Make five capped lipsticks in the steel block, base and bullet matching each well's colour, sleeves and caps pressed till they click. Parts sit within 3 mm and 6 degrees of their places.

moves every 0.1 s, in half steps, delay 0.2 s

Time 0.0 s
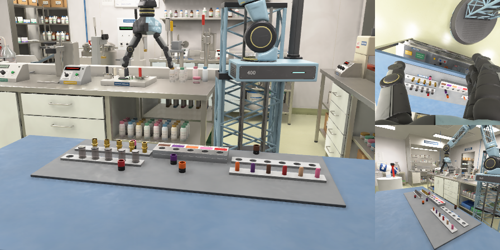C515 R463529603500600500600500506152t500408676i530590678m500590678r470590678e540387649

hold
Ri500503499r500503499
Ri500513494r500513494
Ri500520490r500520490
Ri500528483r500528483
Ri500522485r500522485
Ri500512491r500512491
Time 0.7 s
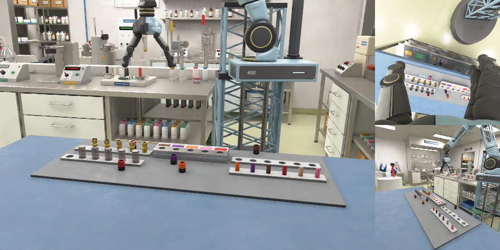C515 R463529603500600500600500506152t500408676i530605671m500590678r470605671e540387649

Ri500506494r500506494
hold
hold
R507500495500498500500t500504500m500497500
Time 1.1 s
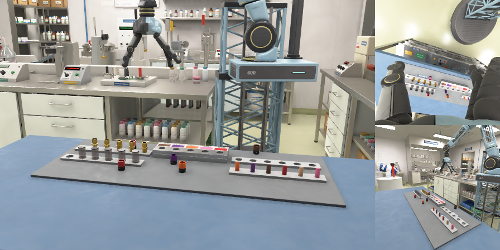C515 R463529603500600500600500506152t500407676i530621660m500590678r470621660e540387649

R517498487500494500500t500507500m500493500e513496484
R531498475500488500500t500510500m500490500e522492479
R548498463500482500500t500510500m500490500
R560498454500478500500t500510499m500490499
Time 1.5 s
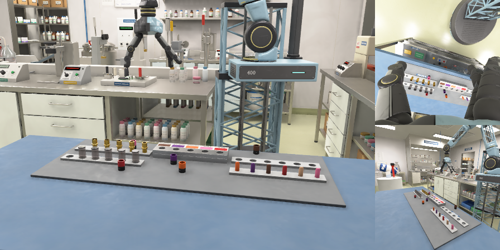C515 R465528602500600500600500509149t500413676i530619662m500585679r470619662e541386648

R565498450499476498500t500508499m500490499
R568500447501474497500t500507499m500489499
R568502447501474497500t500506500m500489500
R570504446499474498500t500507500m500489500
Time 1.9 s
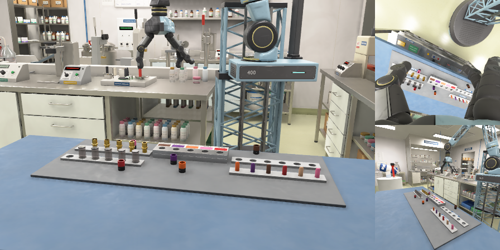C515 R477528592500600500597500525124t500424676i530619662m500571678r470619662e547384644

R568504447499476498500t500508500m500489500
R568504447499476498500t500508500m500489500e511498494
R568506447499474498500t500509500m500489500
R567508450499474498500t500509500m500488500
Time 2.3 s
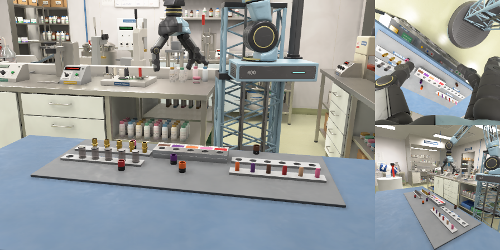C515 R492529581501600501591499542103t500431676i530619662m500558678r470619662e552383641

R568510447499474498500t500509500m500488500
R568510447499476498500t500509500m500488500
R568512447499474498500t500509500m500488500
R566514448499474498500t500509500m500488500
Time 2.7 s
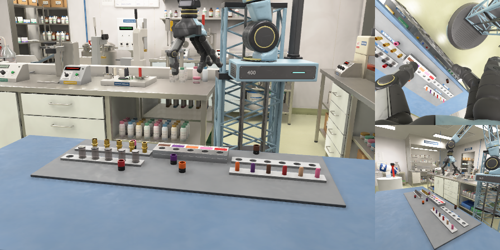C515 R506531570501600501581498559080t500441676i530619662m500544678r470619662e553383639

R566516448501476497500t500510500m500488500
R567518450501476497500t500511500m500495500
R567520450499474498500t500511500m500496500
R567522450499474498500t500512500m500497500
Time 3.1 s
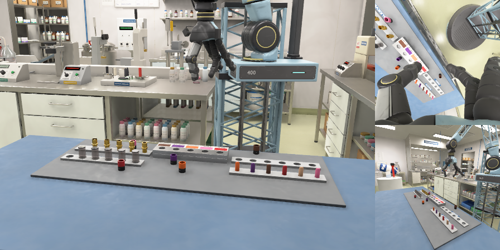C515 R518533561501600502571497571059t500449676i530619662m500532678r470619662e552384635

R567526450499476498500t500512500
R564528448500476500500t500512500
R563532451500476500500t500504499i500505496m500493499r500505496
R563534451499478498500t500514496i500502498m500476492r500502498
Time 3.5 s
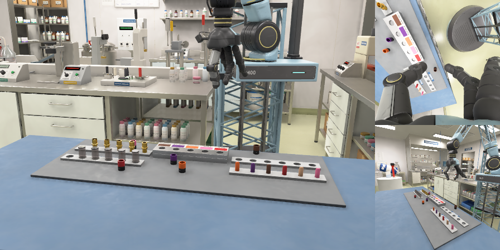C515 R534539549502600503555496584040t500464676i530619662m500527678r470619662e547386627

R559538452499478498500t500502500i500505495m500500501r500505495
R558544455500478500500t500504499i500504496m500500501r500504496
R557550458500478500500t500499502i500505496m500513504r500505496
R554554461499480498500
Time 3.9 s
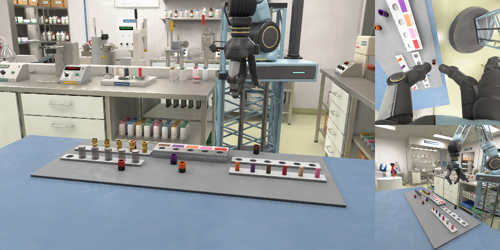C515 R545545540502600504542496591017t500473674i530619662m500513674r470619662e541391616

R546560464499482498500i500505496r500505496
R541566468500486500500i500504496r500504496
R537572473500488500500i500502498r500502498
R528574479498490501500
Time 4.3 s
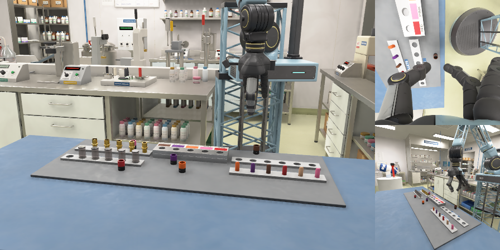C515 R557558531501600505527495596030t500472676i530623659m500525678r470623659e536399600

R519572487498492501500
R512562491
R506550498500498500500
R503530501
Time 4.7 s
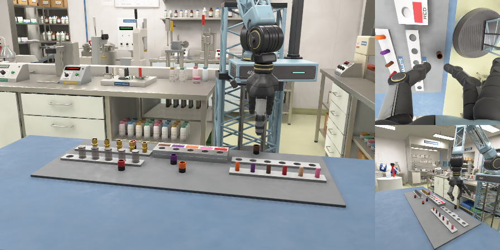C515 R563574527501600505520495598031t500472676i530624657m500526678r470624657e535408584

R500512500
hold
hold
R499500503
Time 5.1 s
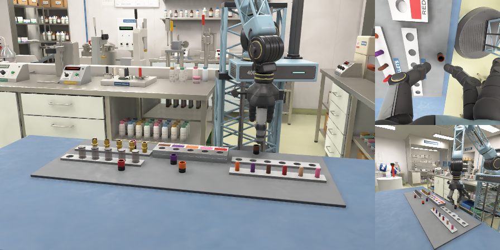C515 R563579526501600505520495598031t500472676i530624657m500526678r470624657e534413578

R496506508
R497514514
R496522517
R494528513
R496532508
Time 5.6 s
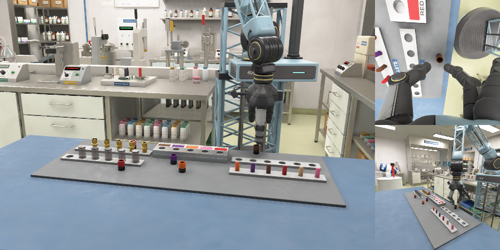C515 R563581528501600505520495598031t500472676i530624657m500526678r470624657e535413578

R499532503t500503500m500498500
R503526501t500506500m500495500
R501518502
R500508500t500506500m500495500
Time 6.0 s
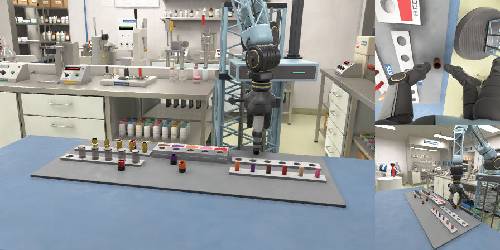C515 R562587530501600505520495598030t500472676i530624657m500526678r470624657e535416574

Rt500506500m500495500
R500500500t500506500m500495500
Rt500502499m500497499
Rt500505498i500496503m500491497r500496503
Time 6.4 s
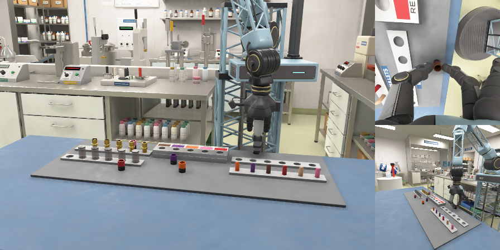C515 R562589530501600505520495598019t500479676i530624657m500520678r470624657e535418572

Rt500508496i500493506m500486494r500493506
R500498500t500510496i500493506m500485494r500493506
R498494501t500511496i500492506m500484494r500492506
R494480500i500492506r500492506
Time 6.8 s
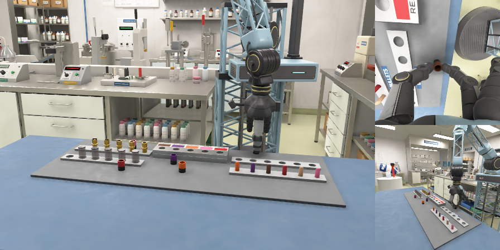C515 R562589530501600505520495598016t500480676i530621660m500519678r470621660e535418572

R484466497i500492506r500492506
R456458495i500492505r500492505
R426460496i500492505r500492505
R405466493i500492505r500492505
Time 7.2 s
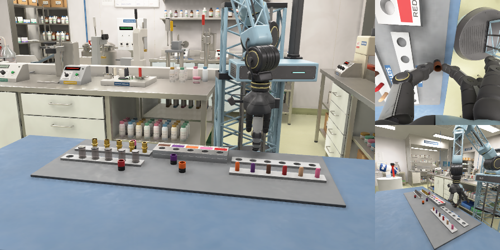C515 R561586530501600505520495598015t500480676i530612667m500519678r470612667e534415576

R397474492i500492505r500492505
R395482492
R395488492
R395492492
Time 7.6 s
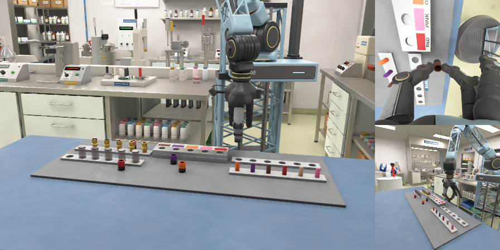C515 R543578528501600505520495598015t500480676i530603673m500519678r470603673e523413587

R395494492
R395496492
R394498490e446528533
R395502492e429542539
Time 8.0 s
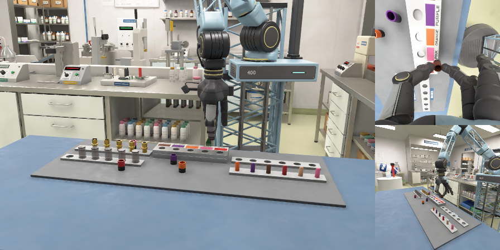C515 R523576527501600505520495598015t500480676i530599675m500519678r470599675e512417594

R395504492e421552545
R397508493e425554541
R405512493e446548527
R430516494e464536513
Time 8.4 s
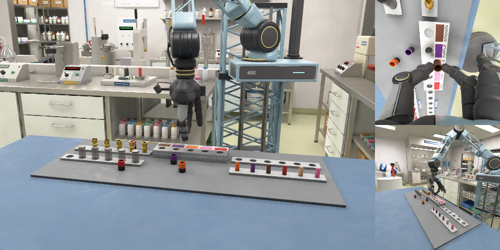C515 R498576525501600505520495598015t500480676i530599675m500519678r470599675e498425602

R456516497e472530510
R480510497
hold
hold
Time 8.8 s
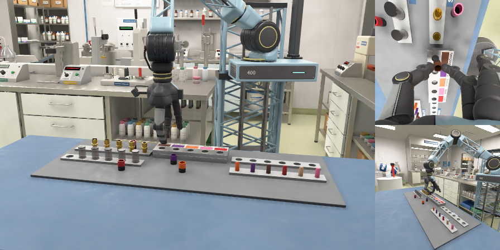C515 R483579523501600505520495598015t500480676i530599675m500519678r470599675e488434607

hold
R502508499
R501518497
R501522497
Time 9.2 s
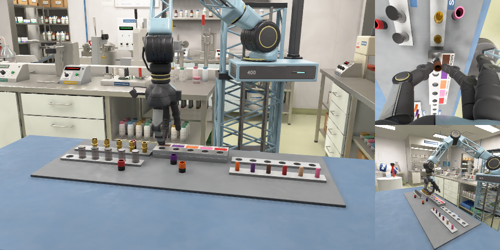C515 R482579523501600505520495598015t500480676i530599675m500519678r470599675e488435607

R502518499
R502510499
hold
hold
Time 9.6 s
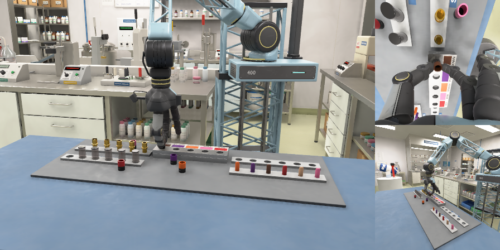C515 R482583523501600505520495598015t500480676i530599675m500519678r470599675e487437605

hold
R500504500
R500508500t500507497i500500499m500488496r500500499
R497508499t500502499i500500499m500496499r500500499
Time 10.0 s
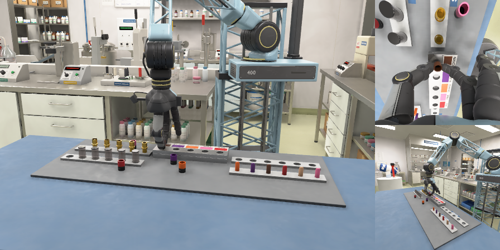C515 R482584523501600505520495598015t500480676i530599675m500519678r470599675e487437605

Rt500499500i500501500m500501500r500501500
R500504500i500501500r500501500
Rt500498500
R500500500m500499499
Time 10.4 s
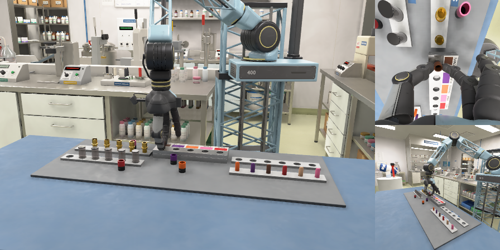C515 R482585522501600505520495598017t500480675i530599675m500521678r470599675e486438604

R500496500t500495501m500501499
R500482500t500490501i500508495m500506500r500508495
R504466494500508500500i500515491m500506500r500515491
R517464470500532500500t500495500i500520487m500503500r500520487
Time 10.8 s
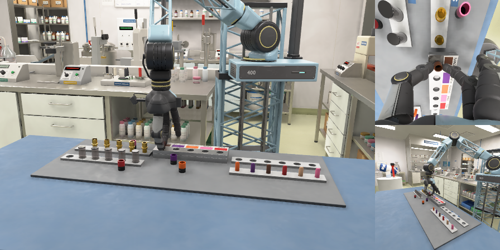C515 R482585522501600505520495598020t500479675i530599675m500522678r470599675e487438604

R530476444500558500500
R537488428500574500500i500509493r500509493
R539494426500578500500i500507494r500507494
R537500428500576500500
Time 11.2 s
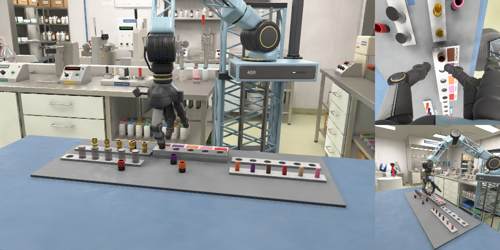C515 R484579519502600504535495594032t500471676i530616665m500526678r470616665e491434601

R537506427500576500500e536510437
R537512428500576500500e536512437
R535516434500572500500i500501499r500501499e537514439
R526522450499554503500e531514450
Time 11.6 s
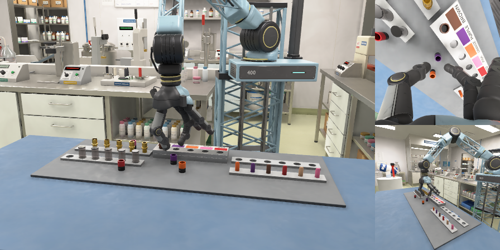C515 R493578501504600503583495555032t500471676i530624658m500526678r470624658e499435587

R519524470499534503500
R508514486498516501500
hold
R500500500i500502498r500502498
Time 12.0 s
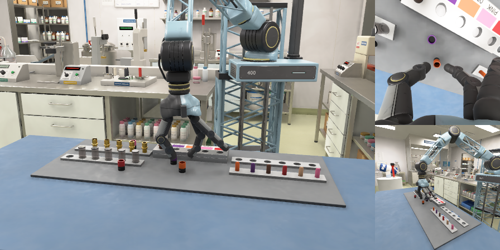C515 R499583490504600501598496518032t500471676i530623658m500526678r470623658e505438577

R501500502
R501502502
R498510501
R497518499
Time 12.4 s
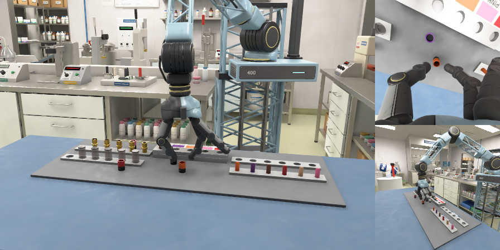C515 R499583490505600500599495516032t500471676i530623658m500526678r470623658e505438576

R499522498
R500520500t500502500i500502498m500499500r500502498
R500516500t500505500m500495500
R500512500
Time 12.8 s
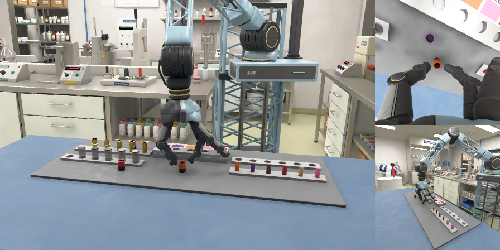C515 R499586490505600500599495516032t500471676i530623659m500526678r470623659e505440575

Rt500505500m500495500
Rt500505500m500495500
Rt500505500m500495500
R500500500t500505500m500495500
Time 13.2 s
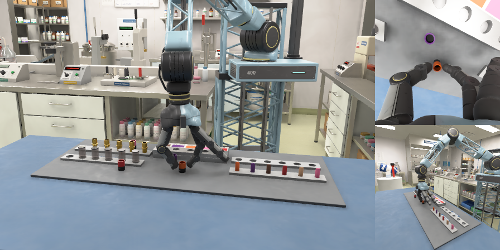C515 R499589490505600500599495516024t500475676i530622659m500522678r470622659e504442574

Rt500502499m500497499
Rt500505498i500500499m500492497r500500499
R500498500t500508496i500496503m500486494r500496503
R501494502t500509496i500493506m500486494r500493506
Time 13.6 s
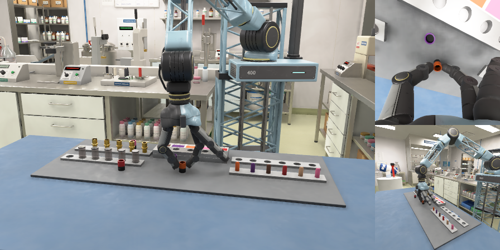C515 R499589490505600500599495516017t500479676i530622659m500519679r470622659e504442574

R502476506500496500500t500509497i500493505m500485495r500493505
R503460514500488500500i500495504r500495504
R506458528500476500500i500496503r500496503
R510466539500466500500i500494504r500494504
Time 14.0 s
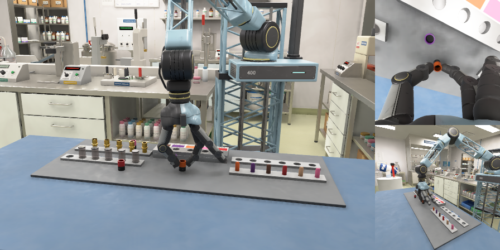C515 R499587490505600500598495517015t500480675i530613666m500518678r470613666e505440575

R510476545502462499500i500497502r500497502
R510482545502460499500
R510488545502460499500i500499501r500499501
R512492545500460500500
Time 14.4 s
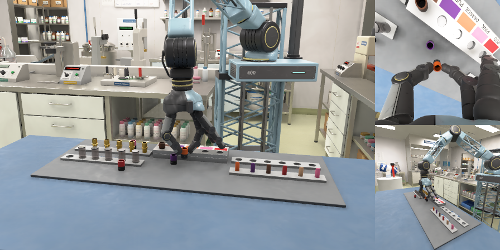C515 R501580496504600501594496534015t500479676i530608670m500518678r470608670e504433582

R512494545499460498500
R510498545501462497500i500501499m500486494r500501499
R510502545502462499500
R510504543500462500500
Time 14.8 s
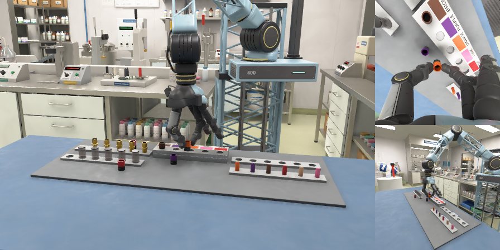C515 R503578507503600502577496563015t500479676i530607671m500518678r470607671e502429589

R512508538500466500500i500497502r500497502
R508512533502472499500
R504512518502482499500
R502504506
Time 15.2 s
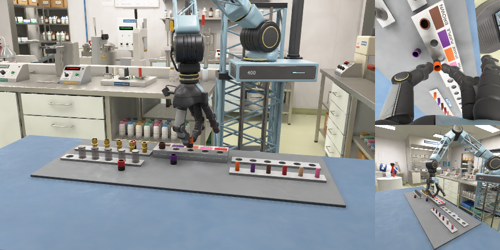C515 R505579516503600503558496581015t500479676i530607671m500518678r470607671e500428595

Rt500510497i500501499r500501499
hold
hold
R500506500i500498501r500498501
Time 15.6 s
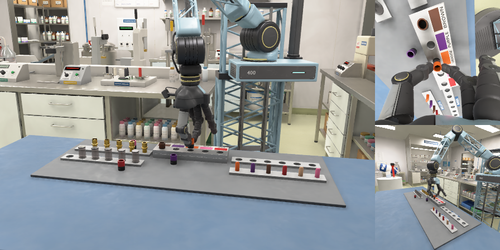C515 R506580518502600504551495586015t500479676i530604673m500518678r470604673e499428595

R498510501i500496502r500496502
R498516501
R500516500
Ri500497502r500497502
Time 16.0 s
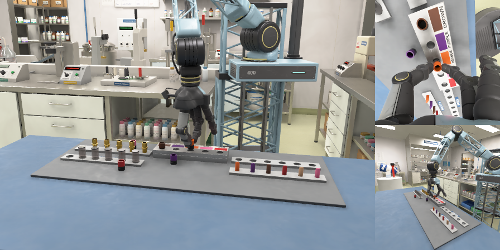C515 R506581518503600504551495586015t500480676i530604672m500518678r470604672e499429595

R501506502
hold
R500500500i500500499r500500499
hold
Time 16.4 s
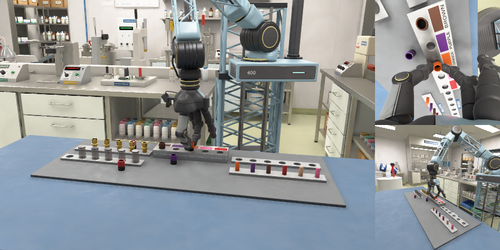C515 R506583518502600504551495586015t500480676i530600675m500518678r470600675e499430594

R500504500i500500499r500500499
R500508500t500507497i500498501m500489496r500498501
R500508500t500502499i500499501m500496499r500499501
Rt500499500m500501500
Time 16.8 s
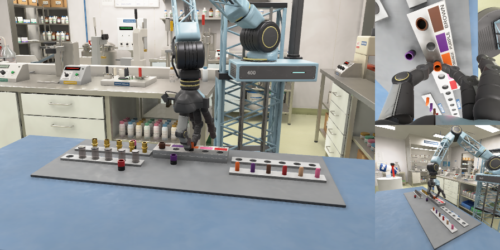C515 R506584518502600504551495586015t500480676i530599674m500518678r470599674e498430594

Ri500501500r500501500
Rt500499500
Rt500498500m500500499
R500494500t500496500m500502499
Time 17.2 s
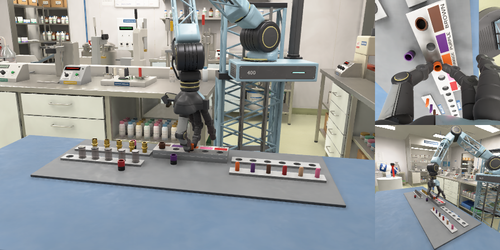C515 R505585518502600504551495586018t500479676i530599675m500520678r470599675e498431593

R499478498500504500500t500492500i500508495m500506500r500508495
R496464495500514500500i500514491m500506500r500514491
R487468488500540500500t500496500i500519487r500519487
R478482481500566500500i500516489r500516489
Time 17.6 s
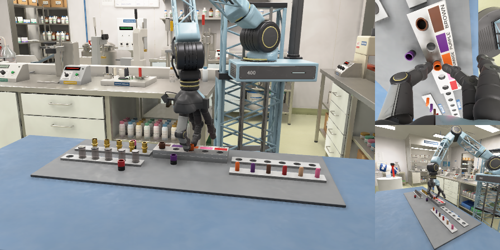C515 R505583518503600504552495585023t500475676i530600674m500522677r470600674e499429594

R471492474500578500500i500512491r500512491e514496486
R473498474500582500500e515498482
R471500474500582500500i500503497r500503497e515500477
R473504474501580502500e518500474
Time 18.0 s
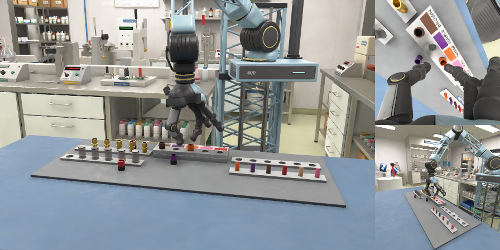C515 R502578514504600503582495558032t500471676i530621660m500526678r470621660e502427593

R472508476501580502500i500503497r500503497e519502471
R475512477498578501500i500504496r500504496
R478520481498566501500
R482524485500550500500
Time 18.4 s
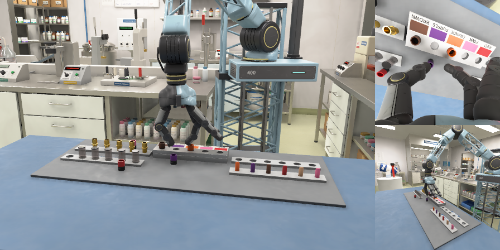C515 R496579509505600501600495502032t500471676i530621660m500526678r470621660e505427588

R490518491500528500500i500503497r500503497
hold
R503498501
Ri500503497r500503497
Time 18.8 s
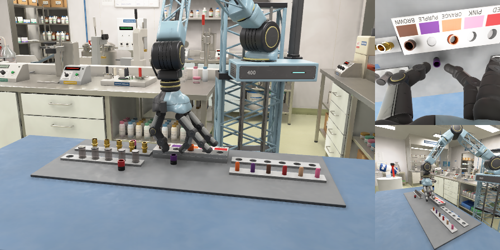C515 R492583505505600498593495465032t500471676i530621660m500526678r470621660e507429583

hold
hold
R499510498i500503497r500503497
R499520496
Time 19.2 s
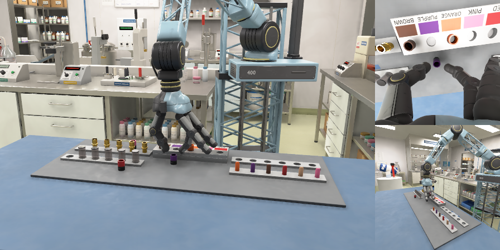C515 R492583506505600498593495464032t500471676i530620662m500526678r470620661e508429583

R499524496i500503497r500503497
R500520500t500502500i500506494m500499500r500506495
R501516502t500505500m500496500
R500512500
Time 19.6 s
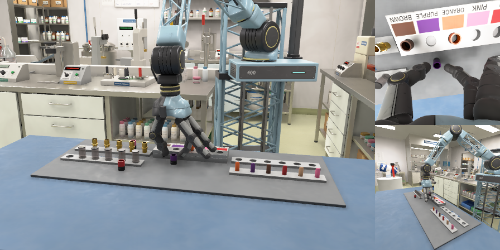C515 R492587505505600498593495465032t500471676i530618663m500526678r470618663e507431581

Rt500505500m500496500r500503497
R500502500t500505500m500496500
R501500502t500505500m500496500
Rt500505500m500496500
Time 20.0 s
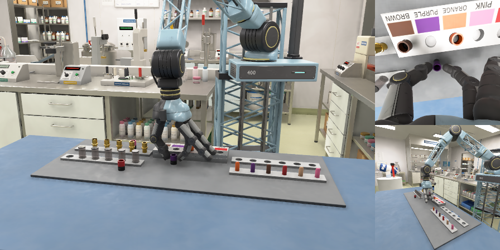C515 R492589505505600498593495465023t500476676i530619662m500522678r470623658e506433580

Rt500500501m500501500
Rt500503499i500505496m500495498r500502498
R500498500t500506497i500501499m500489496r500499501
R500494500500498500500t500509496i500496503m500485495r500495504
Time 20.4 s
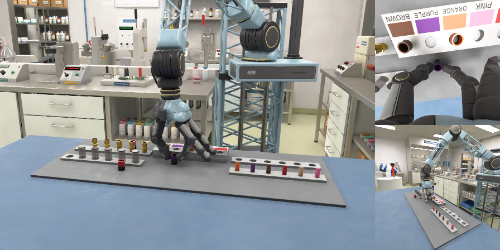C515 R492589505505600498593495465019t500479676i530619662m500521678r470621660e506433580

R500476504501492502500i500492506m500487495r500492506
R502460510500480500500t500509497i500493505m500487496r500492506
R503454520500454500500i500497502r500492506
R503460531500430500500i500499500r500492505
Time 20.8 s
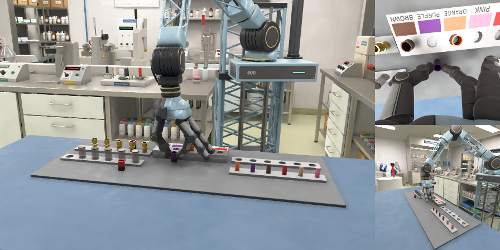C515 R492586506504600499595496469015t500480675i530611668m500519677r470615665e507432581

R503472535500418500500m500486495r500495503
R505482537500414500500
R505494537502414499500i500504497r500496502
R504500535502418499500r500495503
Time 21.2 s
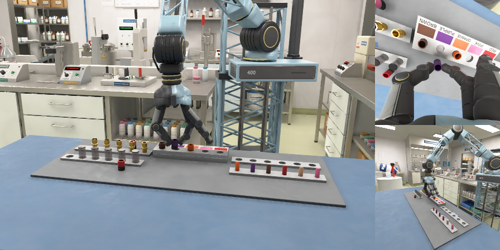C515 R493578512504600500598496518015t500481675i530603673m500519678r470606671e504427590

R506508532501426497500
R503512526499440498500r500495502
R502510516500464500500
hold
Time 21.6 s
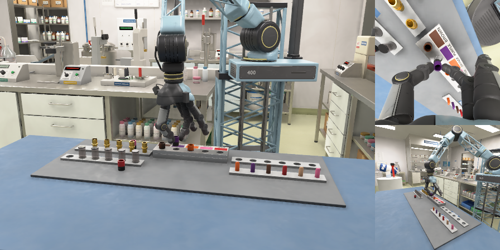C515 R494579519503600503572495569015t500481675i530602674m500519678r470602673e498428598

Rr500496502
hold
hold
R501506497
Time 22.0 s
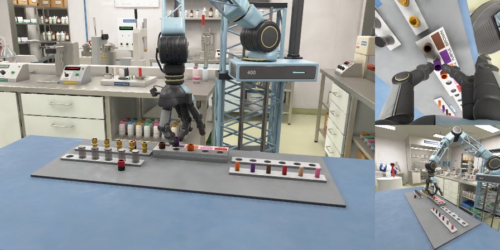C515 R494580521503600504565495576015t500481675i530602674m500519678r470597675e496429599

R503512497
R504516499
R502516499
R500512500
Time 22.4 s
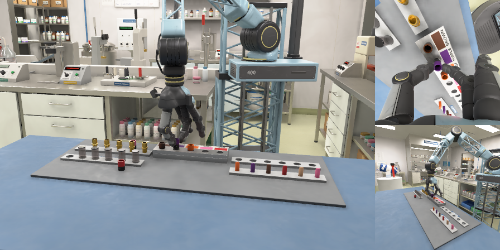C515 R494581520503600504565495576015t500481675i530602674m500519678r470595676e496429598

hold
hold
hold
hold
R500504500
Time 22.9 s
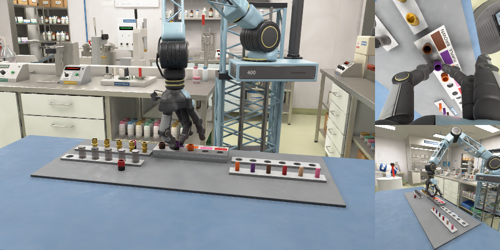C515 R494584520503600504565495576015t500481675i530602674m500519678r470595676e496431597

R500508500t500506498i500505497m500490496
Rt500502499i500502499m500496499
R500504500t500499500i500501500m500501500
hold
Rt500499500m500501500
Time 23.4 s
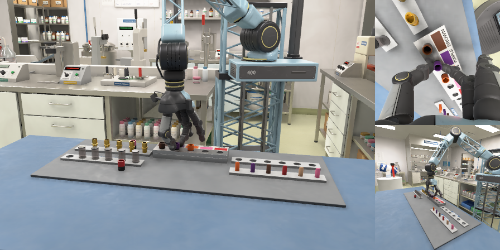C515 R494585520503600504565495576016t500480675i530603673m500519678r470595676e495431597

R500500500t500499500i500498501
R500494500t500495500i500503499m500502499r500505497
R497480499t500491500i500510494m500506499r500513493
R492466495500504500500i500516489m500505500r500518489
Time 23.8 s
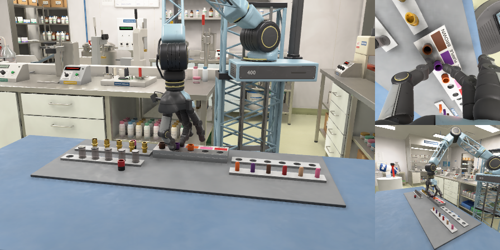C515 R494585520503600504565495576019t500479675i530602674m500522678r470595676e495431597

R469466480500516500500t500496501m500503501r500519488
R444476463500528500500i500507495r500515489
R429488452500534500500i500505495r500511492e481532490
R426494451500536500500i500505495r500507494e479538484
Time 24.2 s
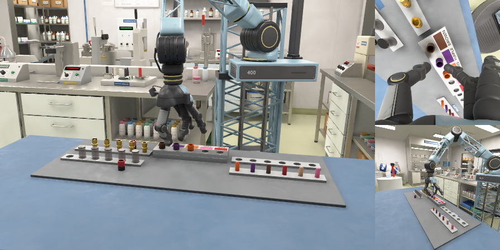C515 R491579518503600503569496572031t500472676i530615665m500526678r470612667e496429598

R427498453500536500500i500508493e483538478
R429502452500536500500r500502498
R429506452498536501500
R428506450499534503500
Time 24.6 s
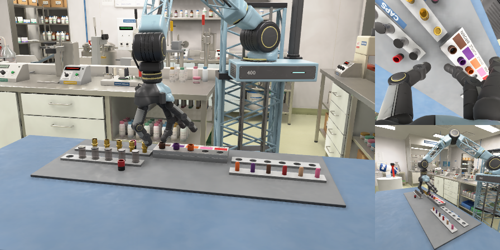C515 R476577508504600503585495553031t500472676i530621660m500526678r470623658e492437595

R429512452499534503500
R434518454499532503500
R449524466501526502500
R466522478499516503500
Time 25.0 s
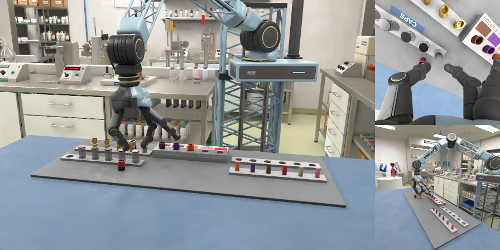C515 R463578499505600502594495532031t500472676i530625657m500526678r470624657e490447588

R486516490498508501500
hold
hold
hold
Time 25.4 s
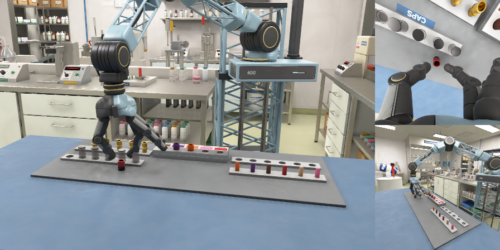C515 R453583492505600501599495516031t500472676i530625657m500526678r470624657e488455583

R502510499
R502520499
R502524499
R500518500t500503500m500498500
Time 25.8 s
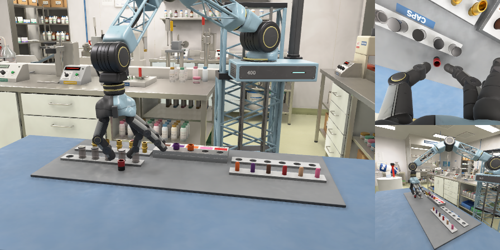C515 R453584492505600501599495516031t500472676i530625657m500526678r470624657e488455583

R500514500t500506500m500495500
R500512500t500506500m500495500
Rt500506500m500495500
R500502500t500506500m500495500
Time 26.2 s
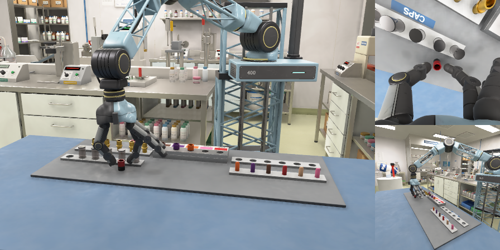C515 R453588492505600501599495516027t500474676i530625657m500524678r470624657e488457582

Rt500506500m500495500
Rt500502499m500497499
Rt500505498i500496503m500492497r500497503
Rt500508496i500493506m500486494r500493506
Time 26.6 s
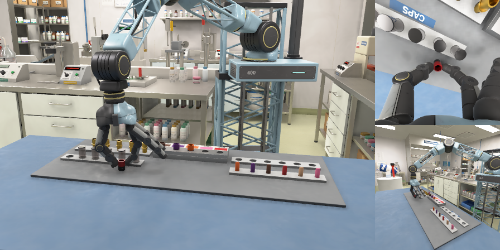C515 R453589492505600501599495516017t500480677i530625657m500520679r470624657e488458582

R501498502t500510496i500493506m500485494r500493506
R503494501t500510496i500492506m500484494r500492506
R510478503500496500500i500492506r500492506
R524462506500492500500i500492506r500492506
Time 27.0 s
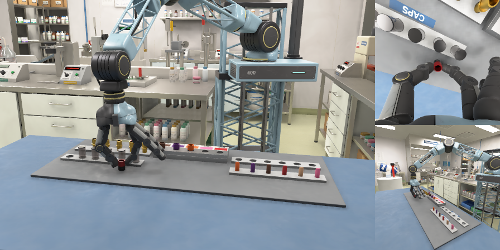C515 R453589492505600501599495516015t500480676i530620661m500519678r470620661e488458582

R554454514500482500500i500492505r500492505
R586458524500472500500i500492505r500492505
R605468529500466500500i500492505r500492505
R611476529500464500500i500492505r500492505e527440520
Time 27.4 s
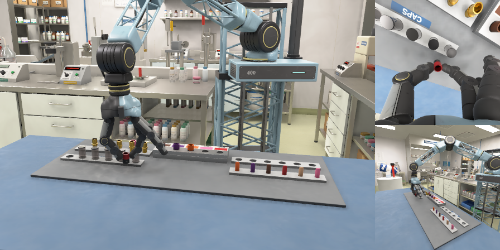C515 R459583494505600501597495522015t500481676i530610668m500519678r470610668e490451584

R614484530502464499500i500493504r500492504e525450516
R614488530502462499500
R614492530501462497500
R614494530501462497500i500498500r500497501
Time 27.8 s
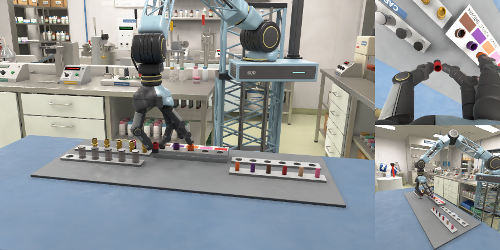C515 R478578499504600501590496543015t500481676i530602674m500519678r470602673e496437589

R614498530502462499500
R614502530502464499500i500498501r500498501
R614506530501464497500i500498501
R604510527499466498500
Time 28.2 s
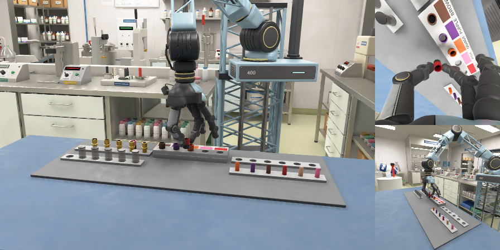C515 R505576507503600503572496569015t500481676i530597675m500519678r470596676e503429589

R579514524499474498500
R555516516502482499500
R526512507
hold
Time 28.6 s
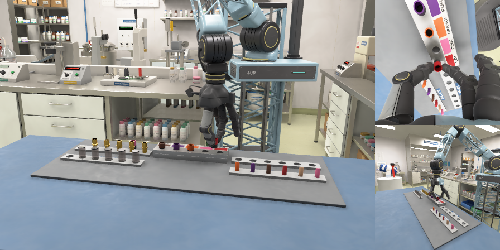C515 R526579513502600503554496584015t500481676i530595676m500519678r470595676e509424587

hold
hold
R499504498
R499510498
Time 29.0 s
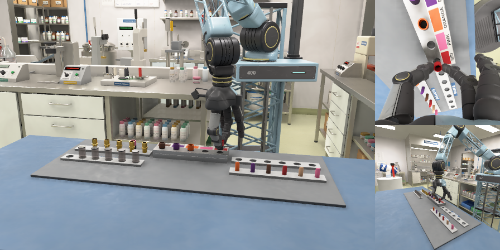C515 R529580514502600504551495586015t500481676i530595676m500519678r470595676e510425585

R498516501
R498518501
hold
R502504499
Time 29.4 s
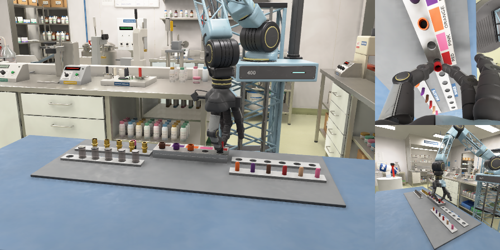C515 R529582513502600504551495586015t500481676i530595676m500519678r470595676e510426584

hold
R501500502
hold
hold
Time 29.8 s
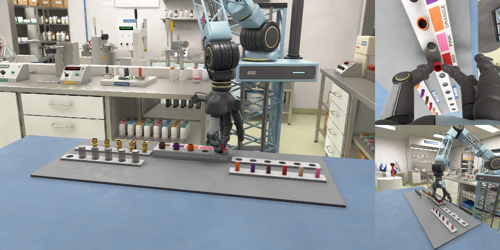C515 R529583513502600504551495586015t500481676i530595676m500519678r470595676e509427584

R500504500
R499508498t500507497m500488496
R499508498t500502499m500496499
Rt500499500m500501500
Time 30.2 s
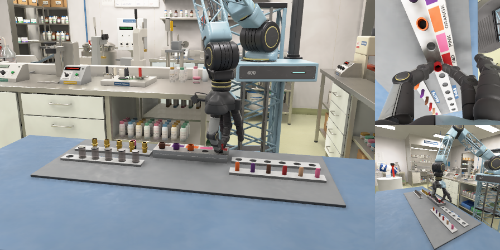C515 R529584514502600504551495586015t500481676i530595676m500519678r470595676e509427583

hold
Rt500499500
Rt500499500m500500499
R500494500t500496500m500502500
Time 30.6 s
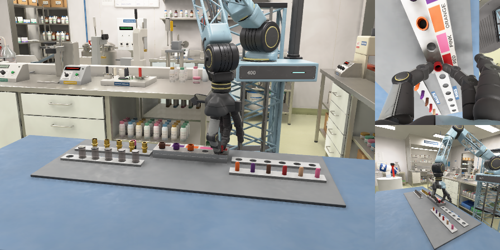C515 R529585513502600504551495586018t500480676i530595676m500521678r470595676e509428583

R498480501t500491500i500510495m500506500r500510495
R491466503500504500500t500492500i500518490m500506500r500517491e495484526
R464464513500516500500t500495500i500523486m500503500r500520488
R434474524500528500500r500516489
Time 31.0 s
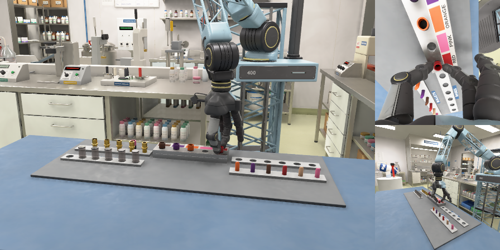C515 R529584513502600504551495586021t500477676i530595676m500522678r470595676e509427584

R418484531499534498500i500512491r500513490
R416492531499536498500i500507494r500510492
R414494532500536500500
R416496531501536502500i500502498
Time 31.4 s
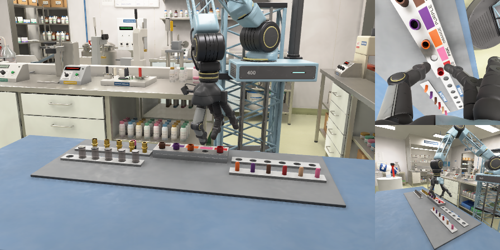C515 R518577518503600504565495576032t500471676i530620662m500526678r470618662e506423592

R416498531501536502500i500503497
R414500532500536500500r500501499
R416500531500536500500
R416502531498534501500
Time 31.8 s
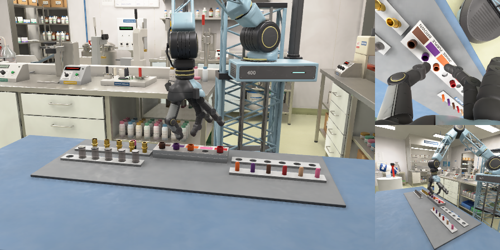C515 R500576524504600503583495556032t500471676i530622660m500526678r470624658e502422600

R416504533490524497500
R414504534480516492500
R417506535475508490500
R428508531473502491500e442530596
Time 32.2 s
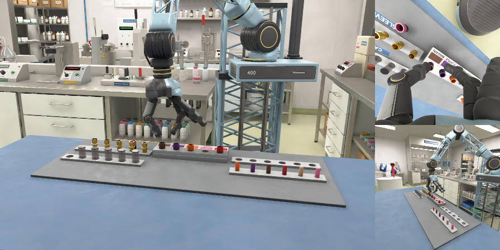C515 R485577529505600500593495537032t500471676i530622659m500526678r470625657e497423608

R433512527471500492500
R431514528471500492500
R432518530473502491500
R448522521478502493500
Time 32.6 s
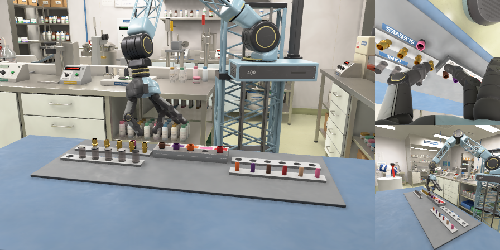C515 R467578536512597481594495534032t500471676i530622659m500526678r470625657e484430627

R467522514483500496500
R485514506
hold
hold
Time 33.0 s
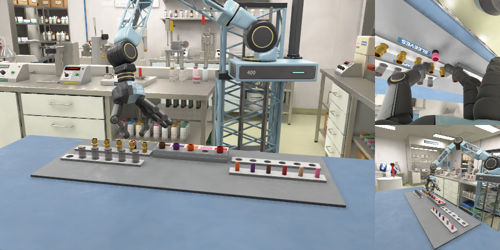C515 R456582540516593467594495534032t500471676i530622659m500526678r470625657e474442645

hold
R500510500
R502520499
R502524499
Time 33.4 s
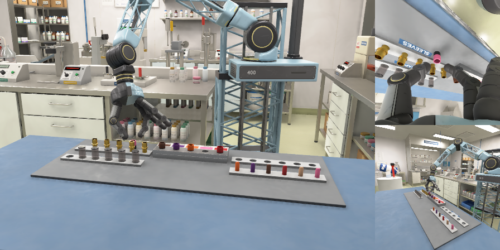C515 R455583541517592465594496534032t500471676i530622659m500526678r470625657e473443647

R500520500t500502500i500503497m500498500
R500516500t500505500m500495500
R500512500
R500506500t500505500i500503497m500495500
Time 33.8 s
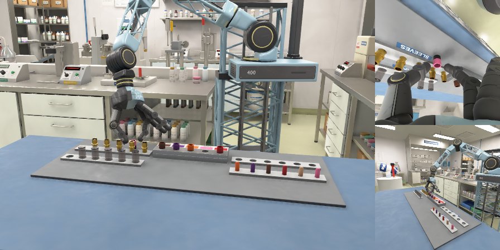C515 R455587541517592465594496534031t500471676i530622659m500526678r470625657e472446645

Rt500505500m500495500
Rt500505500m500495500
Rt500505500m500495500
Rt500502499i500503497m500496498r500499501
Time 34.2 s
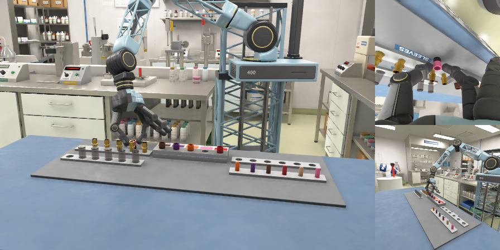C515 R455589540517592465594496534021t500476676i530621660m500521678r470625657e471447645

Rt500505498i500501499m500491496r500495504
R500498500t500508496i500497503m500486494r500493506
R502494499t500509496i500493505m500486494r500493506
R504478499502500499500t500510497i500492506m500486495r500492506
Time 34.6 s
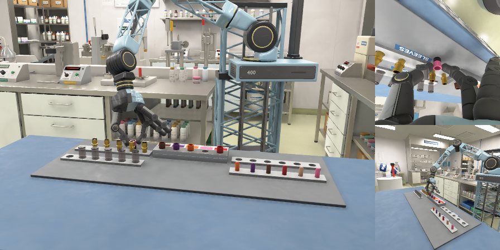C515 R455589540517592465594496534017t500479676i530620661m500518678r470623658e471447645

R513464495507500502500t500509497i500492506r500492506
R537452484522500509500i500492505r500492506e543436437
R563450470539498513500r500492505e558426397
R583454458547492517500i500497502r500492505e558442380
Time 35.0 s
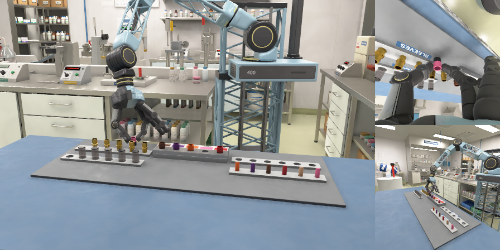C515 R456585540517593467594495534015t500480675i530612667m500518678r470614666e473443644

R593464457547484519500i500495503r500493504e547470384
R597476457533464515500i500494503r500492504e530490414
R600484459515444507500i500497502
R601490460504434500500i500497501r500494503
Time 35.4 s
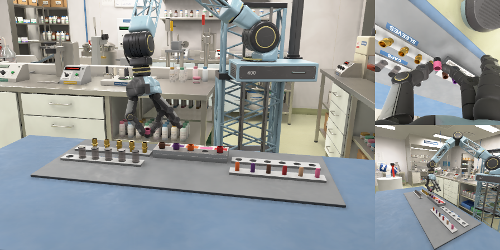C515 R468577535508599491593495536015t500480675i530607671m500518678r470606671e484432623

R601494460499432498500i500497501r500494502
R601502460492442490500i500498501
R597506462484458480500i500497501e469538507
R589514469477478466500i500496501e441568537
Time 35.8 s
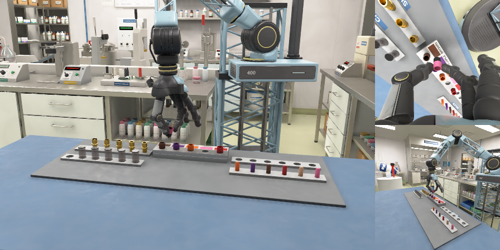C515 R491574526503600503568495573015t500480675i530600674m500518678r470597675e487432613

R581520472472492455500e428586554
R560526478476500460500e430594554
R537526484483502472500e445582542
R518520491490502485500
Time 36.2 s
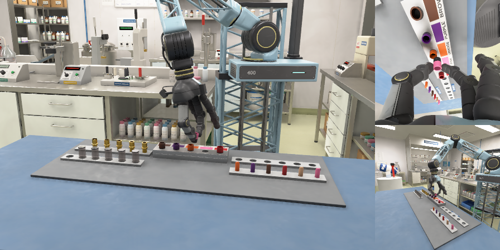C515 R509576519519598494551495586015t500480675i530596675m500518678r470594676e478443617

hold
hold
hold
R501506502
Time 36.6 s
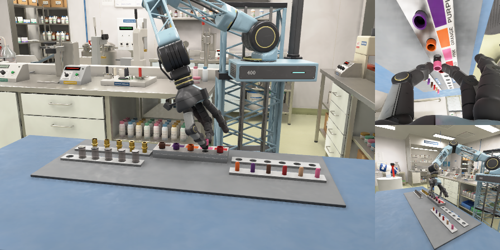C515 R517580516536592484550495587015t500480675i530595676m500518678r470594676e471454622

R501512502
R503516501
R500516500
R500510500
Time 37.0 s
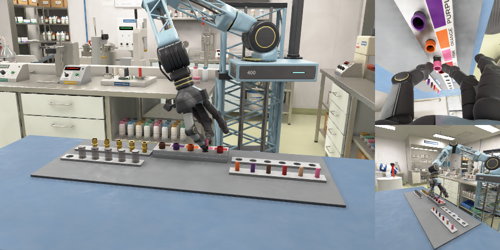C515 R517581517536592484550495586015t500480675i530595676m500518678r470594676e471455622

hold
hold
R500504500
R500508500t500507498i500499501m500489497
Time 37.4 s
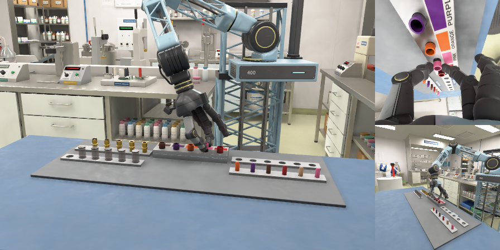C515 R517583516536592484550495586015t500480675i530595676m500518678r470594676e471456622

R500508500t500502499i500499500m500496499
R500504500t500499500i500500499m500500499
Ri500501500m500500499
Rt500498500i500501500m500500499
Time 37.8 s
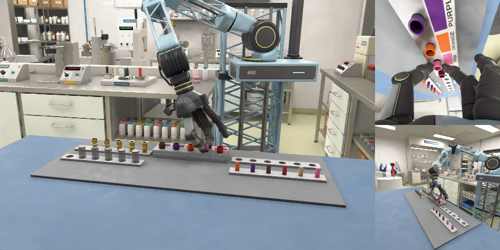C515 R517585516536592484550495586016t500480675i530594676m500519678r470594676e470456621

R500500500m500500499
R500496500t500495501i500503498m500502500r500504498
R498480501t500492500i500512494m500506500r500512494
R488462502501500502500t500496500i500515492m500503500r500514493
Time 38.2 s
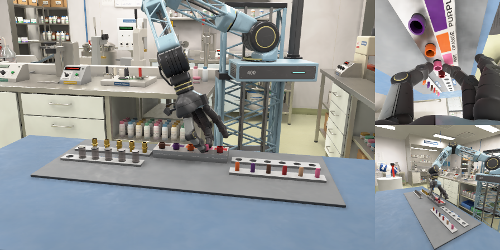C515 R517584516536592484550496586019t500478675i530596676m500521677r470594676e470456621

R454460509505500509500t500497500i500515491m500503500r500520488
R419472513510500515500i500514490r500517489
R397484517514500520500i500512491r500514490
R392492519515498522500i500511492r500508494
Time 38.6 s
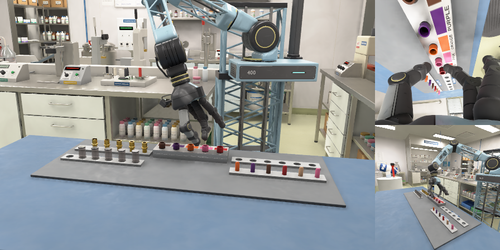C515 R510578518532594486550496586028t500473675i530611667m500525678r470612666e472452623

R392496519514498525500i500506496r500505496e515478488
R392502519514500525500i500504497
R393506521515500522500i500501499
R400510518514500520500r500501499
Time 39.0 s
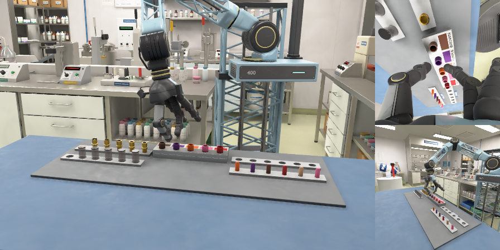C515 R488576522517598495550495586029t500473676i530624658m500525678r470624658e475446622

R424516513511500517500
R450518508507500512500i500502498
R475512503503500507500
hold
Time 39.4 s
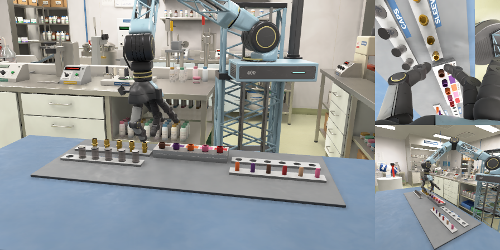C515 R469579525505600503551494586029t500473676i530622659m500525678r470625657e477445619

hold
hold
R501512504
R500524506
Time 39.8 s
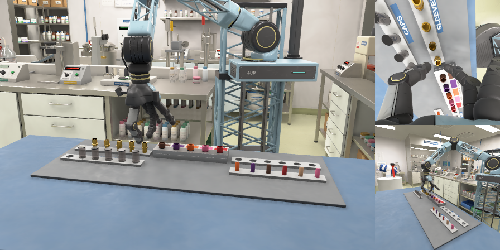C515 R467580525503600504551495586029t500473676i530622659m500525678r470625657e477446617

R501530504
R501524502t500501500i500502498m500499500
R500518500t500504500m500496500e493514498
R500514500e494512500
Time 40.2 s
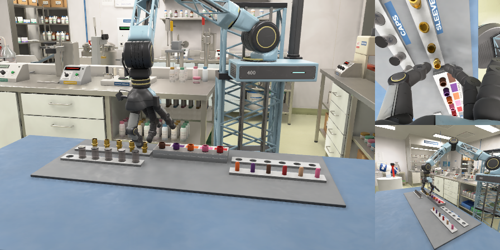C515 R467585526503600504551495586029t500473676i530622659m500525678r470625657e476447616

Rt500504500i500503497m500496500e497506499
Rt500504500m500496500
Rt500504500m500496500
Rt500504500m500496500
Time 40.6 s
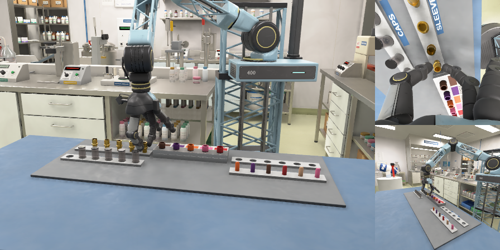C515 R467587526503600504551495586021t500477675i530621660m500521678r470625657e475450616

Rt500504500m500496500
Rt500504500m500499500
R502498499t500502499i500503497m500496498r500499501
R502494499t500504498i500499500m500491496r500494505
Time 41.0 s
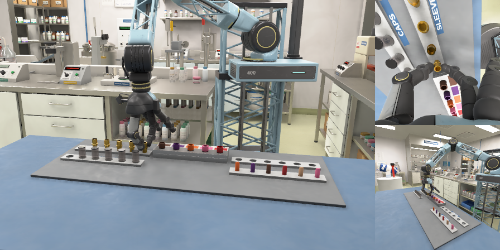C515 R467587526503600504551495586014t500480676i530621660m500518678r470625657e475449616

R502478499t500507497i500496504m500486495r500493506
R506460500i500493505m500488496r500492506
R526444497i500494505r500492506
R552436491i500492505r500492506e525454504
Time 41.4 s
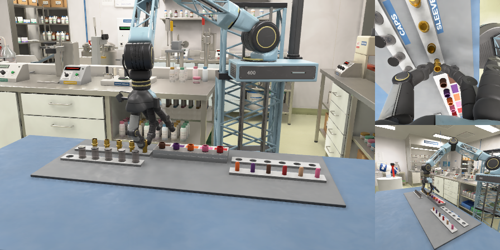C515 R467584526503600504551495586012t500481675i530617664m500516677r470619661e476448616

R575440485i500492505r500492505e530454495
R589452482i500493504r500492505e533456486
R599468478i500492504r500492505e533462475
R602478477i500493504r500492505e533468468
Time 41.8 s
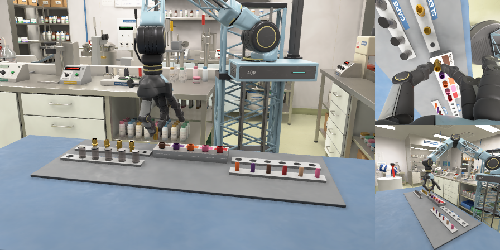C515 R479572524502600504551495586012t500481675i530607670m500516677r470610668e481439617

R603486479i500493504r500492505e532476467
R604490481i500494503r500492504e531480463
R605496478e530484459
R605502478e530488455
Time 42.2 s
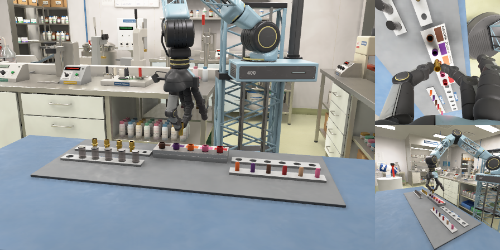C515 R500568519502600504551495586012t500481675i530599675m500516677r470600674e488432611

R601512479t500508497i500498501r500497501e529496451
R591518481e527500452
R565526486e517508460
R540526494e507512472
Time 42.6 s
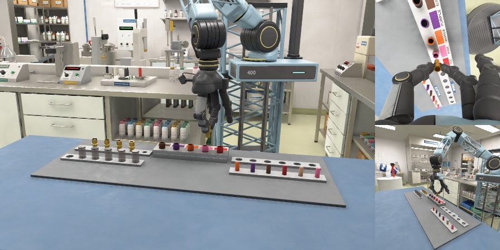C515 R519568516502600504551495586012t500481675i530596676m500516677r470596676e495429602

R516516498
R504506500
hold
hold
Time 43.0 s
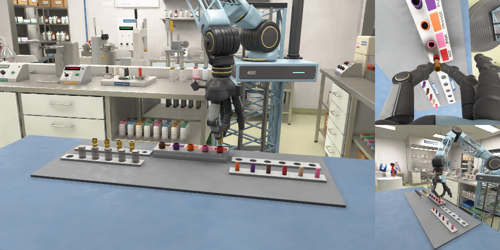C515 R529573514503600504551495586012t500481675i530595677m500516677r470594676e497430595

R500506500
R500512500
R499516498
R500516500
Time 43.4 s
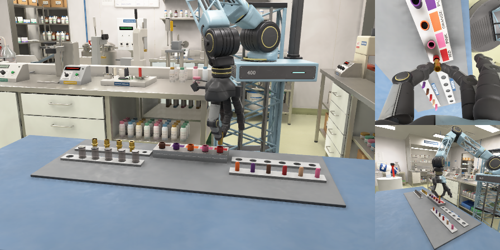C515 R529574514503600504551495586012t500481675i530595677m500516677r470594676e497431595

R502512499
hold
R500500500
hold
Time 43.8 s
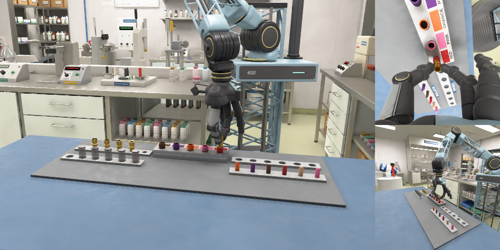C515 R529577514503600504551495586012t500481675i530595677m500516677r470594676e497432593

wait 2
R500508500t500512495i500502499m500481492r500503499
R500516500t500517493m500474488r500502499
R500520500i500501499
R500514500t500513495m500480492
R500508500t500504499i500499500m500493498
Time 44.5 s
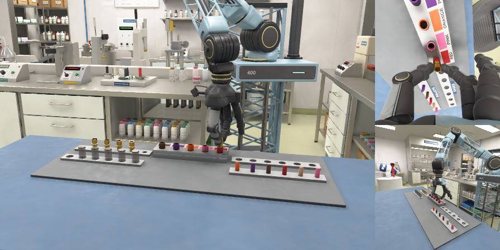C515 R529578514503600504551495586011t500482675i530596676m500516677r470596676e497433592

R500504500t500499500m500501500
hold
Rt500499500m500501500
R500498500t500499500
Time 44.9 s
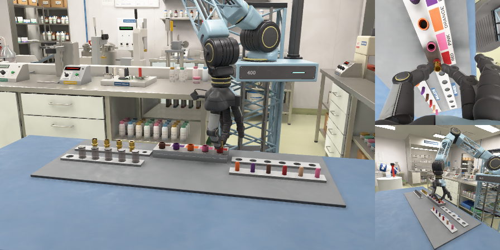C515 R529581514503600504551495586013t500481675i530595676m500517678r470596675e496435591

R500494500t500497500m500502500
R500478500t500495499m500504499
R500466500t500496499
R501470502502500499500t500498500i500512494m500503500r500512494
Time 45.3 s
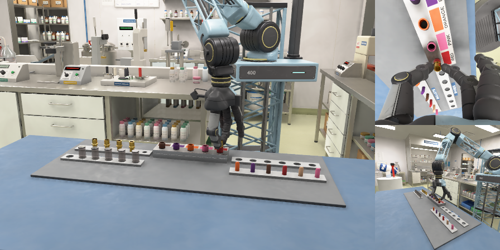C515 R529580514503600504551495586016t500479676i530595676m500519678r470596675e496434591

R501486502504500499500t500500501i500530481m500500501r500529481
Rt500503501m500497501
R502504499
Rt500504500m500495500
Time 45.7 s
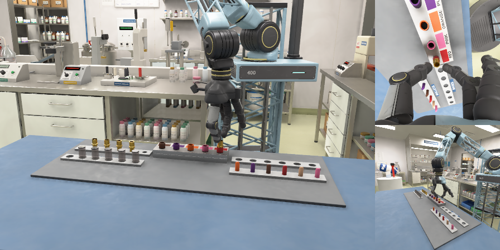C515 R529575514503600506551494586023t500476675i530614666m500522678r470614665e497432594

Rt500505500m500495500
Rt500505500m500495500
Rt500505500m500495500
Rt500505500m500495500
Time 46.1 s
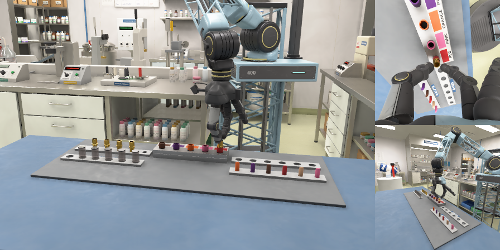C515 R529576514503600506551493586013t500480676i530624657m500516678r470625657e497432593

Rt500505500m500495500
Rt500505500m500495500
Rt500505500m500495500
R500504500t500505500
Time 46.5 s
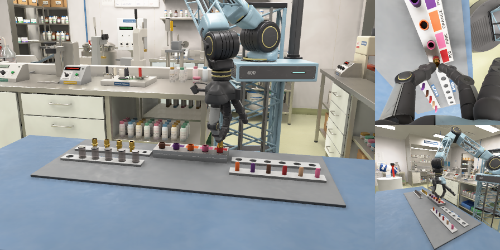C515 R529576514503600506551493586003t500485676i530624657m500512678r470625657e497432593

R501510502t500504498i500499500m500494497r500499501
R501518502t500505498i500496503m500492496r500493506
R501526502t500511495i500495504m500481491
R499532503502500499500t500517492i500492506m500471485r500492506e488524490
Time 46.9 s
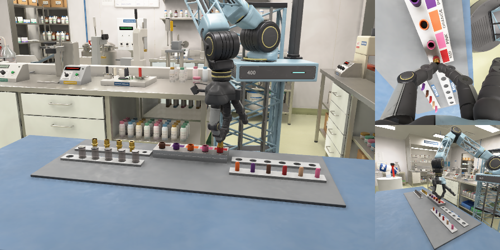C515 R529576514503600505551494586000t500489675i530623658m500509678r470624657e497432593

R499538503t500518492i500492506m500469484r500492506
R499540503i500492506r500492506
Ri500492505m500470485r500492505
R499540503i500492505r500492505
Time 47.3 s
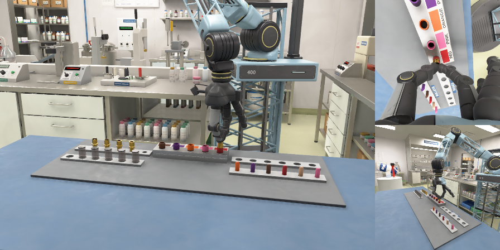C515 R529577514503600505551494586000t500491674i530615664m500509677r470614665e496433592

Ri500492505r500492505
Ri500492505r500492505
R499532503t500515493i500495503m500472486r500495503
R499512503t500506497i500505497m500484493r500505497
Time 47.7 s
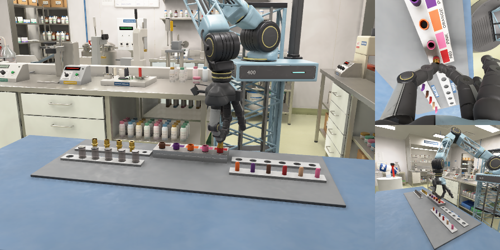C515 R529577514503600505551494586000t500491674i530606670m500509677r470605671e496434592

R495492504t500499500i500516490m500496498r500516490
R484480504t500491502i500516489m500507501r500518488
R464472507t500488502i500515489m500512501r500514489
R433476514t500486501i500509492m500514501r500507494
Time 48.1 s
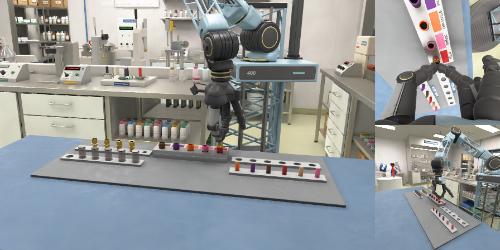C515 R529576514503600506551493586000t500490674i530609669m500509677r470608670e496433593

R405484520t500488500m500511500r500505496e466502553
R391492522498500501500e463510554
R389498522t500496500i500505496r500505496e464514552
R389500522i500505496r500503497e468516546
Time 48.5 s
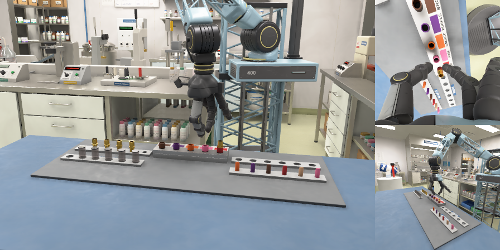C515 R514571517504600506551493586024t500476676i530621660m500523678r470621661e493431601

R391502522e469518543
R391506523r500502498e470522539
R391508523r500504496e471524536
R391512522499500503500r500504496e471528532
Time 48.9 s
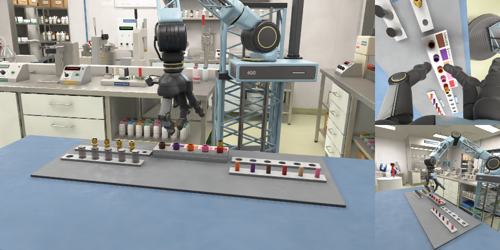C515 R490571521504600505551494586028t500473676i530624657m500525678r470622660e485435612

R391516522e470532528
R396524519e470536524
R411530518r500503497
R438534512
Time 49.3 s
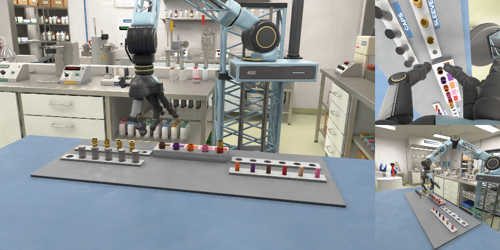C515 R467574526503600505551494586028t500473676i530625657m500525678r470622660e479441619

R467528508r500503497
R488516502499500503500
hold
Rr500503497
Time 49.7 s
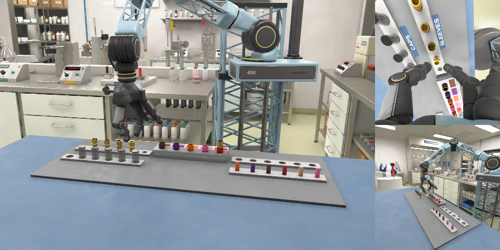C515 R456580528503600505551494586028t500473676i530625657m500525678r470621660e474449621

hold
R502504499
R502514499r500503497
R502524499
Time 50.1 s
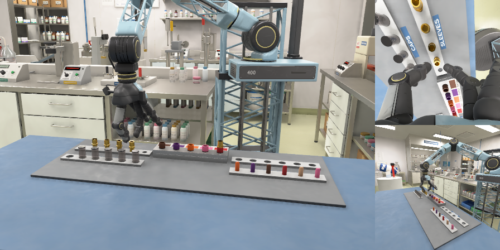C515 R456580528502600504551495586028t500473676i530625657m500525678r470620661e474449621

R502528499r500503497
R500524500t500503500m500497500r500506495
R500516500t500505500m500495500
R502510499
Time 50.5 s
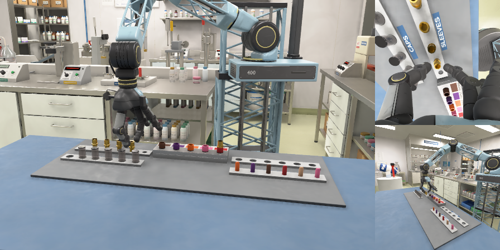C515 R456585528502600505551495586028t500473676i530625657m500525678r470618662e473451619

R502506499t500505500m500495500
Rt500505500m500495500
Rt500505500m500495500
Rt500505500m500495500
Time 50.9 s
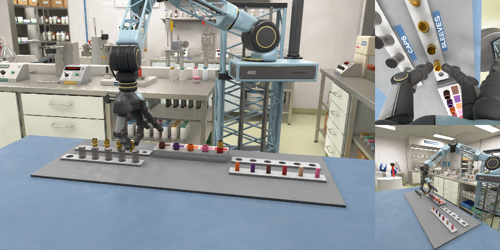C515 R456587528502600504551495586017t500478676i530625657m500519678r470624658e473452618

Rt500502499i500499500m500496498
Rt500504498i500497503m500491496r500497502
R501498502t500507497i500493506m500486494r500493506
R503488501t500508497i500493506m500487495r500490508
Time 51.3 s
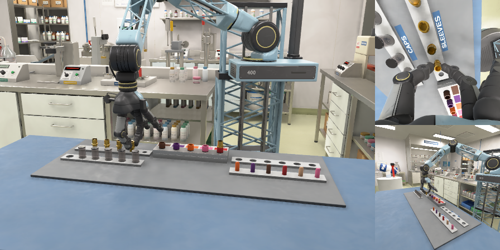C515 R456587528502600504551495586014t500481676i530624658m500517678r470624658e473452618

R504470499t500509497i500491507r500492506
R519452495i500492506r500494504e511472511
R550442490i500495503
R580444485i500498501r500500499
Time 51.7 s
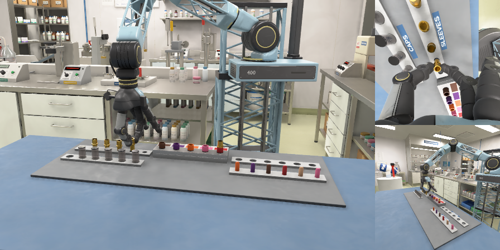C515 R457583528502600504551495586012t500481676i530612667m500516678r470610669e474450619

R603456479
R611470478
R613480477e530468472
R612486475e529476470
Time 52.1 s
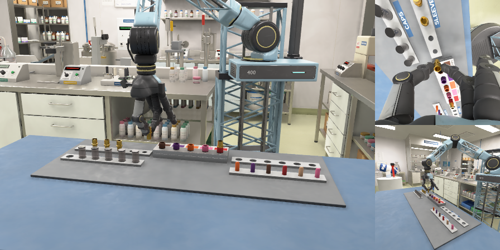C515 R474573525502600504551495586012t500481676i530603673m500516678r470603673e480440618

R613492477e529478464
R613498477e531480458
R611504478
R599510480
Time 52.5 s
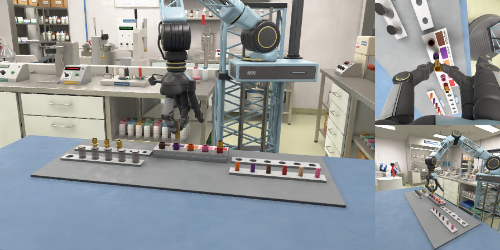C515 R495570520502600504551495586012t500481676i530603673m500516678r470603674e487434611

R574514485
R543516490
R518510497499500498500
hold
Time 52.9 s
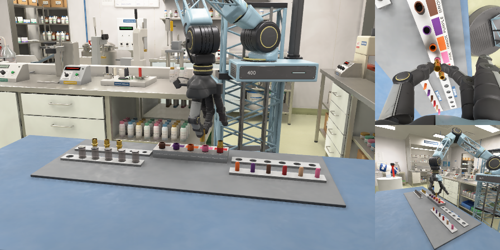C515 R516573516502600505551495586012t500481676i530603673m500516678r470603674e493431602

R500498500
hold
hold
R500504500
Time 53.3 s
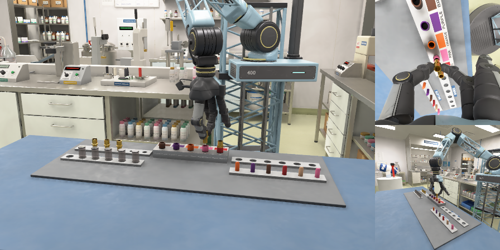C515 R517573516502600504551495586012t500481676i530603673m500516678r470603674e493431600

R500510500
R502516499
R502516499
R500510500
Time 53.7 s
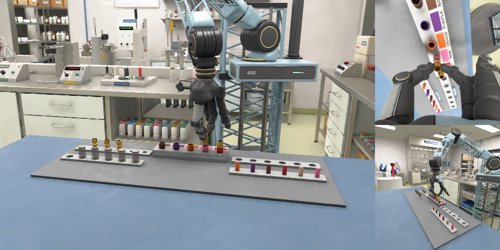C515 R517575516503600504551495586012t500481676i530603673m500516678r470603674e493432600

hold
hold
R501500502
hold
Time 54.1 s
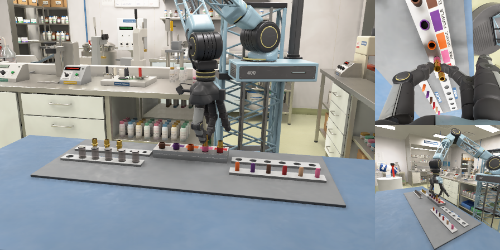C515 R517577516503600504551495586012t500481676i530603673m500516678r470603674e493433599

hold
R500508500t500513495i500506496m500481492
R500518500t500518492m500473488
R500520500m500473487r500506496
R502514499t500514494i500503498m500479491r500505497
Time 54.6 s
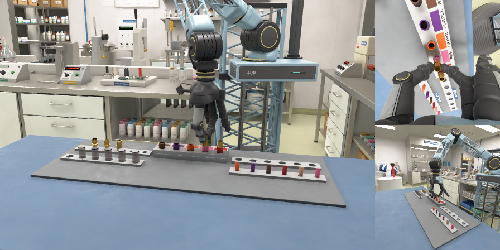C515 R517577516502600504551495586012t500481676i530603673m500516678r470603674e493433598

R502508499t500504499i500501500m500493498r500502499
Rt500499500i500499500m500501500r500499500
R500502500t500499500r500498501
Rt500499500i500499501m500500499
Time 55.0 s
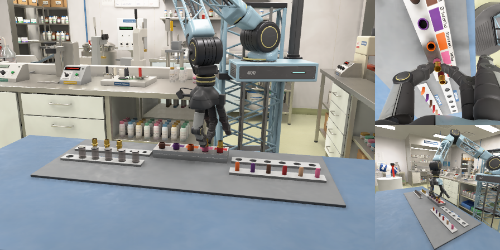C515 R518580516503600504551495586011t500482675i530604673m500516678r470605672e492435597

R500498500t500499500i500501500m500500499r500497502
R500494500t500497500i500504498m500503500r500502499e496502506
R500478500t500494500i500509494m500506500r500510493
R500466500t500494500i500509494r500511493
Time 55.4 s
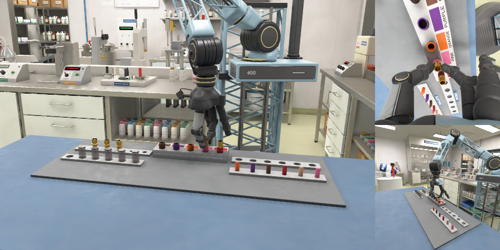C515 R518581516502600504551495586015t500480676i530604673m500518678r470602674e492435597

R501470502502500499500t500496500i500513490m500503500r500516489
R501486504504500499500t500503500i500514488m500498500r500516488
R500498500503500497500t500505500m500496500
R500502500t500505500m500496500
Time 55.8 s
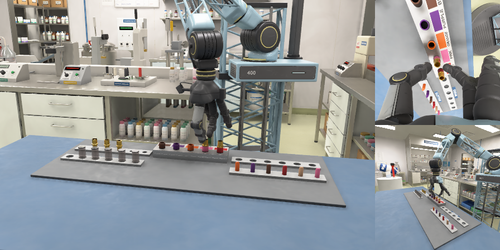C515 R518575516503600505551495586026t500474676i530613666m500524678r470613667e493433599

Rt500505500m500496500
Rt500505500m500496500
Rt500505500m500496500
Rt500505500m500496500
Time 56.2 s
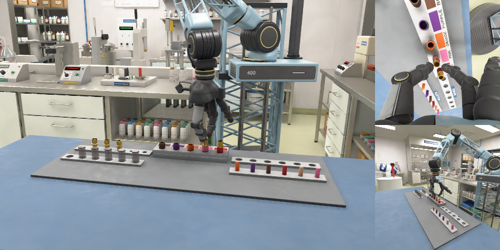C515 R517575516504600506551493586017t500479676i530619662m500520678r470624657e492434599

Rt500505500m500496500
Rt500505500m500496500
R500502500t500505500m500495500
Rt500505500m500495500
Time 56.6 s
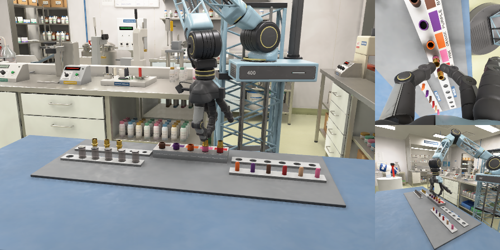C515 R518575516504600506551493586007t500485676i530619662m500515678r470625657e492434599

R500504500m500495500
R502510499t500501500m500499500
R502518499t500505498i500504496m500492497r500498502
R501526502t500511495i500501499m500482492r500494505
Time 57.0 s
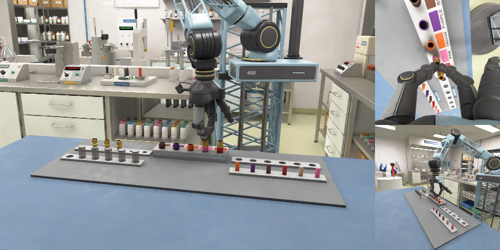C515 R517576516504600506551493586000t500490676i530619662m500511678r470625657e492434599

R500532504t500517492i500497502m500472486r500493506
R500538504t500518491i500495504m500470484r500492506
R501540502t500517492i500495504r500492506
Ri500497502r500492506
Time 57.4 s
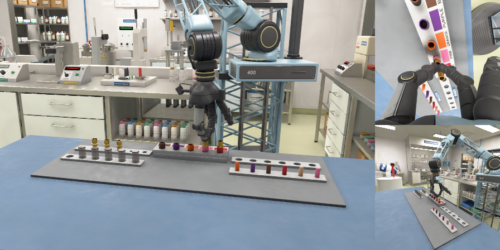C515 R518577516504600505551494586000t500492674i530616664m500511678r470620661e492434598

R500540504i500497502r500492505
Rm500470485r500492505
Ri500497502r500492505
R500530504t500514494i500499501m500473487r500496503
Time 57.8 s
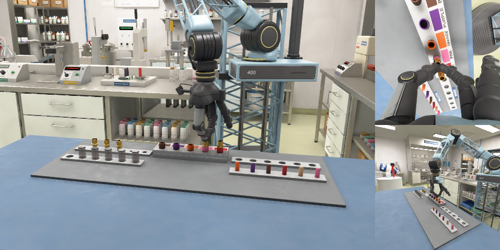C515 R518577516504600505551494586000t500493674i530610669m500511677r470612667e492435598

R500508504t500504497i500506496m500485493r500506496
R495490504t500496501i500508494m500497499r500516489
R485478506t500488502i500515488m500507501r500516489e497490516
R463470510t500486502m500511501r500513490e490490529
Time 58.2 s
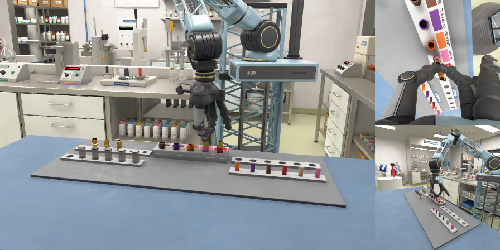C515 R517577516504600506551493586000t500492674i530609669m500511677r470605671e492434599

R428476514t500485501i500511491m500514501r500507494e479498542
R403486519t500489500e473506547
R391494523i500502498r500504496e469512548
R391496522499500503500e470516545
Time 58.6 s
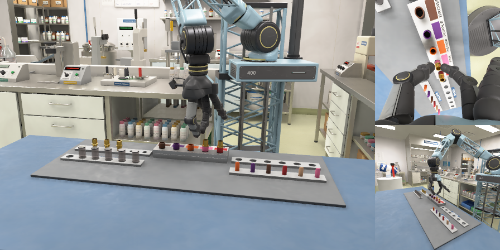C515 R510572518504600506551493586017t500479676i530623659m500519678r470622660e490433604

R391500522e470520541
R391504522i500503497r500504496e471522536
R391506522i500503497r500503497e472524534
R391510523e471528532
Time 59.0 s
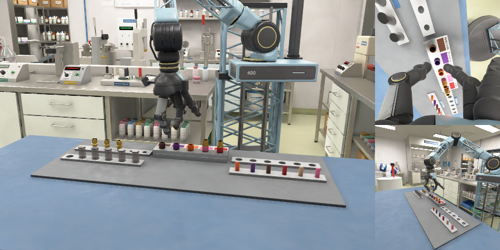C515 R490571522504600505551494586028t500473676i530623659m500525678r470622660e484436614

R393512521499502503500e473532529
R394518520
R399524521499500503500r500503497
R415530517
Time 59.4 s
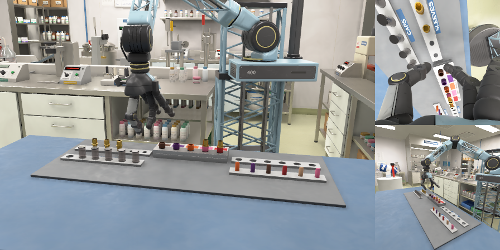C515 R464572527503600505551494586029t500473676i530622659m500525678r470621660e477443620

R443532513
R470528507r500503497
R490514502
Rr500503497
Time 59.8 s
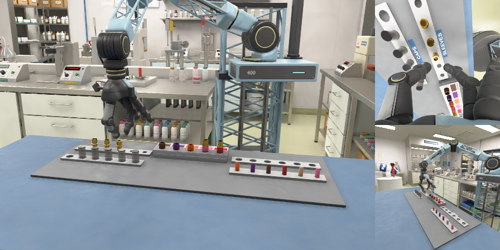C515 R446578530503600505551494586029t500473676i530622659m500525678r470620661e473451623

Rr500503497
Rr500503497
R500506500r500503497
R500518500r500503497
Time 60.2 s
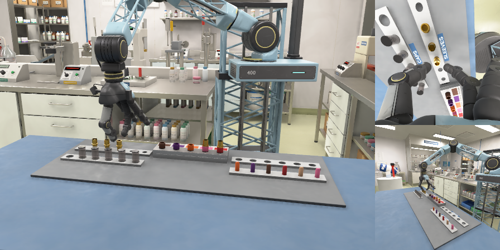C515 R445580530503600505551495586029t500473676i530622659m500525678r470618663e472452622

R502526499
R502526499r500505496
R500520500t500503500i500503498m500496500r500509492
R500516500t500504500m500495500
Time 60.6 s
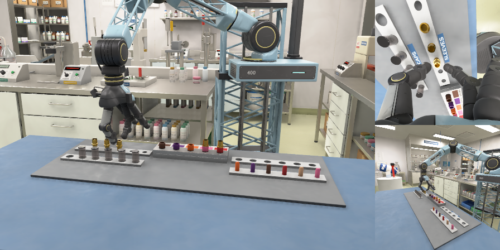C515 R445583530503600505551495586029t500473676i530622659m500525678r470615665e471454622

R500510500t500504500m500495500
Rt500504500m500494500
Rt500504500m500495500
Rt500504500m500494500
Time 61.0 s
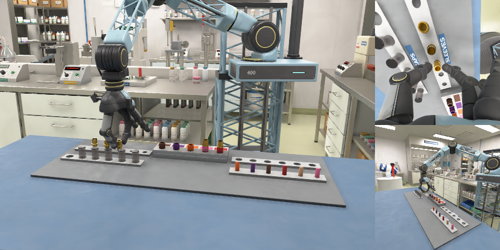C515 R445587530502600505551495586022t500476676i530624657m500521678r470620662e471456621

Rt500504501m500494500
Rt500501500m500497499
Rt500504498i500497503m500492496r500503497
Rt500507497i500493506m500488494r500499501
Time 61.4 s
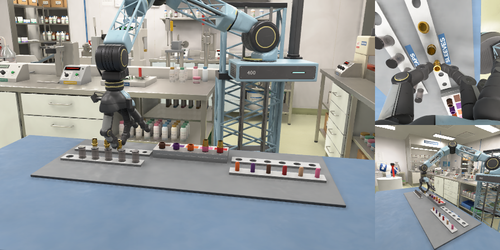C515 R445587530502600505551495586014t500479676i530625657m500516679r470620662e471456621

R502488499t500508496i500493506m500487494r500495504
R506468498t500509497i500492506m500487495r500493505e502488512
R522450496i500492506r500493505e511470513
R552442491i500492506r500493505
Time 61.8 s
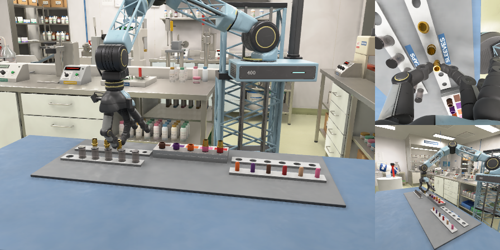C515 R445586530502600505551495586012t500480676i530619662m500515678r470617664e471455621

R583444482i500492505r500492505
R602456477i500492505r500494504
R609472478499500498500i500492505e530456483
R611482478i500492505r500497502e526466479
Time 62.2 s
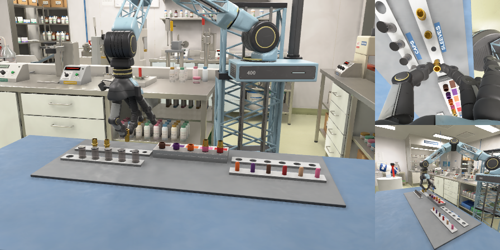C515 R452576529502600504551495586012t500480675i530611667m500515678r470610669e475446622

R613488477i500492504r500498501e526470473
R614492474e530472465
R613498477e528478462
R609504478i500496501r500499500e528482460
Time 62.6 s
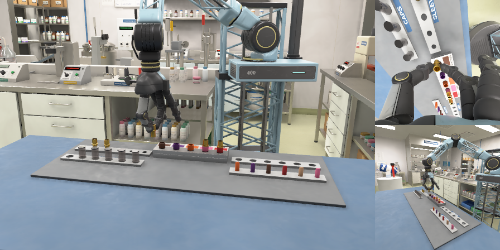C515 R478571524502600504551496586012t500480675i530600674m500515678r470604673e482437617

R596510481e523490459
R569516485r500498501e515498467
R540514492r500496502e507504478
R516508498e501504491
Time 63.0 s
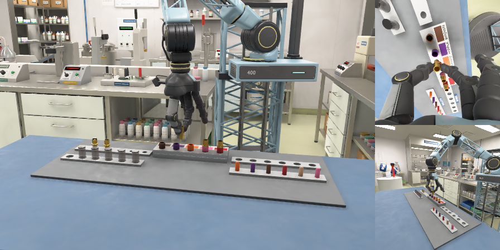C515 R500571519502600504551495586012t500480675i530595676m500515678r470602673e488433609

Re498502501
hold
Rr500498501
R500502500
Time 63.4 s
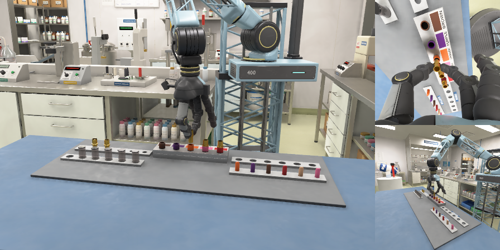C515 R506573518502600504551495586012t500480675i530594676m500515678r470599675e489433606

R501506502
R501512502
R501516502
R500516500
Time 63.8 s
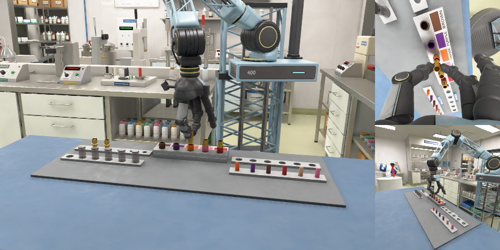C515 R506574519503600504551495586012t500480675i530594676m500515678r470597676e489434606

hold
hold
hold
R503508501t500510496i500502500m500484494
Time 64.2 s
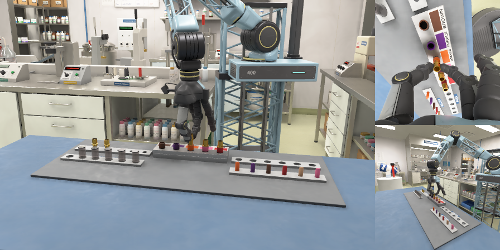C515 R506577519503600504551495586012t500480675i530594676m500515678r470597676e488435605

R503518501t500516493i500503499m500476489r500501499
R502520499t500518492i500501500m500473487r500500499
R500514500t500514495m500479491
R500508500t500504499m500493498r500500501
Rt500499500m500501500r500500501
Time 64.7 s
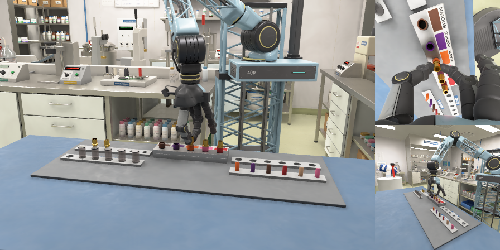C515 R506580519503600504551495586011t500481675i530596676m500515678r470597675e488436603

Rt500499500
Rt500499500m500500499
Rt500499500m500500499
R500494500t500496500m500502500
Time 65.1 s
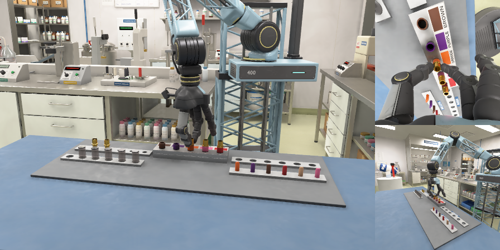C515 R506581519503600504551495586014t500479675i530596676m500517678r470597676e488437603

R500478500t500493500i500509495m500507500r500509495
R500464500i500517491r500515491
R500470500502500499500t500497500i500517490r500516490
R502488499504500499500t500502500i500521485m500497500r500521485
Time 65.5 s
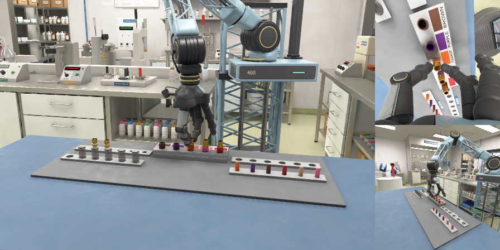C515 R506579519503600504551495586020t500476676i530597675m500519678r470598675e488436604

R500500500504500499500t500504500m500495500
R502504499t500504500
Rt500504500m500495500
Rt500504500m500495500
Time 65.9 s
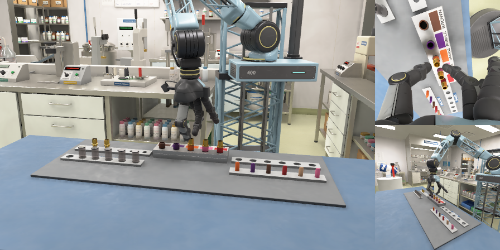C515 R506575519503600506551493586023t500475676i530621660m500521678r470622660e489434604

Rt500504500m500495500
Rt500504500m500495500
Rt500504500m500495500
Rt500504500m500495500
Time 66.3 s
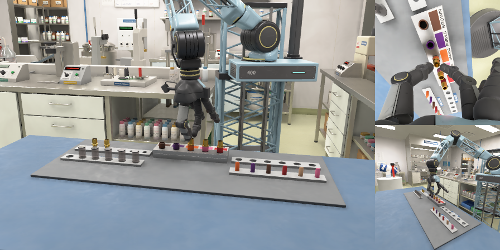C515 R506575519503600506551493586013t500479675i530624657m500515678r470623659e489435604

Rt500504500m500495500
R500500500t500504501m500496500
R500504500t500504501m500497500
R500510500t500504500e491512499
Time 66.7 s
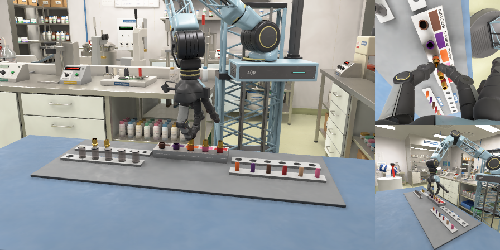C515 R506575519503600506551493586003t500483675i530624657m500510678r470623659e489435604

R500516500t500506500e490516497
R498526501t500505498i500499501m500492497r500501499e493516492
R498532501t500511495i500493506m500481491r500498502
R499536503t500517491m500471484r500494505
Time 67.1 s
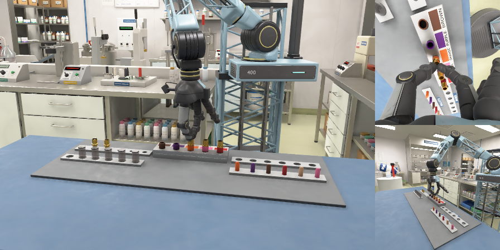C515 R506576518503600506551493586000t500487676i530624657m500508678r470623659e488436604

R499540503i500492506m500470485r500491507
R498540501i500492506m500471485r500491507
Ri500492506r500494504
Ri500492505r500497502
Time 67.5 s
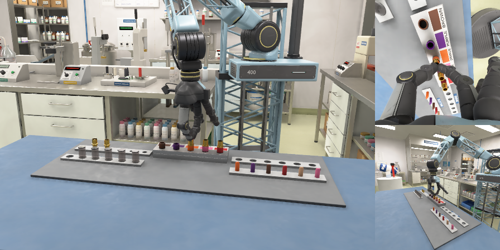C515 R506577518503600505551494586000t500490674i530619662m500508677r470618663e488436603

Ri500492505
R499530503t500514494i500495503m500473487r500504497
R499510503t500505497i500505497m500485493
R494492502t500498500i500514490m500498499r500514490
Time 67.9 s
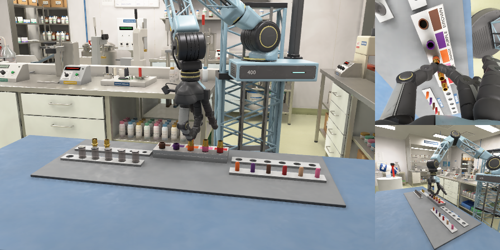C515 R506577518503600505551494586000t500490674i530608670m500509676r470606671e488436603

R484478504t500490502i500516489m500510502
R464470507t500488502i500513490m500514502r500511492
R435476514t500486501m500516501
R407486520i500503497r500505496e472512545
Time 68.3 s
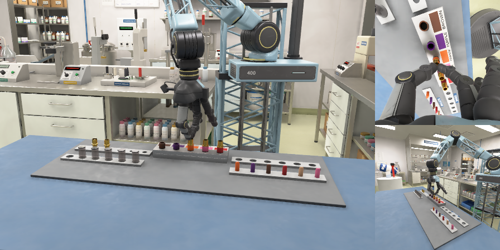C515 R505575519503600506551493586000t500487674i530617663m500509677r470614666e488435605

R395492522t500494500r500506495e468520546
R391496522498500501500r500505495e470522541
R391500522i500504497e473522536
R391502523i500503497r500502498e474526533
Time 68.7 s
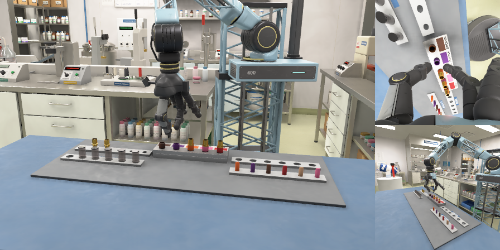C515 R488571522504600506551493586027t500474676i530622659m500524678r470621660e484436613

R391506522i500503497e474530529
R393508521e475532524
R394512520499500503500e474536521
R395516522
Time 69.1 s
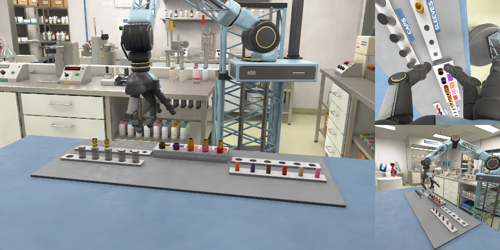C515 R465571527504600505551494586029t500473676i530624658m500525678r470625657e478442621

R399524521
R413530518
R440534512
R468528506499500503500
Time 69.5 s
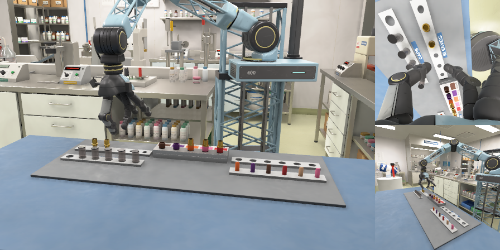C515 R443574531504600505551494586029t500473676i530624657m500525678r470625657e472451624

R490514502
hold
hold
R502500499
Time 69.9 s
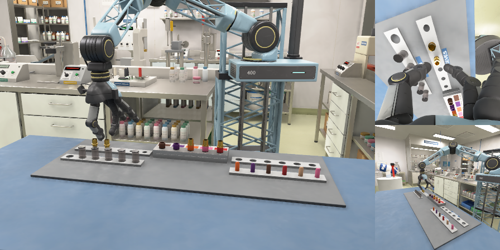C515 R434580532503600504551495586029t500473676i530624657m500525678r470625657e470456624

hold
hold
R500510500
R500522500
R500528500
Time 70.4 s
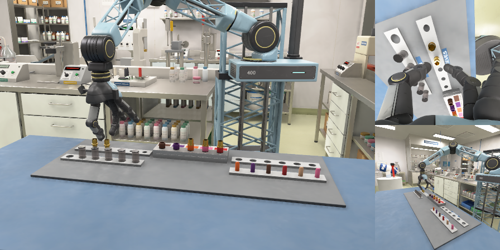C515 R434580532503600504551495586029t500473676i530624657m500525678r470625657e470456624

R500524500t500501500
R500518500t500504500m500496500
R500514500t500505500
R500508500t500505500m500496500
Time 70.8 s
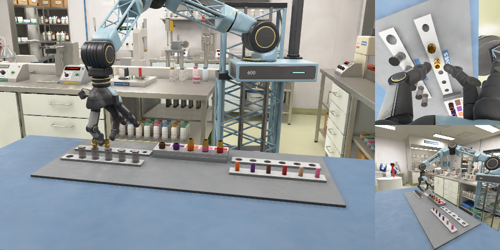C515 R434585532503600504551495586029t500473676i530624657m500525678r470625657e469459623

Rt500505500m500496500e496506508
Rt500505500m500496500
Rt500505500m500496500
Rt500505500m500496500
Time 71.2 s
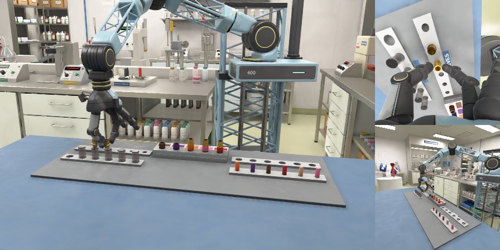C515 R434587532503600504551495586019t500478676i530624657m500521678r470625657e469460623

R502500499t500501499m500498499
Rt500503498i500497503m500493497r500497503
R500496500t500506497i500493506m500488495r500493506
R502480499t500508497m500487495r500493506
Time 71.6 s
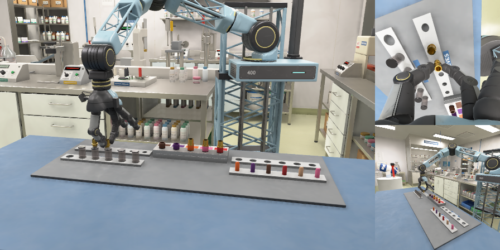C515 R434587532502600504551495586014t500482676i530624657m500519678r470625657e468460623

R506460500i500492506m500488496r500492506
R534446494i500492506r500492506
R565442486i500492506r500492506
R593450480i500492505r500492505
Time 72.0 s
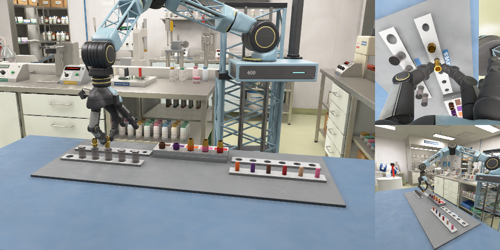C515 R434583532502600504551495586012t500482675i530617663m500517677r470618663e469458624

R605462478i500492505r500492505e529450491
R609476478i500492505r500492505e527458486
R611484478i500492505r500492505e527462481
R612490475e527466475
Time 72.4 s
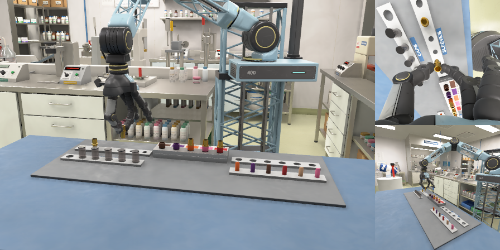C515 R451573529502600504551496586012t500482675i530607670m500517677r470607670e475446623

R613494477e526472471
R609500478
R606506480
R585512483
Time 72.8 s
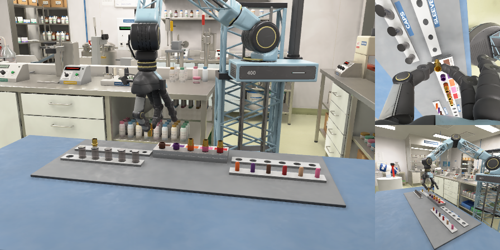C515 R475570524502600504551496586012t500482675i530600675m500517677r470600674e481438618

R558516489
R530512493
hold
hold
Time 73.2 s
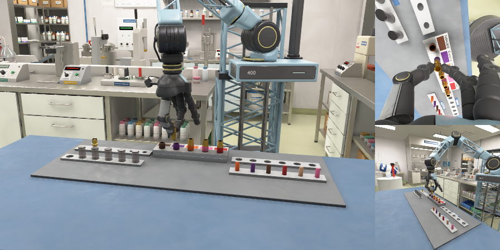C515 R493573521502600504551495586012t500482675i530600675m500517677r470600675e486435611

hold
R500506500
R502512499
R502518499
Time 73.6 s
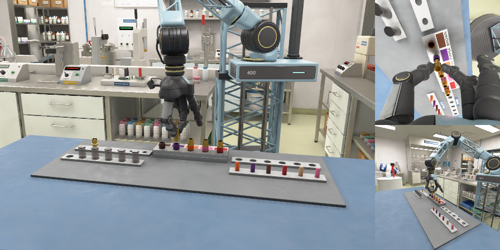C515 R494573521502600504551495586012t500482675i530600675m500517677r470600675e486435610

R500516500
R500510500
hold
R500500500
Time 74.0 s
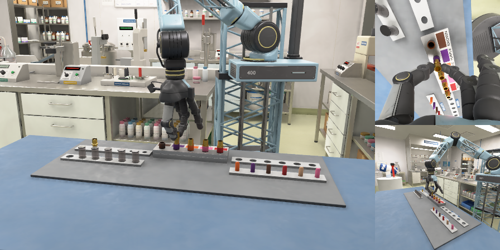C515 R494576520503600504551495586012t500482675i530600675m500517677r470600675e485437609

hold
R500502500t500510496i500500499m500486494r500500499
R500510500t500516494i500501499m500477490r500501499
R500516500t500518493i500499500m500474488r500499500e490514497
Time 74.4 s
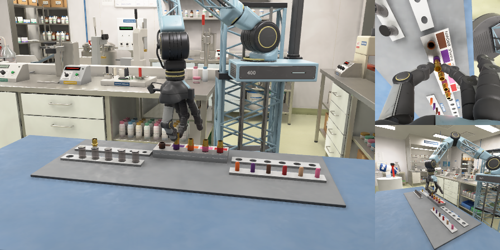C515 R494577520502600504551495586012t500482675i530600675m500517677r470600675e485437609

R500518500i500496501m500473488r500496501
R500514500t500513494i500497501m500479491r500497501
R500508500t500504499i500501500m500493498r500501500
R500504500t500499500m500501500
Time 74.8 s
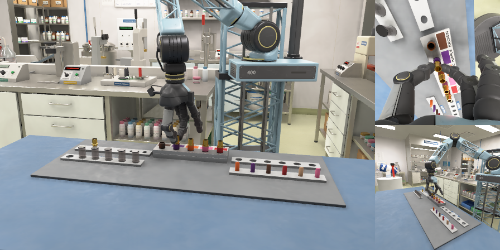C515 R494580520503600504551495586011t500483675i530598675m500517677r470598675e484439608

Rt500499500
Rt500499500
R500498500t500499500m500500499
R500494500t500497500m500502500
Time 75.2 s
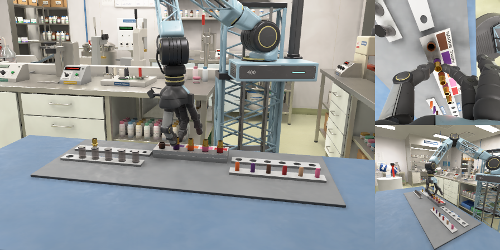C515 R494581520503600504551495586014t500481676i530599675m500519678r470599675e484440608

R500478500t500495500m500504500
R502466499m500504500
R503470501502500499500t500496500i500511494m500502500r500511494
R501488504503500497500t500502500i500526482m500499500r500525482
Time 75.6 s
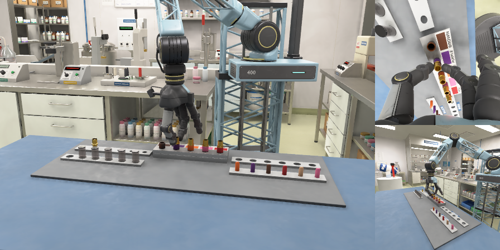C515 R494580520503600504551495586017t500480676i530599675m500520677r470599675e484439608

Rt500504500m500497501r500523483
R500502500502500499500m500497501
Rt500504500m500496500
R502502499t500504500m500495500
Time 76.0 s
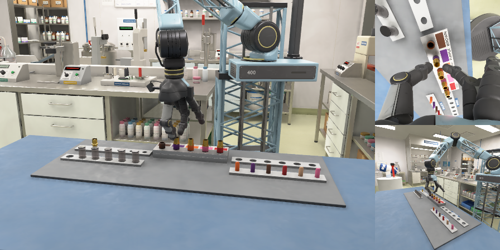C515 R494575521504600506551493586021t500478676i530620661m500522678r470619662e485437610

Rt500504500m500495500
Rt500504500m500495500
Rt500504500m500495500
Rt500504500m500495500
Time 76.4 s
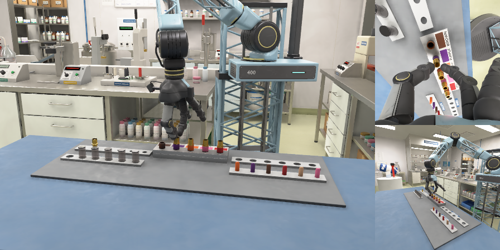C515 R494576521503600506551493586011t500482676i530625657m500517678r470624657e485437609

R500502500t500504500m500495500
R502510499t500504500m500495500
R502518499t500504500m500495500
R500524500t500503498i500499500m500493497r500499501
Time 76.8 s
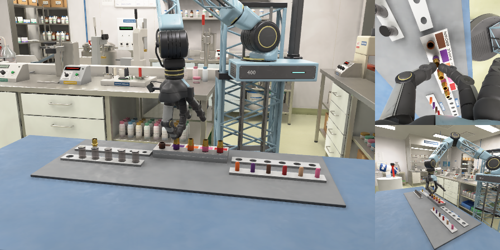C515 R494576521503600506551493586001t500487676i530625657m500511678r470624657e485437609

R499534503t500510496i500496503m500482492r500496504
R499538503t500516492i500493506m500472486r500493506
R501540502t500517492i500492506m500471485r500492506
Ri500492506m500471486r500492506
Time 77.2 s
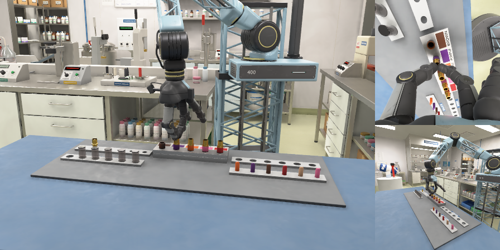C515 R494577520503600506551493586000t500489675i530623658m500510677r470624657e484438608

Ri500492506r500492506
Ri500492505r500492505
Ri500492505r500492505
R499532503t500514494m500473487
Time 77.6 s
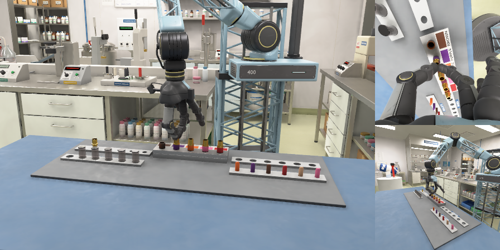C515 R494577520503600505551494586000t500490674i530614665m500510676r470614665e485438608

R499512503t500506497i500503498m500484493r500503498
R497494503t500498501i500512492m500497499r500513491
R489480504500502500500t500489502i500515490m500509501r500517488e497496516
R469472507t500486502i500512491m500513502r500513490e493494526
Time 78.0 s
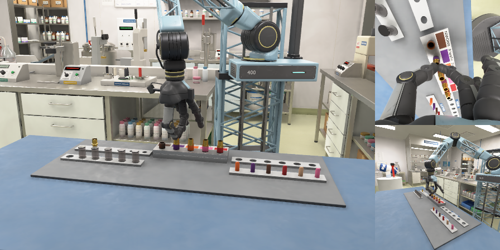C515 R494577521503600506551493586000t500490674i530607670m500509676r470607669e485438608

R437476513500504500500t500485501i500508494m500515501
R411484518500506500500m500510501
R395492522500508500500t500494500
R393494523498508501500
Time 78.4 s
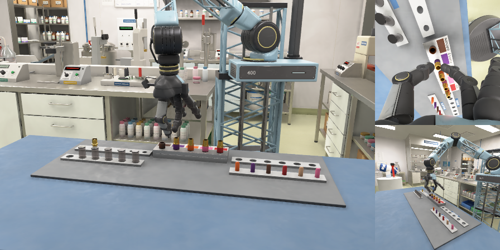C515 R487572522503600506552493585018t500478676i530623659m500520678r470623658e484437613

R393500521498508501500r500501500e474528533
R391502522498508501500e473532529
R391506523501508502500e474534522
R393508523499508503500
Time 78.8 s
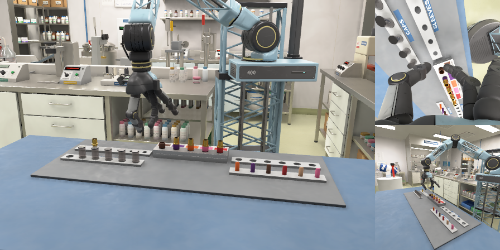C515 R468571526504600505556494582028t500473676i530623658m500525678r470624657e479441620

R395512522499508503500
R395516522499508503500
R399522521501506502500
R412528516501506502500
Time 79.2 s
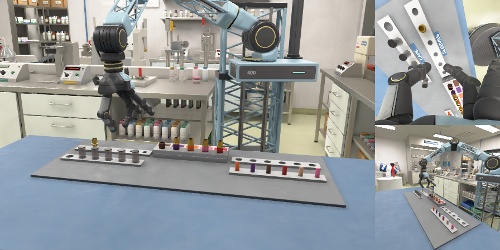C515 R446572530504600504561494579029t500473676i530623658m500525678r470625657e473448624

R438532512e483542500
R466530506499502503500e488530502
R488518502499502503500i500502498e494514502
hold
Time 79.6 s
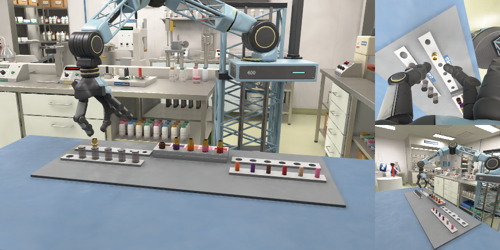C515 R424578535504600504565494576029t500473676i530623658m500525678r470625657e469458624

hold
hold
hold
R502512499
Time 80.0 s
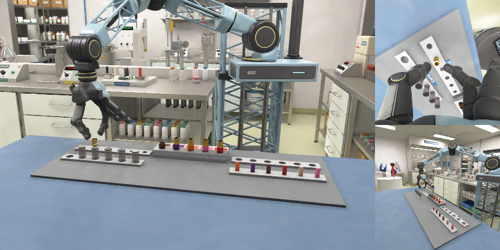C515 R423580535503600504565495575029t500473676i530623659m500525678r470625657e468460624

R501522497
R501528497
R500524500t500501500i500502498m500498500
R501518502t500504500m500495500
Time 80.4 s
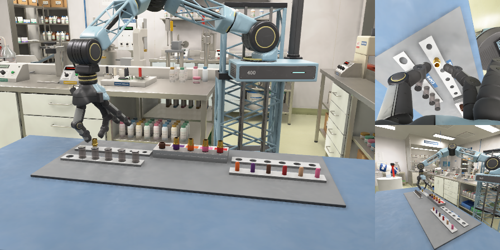C515 R423582535503600504565495575029t500473676i530623659m500525678r470625657e468461624

R501514502m500495500
R500508500t500504500m500495500
Rt500504500m500495500
Rt500504500m500495500
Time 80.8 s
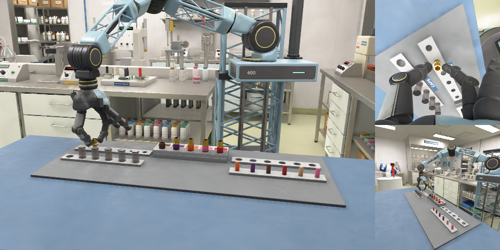C515 R423587535503600504565495575022t500476676i530622659m500520678r470625657e467463623

Rt500504500m500495500
Rt500501500m500498500
Rt500502499i500502498m500495498r500498501
R500498500t500505498i500499501m500491496r500495504
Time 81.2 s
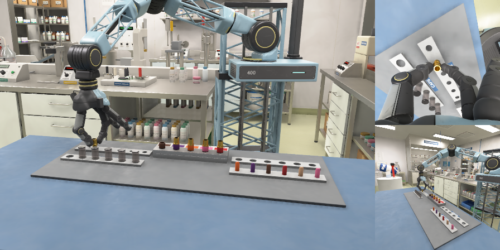C515 R423587534503600504565495575015t500479676i530622659m500517679r470625657e467464623

R500492500t500507498i500494505m500488495r500493506
R504476499t500507497i500491507r500492506
R512458498t500508498i500491507m500488496r500492506
R538446492t500508497i500492505r500492506
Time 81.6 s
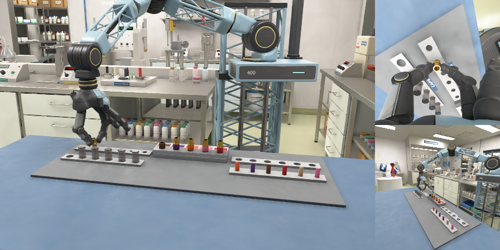C515 R423586534503600504565495575012t500479676i530619662m500515678r470620661e467463623

R568442487i500493504r500492505e522442509
R593452480i500495503m500488495r500492505e525442504
R605464478i500492505m500487495r500492505e526446497
R611478478i500492505r500492505e528452490
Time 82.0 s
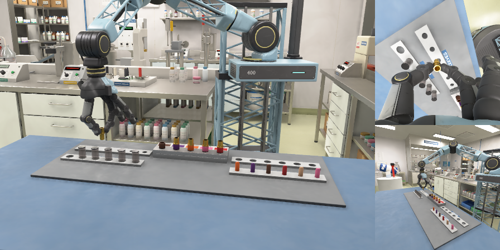C515 R433575533503600504566495575012t500480675i530608670m500515678r470609668e471454624

R611484478i500494503r500492505
R611490478r500493504
R611496476i500498501
R609502477i500497501
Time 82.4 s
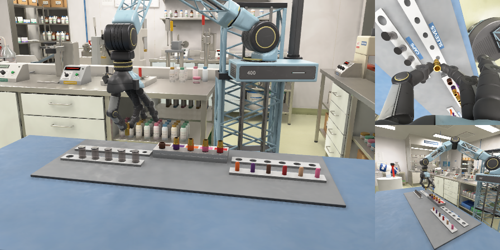C515 R453571529502600504565496575012t500480675i530601674m500515678r470601673e477443623

R601506479e518482474
R578512486
R550516490i500497501r500499500
R524512495
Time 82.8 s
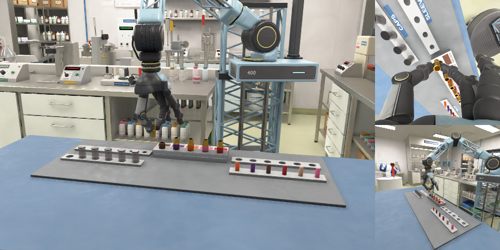C515 R477571524503600504565495575012t500480675i530597675m500515678r470597676e483437616

hold
Rr500498500
hold
R502500499
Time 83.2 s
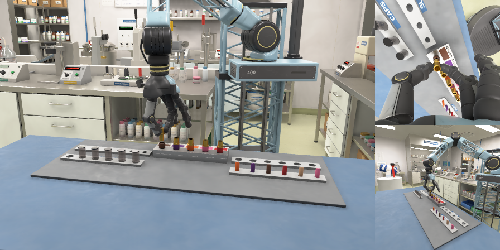C515 R482573523503600504565495575012t500480675i530595676m500515678r470596676e483436614

R502504499
R504510499
R502516499
R502518499
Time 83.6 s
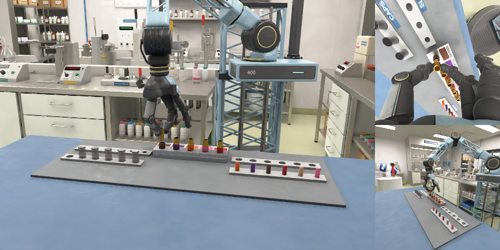C515 R482574523503600504565495575012t500480675i530595676m500515678r470594676e483437614

hold
R501504502
hold
hold
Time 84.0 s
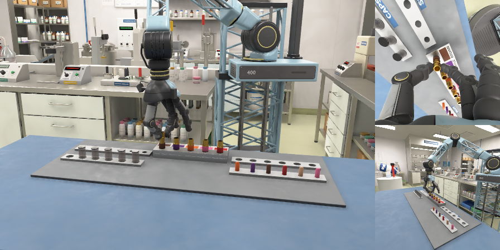C515 R482577523503600504565495575012t500480675i530595676m500515678r470594676e483438612

R500508500t500509496i500501500m500484493r500502500
R500518500t500515494i500503499m500476488r500503499
R500520500t500517493i500501499m500472486r500501500
R499514498t500513495m500479491
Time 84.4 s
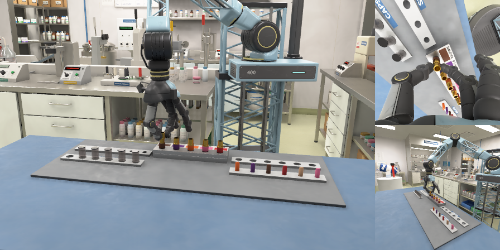C515 R482578523503600504565495575011t500480675i530595676m500515678r470595676e483438612

R500506500t500504499i500499500m500493498
R500504500t500499500m500501500
Rm500501500
Rt500499500m500501500
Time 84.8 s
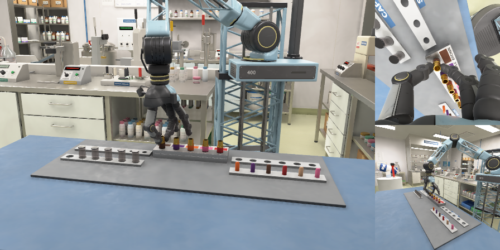C515 R482581523503600504565495575012t500480675i530596675m500515678r470596676e482440611

R500498500t500499500m500501500
R500494500t500497500m500503500
R500478500t500494500i500509496m500507500r500509495
R500464500i500519490r500517491
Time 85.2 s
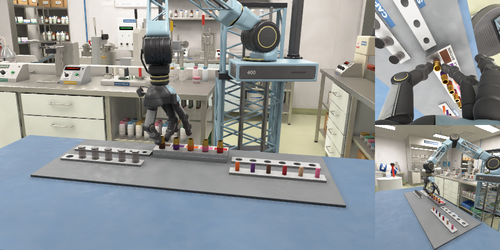C515 R482581523503600504565495575016t500478675i530595675m500517678r470596676e482440611

R500470500502500499500t500497500i500517490r500517490
R501486502503500497500t500502500i500521485m500497500r500521485
R500500500t500504501m500495500
R498504501m500494500
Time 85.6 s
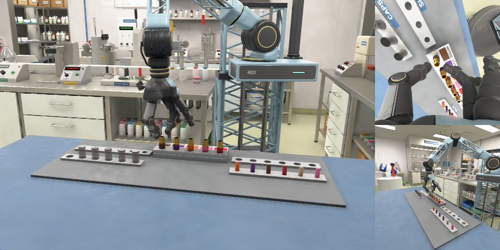C515 R482575523504600505565494575027t500473676i530612667m500523678r470612667e483437613

Rt500505500m500494500
Rt500506500m500494500
Rt500506500m500494500
Rt500505500m500494500
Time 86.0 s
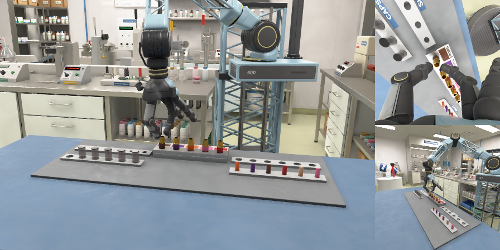C515 R482575523505600505565493575017t500477676i530624657m500518678r470624658e483438613

Rt500506500m500494500
Rt500506500m500494500
R500502500t500506500
R502510499t500506500
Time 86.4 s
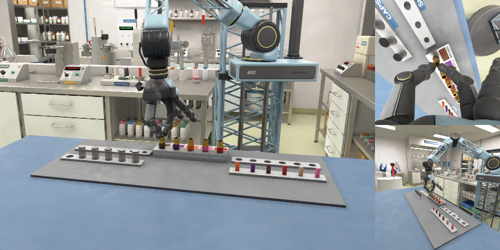C515 R482576523505600505565493575002t500484676i530625657m500510679r470624657e483438613

R502518499t500505498i500499501m500491496r500499501
R501526502t500511494i500496504m500480490r500493506
R499534503t500517490i500492507m500470483e489524493
R499538503i500491507r500492506
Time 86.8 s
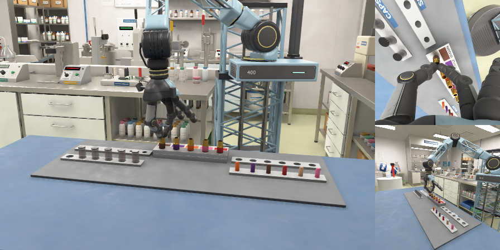C515 R482576523504600505565493575000t500488676i530624657m500509679r470624658e483438612

R500540500t500516492i500492506r500492506
R500540500i500492506r500492506
Ri500492505r500492505
R499540503i500492505r500492505
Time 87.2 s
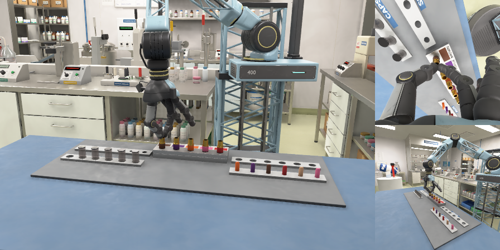C515 R482577523504600505565494576000t500490674i530614666m500509677r470614665e482439612

Ri500493504r500492505
R501532502t500514494m500472487r500495503
R501512502t500505497i500505497m500485493r500505497
R500492500t500494501i500516489m500503499r500516489
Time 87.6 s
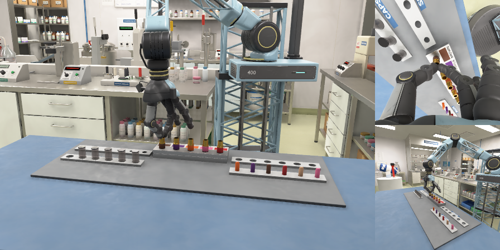C515 R482577523504600505565494576000t500490674i530605671m500509677r470605672e482439612

R500476500t500488502i500519486m500512501r500516489
R500470500i500512490r500515489
R501480502i500507494
Ri500503497
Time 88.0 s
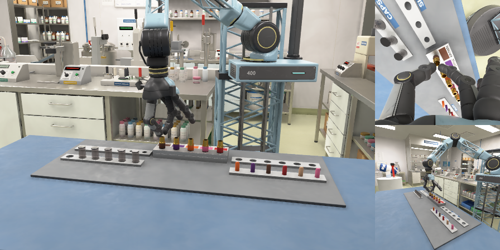C515 R482574523504600505565493575008t500483675i530621661m500514677r470618663e483438613

Rr500502498
hold
Rt500497501m500502501
Rt500484506m500516505
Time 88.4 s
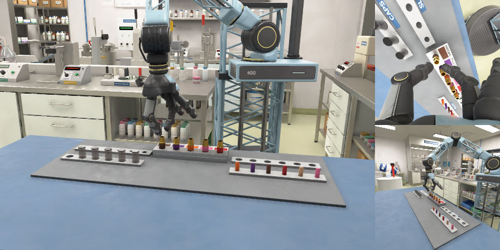C515 R482572523505600505565493575019t500478676i530624657m500520678r470624657e484436614

Rt500459507m500541506
Rt500442502m500559501
Rt500445496m500554495
Rt500464493m500534493
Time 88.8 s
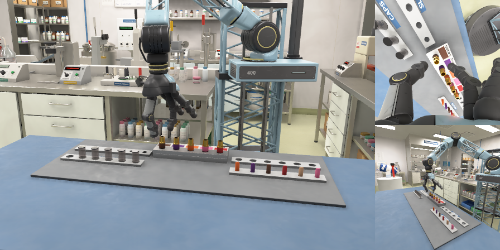C515 R482572523505600505565493575067t500455683i530625657m500546684r470625657e484436614

Rt500480493
Rt500491496
hold
R502498499t500500499m500497500
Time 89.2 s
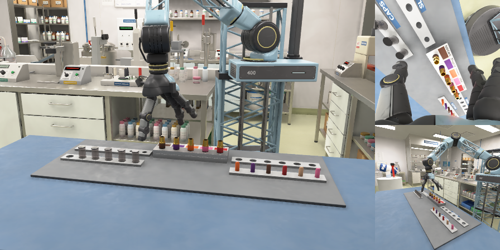C515 R482572523505600505565493575152t500411677i530625657m500589678r470625657e484436614

R505494496t500505500m500494500
R512490493t500508500m500491500
R522490490t500510500m500490500
R533492486t500510500m500490500
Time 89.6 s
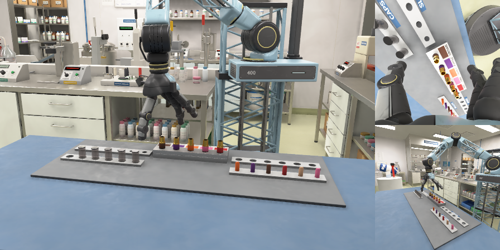C515 R483571523505600505565493575150t500412676i530625657m500585678r470625657e484436614

R542492480t500509500m500489500
R545492477t500507499m500489499e509496479
R549494476t500506499m500489499e511498477
R551496477t500506499m500489500e514496474
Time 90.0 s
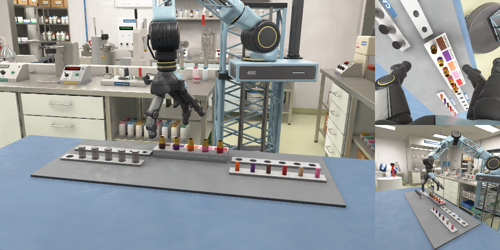C515 R490569519504600505565493575125t500424677i530625657m500572678r470625657e486434611

R555498475t500507500m500489501e517496472
R554498473t500508500m500489500e517496472
R552498474t500509500m500489500e517498470
R552498474t500509500m500489498e517498470
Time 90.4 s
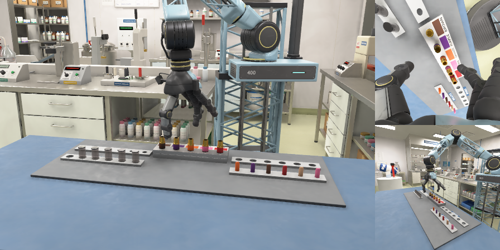C515 R499569515504600505565493575107t500430676i530625657m500560678r470625657e489433606

R553500476t500509500m500488493e517498470
R552502474t500509500m500488488e517500470
R552502474t500509500m500489485e517500470
R552502474t500509500m500490489e517502470
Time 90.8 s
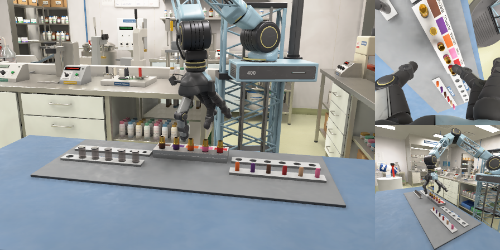C515 R512569509504600505565493575080t500440676i530625657m500543674r470625657e493433599

R552502474t500509497m500490494e518502468
R552504474498500501500t500511492m500490498e518502468
R553506476t500511487m500494499
R553506476t500511484m500494499
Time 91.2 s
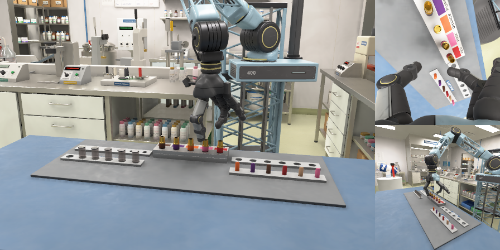C515 R521569504504600505565493575060t500449676i530625657m500532661r470625657e497433592

R553506476t500510489m500496500
R552508474t500509494
R550508475t500507498m500498500
R550510475t500506500
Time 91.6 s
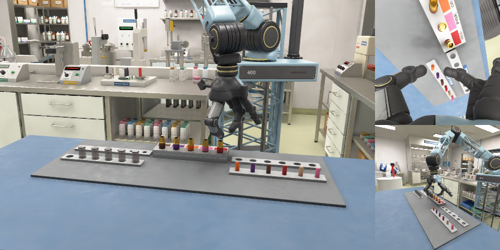C515 R534571498504600505565494575035t500465658i530625657m500523660r470625657e501434585

R551510477t500505501
R551512477t500502501
R551514477t500504499i500497503m500494497r500497502e521516464
R550516475t500502500i500500501m500499500r500501500e521518464
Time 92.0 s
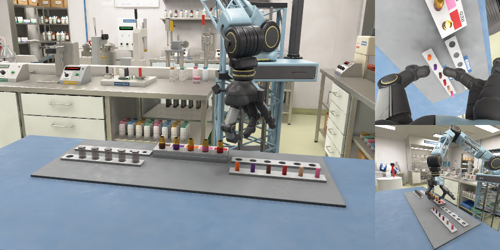C515 R544573493504600505566494575027t500472658i530625657m500522660r470625657e506435578

R550518475t500502499m500498499r500501500e523518464
R547522478t500502500i500501499m500503501e523520464
R544528481e521522464
R536530482m500502501e518522468
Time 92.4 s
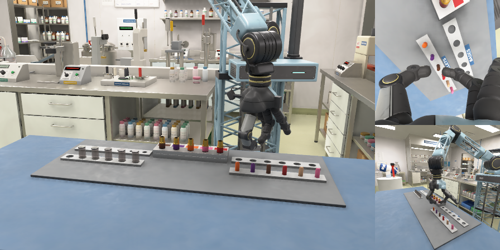C515 R555576488504600505565494575023t500474658i530624658m500520659r470626656e511439570

R527528486r500502498e514520474
R518526491i500503497e509518479
R509522497e506512487
R504516499e502510493
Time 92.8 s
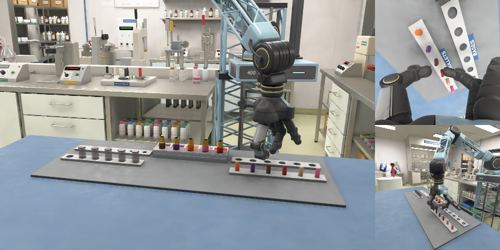C515 R562582485504600505565494575024t500475658i530622659m500522660r470623659e515443563

Re499504498
hold
hold
hold
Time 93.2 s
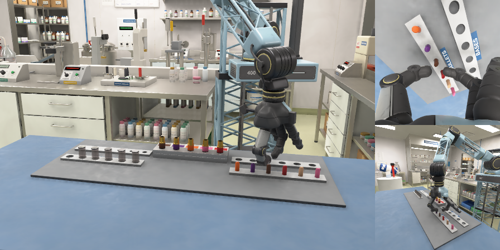C515 R563585484504600504565494575023t500475658i530622659m500522660r470623659e515446561

R499516503
R499532503
R501538502
R500530500t500502500i500502498m500498500r500502498
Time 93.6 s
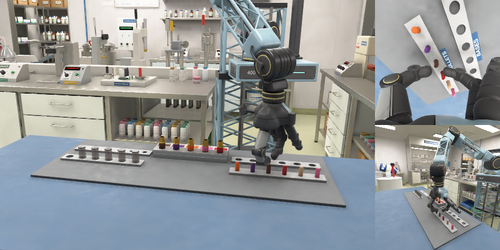C515 R562587485504600504565494575023t500475658i530622659m500522660r470623659e515446561

R501522502t500505500m500495500
R500518500
Rt500504500i500503497m500495500
Rt500503500m500495500
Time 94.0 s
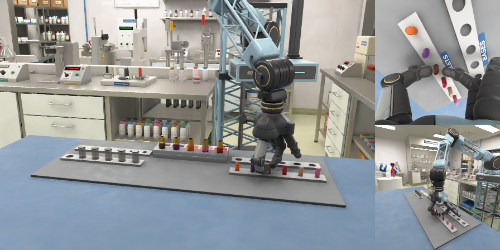C515 R562593485504600505565494575018t500478658i530621660m500519660r470622659e515450559

R500498500t500503500m500495500
Rt500503500m500495500
Rt500499500m500499500
Rt500502498i500502498m500496497r500501499
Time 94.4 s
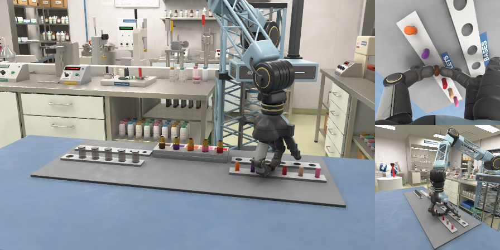C515 R562594485504600504565494575010t500481658i530621660m500514660r470622659e516450558

R500498500t500504497i500498501m500492495r500497503
R500494500t500507496i500495504m500489494r500493506
R500478500t500506497i500493505m500490495r500491507e497488510
R495460504t500507497i500495504m500490495r500491507e494478519
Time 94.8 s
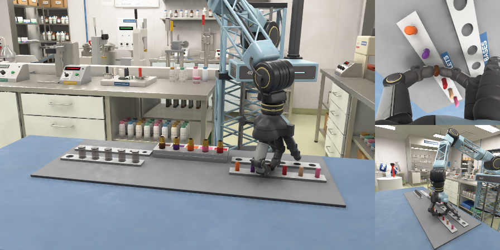C515 R562594485504600504565494575008t500481657i530617664m500513659r470620661e516450558

R473442514i500497502r500493505e484464536
R448434526r500495504e471456554
R426438536500500500500i500500499e462456565
R413454541e457464569
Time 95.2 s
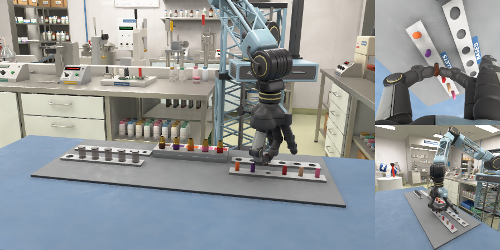C515 R559585486504600504565494575007t500482657i530608670m500512659r470611668e514446562

R408466545e455472568
R404472546e457478567
R405478548e459482567
R404482546e461486566
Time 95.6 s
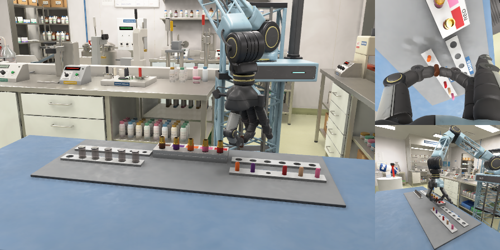C515 R541575495504600504565495575007t500482657i530603673m500512659r470606671e506437577

R404488546e462490563
R403492549e464494563
R403494549e465496560
R402494547e469498559
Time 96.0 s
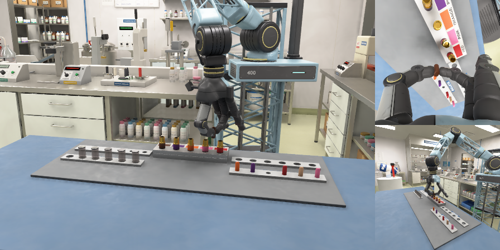C515 R521572505504600504565494576007t500482657i530603674m500512659r470606672e497434591

R402498547e470502556
R403502549e470506556
R405506548e470508552
R412510544e472512545
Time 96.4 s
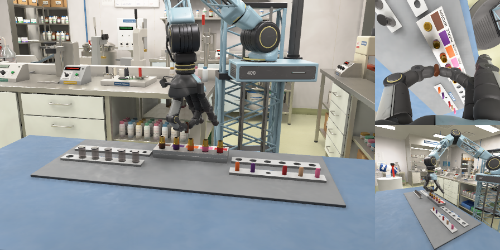C515 R500571515504600504565494576007t500482657i530603674m500512659r470606672e490434603

R433516531
R458518520
R482512509
R494502502
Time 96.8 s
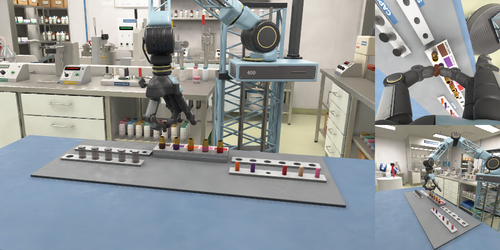C515 R485573522504600504565494575007t500482657i530603674m500512659r470606672e484436613

hold
hold
R502508499
R503514501
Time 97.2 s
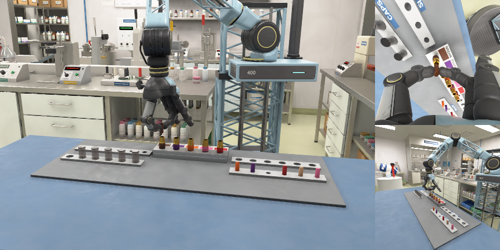C515 R482574523504600504565494575007t500482657i530603674m500512659r470606672e483437614

R503516501
R500512500
R500510500
R500510500
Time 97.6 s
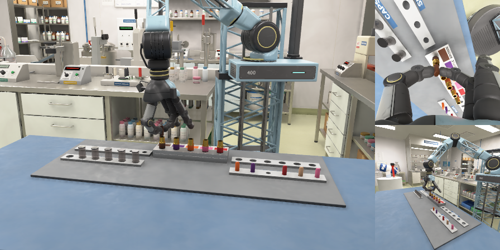C515 R482577523504600504565494575007t500482657i530603674m500512659r470606672e483438613

hold
hold
hold
hold
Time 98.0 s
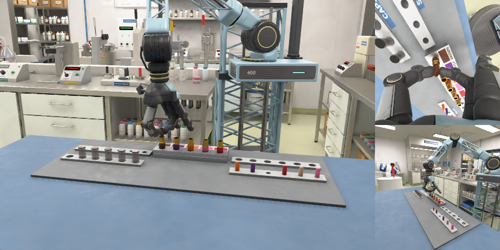C515 R482579523504600504565494575007t500482657i530603674m500512659r470606672e482439612

R500506500
R500512500t500505498i500504497m500492497r500501499
R500512500t500502499i500502499m500497499r500501500
R500506500t500499500i500501500m500500499r500501500
Rm500500499
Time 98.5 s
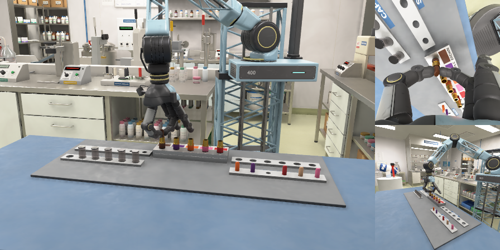C515 R482580523504600504565494575007t500482657i530602674m500512660r470605672e482440612

Rt500499500m500500499
R500500500t500498500i500499500m500501500
R500494500t500496500i500504498m500504500r500504498
R500476500t500492501i500510493m500509500r500509494
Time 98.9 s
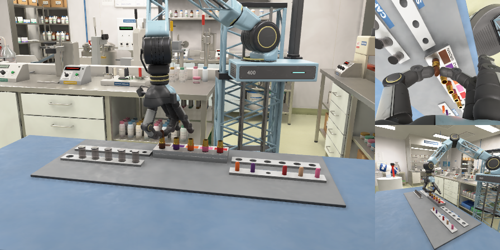C515 R482581523504600504565494575010t500481657i530603674m500514660r470606672e482440611

R506460498t500494501i500515490m500508500r500512491
R532454484500498500500t500497500i500513491m500505500r500513490
R562462466500496500500t500500501i500512491m500501500e522480479
R585476453500492500500t500501500i500507494r500507494e526488460
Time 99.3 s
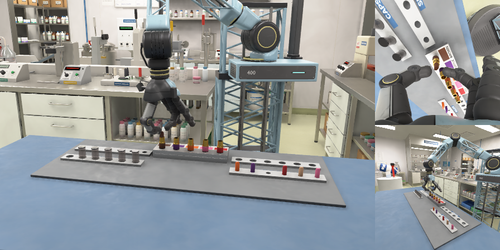C515 R483575523504600504565495575024t500475658i530614666m500522660r470615665e483437613

R594490450500492500500i500505495r500505496e527494447
R598498448500492500500i500504496e529498440
R599500446500494500500e528502438
R597502447500494500500
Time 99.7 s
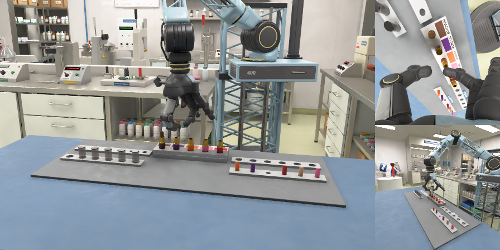C515 R501571514503600504562495579024t500475658i530622659m500522660r470624658e489434606

R597506447500492500500
R598510448499492498500r500502498
R598514448499494498500
R594518450500494500500e533524434
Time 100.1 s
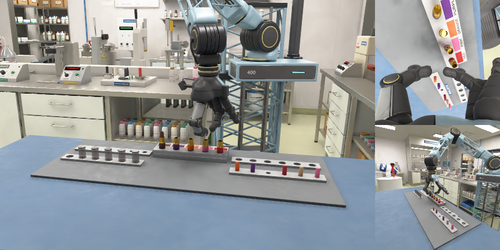C515 R521572503503600505557494582023t500476658i530624657m500522660r470623659e495435592

R594524450500492500500
R589536452500492500500
R578542458
R555546471498496501500
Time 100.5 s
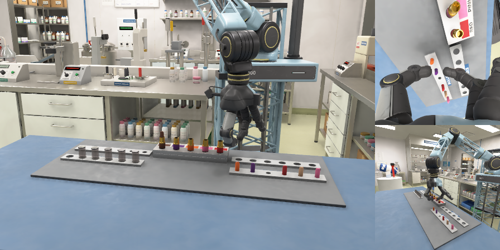C515 R541576492503600505553494584023t500476658i530624657m500522660r470623659e503440578

R530540484
R511524496
R502508499499500498500
hold
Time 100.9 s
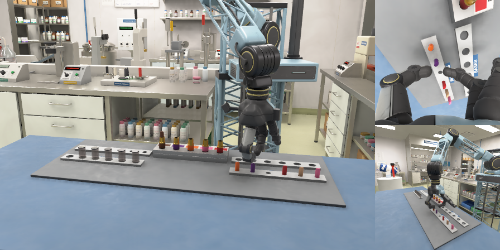C515 R551585487502600505551494586023t500476658i530624657m500522660r470623659e509446567

hold
R499514503
R499530503
R501536502
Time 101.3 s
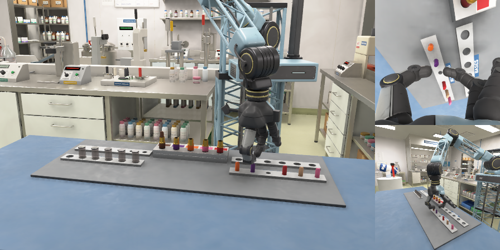C515 R551585487503600505551494586023t500476658i530624657m500522660r470623659e509447566

R500532500t500501500m500499500r500502498e496522489
R500524500t500505500m500495500e495520491
R498518501
Rm500495500
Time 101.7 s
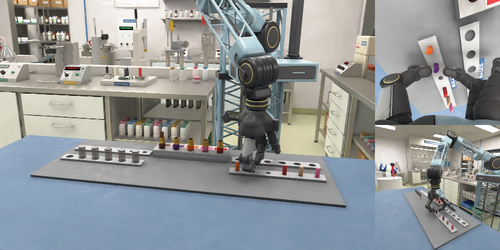C515 R552592487503600505551494586023t500476658i530624657m500522660r470622659e508450564

Rt500503500m500495500
Rt500503500m500495500
R500500500t500503500m500495500
Rt500499500m500499500
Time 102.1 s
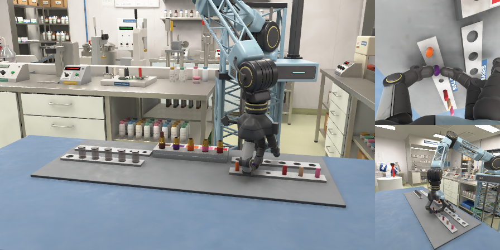C515 R551594487503600505551494586012t500481658i530624657m500516660r470622660e508452563

Rt500501499i500498502m500496498r500502498
Rt500504497i500494505m500492495r500498502
R500494500t500507496i500493506m500490494r500494505
R500476500i500492506r500492507
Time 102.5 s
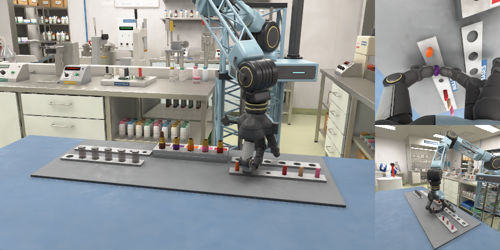C515 R551594487503600505551494586009t500481658i530624658m500513660r470621660e508452563

R495458504t500507497i500492506m500490495r500492506
R476440515i500492506r500493505
R453430528i500492505r500494504
R432434540i500492505r500494504
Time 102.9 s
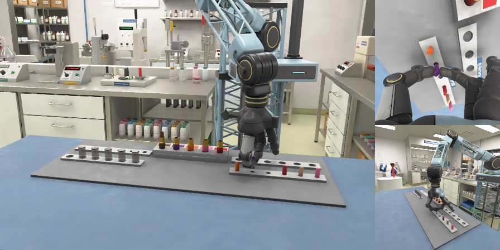C515 R551588487503600505551495586007t500482657i530614665m500512659r470612667e508449565

R418450548i500492505e460464575
R411464552i500492505r500496502e456474576
R408472556i500492504e460478575
R408480558i500493503r500498501e463482572
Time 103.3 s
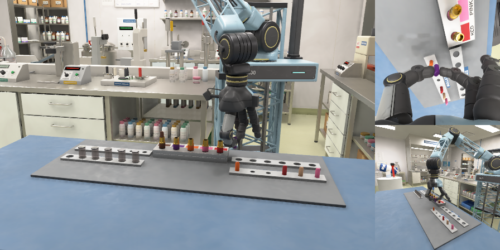C515 R538577495503600504551495586007t500482657i530606671m500513659r470607671e502439579

R408486556i500495502r500496502e464486569
R406492556i500496502r500496502e467490566
R406498556e469494565
R410502555r500497502e469500561
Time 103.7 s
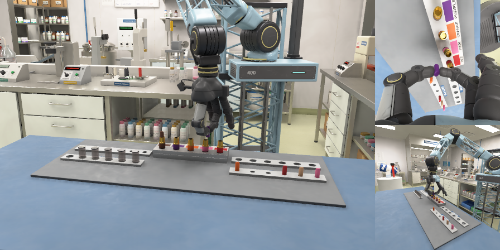C515 R516572508503600505551495586007t500482657i530597675m500513659r470602673e494435594

R414508551r500497501e472504555
R434514540
R459516526
R483510511r500497501
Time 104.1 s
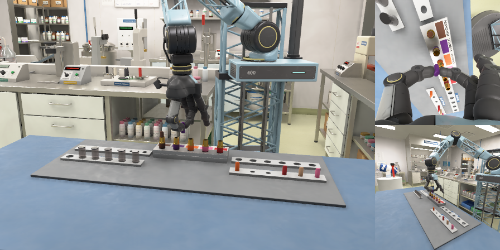C515 R498573519503600505551494586007t500482657i530594676m500513659r470598675e487435607

hold
R500500500
hold
R500500500
R500506500
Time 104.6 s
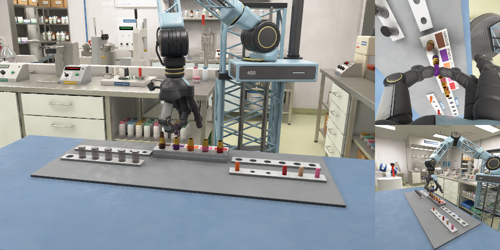C515 R494575521503600505551494586007t500482657i530594676m500513659r470595676e485436610

R501514497
R501514497
R500512500
R501510502
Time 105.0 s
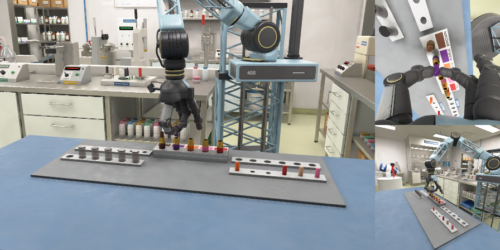C515 R494576521503600505551494586007t500482657i530594676m500513659r470595676e485437609

R501510502
hold
R500502500
hold
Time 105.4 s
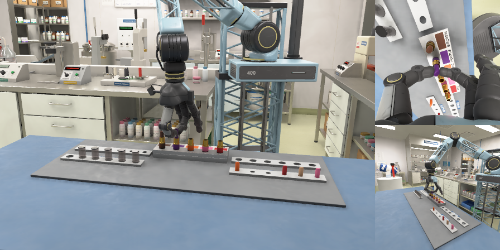C515 R494579521503600505551494586007t500482657i530594676m500513659r470595676e485438608

hold
R500506500
R500512500t500505498m500492497
R500512500t500502499m500497499
R500506500t500499500m500500499
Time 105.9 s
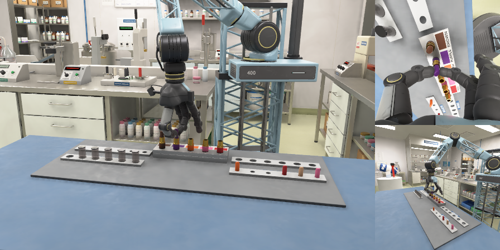C515 R494579521503600505551494586007t500482657i530594676m500513659r470595676e485438608

Rm500500499
Rt500499500m500500499
Rt500499500m500501500
R500494500t500496500m500503500
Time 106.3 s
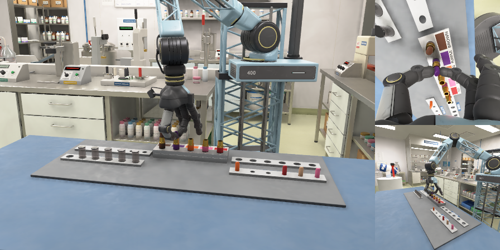C515 R494581521503600505551494586009t500482657i530594676m500514659r470595676e484439607

R500476500t500492501i500510495m500508500r500510495
R505458496i500517491r500517491
R533456479t500497500i500517490r500517490e515480494
R563464457i500516489r500516489
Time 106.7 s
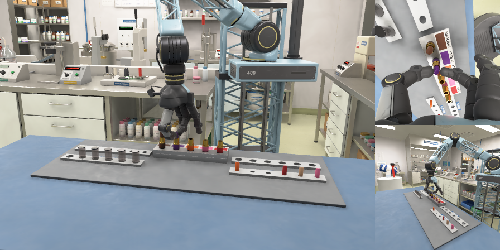C515 R494579521503600505551494586016t500478657i530596676m500517659r470596675e485438608

R583480441t500501500i500515489r500514489
R591492434m500500501r500511492
R593504435i500507494r500507495
R593510435e531518429
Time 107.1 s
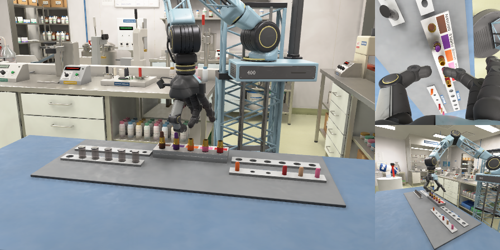C515 R505571514503600505551494586024t500475657i530617663m500522659r470617663e489434603

R591516436r500501499e529524429
R590522437e532526426
R585536443e534530425
R575546449e531538429
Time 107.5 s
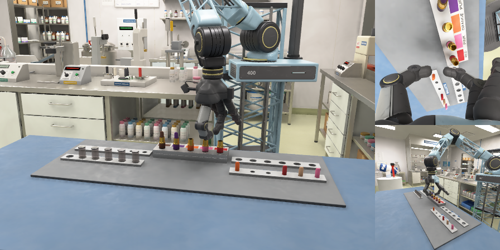C515 R524573500503600505551494586024t500476657i530624657m500523660r470624657e496438588

R549550467r500502498e519538448
R525542482
R511526494
hold
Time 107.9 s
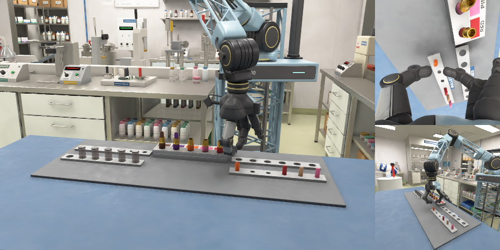C515 R539582490503600506551494586024t500476657i530624657m500522660r470623659e503445573

Rr500503497
hold
hold
hold
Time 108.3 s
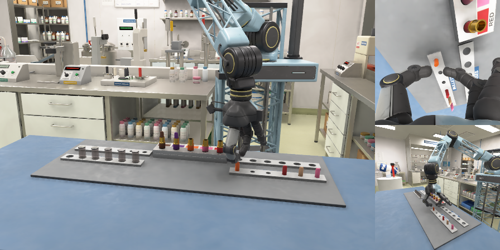C515 R541585489503600505551494586024t500476657i530624657m500522660r470623659e503447571

R499516503
R499530503
R499536503
R500530500t500501501m500498500r500502498
R500524500t500505501m500495500
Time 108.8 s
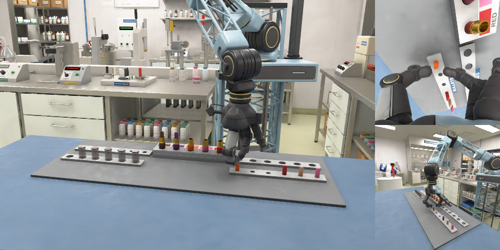C515 R540588489503600505551494586024t500476657i530624657m500522660r470622659e503449570

R500518500t500505500m500495500
R500510500m500495500
Rt500504500m500495500
Rt500503500m500495500
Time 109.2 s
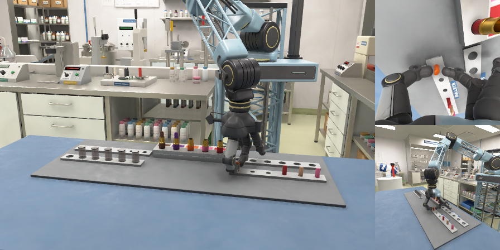C515 R540594489503600505551494586017t500479658i530624657m500519660r470621660e503452568

Rt500503500m500495500
Rt500499499m500499499
Rt500502498i500498502m500495497r500502498
R500498500t500505496i500494505m500491494r500498502
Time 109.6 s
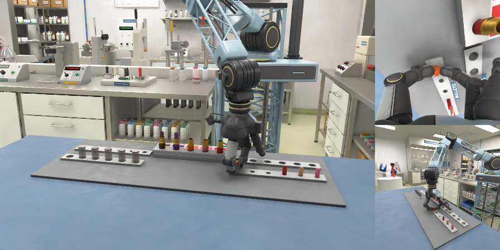C515 R540594489503600505551494586010t500481658i530624657m500515661r470621660e503452568

R500492500t500507496i500493506m500489494r500494505
R500474500t500506497i500492506r500492506
R495456504t500507497i500492506r500491506
R479434518i500492506r500493505e488460541
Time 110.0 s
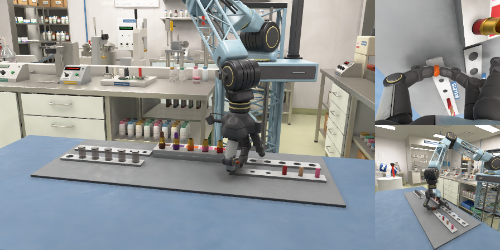C515 R540594489503600505551494586008t500482657i530621660m500513659r470620662e503452568

R460424536i500492505m500490495r500492505
R439430553i500492505r500492505
R426446564i500492505
R420464571i500492505r500495503
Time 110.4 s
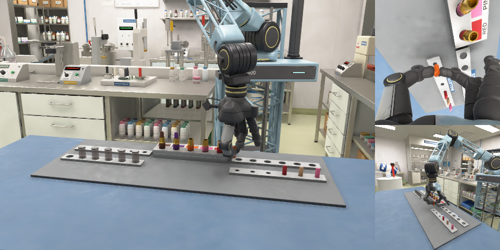C515 R538583491503600505551495586007t500483657i530612667m500513659r470610668e501443576

R417478574i500492504r500496502
R417490574i500492504e465484577
R421500570e466492570
R439510555i500496502r500498501e474500550
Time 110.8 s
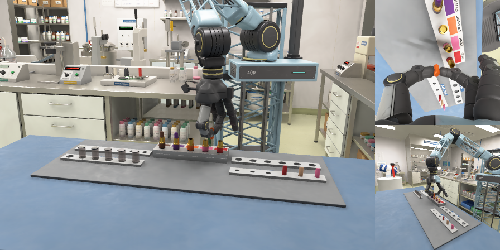C515 R520573507503600504551495586007t500483657i530601673m500513659r470602674e495434594

R459514534
R482512515
hold
hold
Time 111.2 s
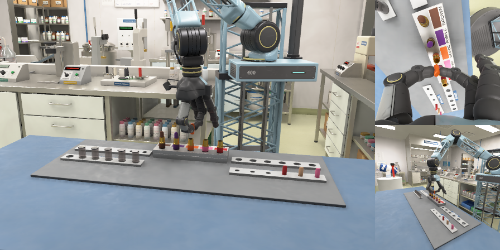C515 R507574518503600504551495586007t500483657i530595676m500513659r470599675e489434605

hold
R500506500
R500514500
R500514500
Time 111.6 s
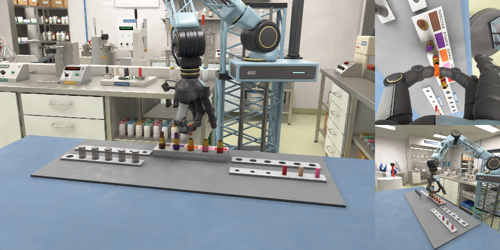C515 R506575519503600505551494586007t500483657i530595676m500513659r470599675e489434605

R500512500
R500510500
R500510500
R500506500
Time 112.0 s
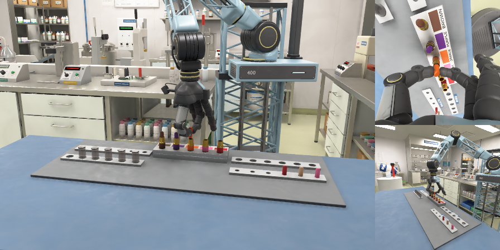C515 R506577519503600505551494586007t500483657i530595676m500513659r470599675e488435604

hold
hold
hold
R500506500
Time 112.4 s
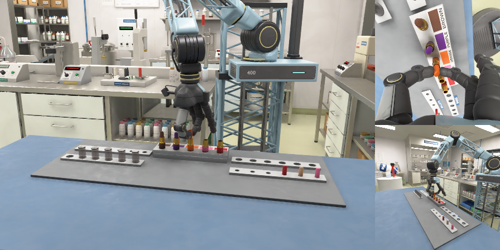C515 R506579519503600505551494586007t500483657i530595676m500513659r470599675e488436603

R500512500t500505498m500492496r500499500
R500512500t500502499m500497499
Rt500499500m500501500r500501500
Rr500501500
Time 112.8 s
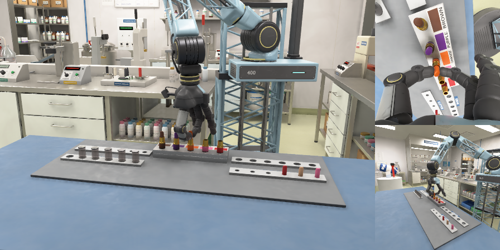C515 R506580519503600505551494586007t500482657i530595676m500513659r470598675e488437603

Rt500499500
Rt500499500m500500499
R500494500t500496500m500502499
R500478500t500492501i500510495m500508500r500508495
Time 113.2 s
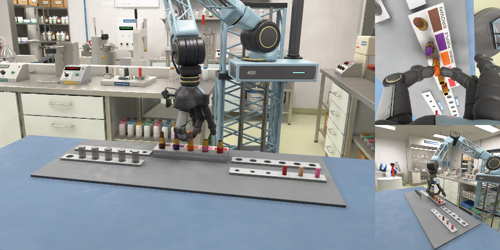C515 R506581519503600505551494586010t500481657i530595676m500515660r470599675e488437603

R506460498i500519490m500508500r500514491
R531454486500498500500t500497500i500523486r500519487
R562460473500496500500m500502500r500516489
R585476460500496500500t500501500r500512491e528490462
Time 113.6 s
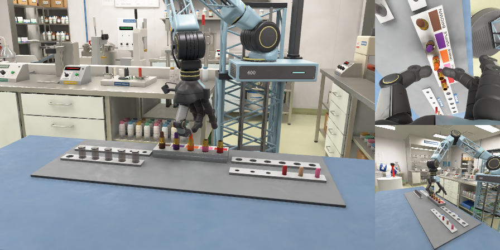C515 R506575518503600505551495586023t500475658i530609670m500521660r470608669e489435604

R595486456500494500500i500505496r500507494e531498450
R597494455500494500500e532502443
R598496455500494500500i500505496r500503498e535504440
R598500455500494500500i500505496
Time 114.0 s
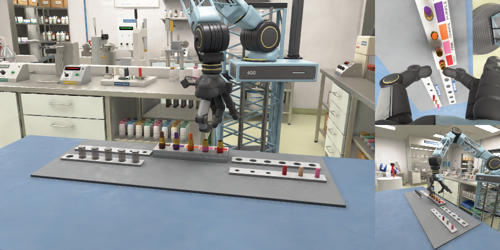C515 R524570511503600505548495588024t500475658i530618663m500522660r470622659e495432597

R598502455500494500500i500504496
R598502455500494500500
R598504455i500504496
R597506455499496498500e539522439
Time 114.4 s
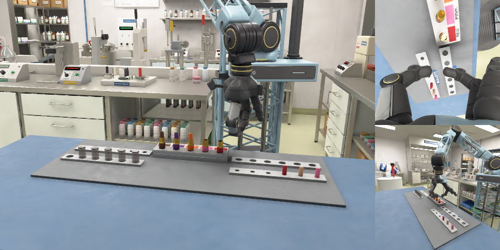C515 R545570501502600505544494589024t500476658i530621660m500522660r470625657e503433584

R598510455499494498500e539526439
R597514455500494500500e545526436
R598516455498494501500e551526436
R597520455498494501500
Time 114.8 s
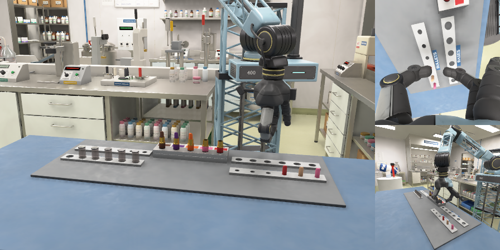C515 R565572492502600506541494591024t500476658i530621660m500522660r470625657e512437571

R595524458499494498500i500505496
R590532460499494498500
R580540464i500503497
R555542475498498501500
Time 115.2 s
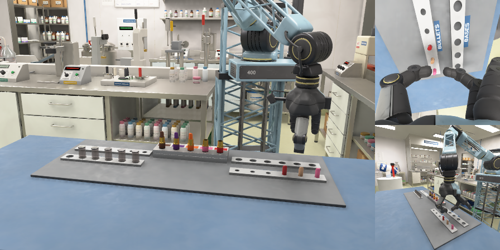C515 R585576483502600506537494593024t500476658i530624658m500522660r470625657e524443557

R531538486498498501500
R509524497
hold
hold
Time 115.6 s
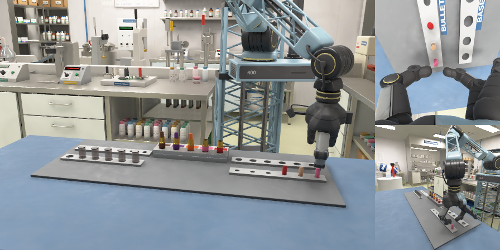C515 R596585478502600506536494593024t500476658i530625656m500522660r470625657e532450548

hold
R500514500e494514496
R499530503
R499536503
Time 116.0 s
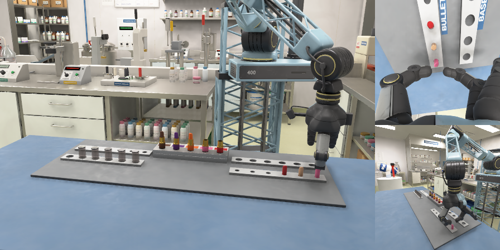C515 R596585478502600505536495593024t500476658i530625656m500522660r470625657e533451547

R500530500t500502500m500499500
R500524500t500505500m500496500
R500518500
R500510500t500504500m500496500
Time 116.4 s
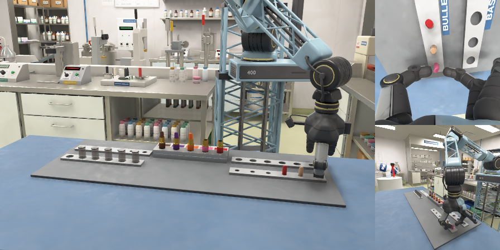C515 R596592478502600505536495593022t500476658i530625656m500522659r470625657e532455546

Rt500503500m500496500
Rt500503500m500496500
Rt500503500m500496501
Rt500504500m500496501
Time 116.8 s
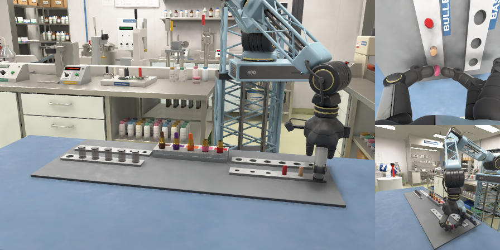C515 R596594478502600505536495593013t500481658i530625656m500517660r470625657e533456545

Rt500499500m500499500
R500498500t500501498i500497503m500496497r500497502
R500494500t500504496i500493506m500492494r500493506
R498478501t500506496i500493506m500490494r500493506
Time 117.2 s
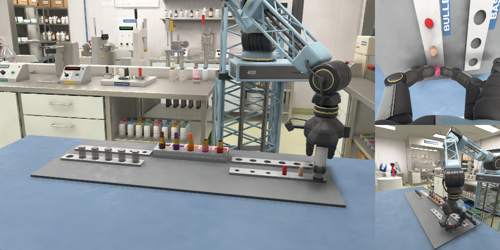C515 R596594478502600505536495593010t500482658i530625656m500515661r470625657e533456545

R495460504i500492506r500492506
R475442514t500506498i500492506m500491496r500492506
R451434524i500492506m500491496r500492506
R428440535i500492505r500492505e445454559
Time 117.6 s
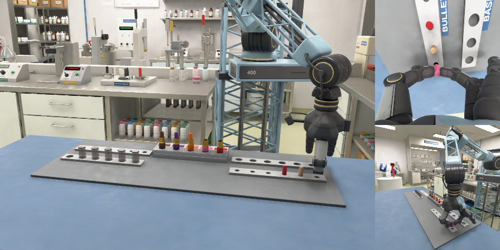C515 R595588479502600505536495593007t500483657i530617663m500513658r470616664e532453546

R417452542i500492505r500492505
R410466544i500492505m500490495r500492505
R408472545i500492505r500492505
R406480546i500492505r500492504
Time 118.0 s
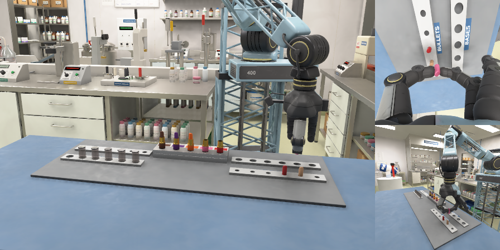C515 R580577486502600504536495593007t500483657i530607670m500513659r470606670e523443558

R404484546e445478565
R405486548502500499500
R405488548i500499500r500497501
R404492546
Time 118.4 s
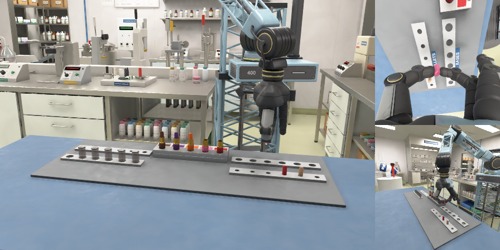C515 R560573496502600505536495593007t500483657i530599675m500513659r470597675e512436571

R406496546
R405500548i500498500e455494564
R405502548
R407506548i500497501
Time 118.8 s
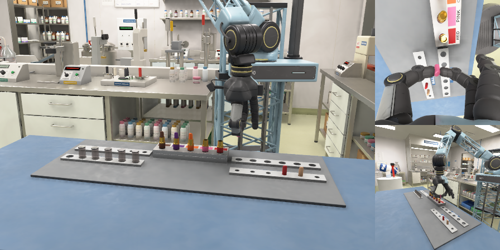C515 R540571506502600505535495593007t500483657i530598675m500513659r470595676e502433585

R415510542
R437514532
R458516520
R482510509
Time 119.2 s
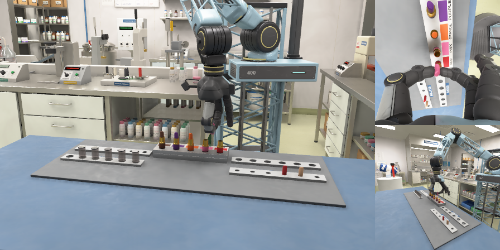C515 R521573515502600505536494593007t500483657i530595676m500513659r470595676e494432598

R494504502
hold
R500500500
R500500500
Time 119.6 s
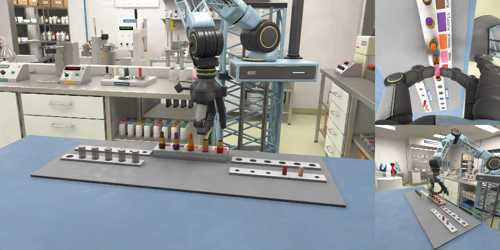C515 R518574517502600505535494593007t500483657i530594676m500513659r470595676e492433600

R500506500
R501514497
R501514497
R500510500
R501508502
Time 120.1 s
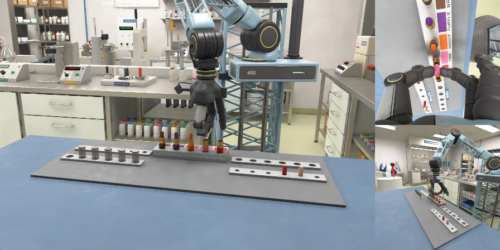C515 R518576516502600505536494593007t500483657i530594676m500513659r470595676e492434599

R501510502e493510498
R502508499
hold
hold
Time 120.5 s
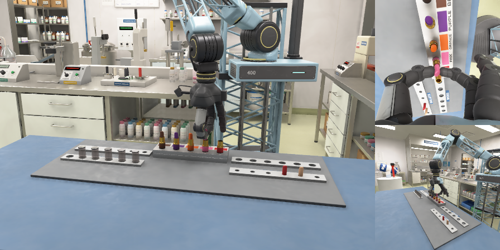C515 R518578516502600505536494593007t500483657i530594676m500513659r470595676e491436599

hold
hold
R500494500
R500486500
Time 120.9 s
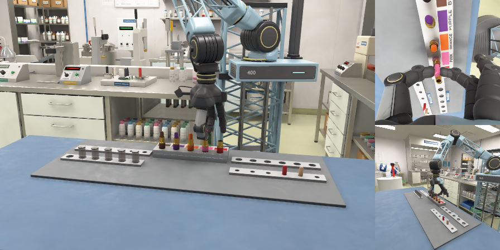C515 R518578516502600505536494593007t500483657i530594676m500513659r470595676e491436598

R500482500
R500482500
R500490500
R500496500
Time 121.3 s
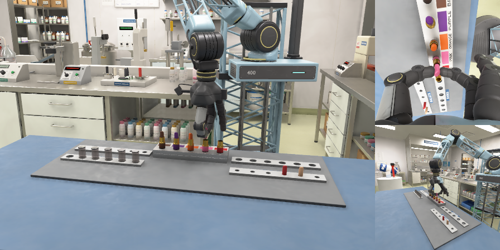C515 R518576516502600505536494593007t500483657i530594676m500513659r470595676e491435599

hold
hold
R500508500
R500514500
R502514499
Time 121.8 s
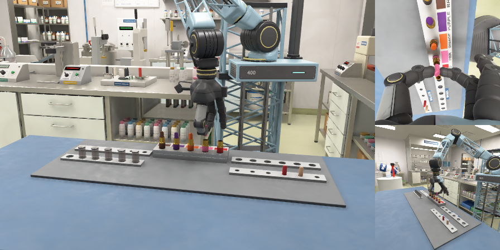C515 R518575516502600505536494593007t500483657i530594676m500513659r470595676e492434600

R502510499
R500510500
R500510500
hold
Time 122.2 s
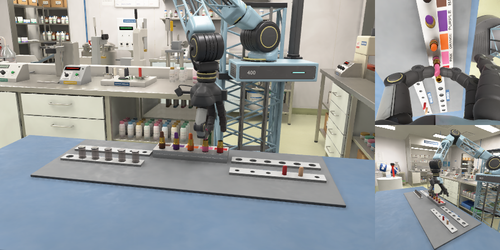C515 R518578516502600505536494593007t500483657i530594676m500513659r470595676e491435599

hold
hold
R500500500
R500502500
R500506500
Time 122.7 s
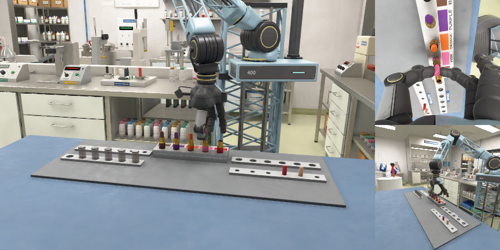C515 R518579516502600505536494593007t500483657i530594676m500513659r470595676e491436598

R499512503t500504498m500493497
R499510503t500502499m500497499
R500506500t500499500m500500499
R500502500m500500499
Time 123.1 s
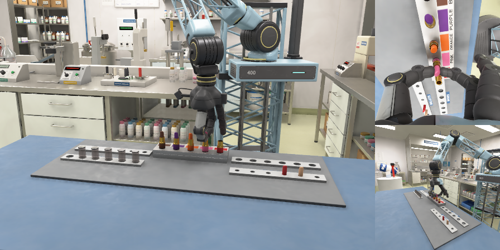C515 R518580516502600505536494593007t500483657i530594676m500514659r470595676e491437598

Rt500499500m500500499
R498498501t500498500m500501500
R500494500t500496500m500503500
R500478500t500493501i500510495m500507500r500510495
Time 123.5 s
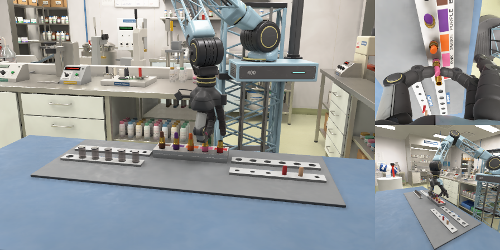C515 R518581516502600505536494593010t500482657i530594676m500515659r470595676e491437597

R506460498i500519489r500519489
R530454483t500497501i500520488m500504501r500520488e515480501
R559460463i500519487r500518488e523488476
R581476448i500513491r500511492e532498450
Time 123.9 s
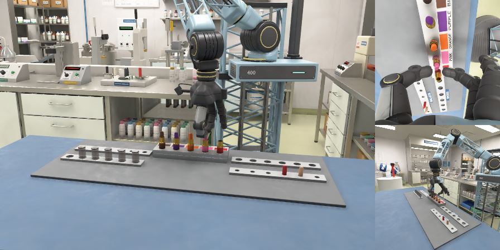C515 R518576516502600505536494593020t500477658i530603672m500520659r470603672e492434599

R590490443i500508494r500508494
R594500444i500504497r500505496
R594504442i500501499
R594508444i500503497
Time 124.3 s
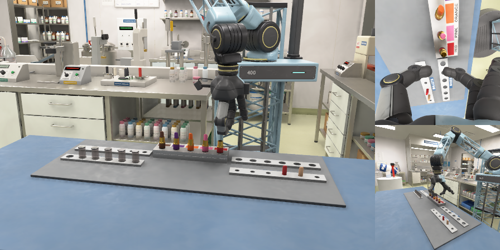C515 R535571506502600506536494593023t500476658i530623658m500522660r470623659e498433590

R592512444i500502498e541526431
R592518444i500503498e541532431
R590526445i500503497e544534430
R586536449i500502498e544538430
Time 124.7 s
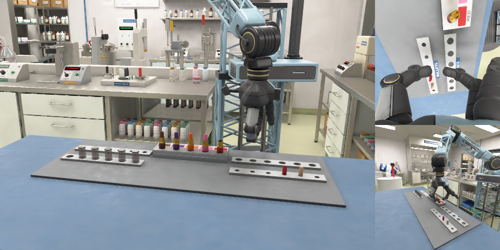C515 R555573494502600506536494593023t500476658i530622659m500522660r470625657e507437575

R575546455
R548548469
R526542484
R509522495
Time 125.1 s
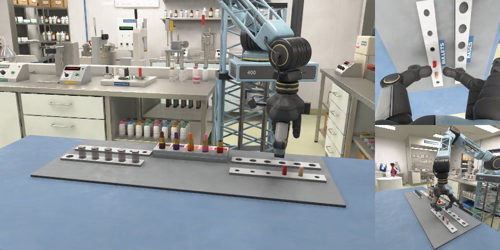C515 R572581484502600506536494593023t500476658i530625657m500522660r470625657e516445561

R502508499
hold
hold
R499514503
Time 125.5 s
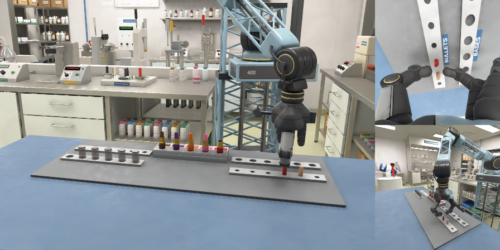C515 R574585482502600506536494593023t500476658i530625657m500522660r470625657e519449556

R499530503
R500536500
R500530500t500502500m500498500
R501524502t500505500m500495500
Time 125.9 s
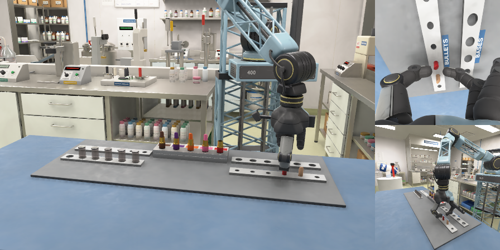C515 R573589483502600505536494593023t500476658i530625657m500522660r470625657e519451556

R501518502
R500510500t500504500m500495500
Rt500504500m500495500
Rm500495500
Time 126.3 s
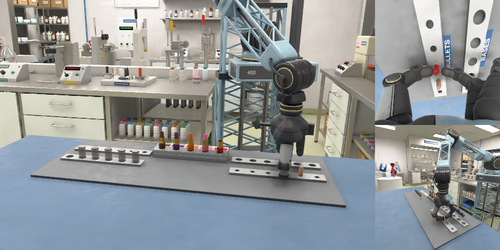C515 R574594483502600505536494593015t500480658i530625657m500518660r470625657e519454554

Rt500504500m500495500
Rt500500499i500499501m500498499
Rt500503497i500495504m500494496r500497502
R500498500t500505496i500493506m500490494r500493506
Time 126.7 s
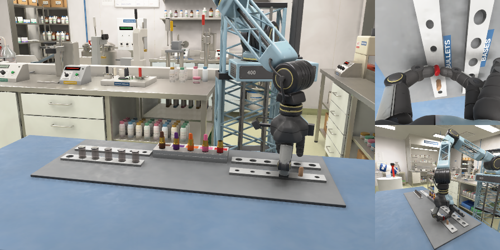C515 R573594483502600505536494593009t500482659i530625657m500514661r470625657e519454554

R500492500t500506496i500493506m500490494r500492506
R498476501t500507497i500492506m500489495r500492506e495488510
R494458502i500492506r500492506e490478519
R478438515i500492506r500492505e482460537
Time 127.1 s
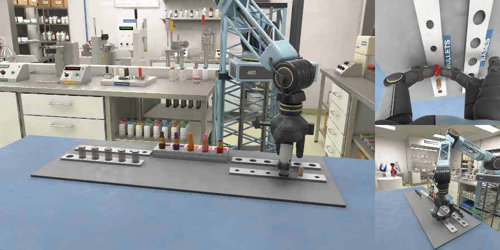C515 R573593483502600505536494593007t500483657i530618662m500513659r470617663e519453554

R460428530i500492505r500492505e473448553
R440432544i500492505r500492505e463444567
R426446553i500492505r500492505e457450574
R418464560i500492505r500492505e453460575
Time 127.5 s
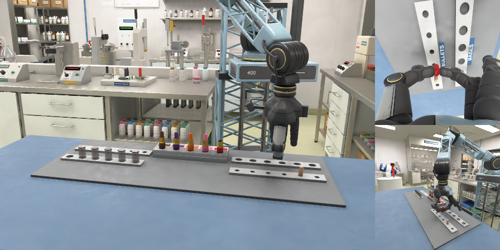C515 R569582486502600505536495593007t500483658i530610669m500513660r470609669e516446561

R415474564i500494503r500492504e453466575
R412482563e455472574
R410488563e459476573
R412498563i500497501r500497501e459484569
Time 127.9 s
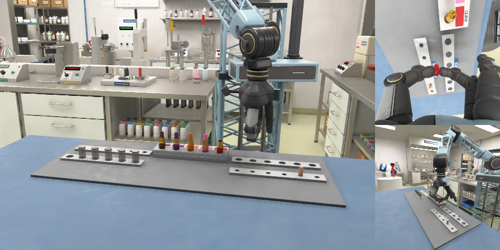C515 R550573499502600505536495593007t500483658i530599675m500513660r470598675e507436577

R420504560
R440512544i500496501
R461514527
R484512514
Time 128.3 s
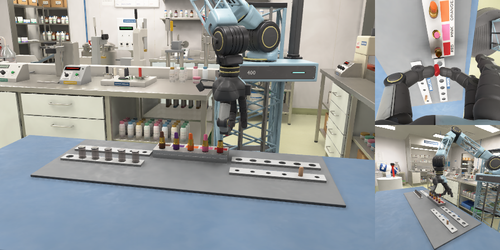C515 R533572512502600505536495593007t500483658i530596676m500513660r470595676e498432591

hold
hold
hold
R499508498
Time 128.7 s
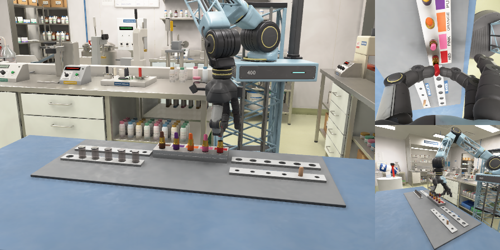C515 R529574514502600505535494593007t500483658i530594676m500513660r470595676e496432595

R500514500
R502516499
R502512499
R500510500
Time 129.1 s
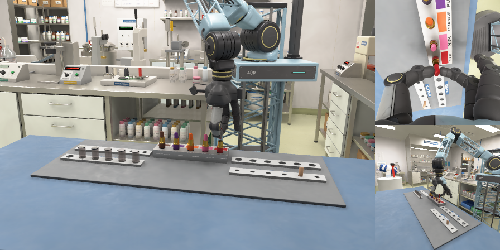C515 R529576514502600505536494593007t500483658i530594676m500513660r470595676e496433594

R500510500
hold
hold
hold
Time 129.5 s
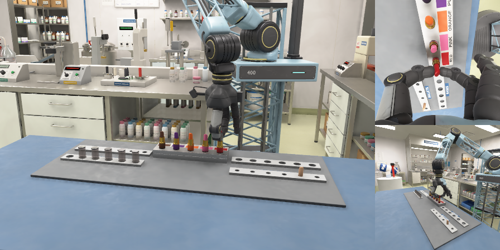C515 R529578514502600505536494593007t500483657i530594676m500513659r470595676e496434593

R500494500
R500486500
R503482501
R503482501
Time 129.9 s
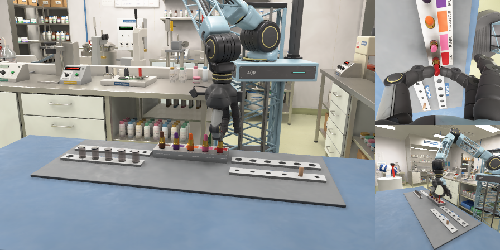C515 R529577514502600505536494593007t500483658i530594676m500513660r470595676e496434593

hold
hold
hold
hold
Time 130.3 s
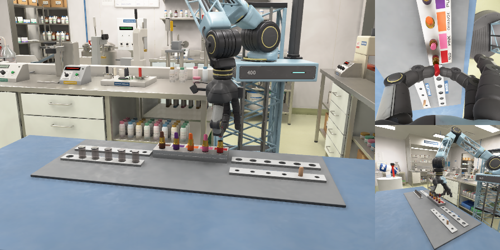C515 R530575514502600505536494593007t500483658i530594676m500513660r470595676e496432594

R500506500
R497512499
R497514499
R500510500
R503510501
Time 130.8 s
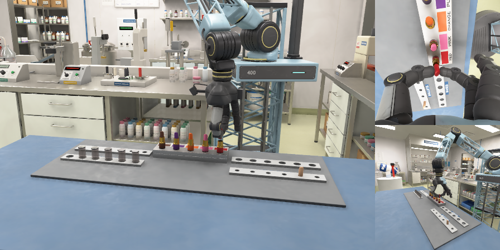C515 R529576514502600505536494593007t500483658i530594676m500513660r470595676e496433593

R502510499
R500508500
hold
hold
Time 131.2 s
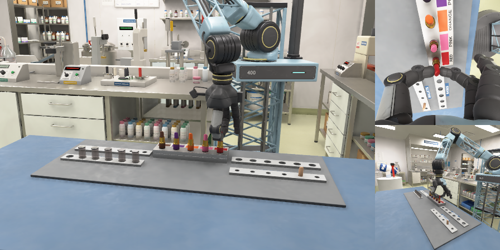C515 R529579514502600505535494593007t500483658i530594676m500513660r470595676e496434592

hold
hold
R500506500
R499512498t500505498m500492496
R499512498t500502499m500497499
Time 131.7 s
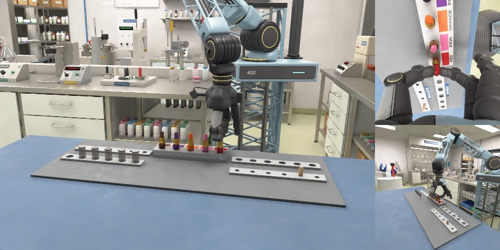C515 R529579514502600505536494593007t500483658i530594676m500513660r470595676e496434592

Rt500499500m500500501e494508500
Rm500501500
Rt500499500
Rt500499500m500501499
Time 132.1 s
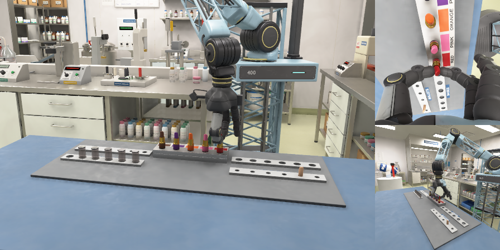C515 R529580514502600505536494593008t500482658i530594676m500514660r470595676e495436591

R500496500t500496500i500502499m500503499r500502499
R500480500t500492500i500511495m500508499r500511494
R500466500i500520489r500517491
R500458500t500497500m500505500r500517490
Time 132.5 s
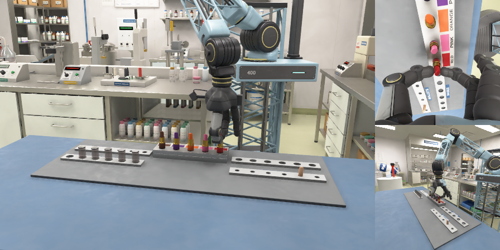C515 R529580514502600505536494593012t500481657i530594676m500516660r470595676e495436592

R500462500i500515490r500515490
R500476500i500512492m500500501r500513490
Ri500509493
Ri500506495r500507495
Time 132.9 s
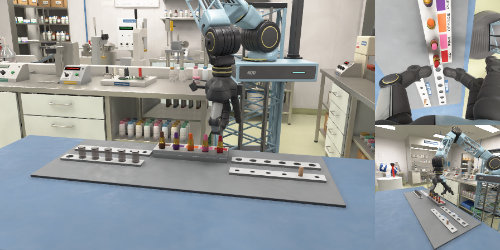C515 R529572514502600505536494593024t500475657i530616664m500522659r470615664e496431595

Rr500504497
Rt500500501i500502498
Rt500492508m500508507
Rt500474519i500501499m500529518r500502498
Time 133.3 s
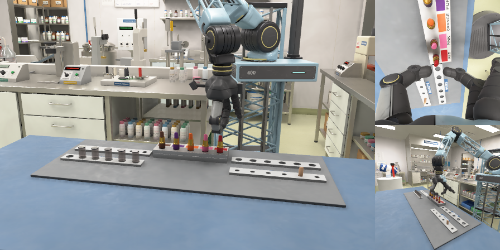C515 R529572514502600505536494593023t500476657i530623658m500522660r470625657e497431595

Rt500449520m500546519
Rt500446512m500553510
Rt500455501
Rm500524497
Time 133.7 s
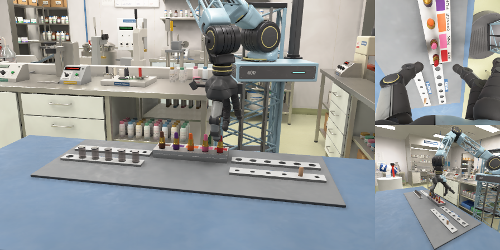C515 R529572514502600505536494593091t500443678i530624657m500558680r470622659e497431595

Rt500487497
hold
R500498500t500500499m500498500r500502498
R496494500500504500500t500505500m500494500
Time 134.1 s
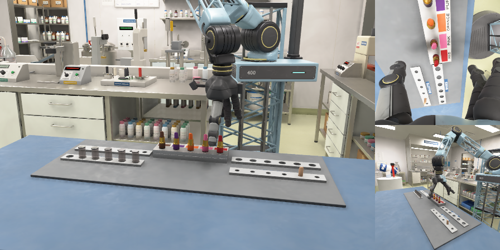C515 R529572514502600505536494593152t500408676i530624657m500589678r470622659e497431595

R489490498500512500500t500508499m500490500
R480490497500522500500t500509500m500490500
R471492496500530500500t500510499m500490499
R464492494500536500500t500509500m500490500
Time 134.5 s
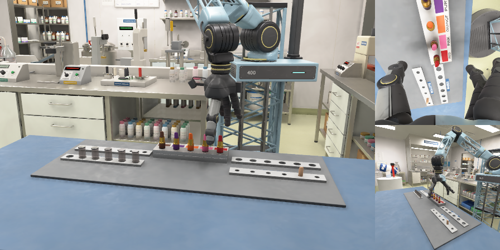C515 R528570514502600505541494591143t500414676i530624657m500581678r470622660e497430596

R459492494500540500500t500508500m500489500e498496511
R460494496500542500500t500507500m500489500e497496510
R460496496500544500500t500507500m500489500e499496509
R459498494500544500500t500507499m500489500e502494506
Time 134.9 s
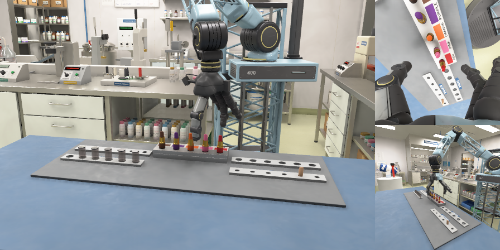C515 R520569513504600504564494577120t500425676i530624657m500568678r470621660e497429598

R460500496500542500500t500508499m500489500e501496504
R459498494499540503500t500508499m500488500e501494504
R460498496501542502500t500509500m500488500
R459498494500542500500t500509500m500488500
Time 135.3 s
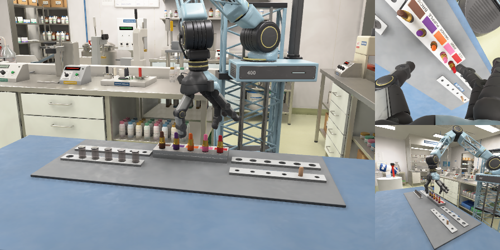C515 R512568511505600503584494553099t500433676i530624657m500555678r470621660e497428599

R459500494500542500500t500510500m500488500
R460502496500542500500t500510500m500488500
R460500496501542502500t500509500m500488500
R459500494499542503500t500510500m500488500
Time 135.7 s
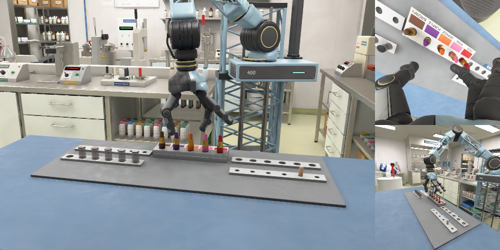C515 R503568510506600502597494525075t500443676i530624657m500541678r470621660e497428600

R459502494498542501500t500511500m500495500
R459502494500540500500t500512500m500495500
R460504496500540500500t500512500
R462502495501542502500t500512500m500498500
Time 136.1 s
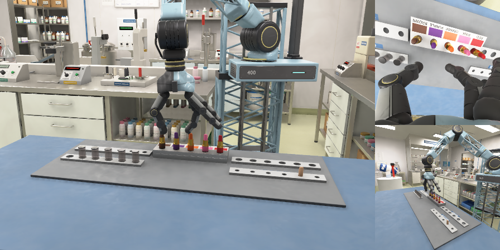C515 R495569509506600499600494494052t500454676i530624657m500529678r470621660e498427599

R462502495501542502500t500512500
R459504494500542500500t500502499i500499501m500495498
R459506494500542500500t500501500i500501500m500499500e496508495
R460506496501542502500t500502500m500501500e498508494
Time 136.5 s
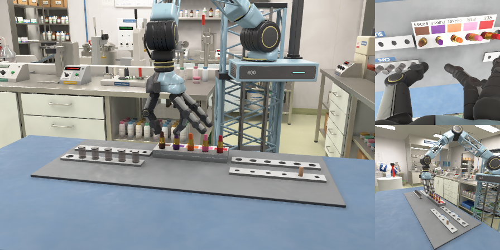C515 R486569507505600498593495464037t500467676i530624657m500527678r470621660e498427597

R462506495499542503500t500503500i500500501m500498500e501506491
R462508495498542501500t500507498i500495505m500491497r500500499
R459508494500542500500t500502500i500499500m500501500r500503497
R458510496500542500500t500501500m500504501r500505496
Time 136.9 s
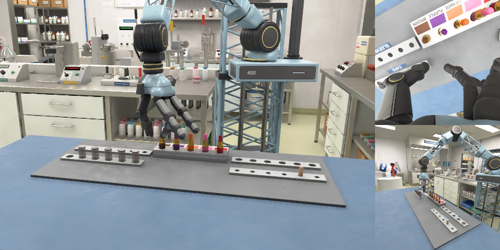C515 R478571506504600497578495437033t500469676i530625657m500525677r470621660e498429596

R461512493501542502500i500503497r500505496
R462516495501540502500r500505496
R462518495500540500500
R467522497500534500500
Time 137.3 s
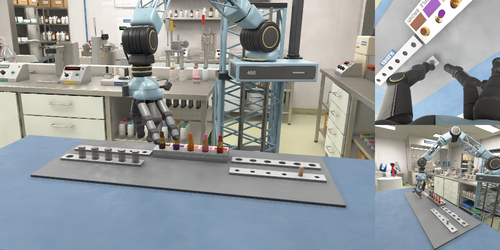C515 R471573505503600496558495419032t500470675i530624657m500526678r470623658e498431593

R475522496499526503500
R487520499499516503500
R493514498500508500500
R496508501500502500500
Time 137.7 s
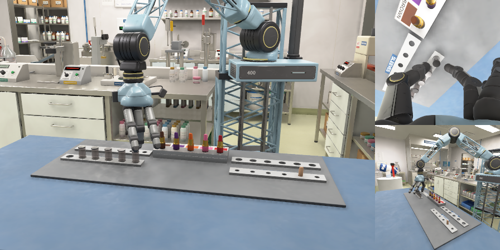C515 R463578504502600495535495406033t500470675i530625657m500527678r470625657e498435589

hold
hold
hold
R498514501
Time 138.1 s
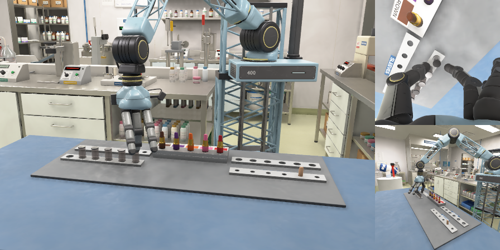C515 R463579504502600495533495406033t500470675i530625657m500527678r470625657e497436588

R497526499
R497530499
R500526500t500501500m500499500
R502520499t500504500m500495500
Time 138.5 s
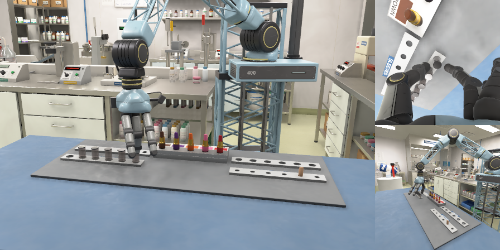C515 R462583504502600495533495406033t500470675i530625657m500527678r470625657e496438587

R502514499
R500508500t500504500m500495500
Rt500504500m500495500
Rt500504500m500495500
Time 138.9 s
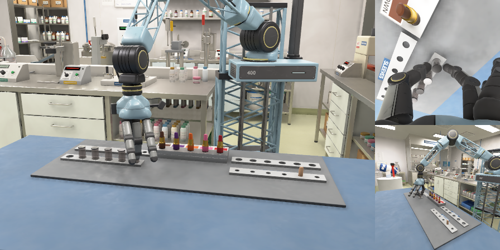C515 R462587504502600495533495406026t500473675i530625657m500523678r470625657e496440586

Rm500495500
Rt500500501m500498499
Rt500503499i500497503m500494498r500497503
R500498500t500506498i500493506m500490496r500493506
R500494500t500507497i500493506m500489496r500493506
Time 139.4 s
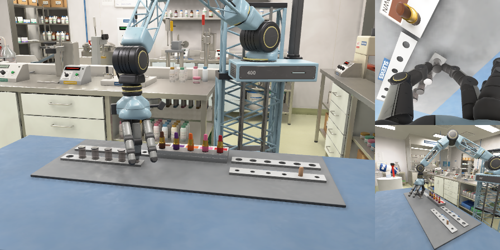C515 R462587504502600495533495406020t500476676i530625657m500519678r470625657e495440586

R503474501t500508497i500492506m500489496r500492506
R507454502500494500500i500492506m500489496r500492506
R527430505500474500500t500508498i500492506m500488496r500492506
R551420506500450500500i500492505r500492505
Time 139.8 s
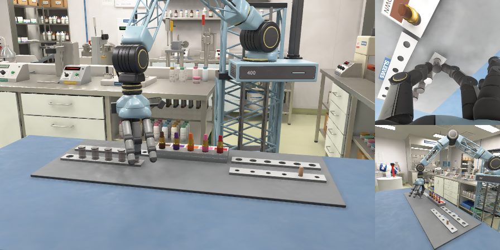C515 R462586504502600495533495406018t500477675i530619662m500518678r470619662e496439586

R572426510500430500500i500492505r500492505e512452543
R583442512500418500500i500492505r500492505e505462543
R588460512502414499500i500492505r500492505
R589470510501414497500i500492505r500493504
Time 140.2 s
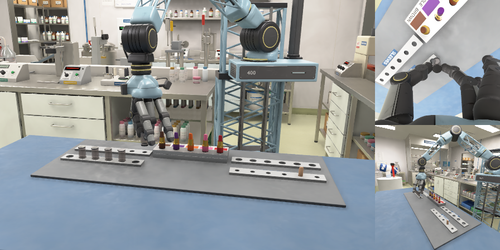C515 R469572505502600496555495417018t500477675i530609669m500518678r470609669e499429594

R589478510501414497500
R588482512501414497500
R588486512500414500500
R590490511500414500500i500500499r500498501e496498512
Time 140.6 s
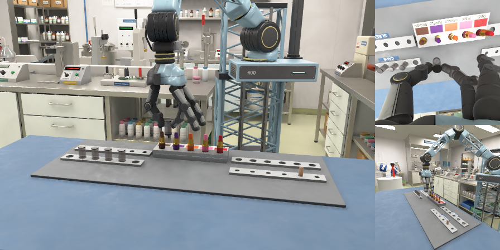C515 R490563508504600498596495472018t500477675i530599675m500518678r470600675e501423600

R590494511501414497500
R588498512501414497500
R590502511499414498500i500497501
R590506511500418500500
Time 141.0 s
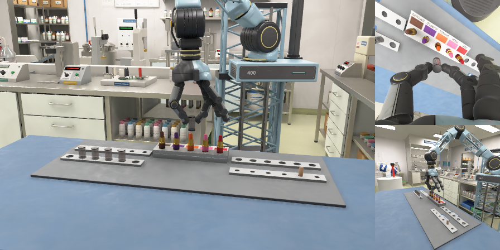C515 R509561511504600501594496534018t500477675i530597675m500518678r470598675e501422602

R570512510502434499500
R550516507502452499500
R527512503499476498500
R509504501499492498500
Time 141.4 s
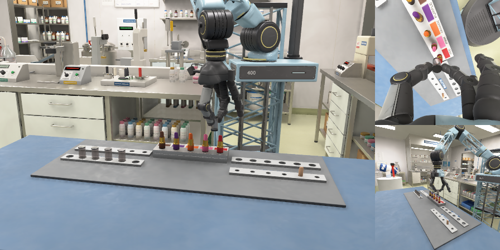C515 R526562513502600504560496580018t500477675i530595676m500518678r470598675e501423600

hold
hold
R502506499
R504512500
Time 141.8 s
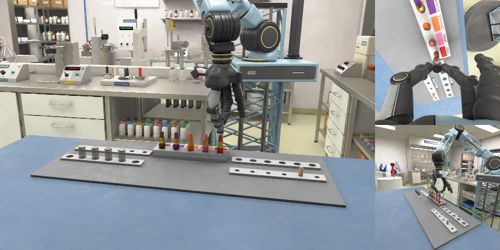C515 R529563514503600504551495586018t500477675i530595676m500518678r470598675e500425599

R503522501e492514490
R501528502e491518488
R500524500e493514488
R502516499e497508491
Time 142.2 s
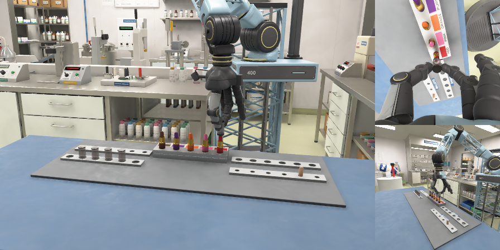C515 R529565514503600504551495586018t500477675i530595676m500518678r470598676e500426598

R500510500e498506494
R498510501e499506496
R500508500e499504496
R502508499e500504496
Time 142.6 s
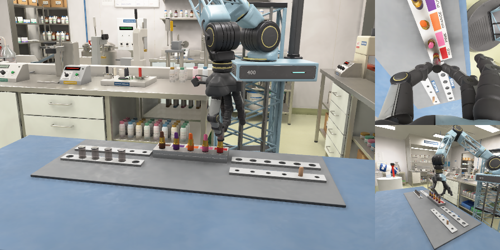C515 R530570514503600504551495586018t500477675i530595676m500518678r470598676e498428596

R500506500e500504496
Re500502500
hold
hold
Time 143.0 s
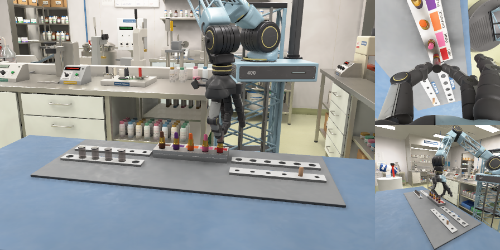C515 R530572514503600504551495586018t500477675i530595676m500518678r470598676e498429595

R503508501t500510496i500501500m500485494
R503516501i500502499r500500499
R501514502t500503499i500501500m500495498r500500499
R500506500t500499500i500499500m500501500r500501500
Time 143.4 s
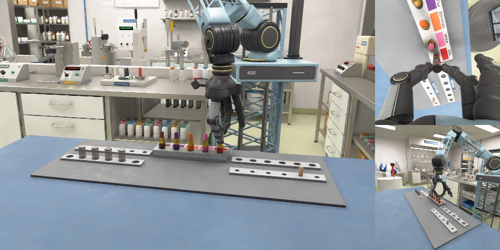C515 R529572514503600504551495586018t500477675i530595676m500518678r470598676e498429595

Rr500501500
Rt500498500m500501500
R500498500
R500494500t500496500m500503500
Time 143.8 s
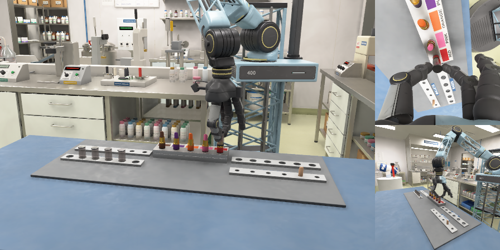C515 R530574514503600504551495586020t500476675i530595676m500520678r470599675e498430594

R500480500t500495500m500504500
R503468501t500496500i500506498m500505500r500505498
R507468512495500504500t500499500i500518491r500515491
R513476523490500508500i500520489r500520487
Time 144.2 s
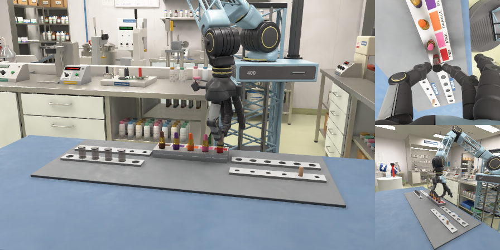C515 R530573514503600504551495586024t500474675i530595676m500521678r470598675e498429595

R516486530485500510500i500519487r500518487
R518494532483500511500r500513490
R514502527488500507500i500509493r500508494
R510508515493500503500i500506495e515484505
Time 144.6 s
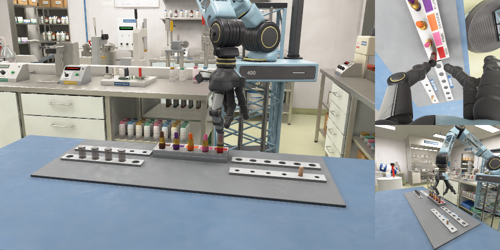C515 R531567517499600499551501586031t500472675i530612667m500525678r470614666e504420600

R503516507496500501500r500502498e500500496
R501522504i500502498
R502524499r500503498
R502532499t500499501
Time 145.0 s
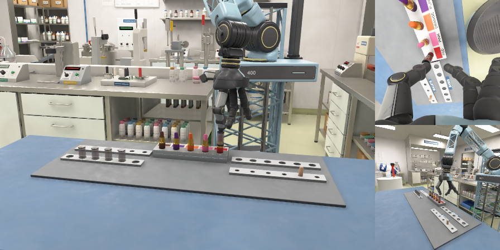C515 R534569521494599491551511585030t500472675i530624658m500526678r470623659e509415601

R500538500t500498502r500502498
R501542502t500496503
Rt500495504
R501540504t500495505
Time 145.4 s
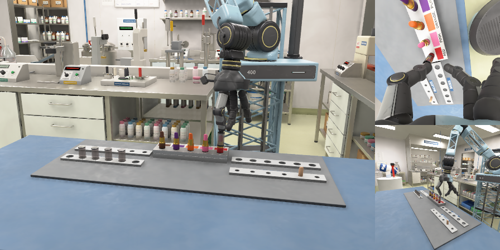C515 R533570521492599488551514585027t500475673i530624657m500526678r470624657e510415599

Rt500494505
Rt500494506
R501536502t500494506
R501516502t500494506
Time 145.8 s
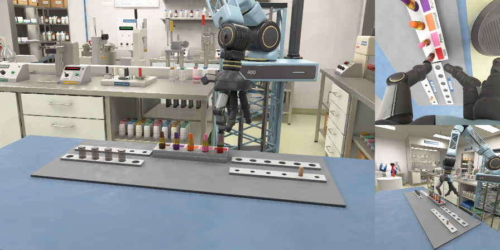C515 R534570521491599486551516585028t500474673i530624657m500526678r470624657e512414599

R498494501t500494505m500501500
R490478497
R476468494m500501500
R445466489507500495500t500503498m500501500e456518536
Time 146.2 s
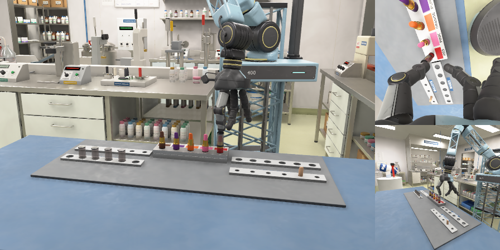C515 R534569521492599488551515585034t500469678i530624657m500526678r470624657e512413601

R413472483507500495500t500504497
R390482481507500495500t500504497
R386490481505500496500t500502498
R388496480506500498500
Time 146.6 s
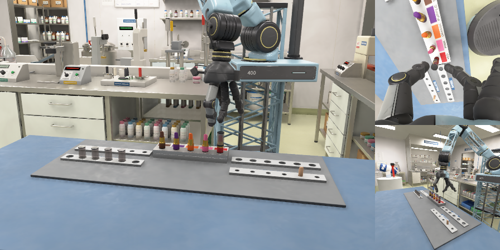C515 R523563519495600492551509586035t500469678i530625657m500527678r470624657e504416608

R385502479506500498500e448550511
R387506478506500498500e449554506
R388510480506502498500e455556500
R390514479504502499500e461556493
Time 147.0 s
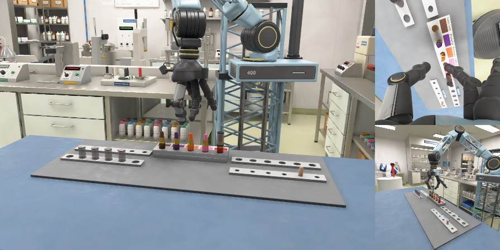C515 R500561515498600496551504586033t500471676i530625657m500527678r470624657e493425612

R390520479504500499500e464558488
R390526479504500499500e464562484
R392534480504500500500e466568478
R401546481504500500500
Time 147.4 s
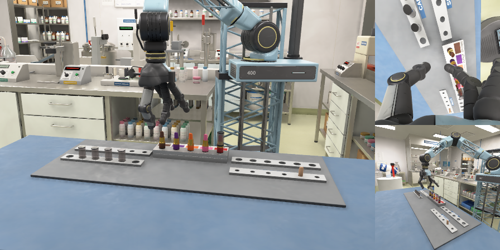C515 R476564511501600500551499586033t500471676i530625657m500527678r470624657e484438611

R415556485504500500500
R442556487
R470548494
R492528496
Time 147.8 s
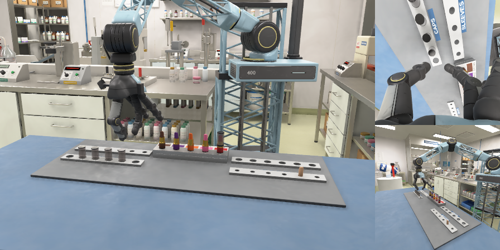C515 R456572507503600504551495586033t500471676i530625657m500527678r470624657e477453606

hold
hold
R501500502500500500500
hold
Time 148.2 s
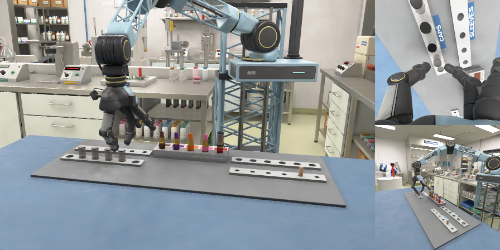C515 R451579506502600504551495586033t500471676i530625657m500527678r470624657e476459603

R500500500
R502502499
R502512499
R501524502
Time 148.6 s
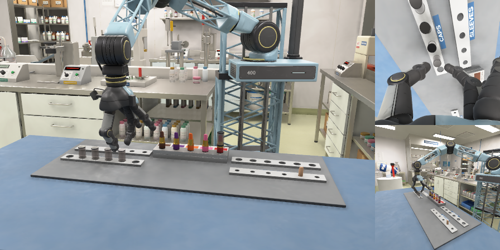C515 R451579506503600504551495586033t500471676i530625657m500527678r470624657e475459603

R500530500
R500526500t500503500m500498500
R502520499t500506500m500495500
R500514500m500495500
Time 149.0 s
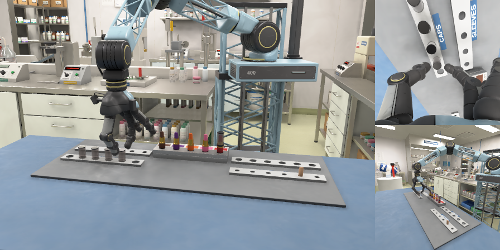C515 R452583506503600504551495586033t500471676i530625657m500527678r470624657e475461602

Rt500506500m500495500
R500502500t500506500m500495500
Rt500506500m500495500
R501500502t500501499m500498499
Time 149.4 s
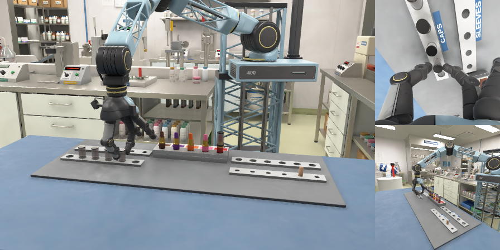C515 R452586506503600504551495586024t500476676i530625657m500523678r470624657e475462602

Rt500504498i500498502m500493497r500498502
Rt500507497i500493506m500488495r500493506
R500498500t500509497m500486495
R500492500i500492506r500492506
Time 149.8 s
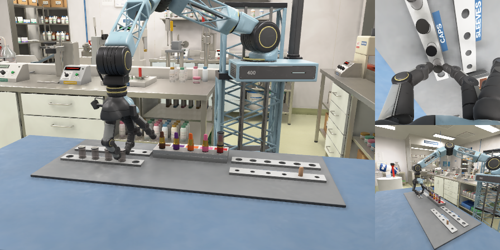C515 R452587506502600504551495586019t500478676i530624657m500521678r470624657e475462602

R502476499i500492506r500492506
R507456502i500492506r500492506e505476513
R523430504i500492505r500492505e510456520
R545416507i500492505r500492505
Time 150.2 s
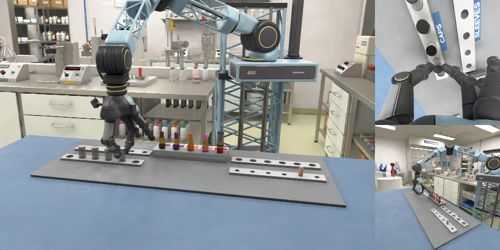C515 R452585506503600504551495586017t500479676i530615664m500520678r470615665e475461602

R571420508i500492505r500492505
R590436511i500492505r500492505
R600450516i500492504r500493504
R606460516e531444514
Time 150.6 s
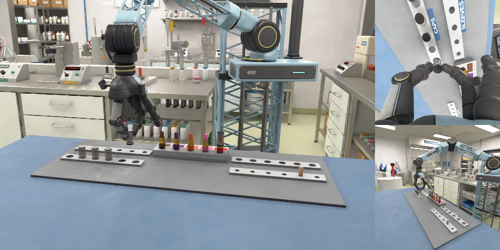C515 R460569507502600504551496586017t500479676i530606671m500520678r470606671e479449606

R613472516e529452508
R613482516i500496501r500498501e531456503
R613488516e533458496
R613494516e531464493
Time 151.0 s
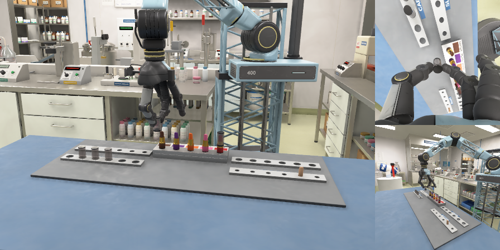C515 R479561510502600504551496586017t500479676i530598675m500520678r470599675e486436609

R610502514
R604510515
R579518511
R550520507
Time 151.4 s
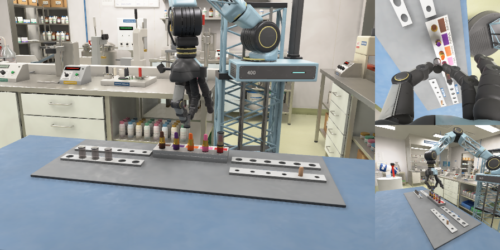C515 R505560514502600504551496586017t500479676i530594676m500520678r470598675e493427608

R522516502
hold
hold
hold
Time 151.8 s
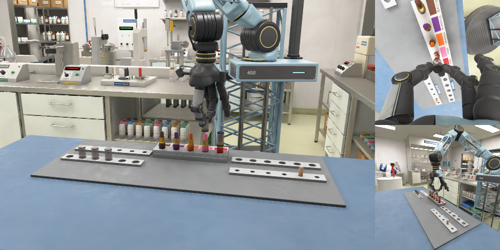C515 R517563516502600504551495586017t500479676i530594676m500520678r470598675e497425604

R500506500
R500512500
R500522500
R500526500
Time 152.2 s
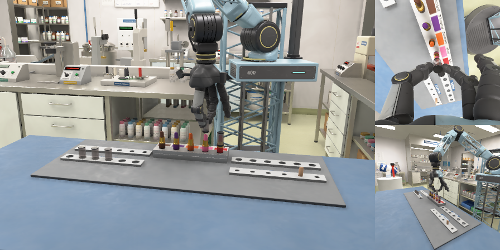C515 R517564516502600504551495586017t500479676i530594676m500520678r470598675e496426604

R502524499
R500516500
R501510502
R501508502
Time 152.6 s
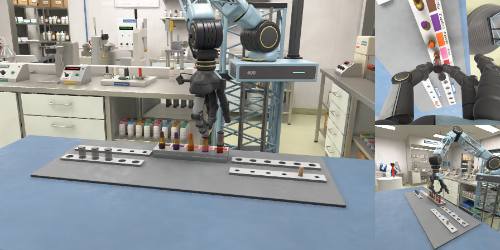C515 R518569516502600504551495586017t500479676i530594676m500520678r470598675e495428601

R500508500
R500508500
R500506500
hold
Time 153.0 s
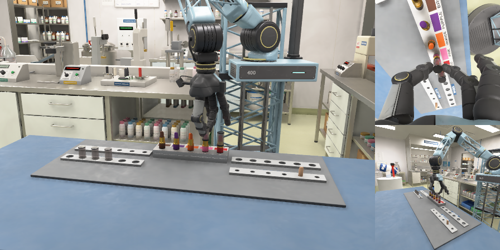C515 R517571516502600504551495586017t500479676i530594676m500520678r470598675e495429601

hold
hold
R500508500t500514495i500503499m500480493r500501499e493510498
R502516499t500513495i500502499m500482493
R502514499t500504499i500501500m500494498r500501500
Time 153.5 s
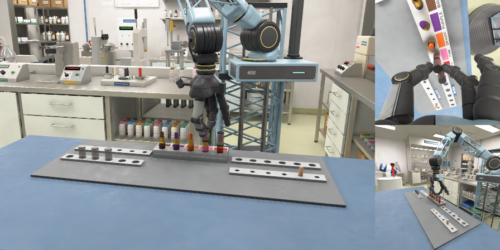C515 R517572516502600504551495586017t500479676i530594676m500520678r470598675e495429600

R502506499t500499500i500498501m500501500r500500501
Rr500499501
Rt500498500m500501500
R500498500
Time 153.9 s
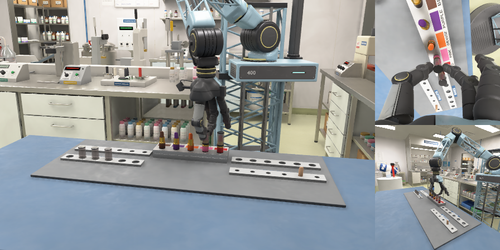C515 R518574516502600504551495586019t500479676i530595676m500521678r470599675e494431599

R501494502t500496500i500504498m500503500r500503498
R500480500t500494500i500513494m500505500r500511493
R501468502i500520489m500504500r500514491
R507466512494500502500t500497500i500519488m500502500r500516490
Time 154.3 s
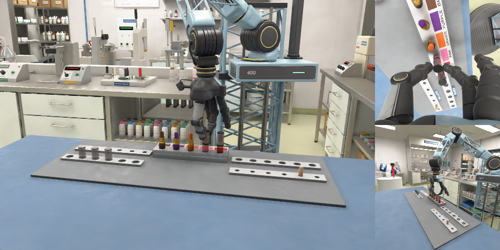C515 R518573516502600504551495586024t500476676i530596675m500523678r470599675e494431600

R513474523488500507500i500516489r500516489
R518486532485500510500i500511491r500512490
R521496533485500510500i500507494r500507494
R516504526488500507500i500503497r500505496
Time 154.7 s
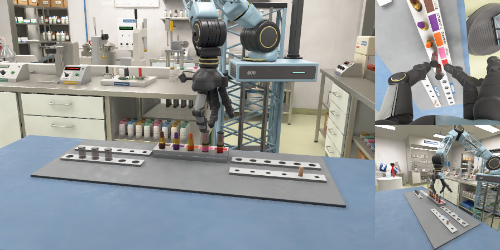C515 R519567519499600499551502586031t500472676i530619662m500526678r470619662e497424604

R511508517491500503500i500505496
R505514509i500505496
R503520503i500504496
R500526500
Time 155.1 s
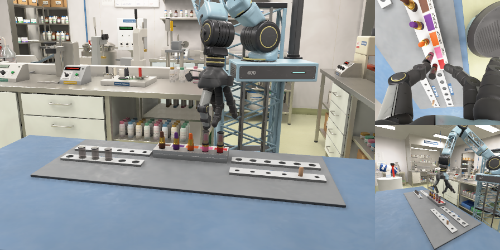C515 R522568524495599490551511585031t500472676i530622659m500526678r470624658e504416607

R501532502i500502498
R501538502t500498501i500503497
R501540502506500498500t500497502
R501540502i500504496e474534482
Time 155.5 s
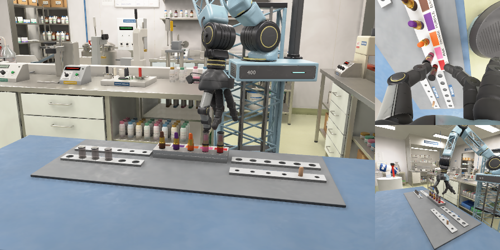C515 R522570523493599488551514585029t500474674i530622660m500526678r470625657e505416606

Rt500496504
hold
Rt500495505
R499534503
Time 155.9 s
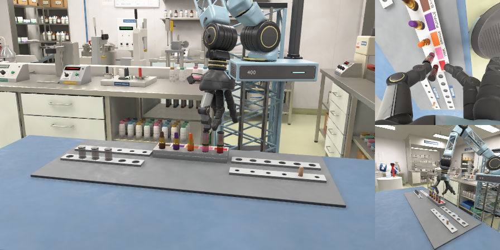C515 R522570523491599486551516585029t500474673i530621660m500526678r470625657e506415605

R499514503t500495505
R497492503t500494505m500501500
R487480499
R472474493
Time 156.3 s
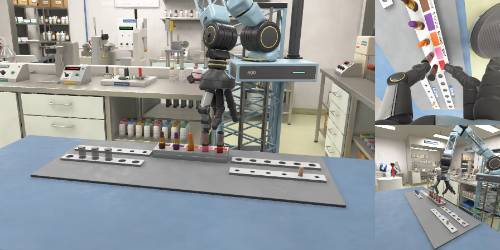C515 R522570524492599487551515585032t500470676i530621660m500526678r470625657e507415606

R443476489507500495500t500502498
R415482483507500495500t500504497
R394492480507500495500e441546526
R390496479505500496500e444550521
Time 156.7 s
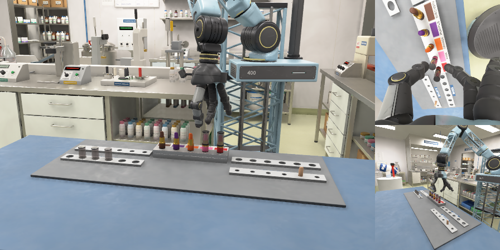C515 R514565522495600492551510586036t500468678i530621660m500527678r470625657e503416610

R390500481506500498500e449550513
R390502479504500499500
R392508478504500499500
R392510478506502498500
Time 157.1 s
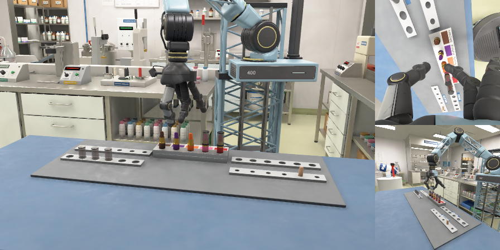C515 R491564518498600496551504586033t500471676i530621660m500527678r470625657e491426615

R392514480506502498500
R392516480504500499500e465562487
R392522480504500500500e466566483
R394526480504500500500
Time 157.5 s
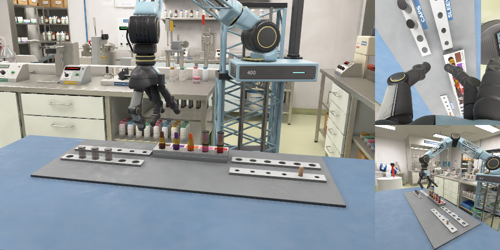C515 R468566513501600500551499586033t500471676i530621660m500527678r470625657e483438613

R402536479504500499500
R415546483504500499500
R438548489
R467542493
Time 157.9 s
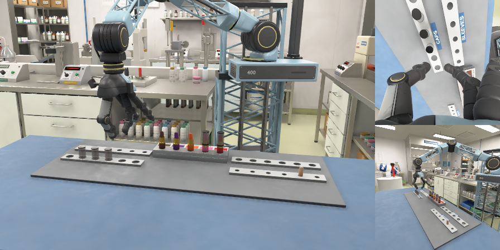C515 R447572509503600503551495586033t500471676i530621660m500527678r470625657e476453609

R490524497
R497508499
hold
hold
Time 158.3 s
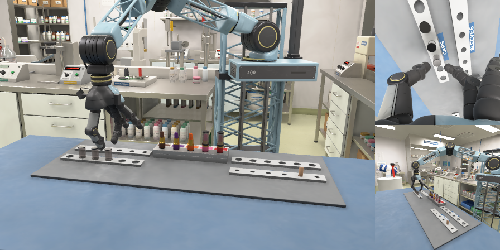C515 R440579508503600504551495586033t500471676i530621660m500527678r470625657e473462605

R503512501
R501526502
R500532500
R499526498t500502500i500503497m500498500
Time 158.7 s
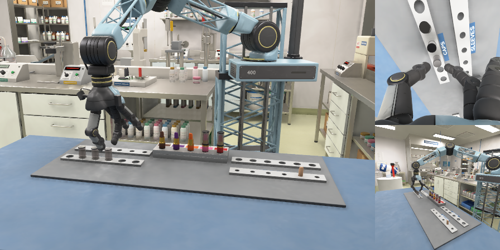C515 R441581508503600504551495586033t500471676i530621660m500527678r470625657e473462604

R502518499t500505500m500495500e496514500
R503514501m500495500e496512500
Rt500505500m500495500e496508501
R500502500t500505500m500495500
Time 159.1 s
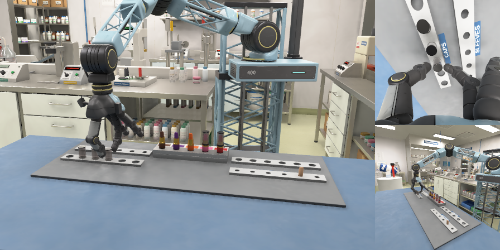C515 R441586508503600504551495586028t500473676i530621661m500524678r470625657e473466604

R500500500t500505500m500495500
Rt500505500m500494500
Rt500503499m500495498r500499501
Rt500505498i500501499m500490496r500495504
R500498500t500508496i500496503m500486494r500493506
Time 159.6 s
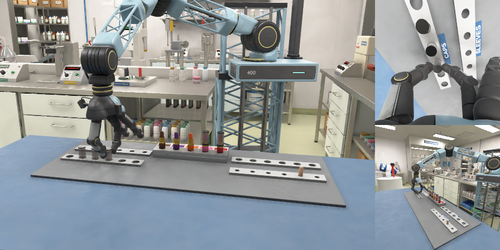C515 R441586508503600504551495586019t500478676i530620661m500520679r470625657e472467604

R500494500i500493505r500493506
R502476499t500510497i500493505m500486495r500492506
R506456500i500496503r500492506
R525434504t500509497i500499500r500492506
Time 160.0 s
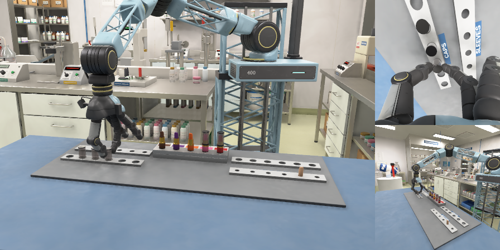C515 R440586508503600504551495586017t500478676i530616665m500519678r470620661e472466604

R546422509i500501499r500492505
R571424512r500492505
R588438512e525430523
R601454514i500504497r500493504e526438518
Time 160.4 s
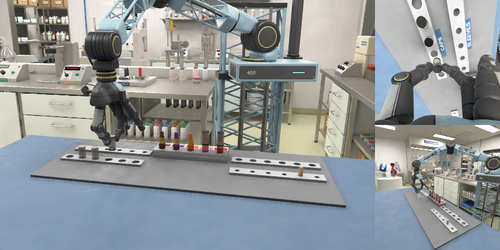C515 R445574509502600504551496586017t500479676i530605672m500519678r470610669e475456607

R606464516e527442516
R609472517e530444512
R611480516r500497501e530450506
R611488516e530456501
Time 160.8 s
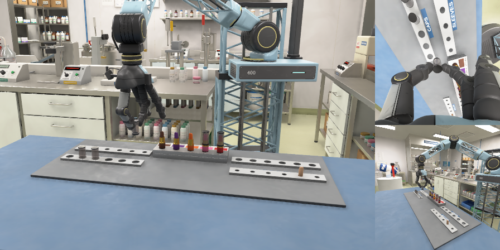C515 R465564512502600504551496586017t500479676i530602674m500519678r470601674e481442611

R611492516r500497501e531460497
R608498515r500496501e530466493
R602504515
R577512512
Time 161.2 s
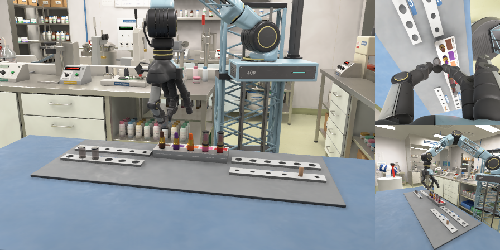C515 R488561516502600504551496586017t500479676i530602674m500519678r470598675e488431612

R550516507
R523512504
hold
hold
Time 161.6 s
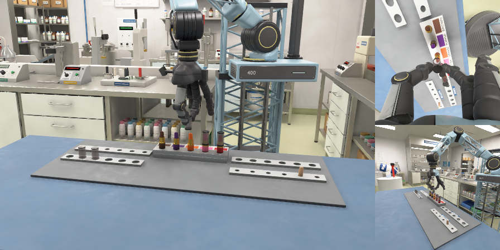C515 R505563518502600504551496586017t500479676i530602674m500519678r470594676e493427609

hold
R502506499
R504512499
R504522499
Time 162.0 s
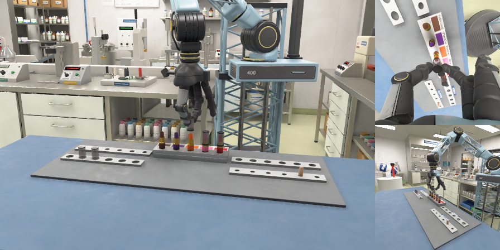C515 R505563518502600504551495586017t500479676i530602674m500519678r470594676e493427609

R502528499
R501526502
R499518503
R498510501
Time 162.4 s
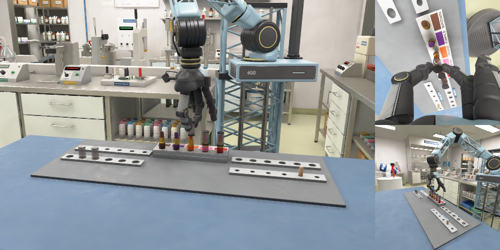C515 R506568518503600504551495586017t500479676i530602674m500519678r470594676e492429607

R500508500
R500508500
R502508499
R500506500
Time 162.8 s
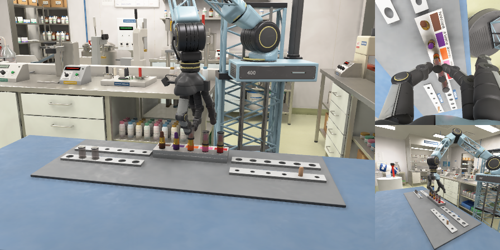C515 R506571518503600504551495586017t500479676i530602674m500519678r470594676e491430606

hold
hold
hold
R502508499t500514495i500507495m500479491r500503499
R502516499t500513495i500506497m500480492r500502499
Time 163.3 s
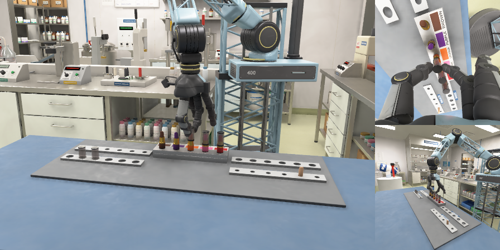C515 R506572518503600504551495586017t500479676i530602674m500519678r470594676e491431606

R500514500t500504499i500502499m500493498r500501500
R500506500t500499500i500499501m500501500r500498501
hold
Rt500499500m500501500
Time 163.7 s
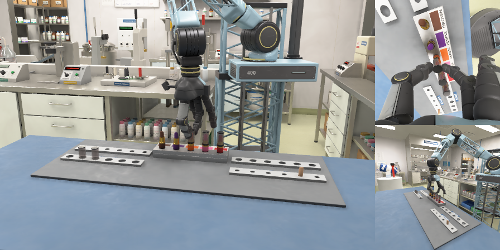C515 R506574518503600504551495586017t500479676i530605672m500519678r470596675e491432604

Rt500499500
R500494500t500496500i500504498m500503500r500505497
R500480500t500493500i500510494m500506500r500514493e500494511
R501468502t500494500i500514490r500517491
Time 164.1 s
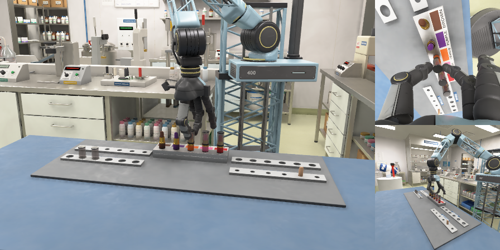C515 R506574518503600504551495586021t500477676i530602674m500521678r470594676e491432604

R507468512495500504500t500497500i500509493m500503500r500520487
R515476522489500506500i500510493r500516489
R518484532485500510500i500510492r500512491
R517494534485500510500i500509493r500507494
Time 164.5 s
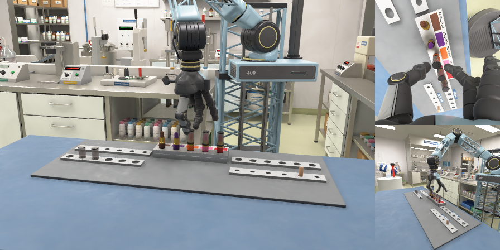C515 R506569519502600503551497586032t500471676i530614666m500526678r470611667e492429607

R516502526488500507500
R510508515491500503500i500502498r500502498
R503516507
R501522504
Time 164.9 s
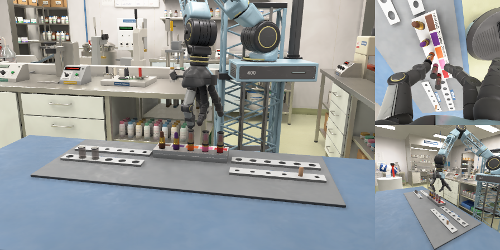C515 R510567525495600493551509586032t500471676i530624658m500526678r470623658e499419613

R502524499i500503497
R503534501
R501538502
R501542502
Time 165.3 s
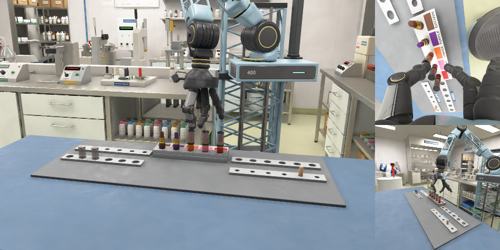C515 R510570526494599489551513585031t500472675i530622659m500526678r470624657e500418612

R501542502
R501540504t500498504
hold
Rt500497505
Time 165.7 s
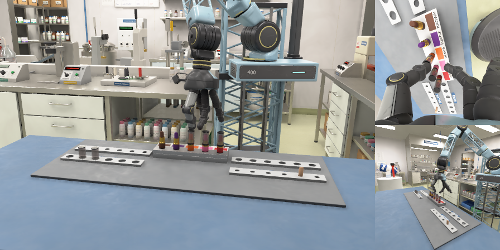C515 R510570525492599486551516585030t500473673i530622659m500526678r470624657e502417611

R501536502
R501516502e470530500
R499494503t500497504m500501499e473520512
R489482498t500497503e473516519
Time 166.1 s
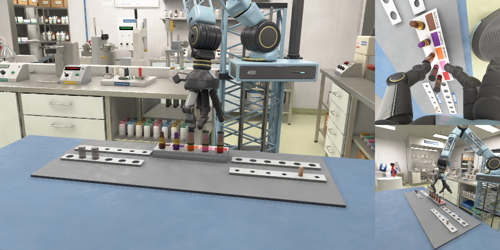C515 R510570525491599486551517585031t500472674i530622659m500526678r470624657e502416611

R474474495509500495500m500501500
R445476489507500495500t500501498
R415482483507500495500
R394492480505500496500
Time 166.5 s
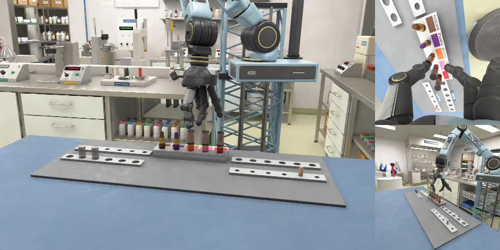C515 R508567525494599490551512585035t500469679i530622659m500527678r470624657e499418615

R392496478505500496500t500501499e452550514
R392500480506500498500e453554507
R392504480506500498500e457554499
R390508481506500498500e461554493
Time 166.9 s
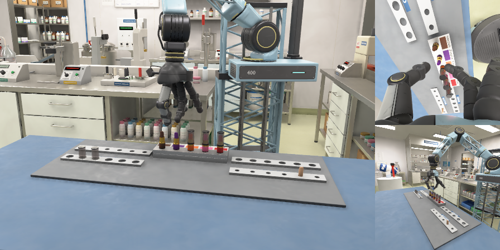C515 R488564521497600494551506586034t500470676i530622659m500527678r470624657e490426618

R392510478504500499500e465556487
R392512480504502499500e467560485
R394516480504502500500e470562477
R394522480504500500500
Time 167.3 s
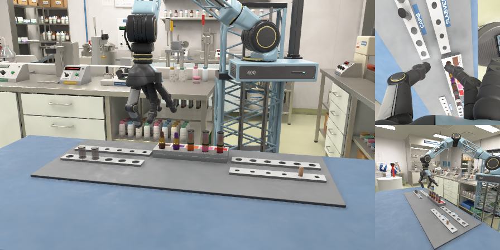C515 R468565518500600498551502586034t500471676i530622659m500527678r470624657e481438618

R396526479504500500500
R402536479504500500500
R413544483504500500500
R442548487
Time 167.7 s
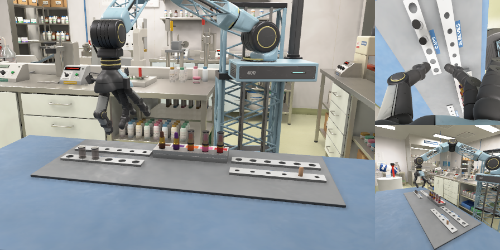C515 R443569513502600502551497586034t500471676i530622659m500527678r470624657e475452612

R467542493501500502500
R490524495
hold
R502500499
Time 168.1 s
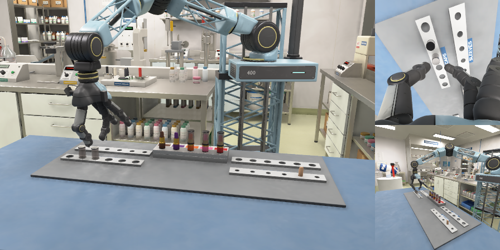C515 R430578511503600505551494586034t500471676i530622659m500527678r470624657e472466605

hold
R500502500
R500514500e495512504
R501524502
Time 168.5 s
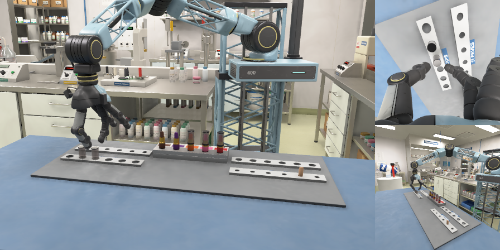C515 R430579510503600504551495586034t500471676i530622659m500527678r470624657e472466605

R503530501
R502526499t500503500i500502498m500498500
R502520499t500506500m500495500
R500514500m500495500
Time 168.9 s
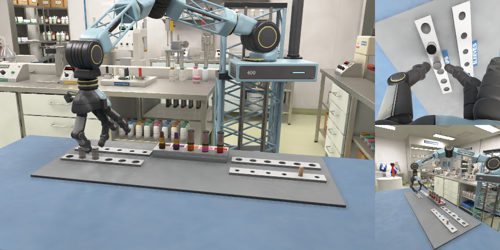C515 R429583510503600504551495586034t500471676i530622659m500527678r470624657e471469605

R500508500t500506500i500503497m500495500
Rt500506500m500495500
Rt500506500m500495500
R501500502t500501499m500499499
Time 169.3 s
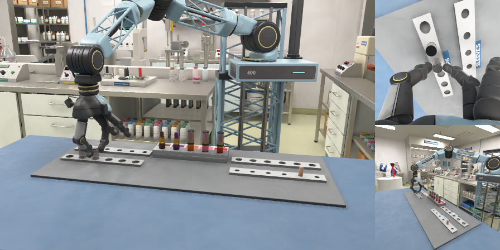C515 R430586510502600504551495586024t500475676i530621660m500523678r470624657e471471604

Rt500503498i500503498m500494497r500498502
Rt500506497i500499501m500488495r500495505
R500498500t500509497i500494505m500486495r500493506
R500492500i500492506r500492506
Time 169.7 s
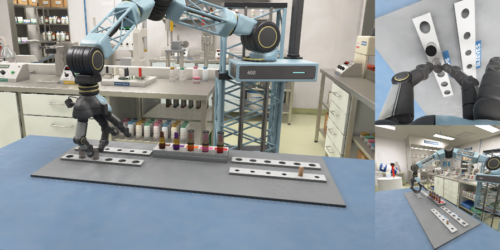C515 R430587510502600504551495586019t500478676i530621660m500521678r470624657e471470604

R502476499i500491507m500488496r500492506
R504458500i500492505r500492506
R523434504i500492505r500492505
R545420507i500492505r500492505
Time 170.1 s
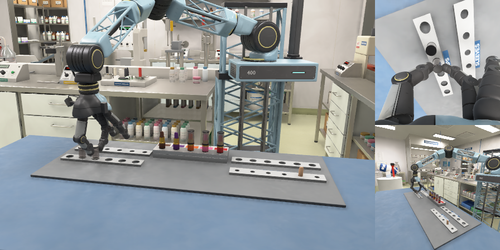C515 R430585510502600504551495586017t500479676i530614666m500520677r470615664e471469604

R572424510i500492505r500492505e517428530
R588438514i500492504r500492505
R598454517i500495503r500492505
R604464515i500496502
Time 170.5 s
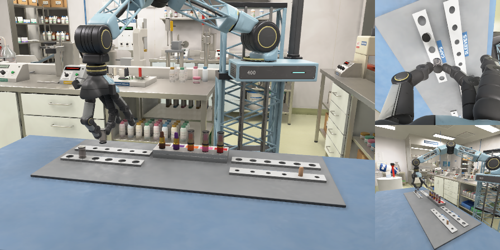C515 R438570512502600504551496586017t500479676i530605672m500520677r470606671e474456609

R608474515i500496502r500497501
R608480515i500498501r500499500e527450516
R609486517
R609492517i500498500r500497501
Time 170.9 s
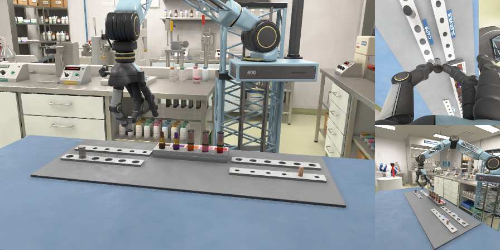C515 R459563515501600504551496586017t500479676i530599675m500520677r470598675e480441613

R608500515
R602506515
R577512512i500499501e513484495
R550514507
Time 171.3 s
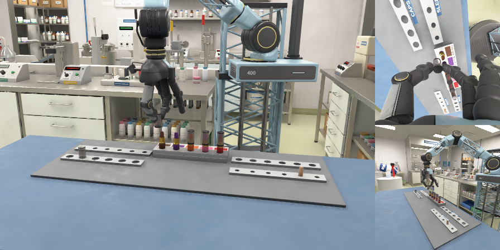C515 R482561519501600504551496586017t500479676i530596676m500520677r470596676e487432615

R522510502
hold
R500500500499500498500
hold
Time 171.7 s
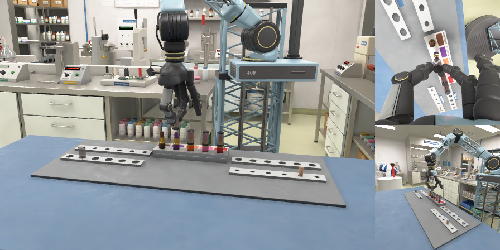C515 R494563521502600504551495586017t500479676i530595676m500520677r470595676e489429613

hold
R502504499
R501510497
R501522497
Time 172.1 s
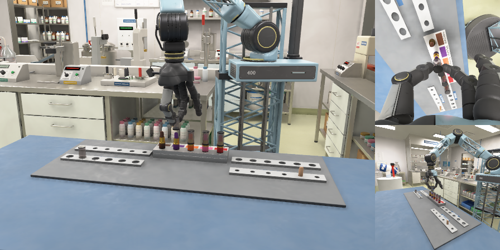C515 R494563521503600504551495586017t500479676i530595677m500520677r470595676e489429614

R500530500
R501526502
R501518502
R502510499
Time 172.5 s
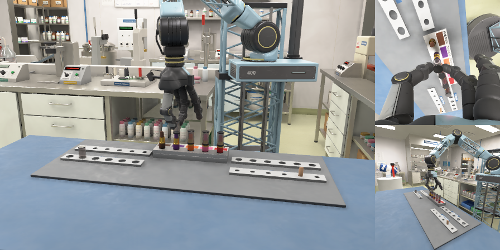C515 R494567520503600504551495586017t500479676i530595677m500520677r470595676e488431612

R502508499
R500508500
R500508500
R500506500
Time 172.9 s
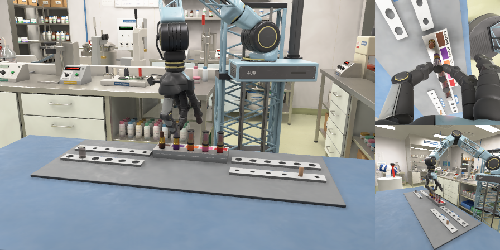C515 R494570520503600504551495586017t500479676i530595677m500520677r470595676e487433611

hold
hold
hold
R500508500t500513495i500502499m500481493r500502499
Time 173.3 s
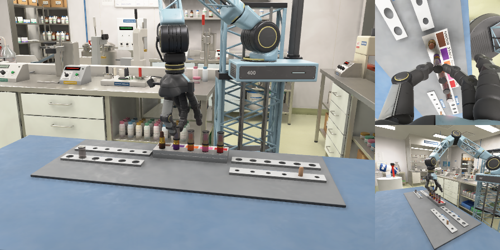C515 R494572520503600504551495586017t500479676i530595677m500520677r470595676e487434610

R500516500t500512495m500482493
R502514499t500504499i500501500m500494498r500501500
R500506500t500499500i500499500m500501500r500499500
hold
R500500500t500499500m500501500
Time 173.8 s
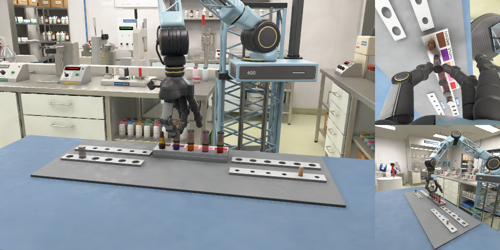C515 R494574520503600504551495586017t500480675i530596676m500520677r470596675e487435609

Rt500499500
R502494499t500496500m500503500
R500480500t500494500m500504500
R501468502t500495500i500502499r500502500
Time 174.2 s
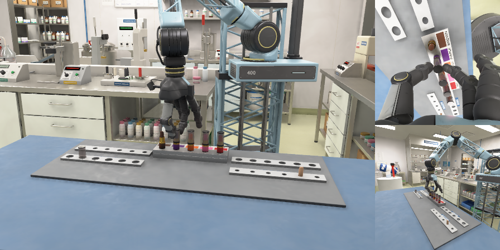C515 R494574520503600504551495586021t500478676i530594676m500522678r470595676e487435609

R507466512495500504500i500516492m500502500r500513493
R515474524489500506500i500520489r500517491
R521486533484500508500i500522486r500516490
R519494534485500510500r500515490e526454535
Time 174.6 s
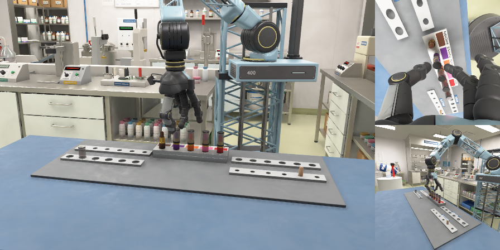C515 R494569521502600503551497586030t500473676i530599675m500526678r470599674e489431612

R516502526488500507500i500510492r500513490
R511508517491500505500i500506495r500510492
R505516509i500504496r500506495
R503520501
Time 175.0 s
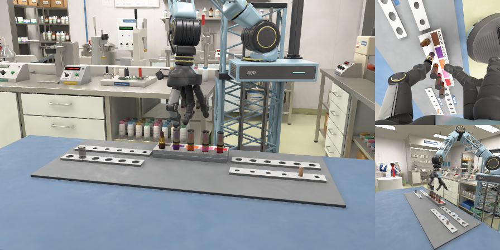C515 R498567527495600492551509586030t500472676i530620661m500526678r470619662e494421618

R500526500i500501499
R499534503t500498501i500505496
R501538502i500505496
R501542502i500503497
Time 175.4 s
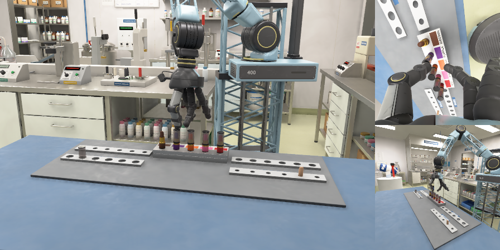C515 R499569528493599490551512585029t500474675i530621661m500526678r470625657e495420617

Rt500495503
Rt500494504
Rt500493505i500503497
Rt500493506
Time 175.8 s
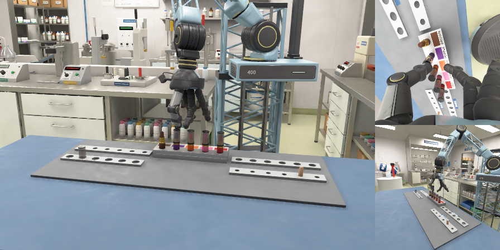C515 R498570528491599487550516585027t500475673i530623659m500526678r470625657e496419616

R501536502t500492506
R501516502t500492506
R499494503t500492505m500501500
R489482498t500494504
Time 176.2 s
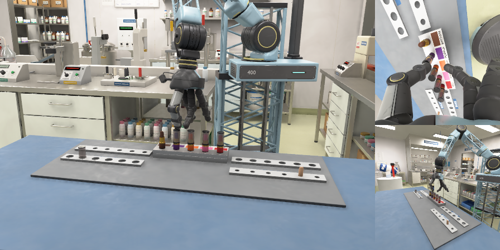C515 R498570528491599486550516585030t500473674i530622659m500526678r470625657e497419617

R474476495508502493500
R445476489507504495500t500503498
R415484483507506495500t500505497e459536517
R396492479505506496500t500505497e454548513
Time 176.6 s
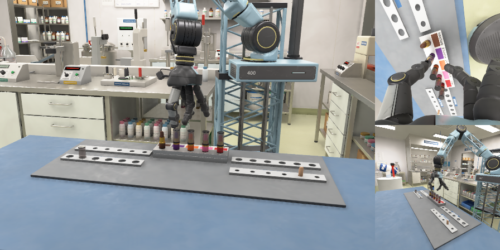C515 R496567528494599490551512585038t500465679i530623659m500527678r470625657e495420620

R392496480505508496500e455552506
R392500480506508498500
R392502480506506498500
R392506478504506499500
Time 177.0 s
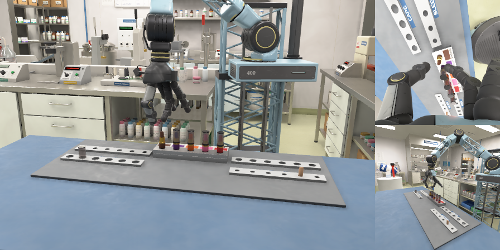C515 R479564524497600494554507584033t500470677i530623659m500527678r470625657e487429622

R394508478504508499500
R394514480504508499500e468564476
R394518480504506499500e469568473
R394522480504506499500e472572466
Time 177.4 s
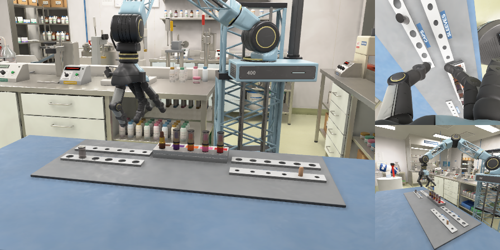C515 R454565519500600498559502580033t500471676i530623659m500527678r470625657e479440619

R396526479504506499500e478576457
R405536480504506500500e481580454
R413546483504506500500
R440546488
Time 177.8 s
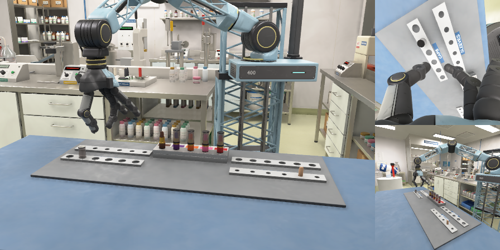C515 R432569515503600502563497578033t500471676i530623659m500527678r470625657e473456612

R467542493501502502500
R490524495
hold
hold
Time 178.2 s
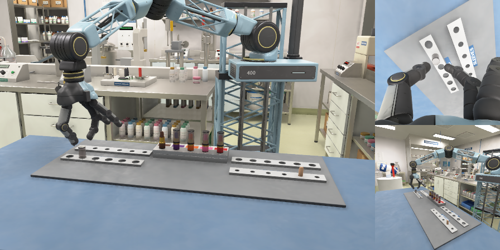C515 R419578513504600504565494576033t500471676i530623659m500527678r470625657e471470604

hold
hold
R501514502
R501526502
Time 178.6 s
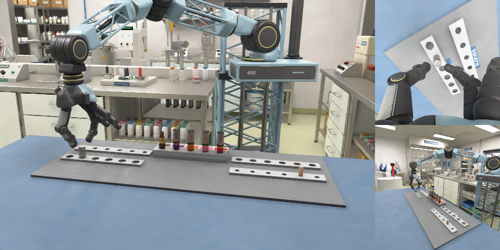C515 R418579512503600504565495576033t500471676i530623659m500527678r470625657e471471604

R502530499
R502524499t500502500i500502498m500499500
R502520499t500506500m500495500
R500516500
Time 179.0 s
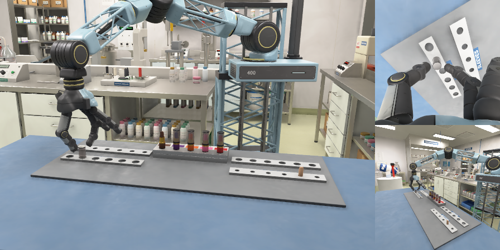C515 R418583513503600504565495576033t500471676i530623659m500527678r470625657e470473604

Rt500506500m500495500
Rt500506500m500495500
Rt500506500m500495500
Rt500502499m500498499
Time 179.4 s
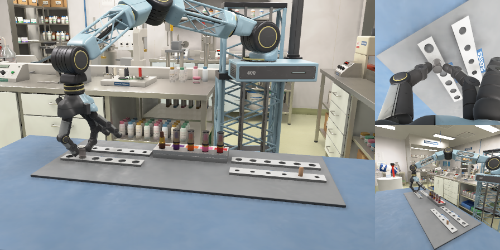C515 R418587513503600504565495576023t500476676i530622660m500522678r470625657e470475603

Rt500504498i500501499m500493497r500497503
Rt500507497i500497502m500488495r500493506
Rt500508497i500493505m500486495r500493506
R502494499t500509497i500492506r500492506
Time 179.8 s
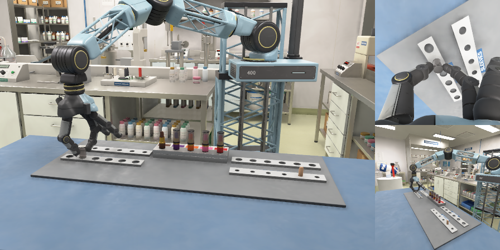C515 R418587512503600504565495576020t500478676i530621660m500521678r470624657e470475603

R503476501i500495504r500492506
R505456502i500498501r500492506
R523434504r500492505e505454519
R543422507r500492505
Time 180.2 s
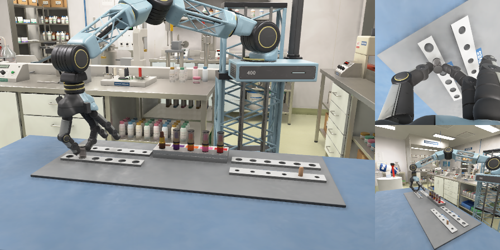C515 R419586512503600504565495576018t500479676i530609669m500520677r470616664e470474603

R568426511i500496502r500492505
R586438513i500494504r500492505
R597452515i500493504r500493504
R602462517e525430531
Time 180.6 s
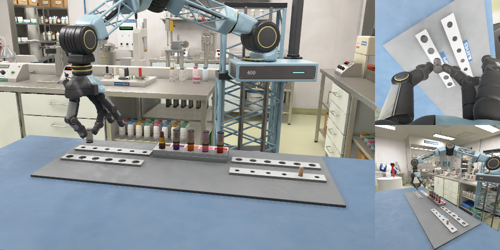C515 R427571514503600503565496576018t500479676i530608670m500520677r470605671e473460609

R607472518
R609482517i500498501
R610488514
R609492517e526454512
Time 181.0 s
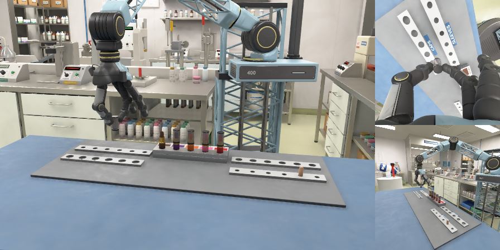C515 R448562518502600504565496576018t500479676i530601674m500520677r470599675e478444615

R604498517
R598504517
R578512509
R551514506
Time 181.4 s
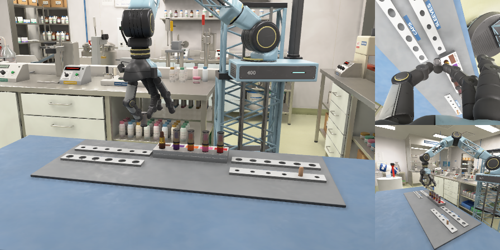C515 R470561521502600504565496576018t500479676i530600675m500520677r470599675e485433617

R523512504
hold
hold
hold
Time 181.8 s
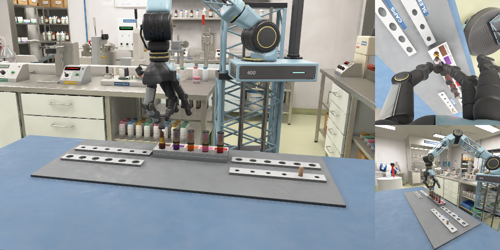C515 R482563523502600504565495576018t500479676i530600675m500520677r470599675e488430616

R499506498
R501512497
R502524499
R500530500
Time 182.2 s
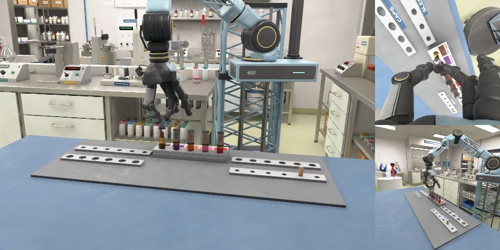C515 R482564523503600504565495576018t500479676i530600675m500520677r470599675e487430616

R501528502
R502518499
R502510499
R500506500
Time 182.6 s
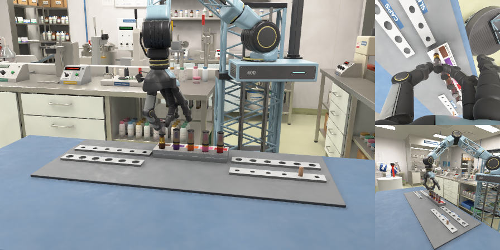C515 R482569523503600504565495576018t500479676i530600675m500520677r470599675e486433614

R500508500
R500510500
hold
hold
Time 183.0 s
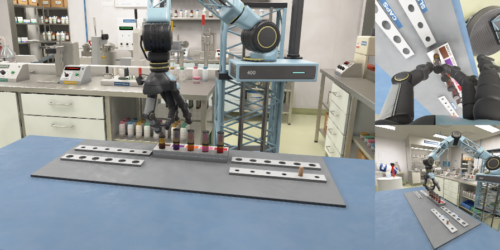C515 R482571523503600504565495576018t500479676i530600675m500520677r470599675e486434613

hold
hold
hold
R500508500t500510496m500484494e493510503
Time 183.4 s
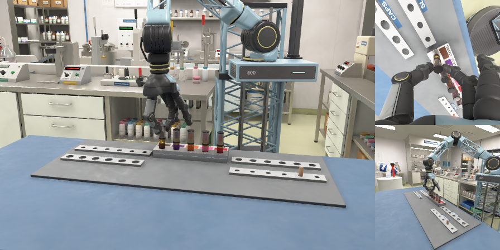C515 R482572523503600504565495576018t500479676i530600675m500520678r470599675e485434613

R503516501m500485494
R501516502t500503499m500495499
Rt500499500m500501500
R500502500
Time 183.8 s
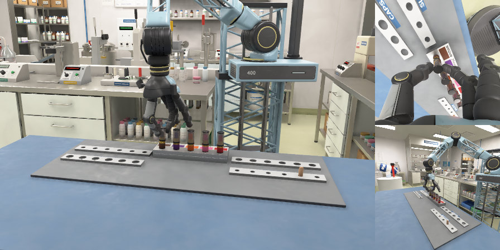C515 R482574523503600504565495576017t500479675i530600675m500520677r470599675e484436613

R500502500t500499500m500501500
R500500500t500499500
R500494500t500496500m500503500
R500478500t500494500m500505500
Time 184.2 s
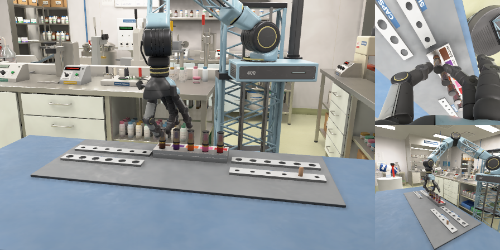C515 R482575523503600504565495576021t500478676i530600675m500522678r470599675e484436613

R503464501498500501500t500495500i500502499m500504500r500502499
R511464511495500504500i500513492m500501500r500513492
R518474521490500508500i500519488r500516490
R523486528487500511500i500519487r500516490
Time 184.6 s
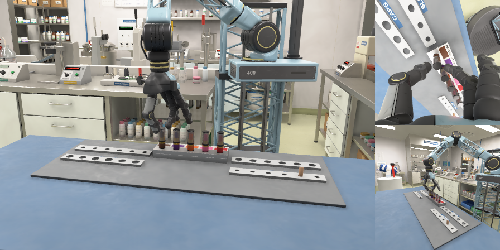C515 R482570523503600503565496576030t500473676i530600674m500526678r470600675e485434614

R524494530485500512500i500512491r500514489
R522502524488500509500i500507494r500510492
R514508516493500505500i500504496r500507494
R505516507497500503500i500503497
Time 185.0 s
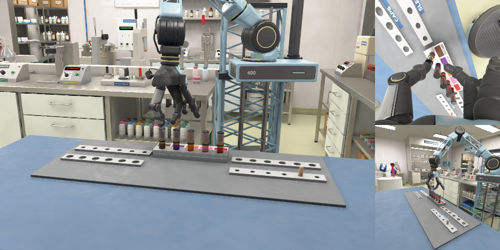C515 R487567528495600494565508576030t500472676i530621661m500526678r470619662e492424619

R501522502i500504496m500501500r500502498
R500524500i500503497
R501534502
R501538502t500497502
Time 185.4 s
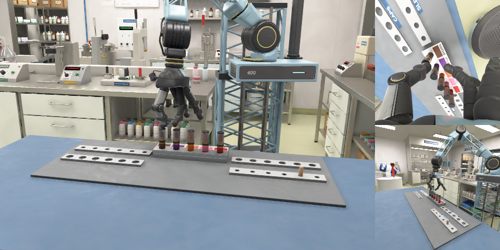C515 R488569530492599491565512575029t500473675i530621660m500526678r470624658e494421619

R501542502i500503497
Rt500495504
R501540504t500494504i500503497
Rt500493505i500503497
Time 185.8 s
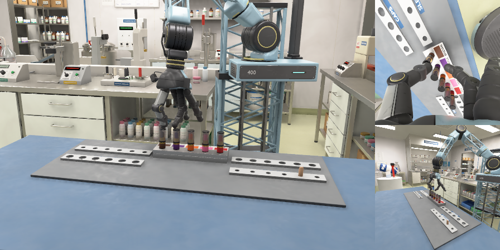C515 R488570529489599488564516575028t500476673i530619662m500526678r470624657e496420618

Rt500492506i500506495
R501536502t500492506
R499516503t500492506i500508493
R499494503t500489505i500503497m500503500e476518515
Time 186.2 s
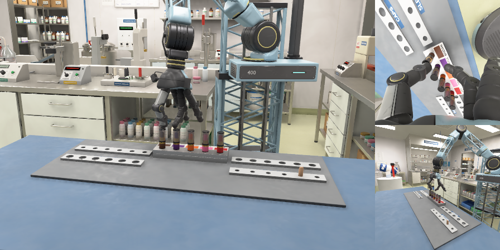C515 R488570529489599488564517575030t500474674i530620662m500526678r470625657e496419618

R498472501511500489500t500487503m500506500
R498450501509500490500t500485501m500509500
R501428504509500490500t500491498m500511500
R502414510510500492500t500497497m500509500
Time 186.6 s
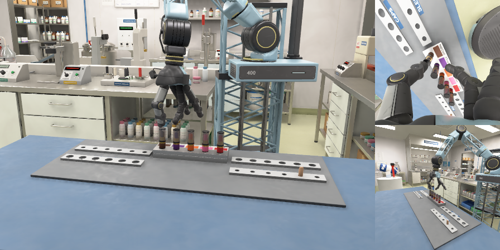C515 R488567530492599491565512575042t500464679i530624657m500529678r470625657e495420621

R503412520510500492500
R503420526508500493500
R504440528
R503460525505500496500e511486530
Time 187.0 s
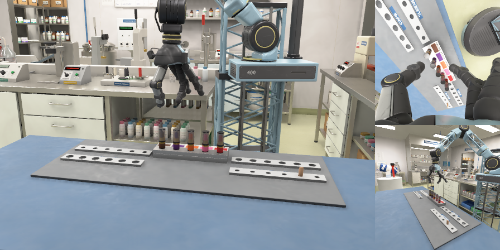C515 R488551532497600497565504576060t500457677i530624657m500539678r470625657e498414628

R503480514
hold
hold
hold
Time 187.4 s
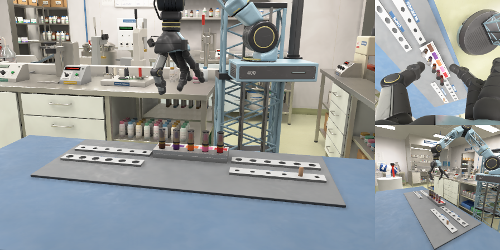C515 R489541537500600500565500576060t500457676i530624657m500540678r470625657e501411634

hold
hold
hold
hold
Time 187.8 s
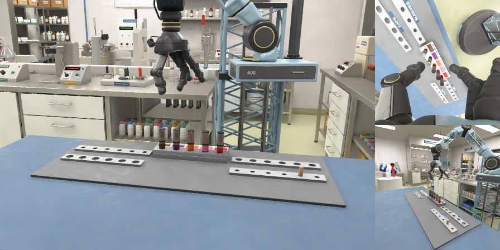C515 R489541537500600500565500576060t500457676i530624657m500540678r470625657e501411634

hold
hold
hold
hold
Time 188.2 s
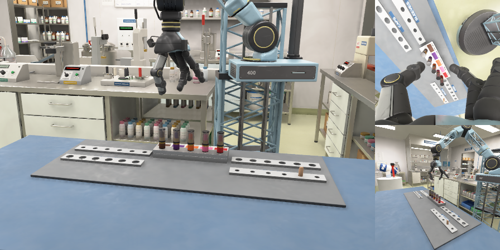C515 R489542537500600500565500576060t500457676i530624657m500540678r470625657e501411634

done
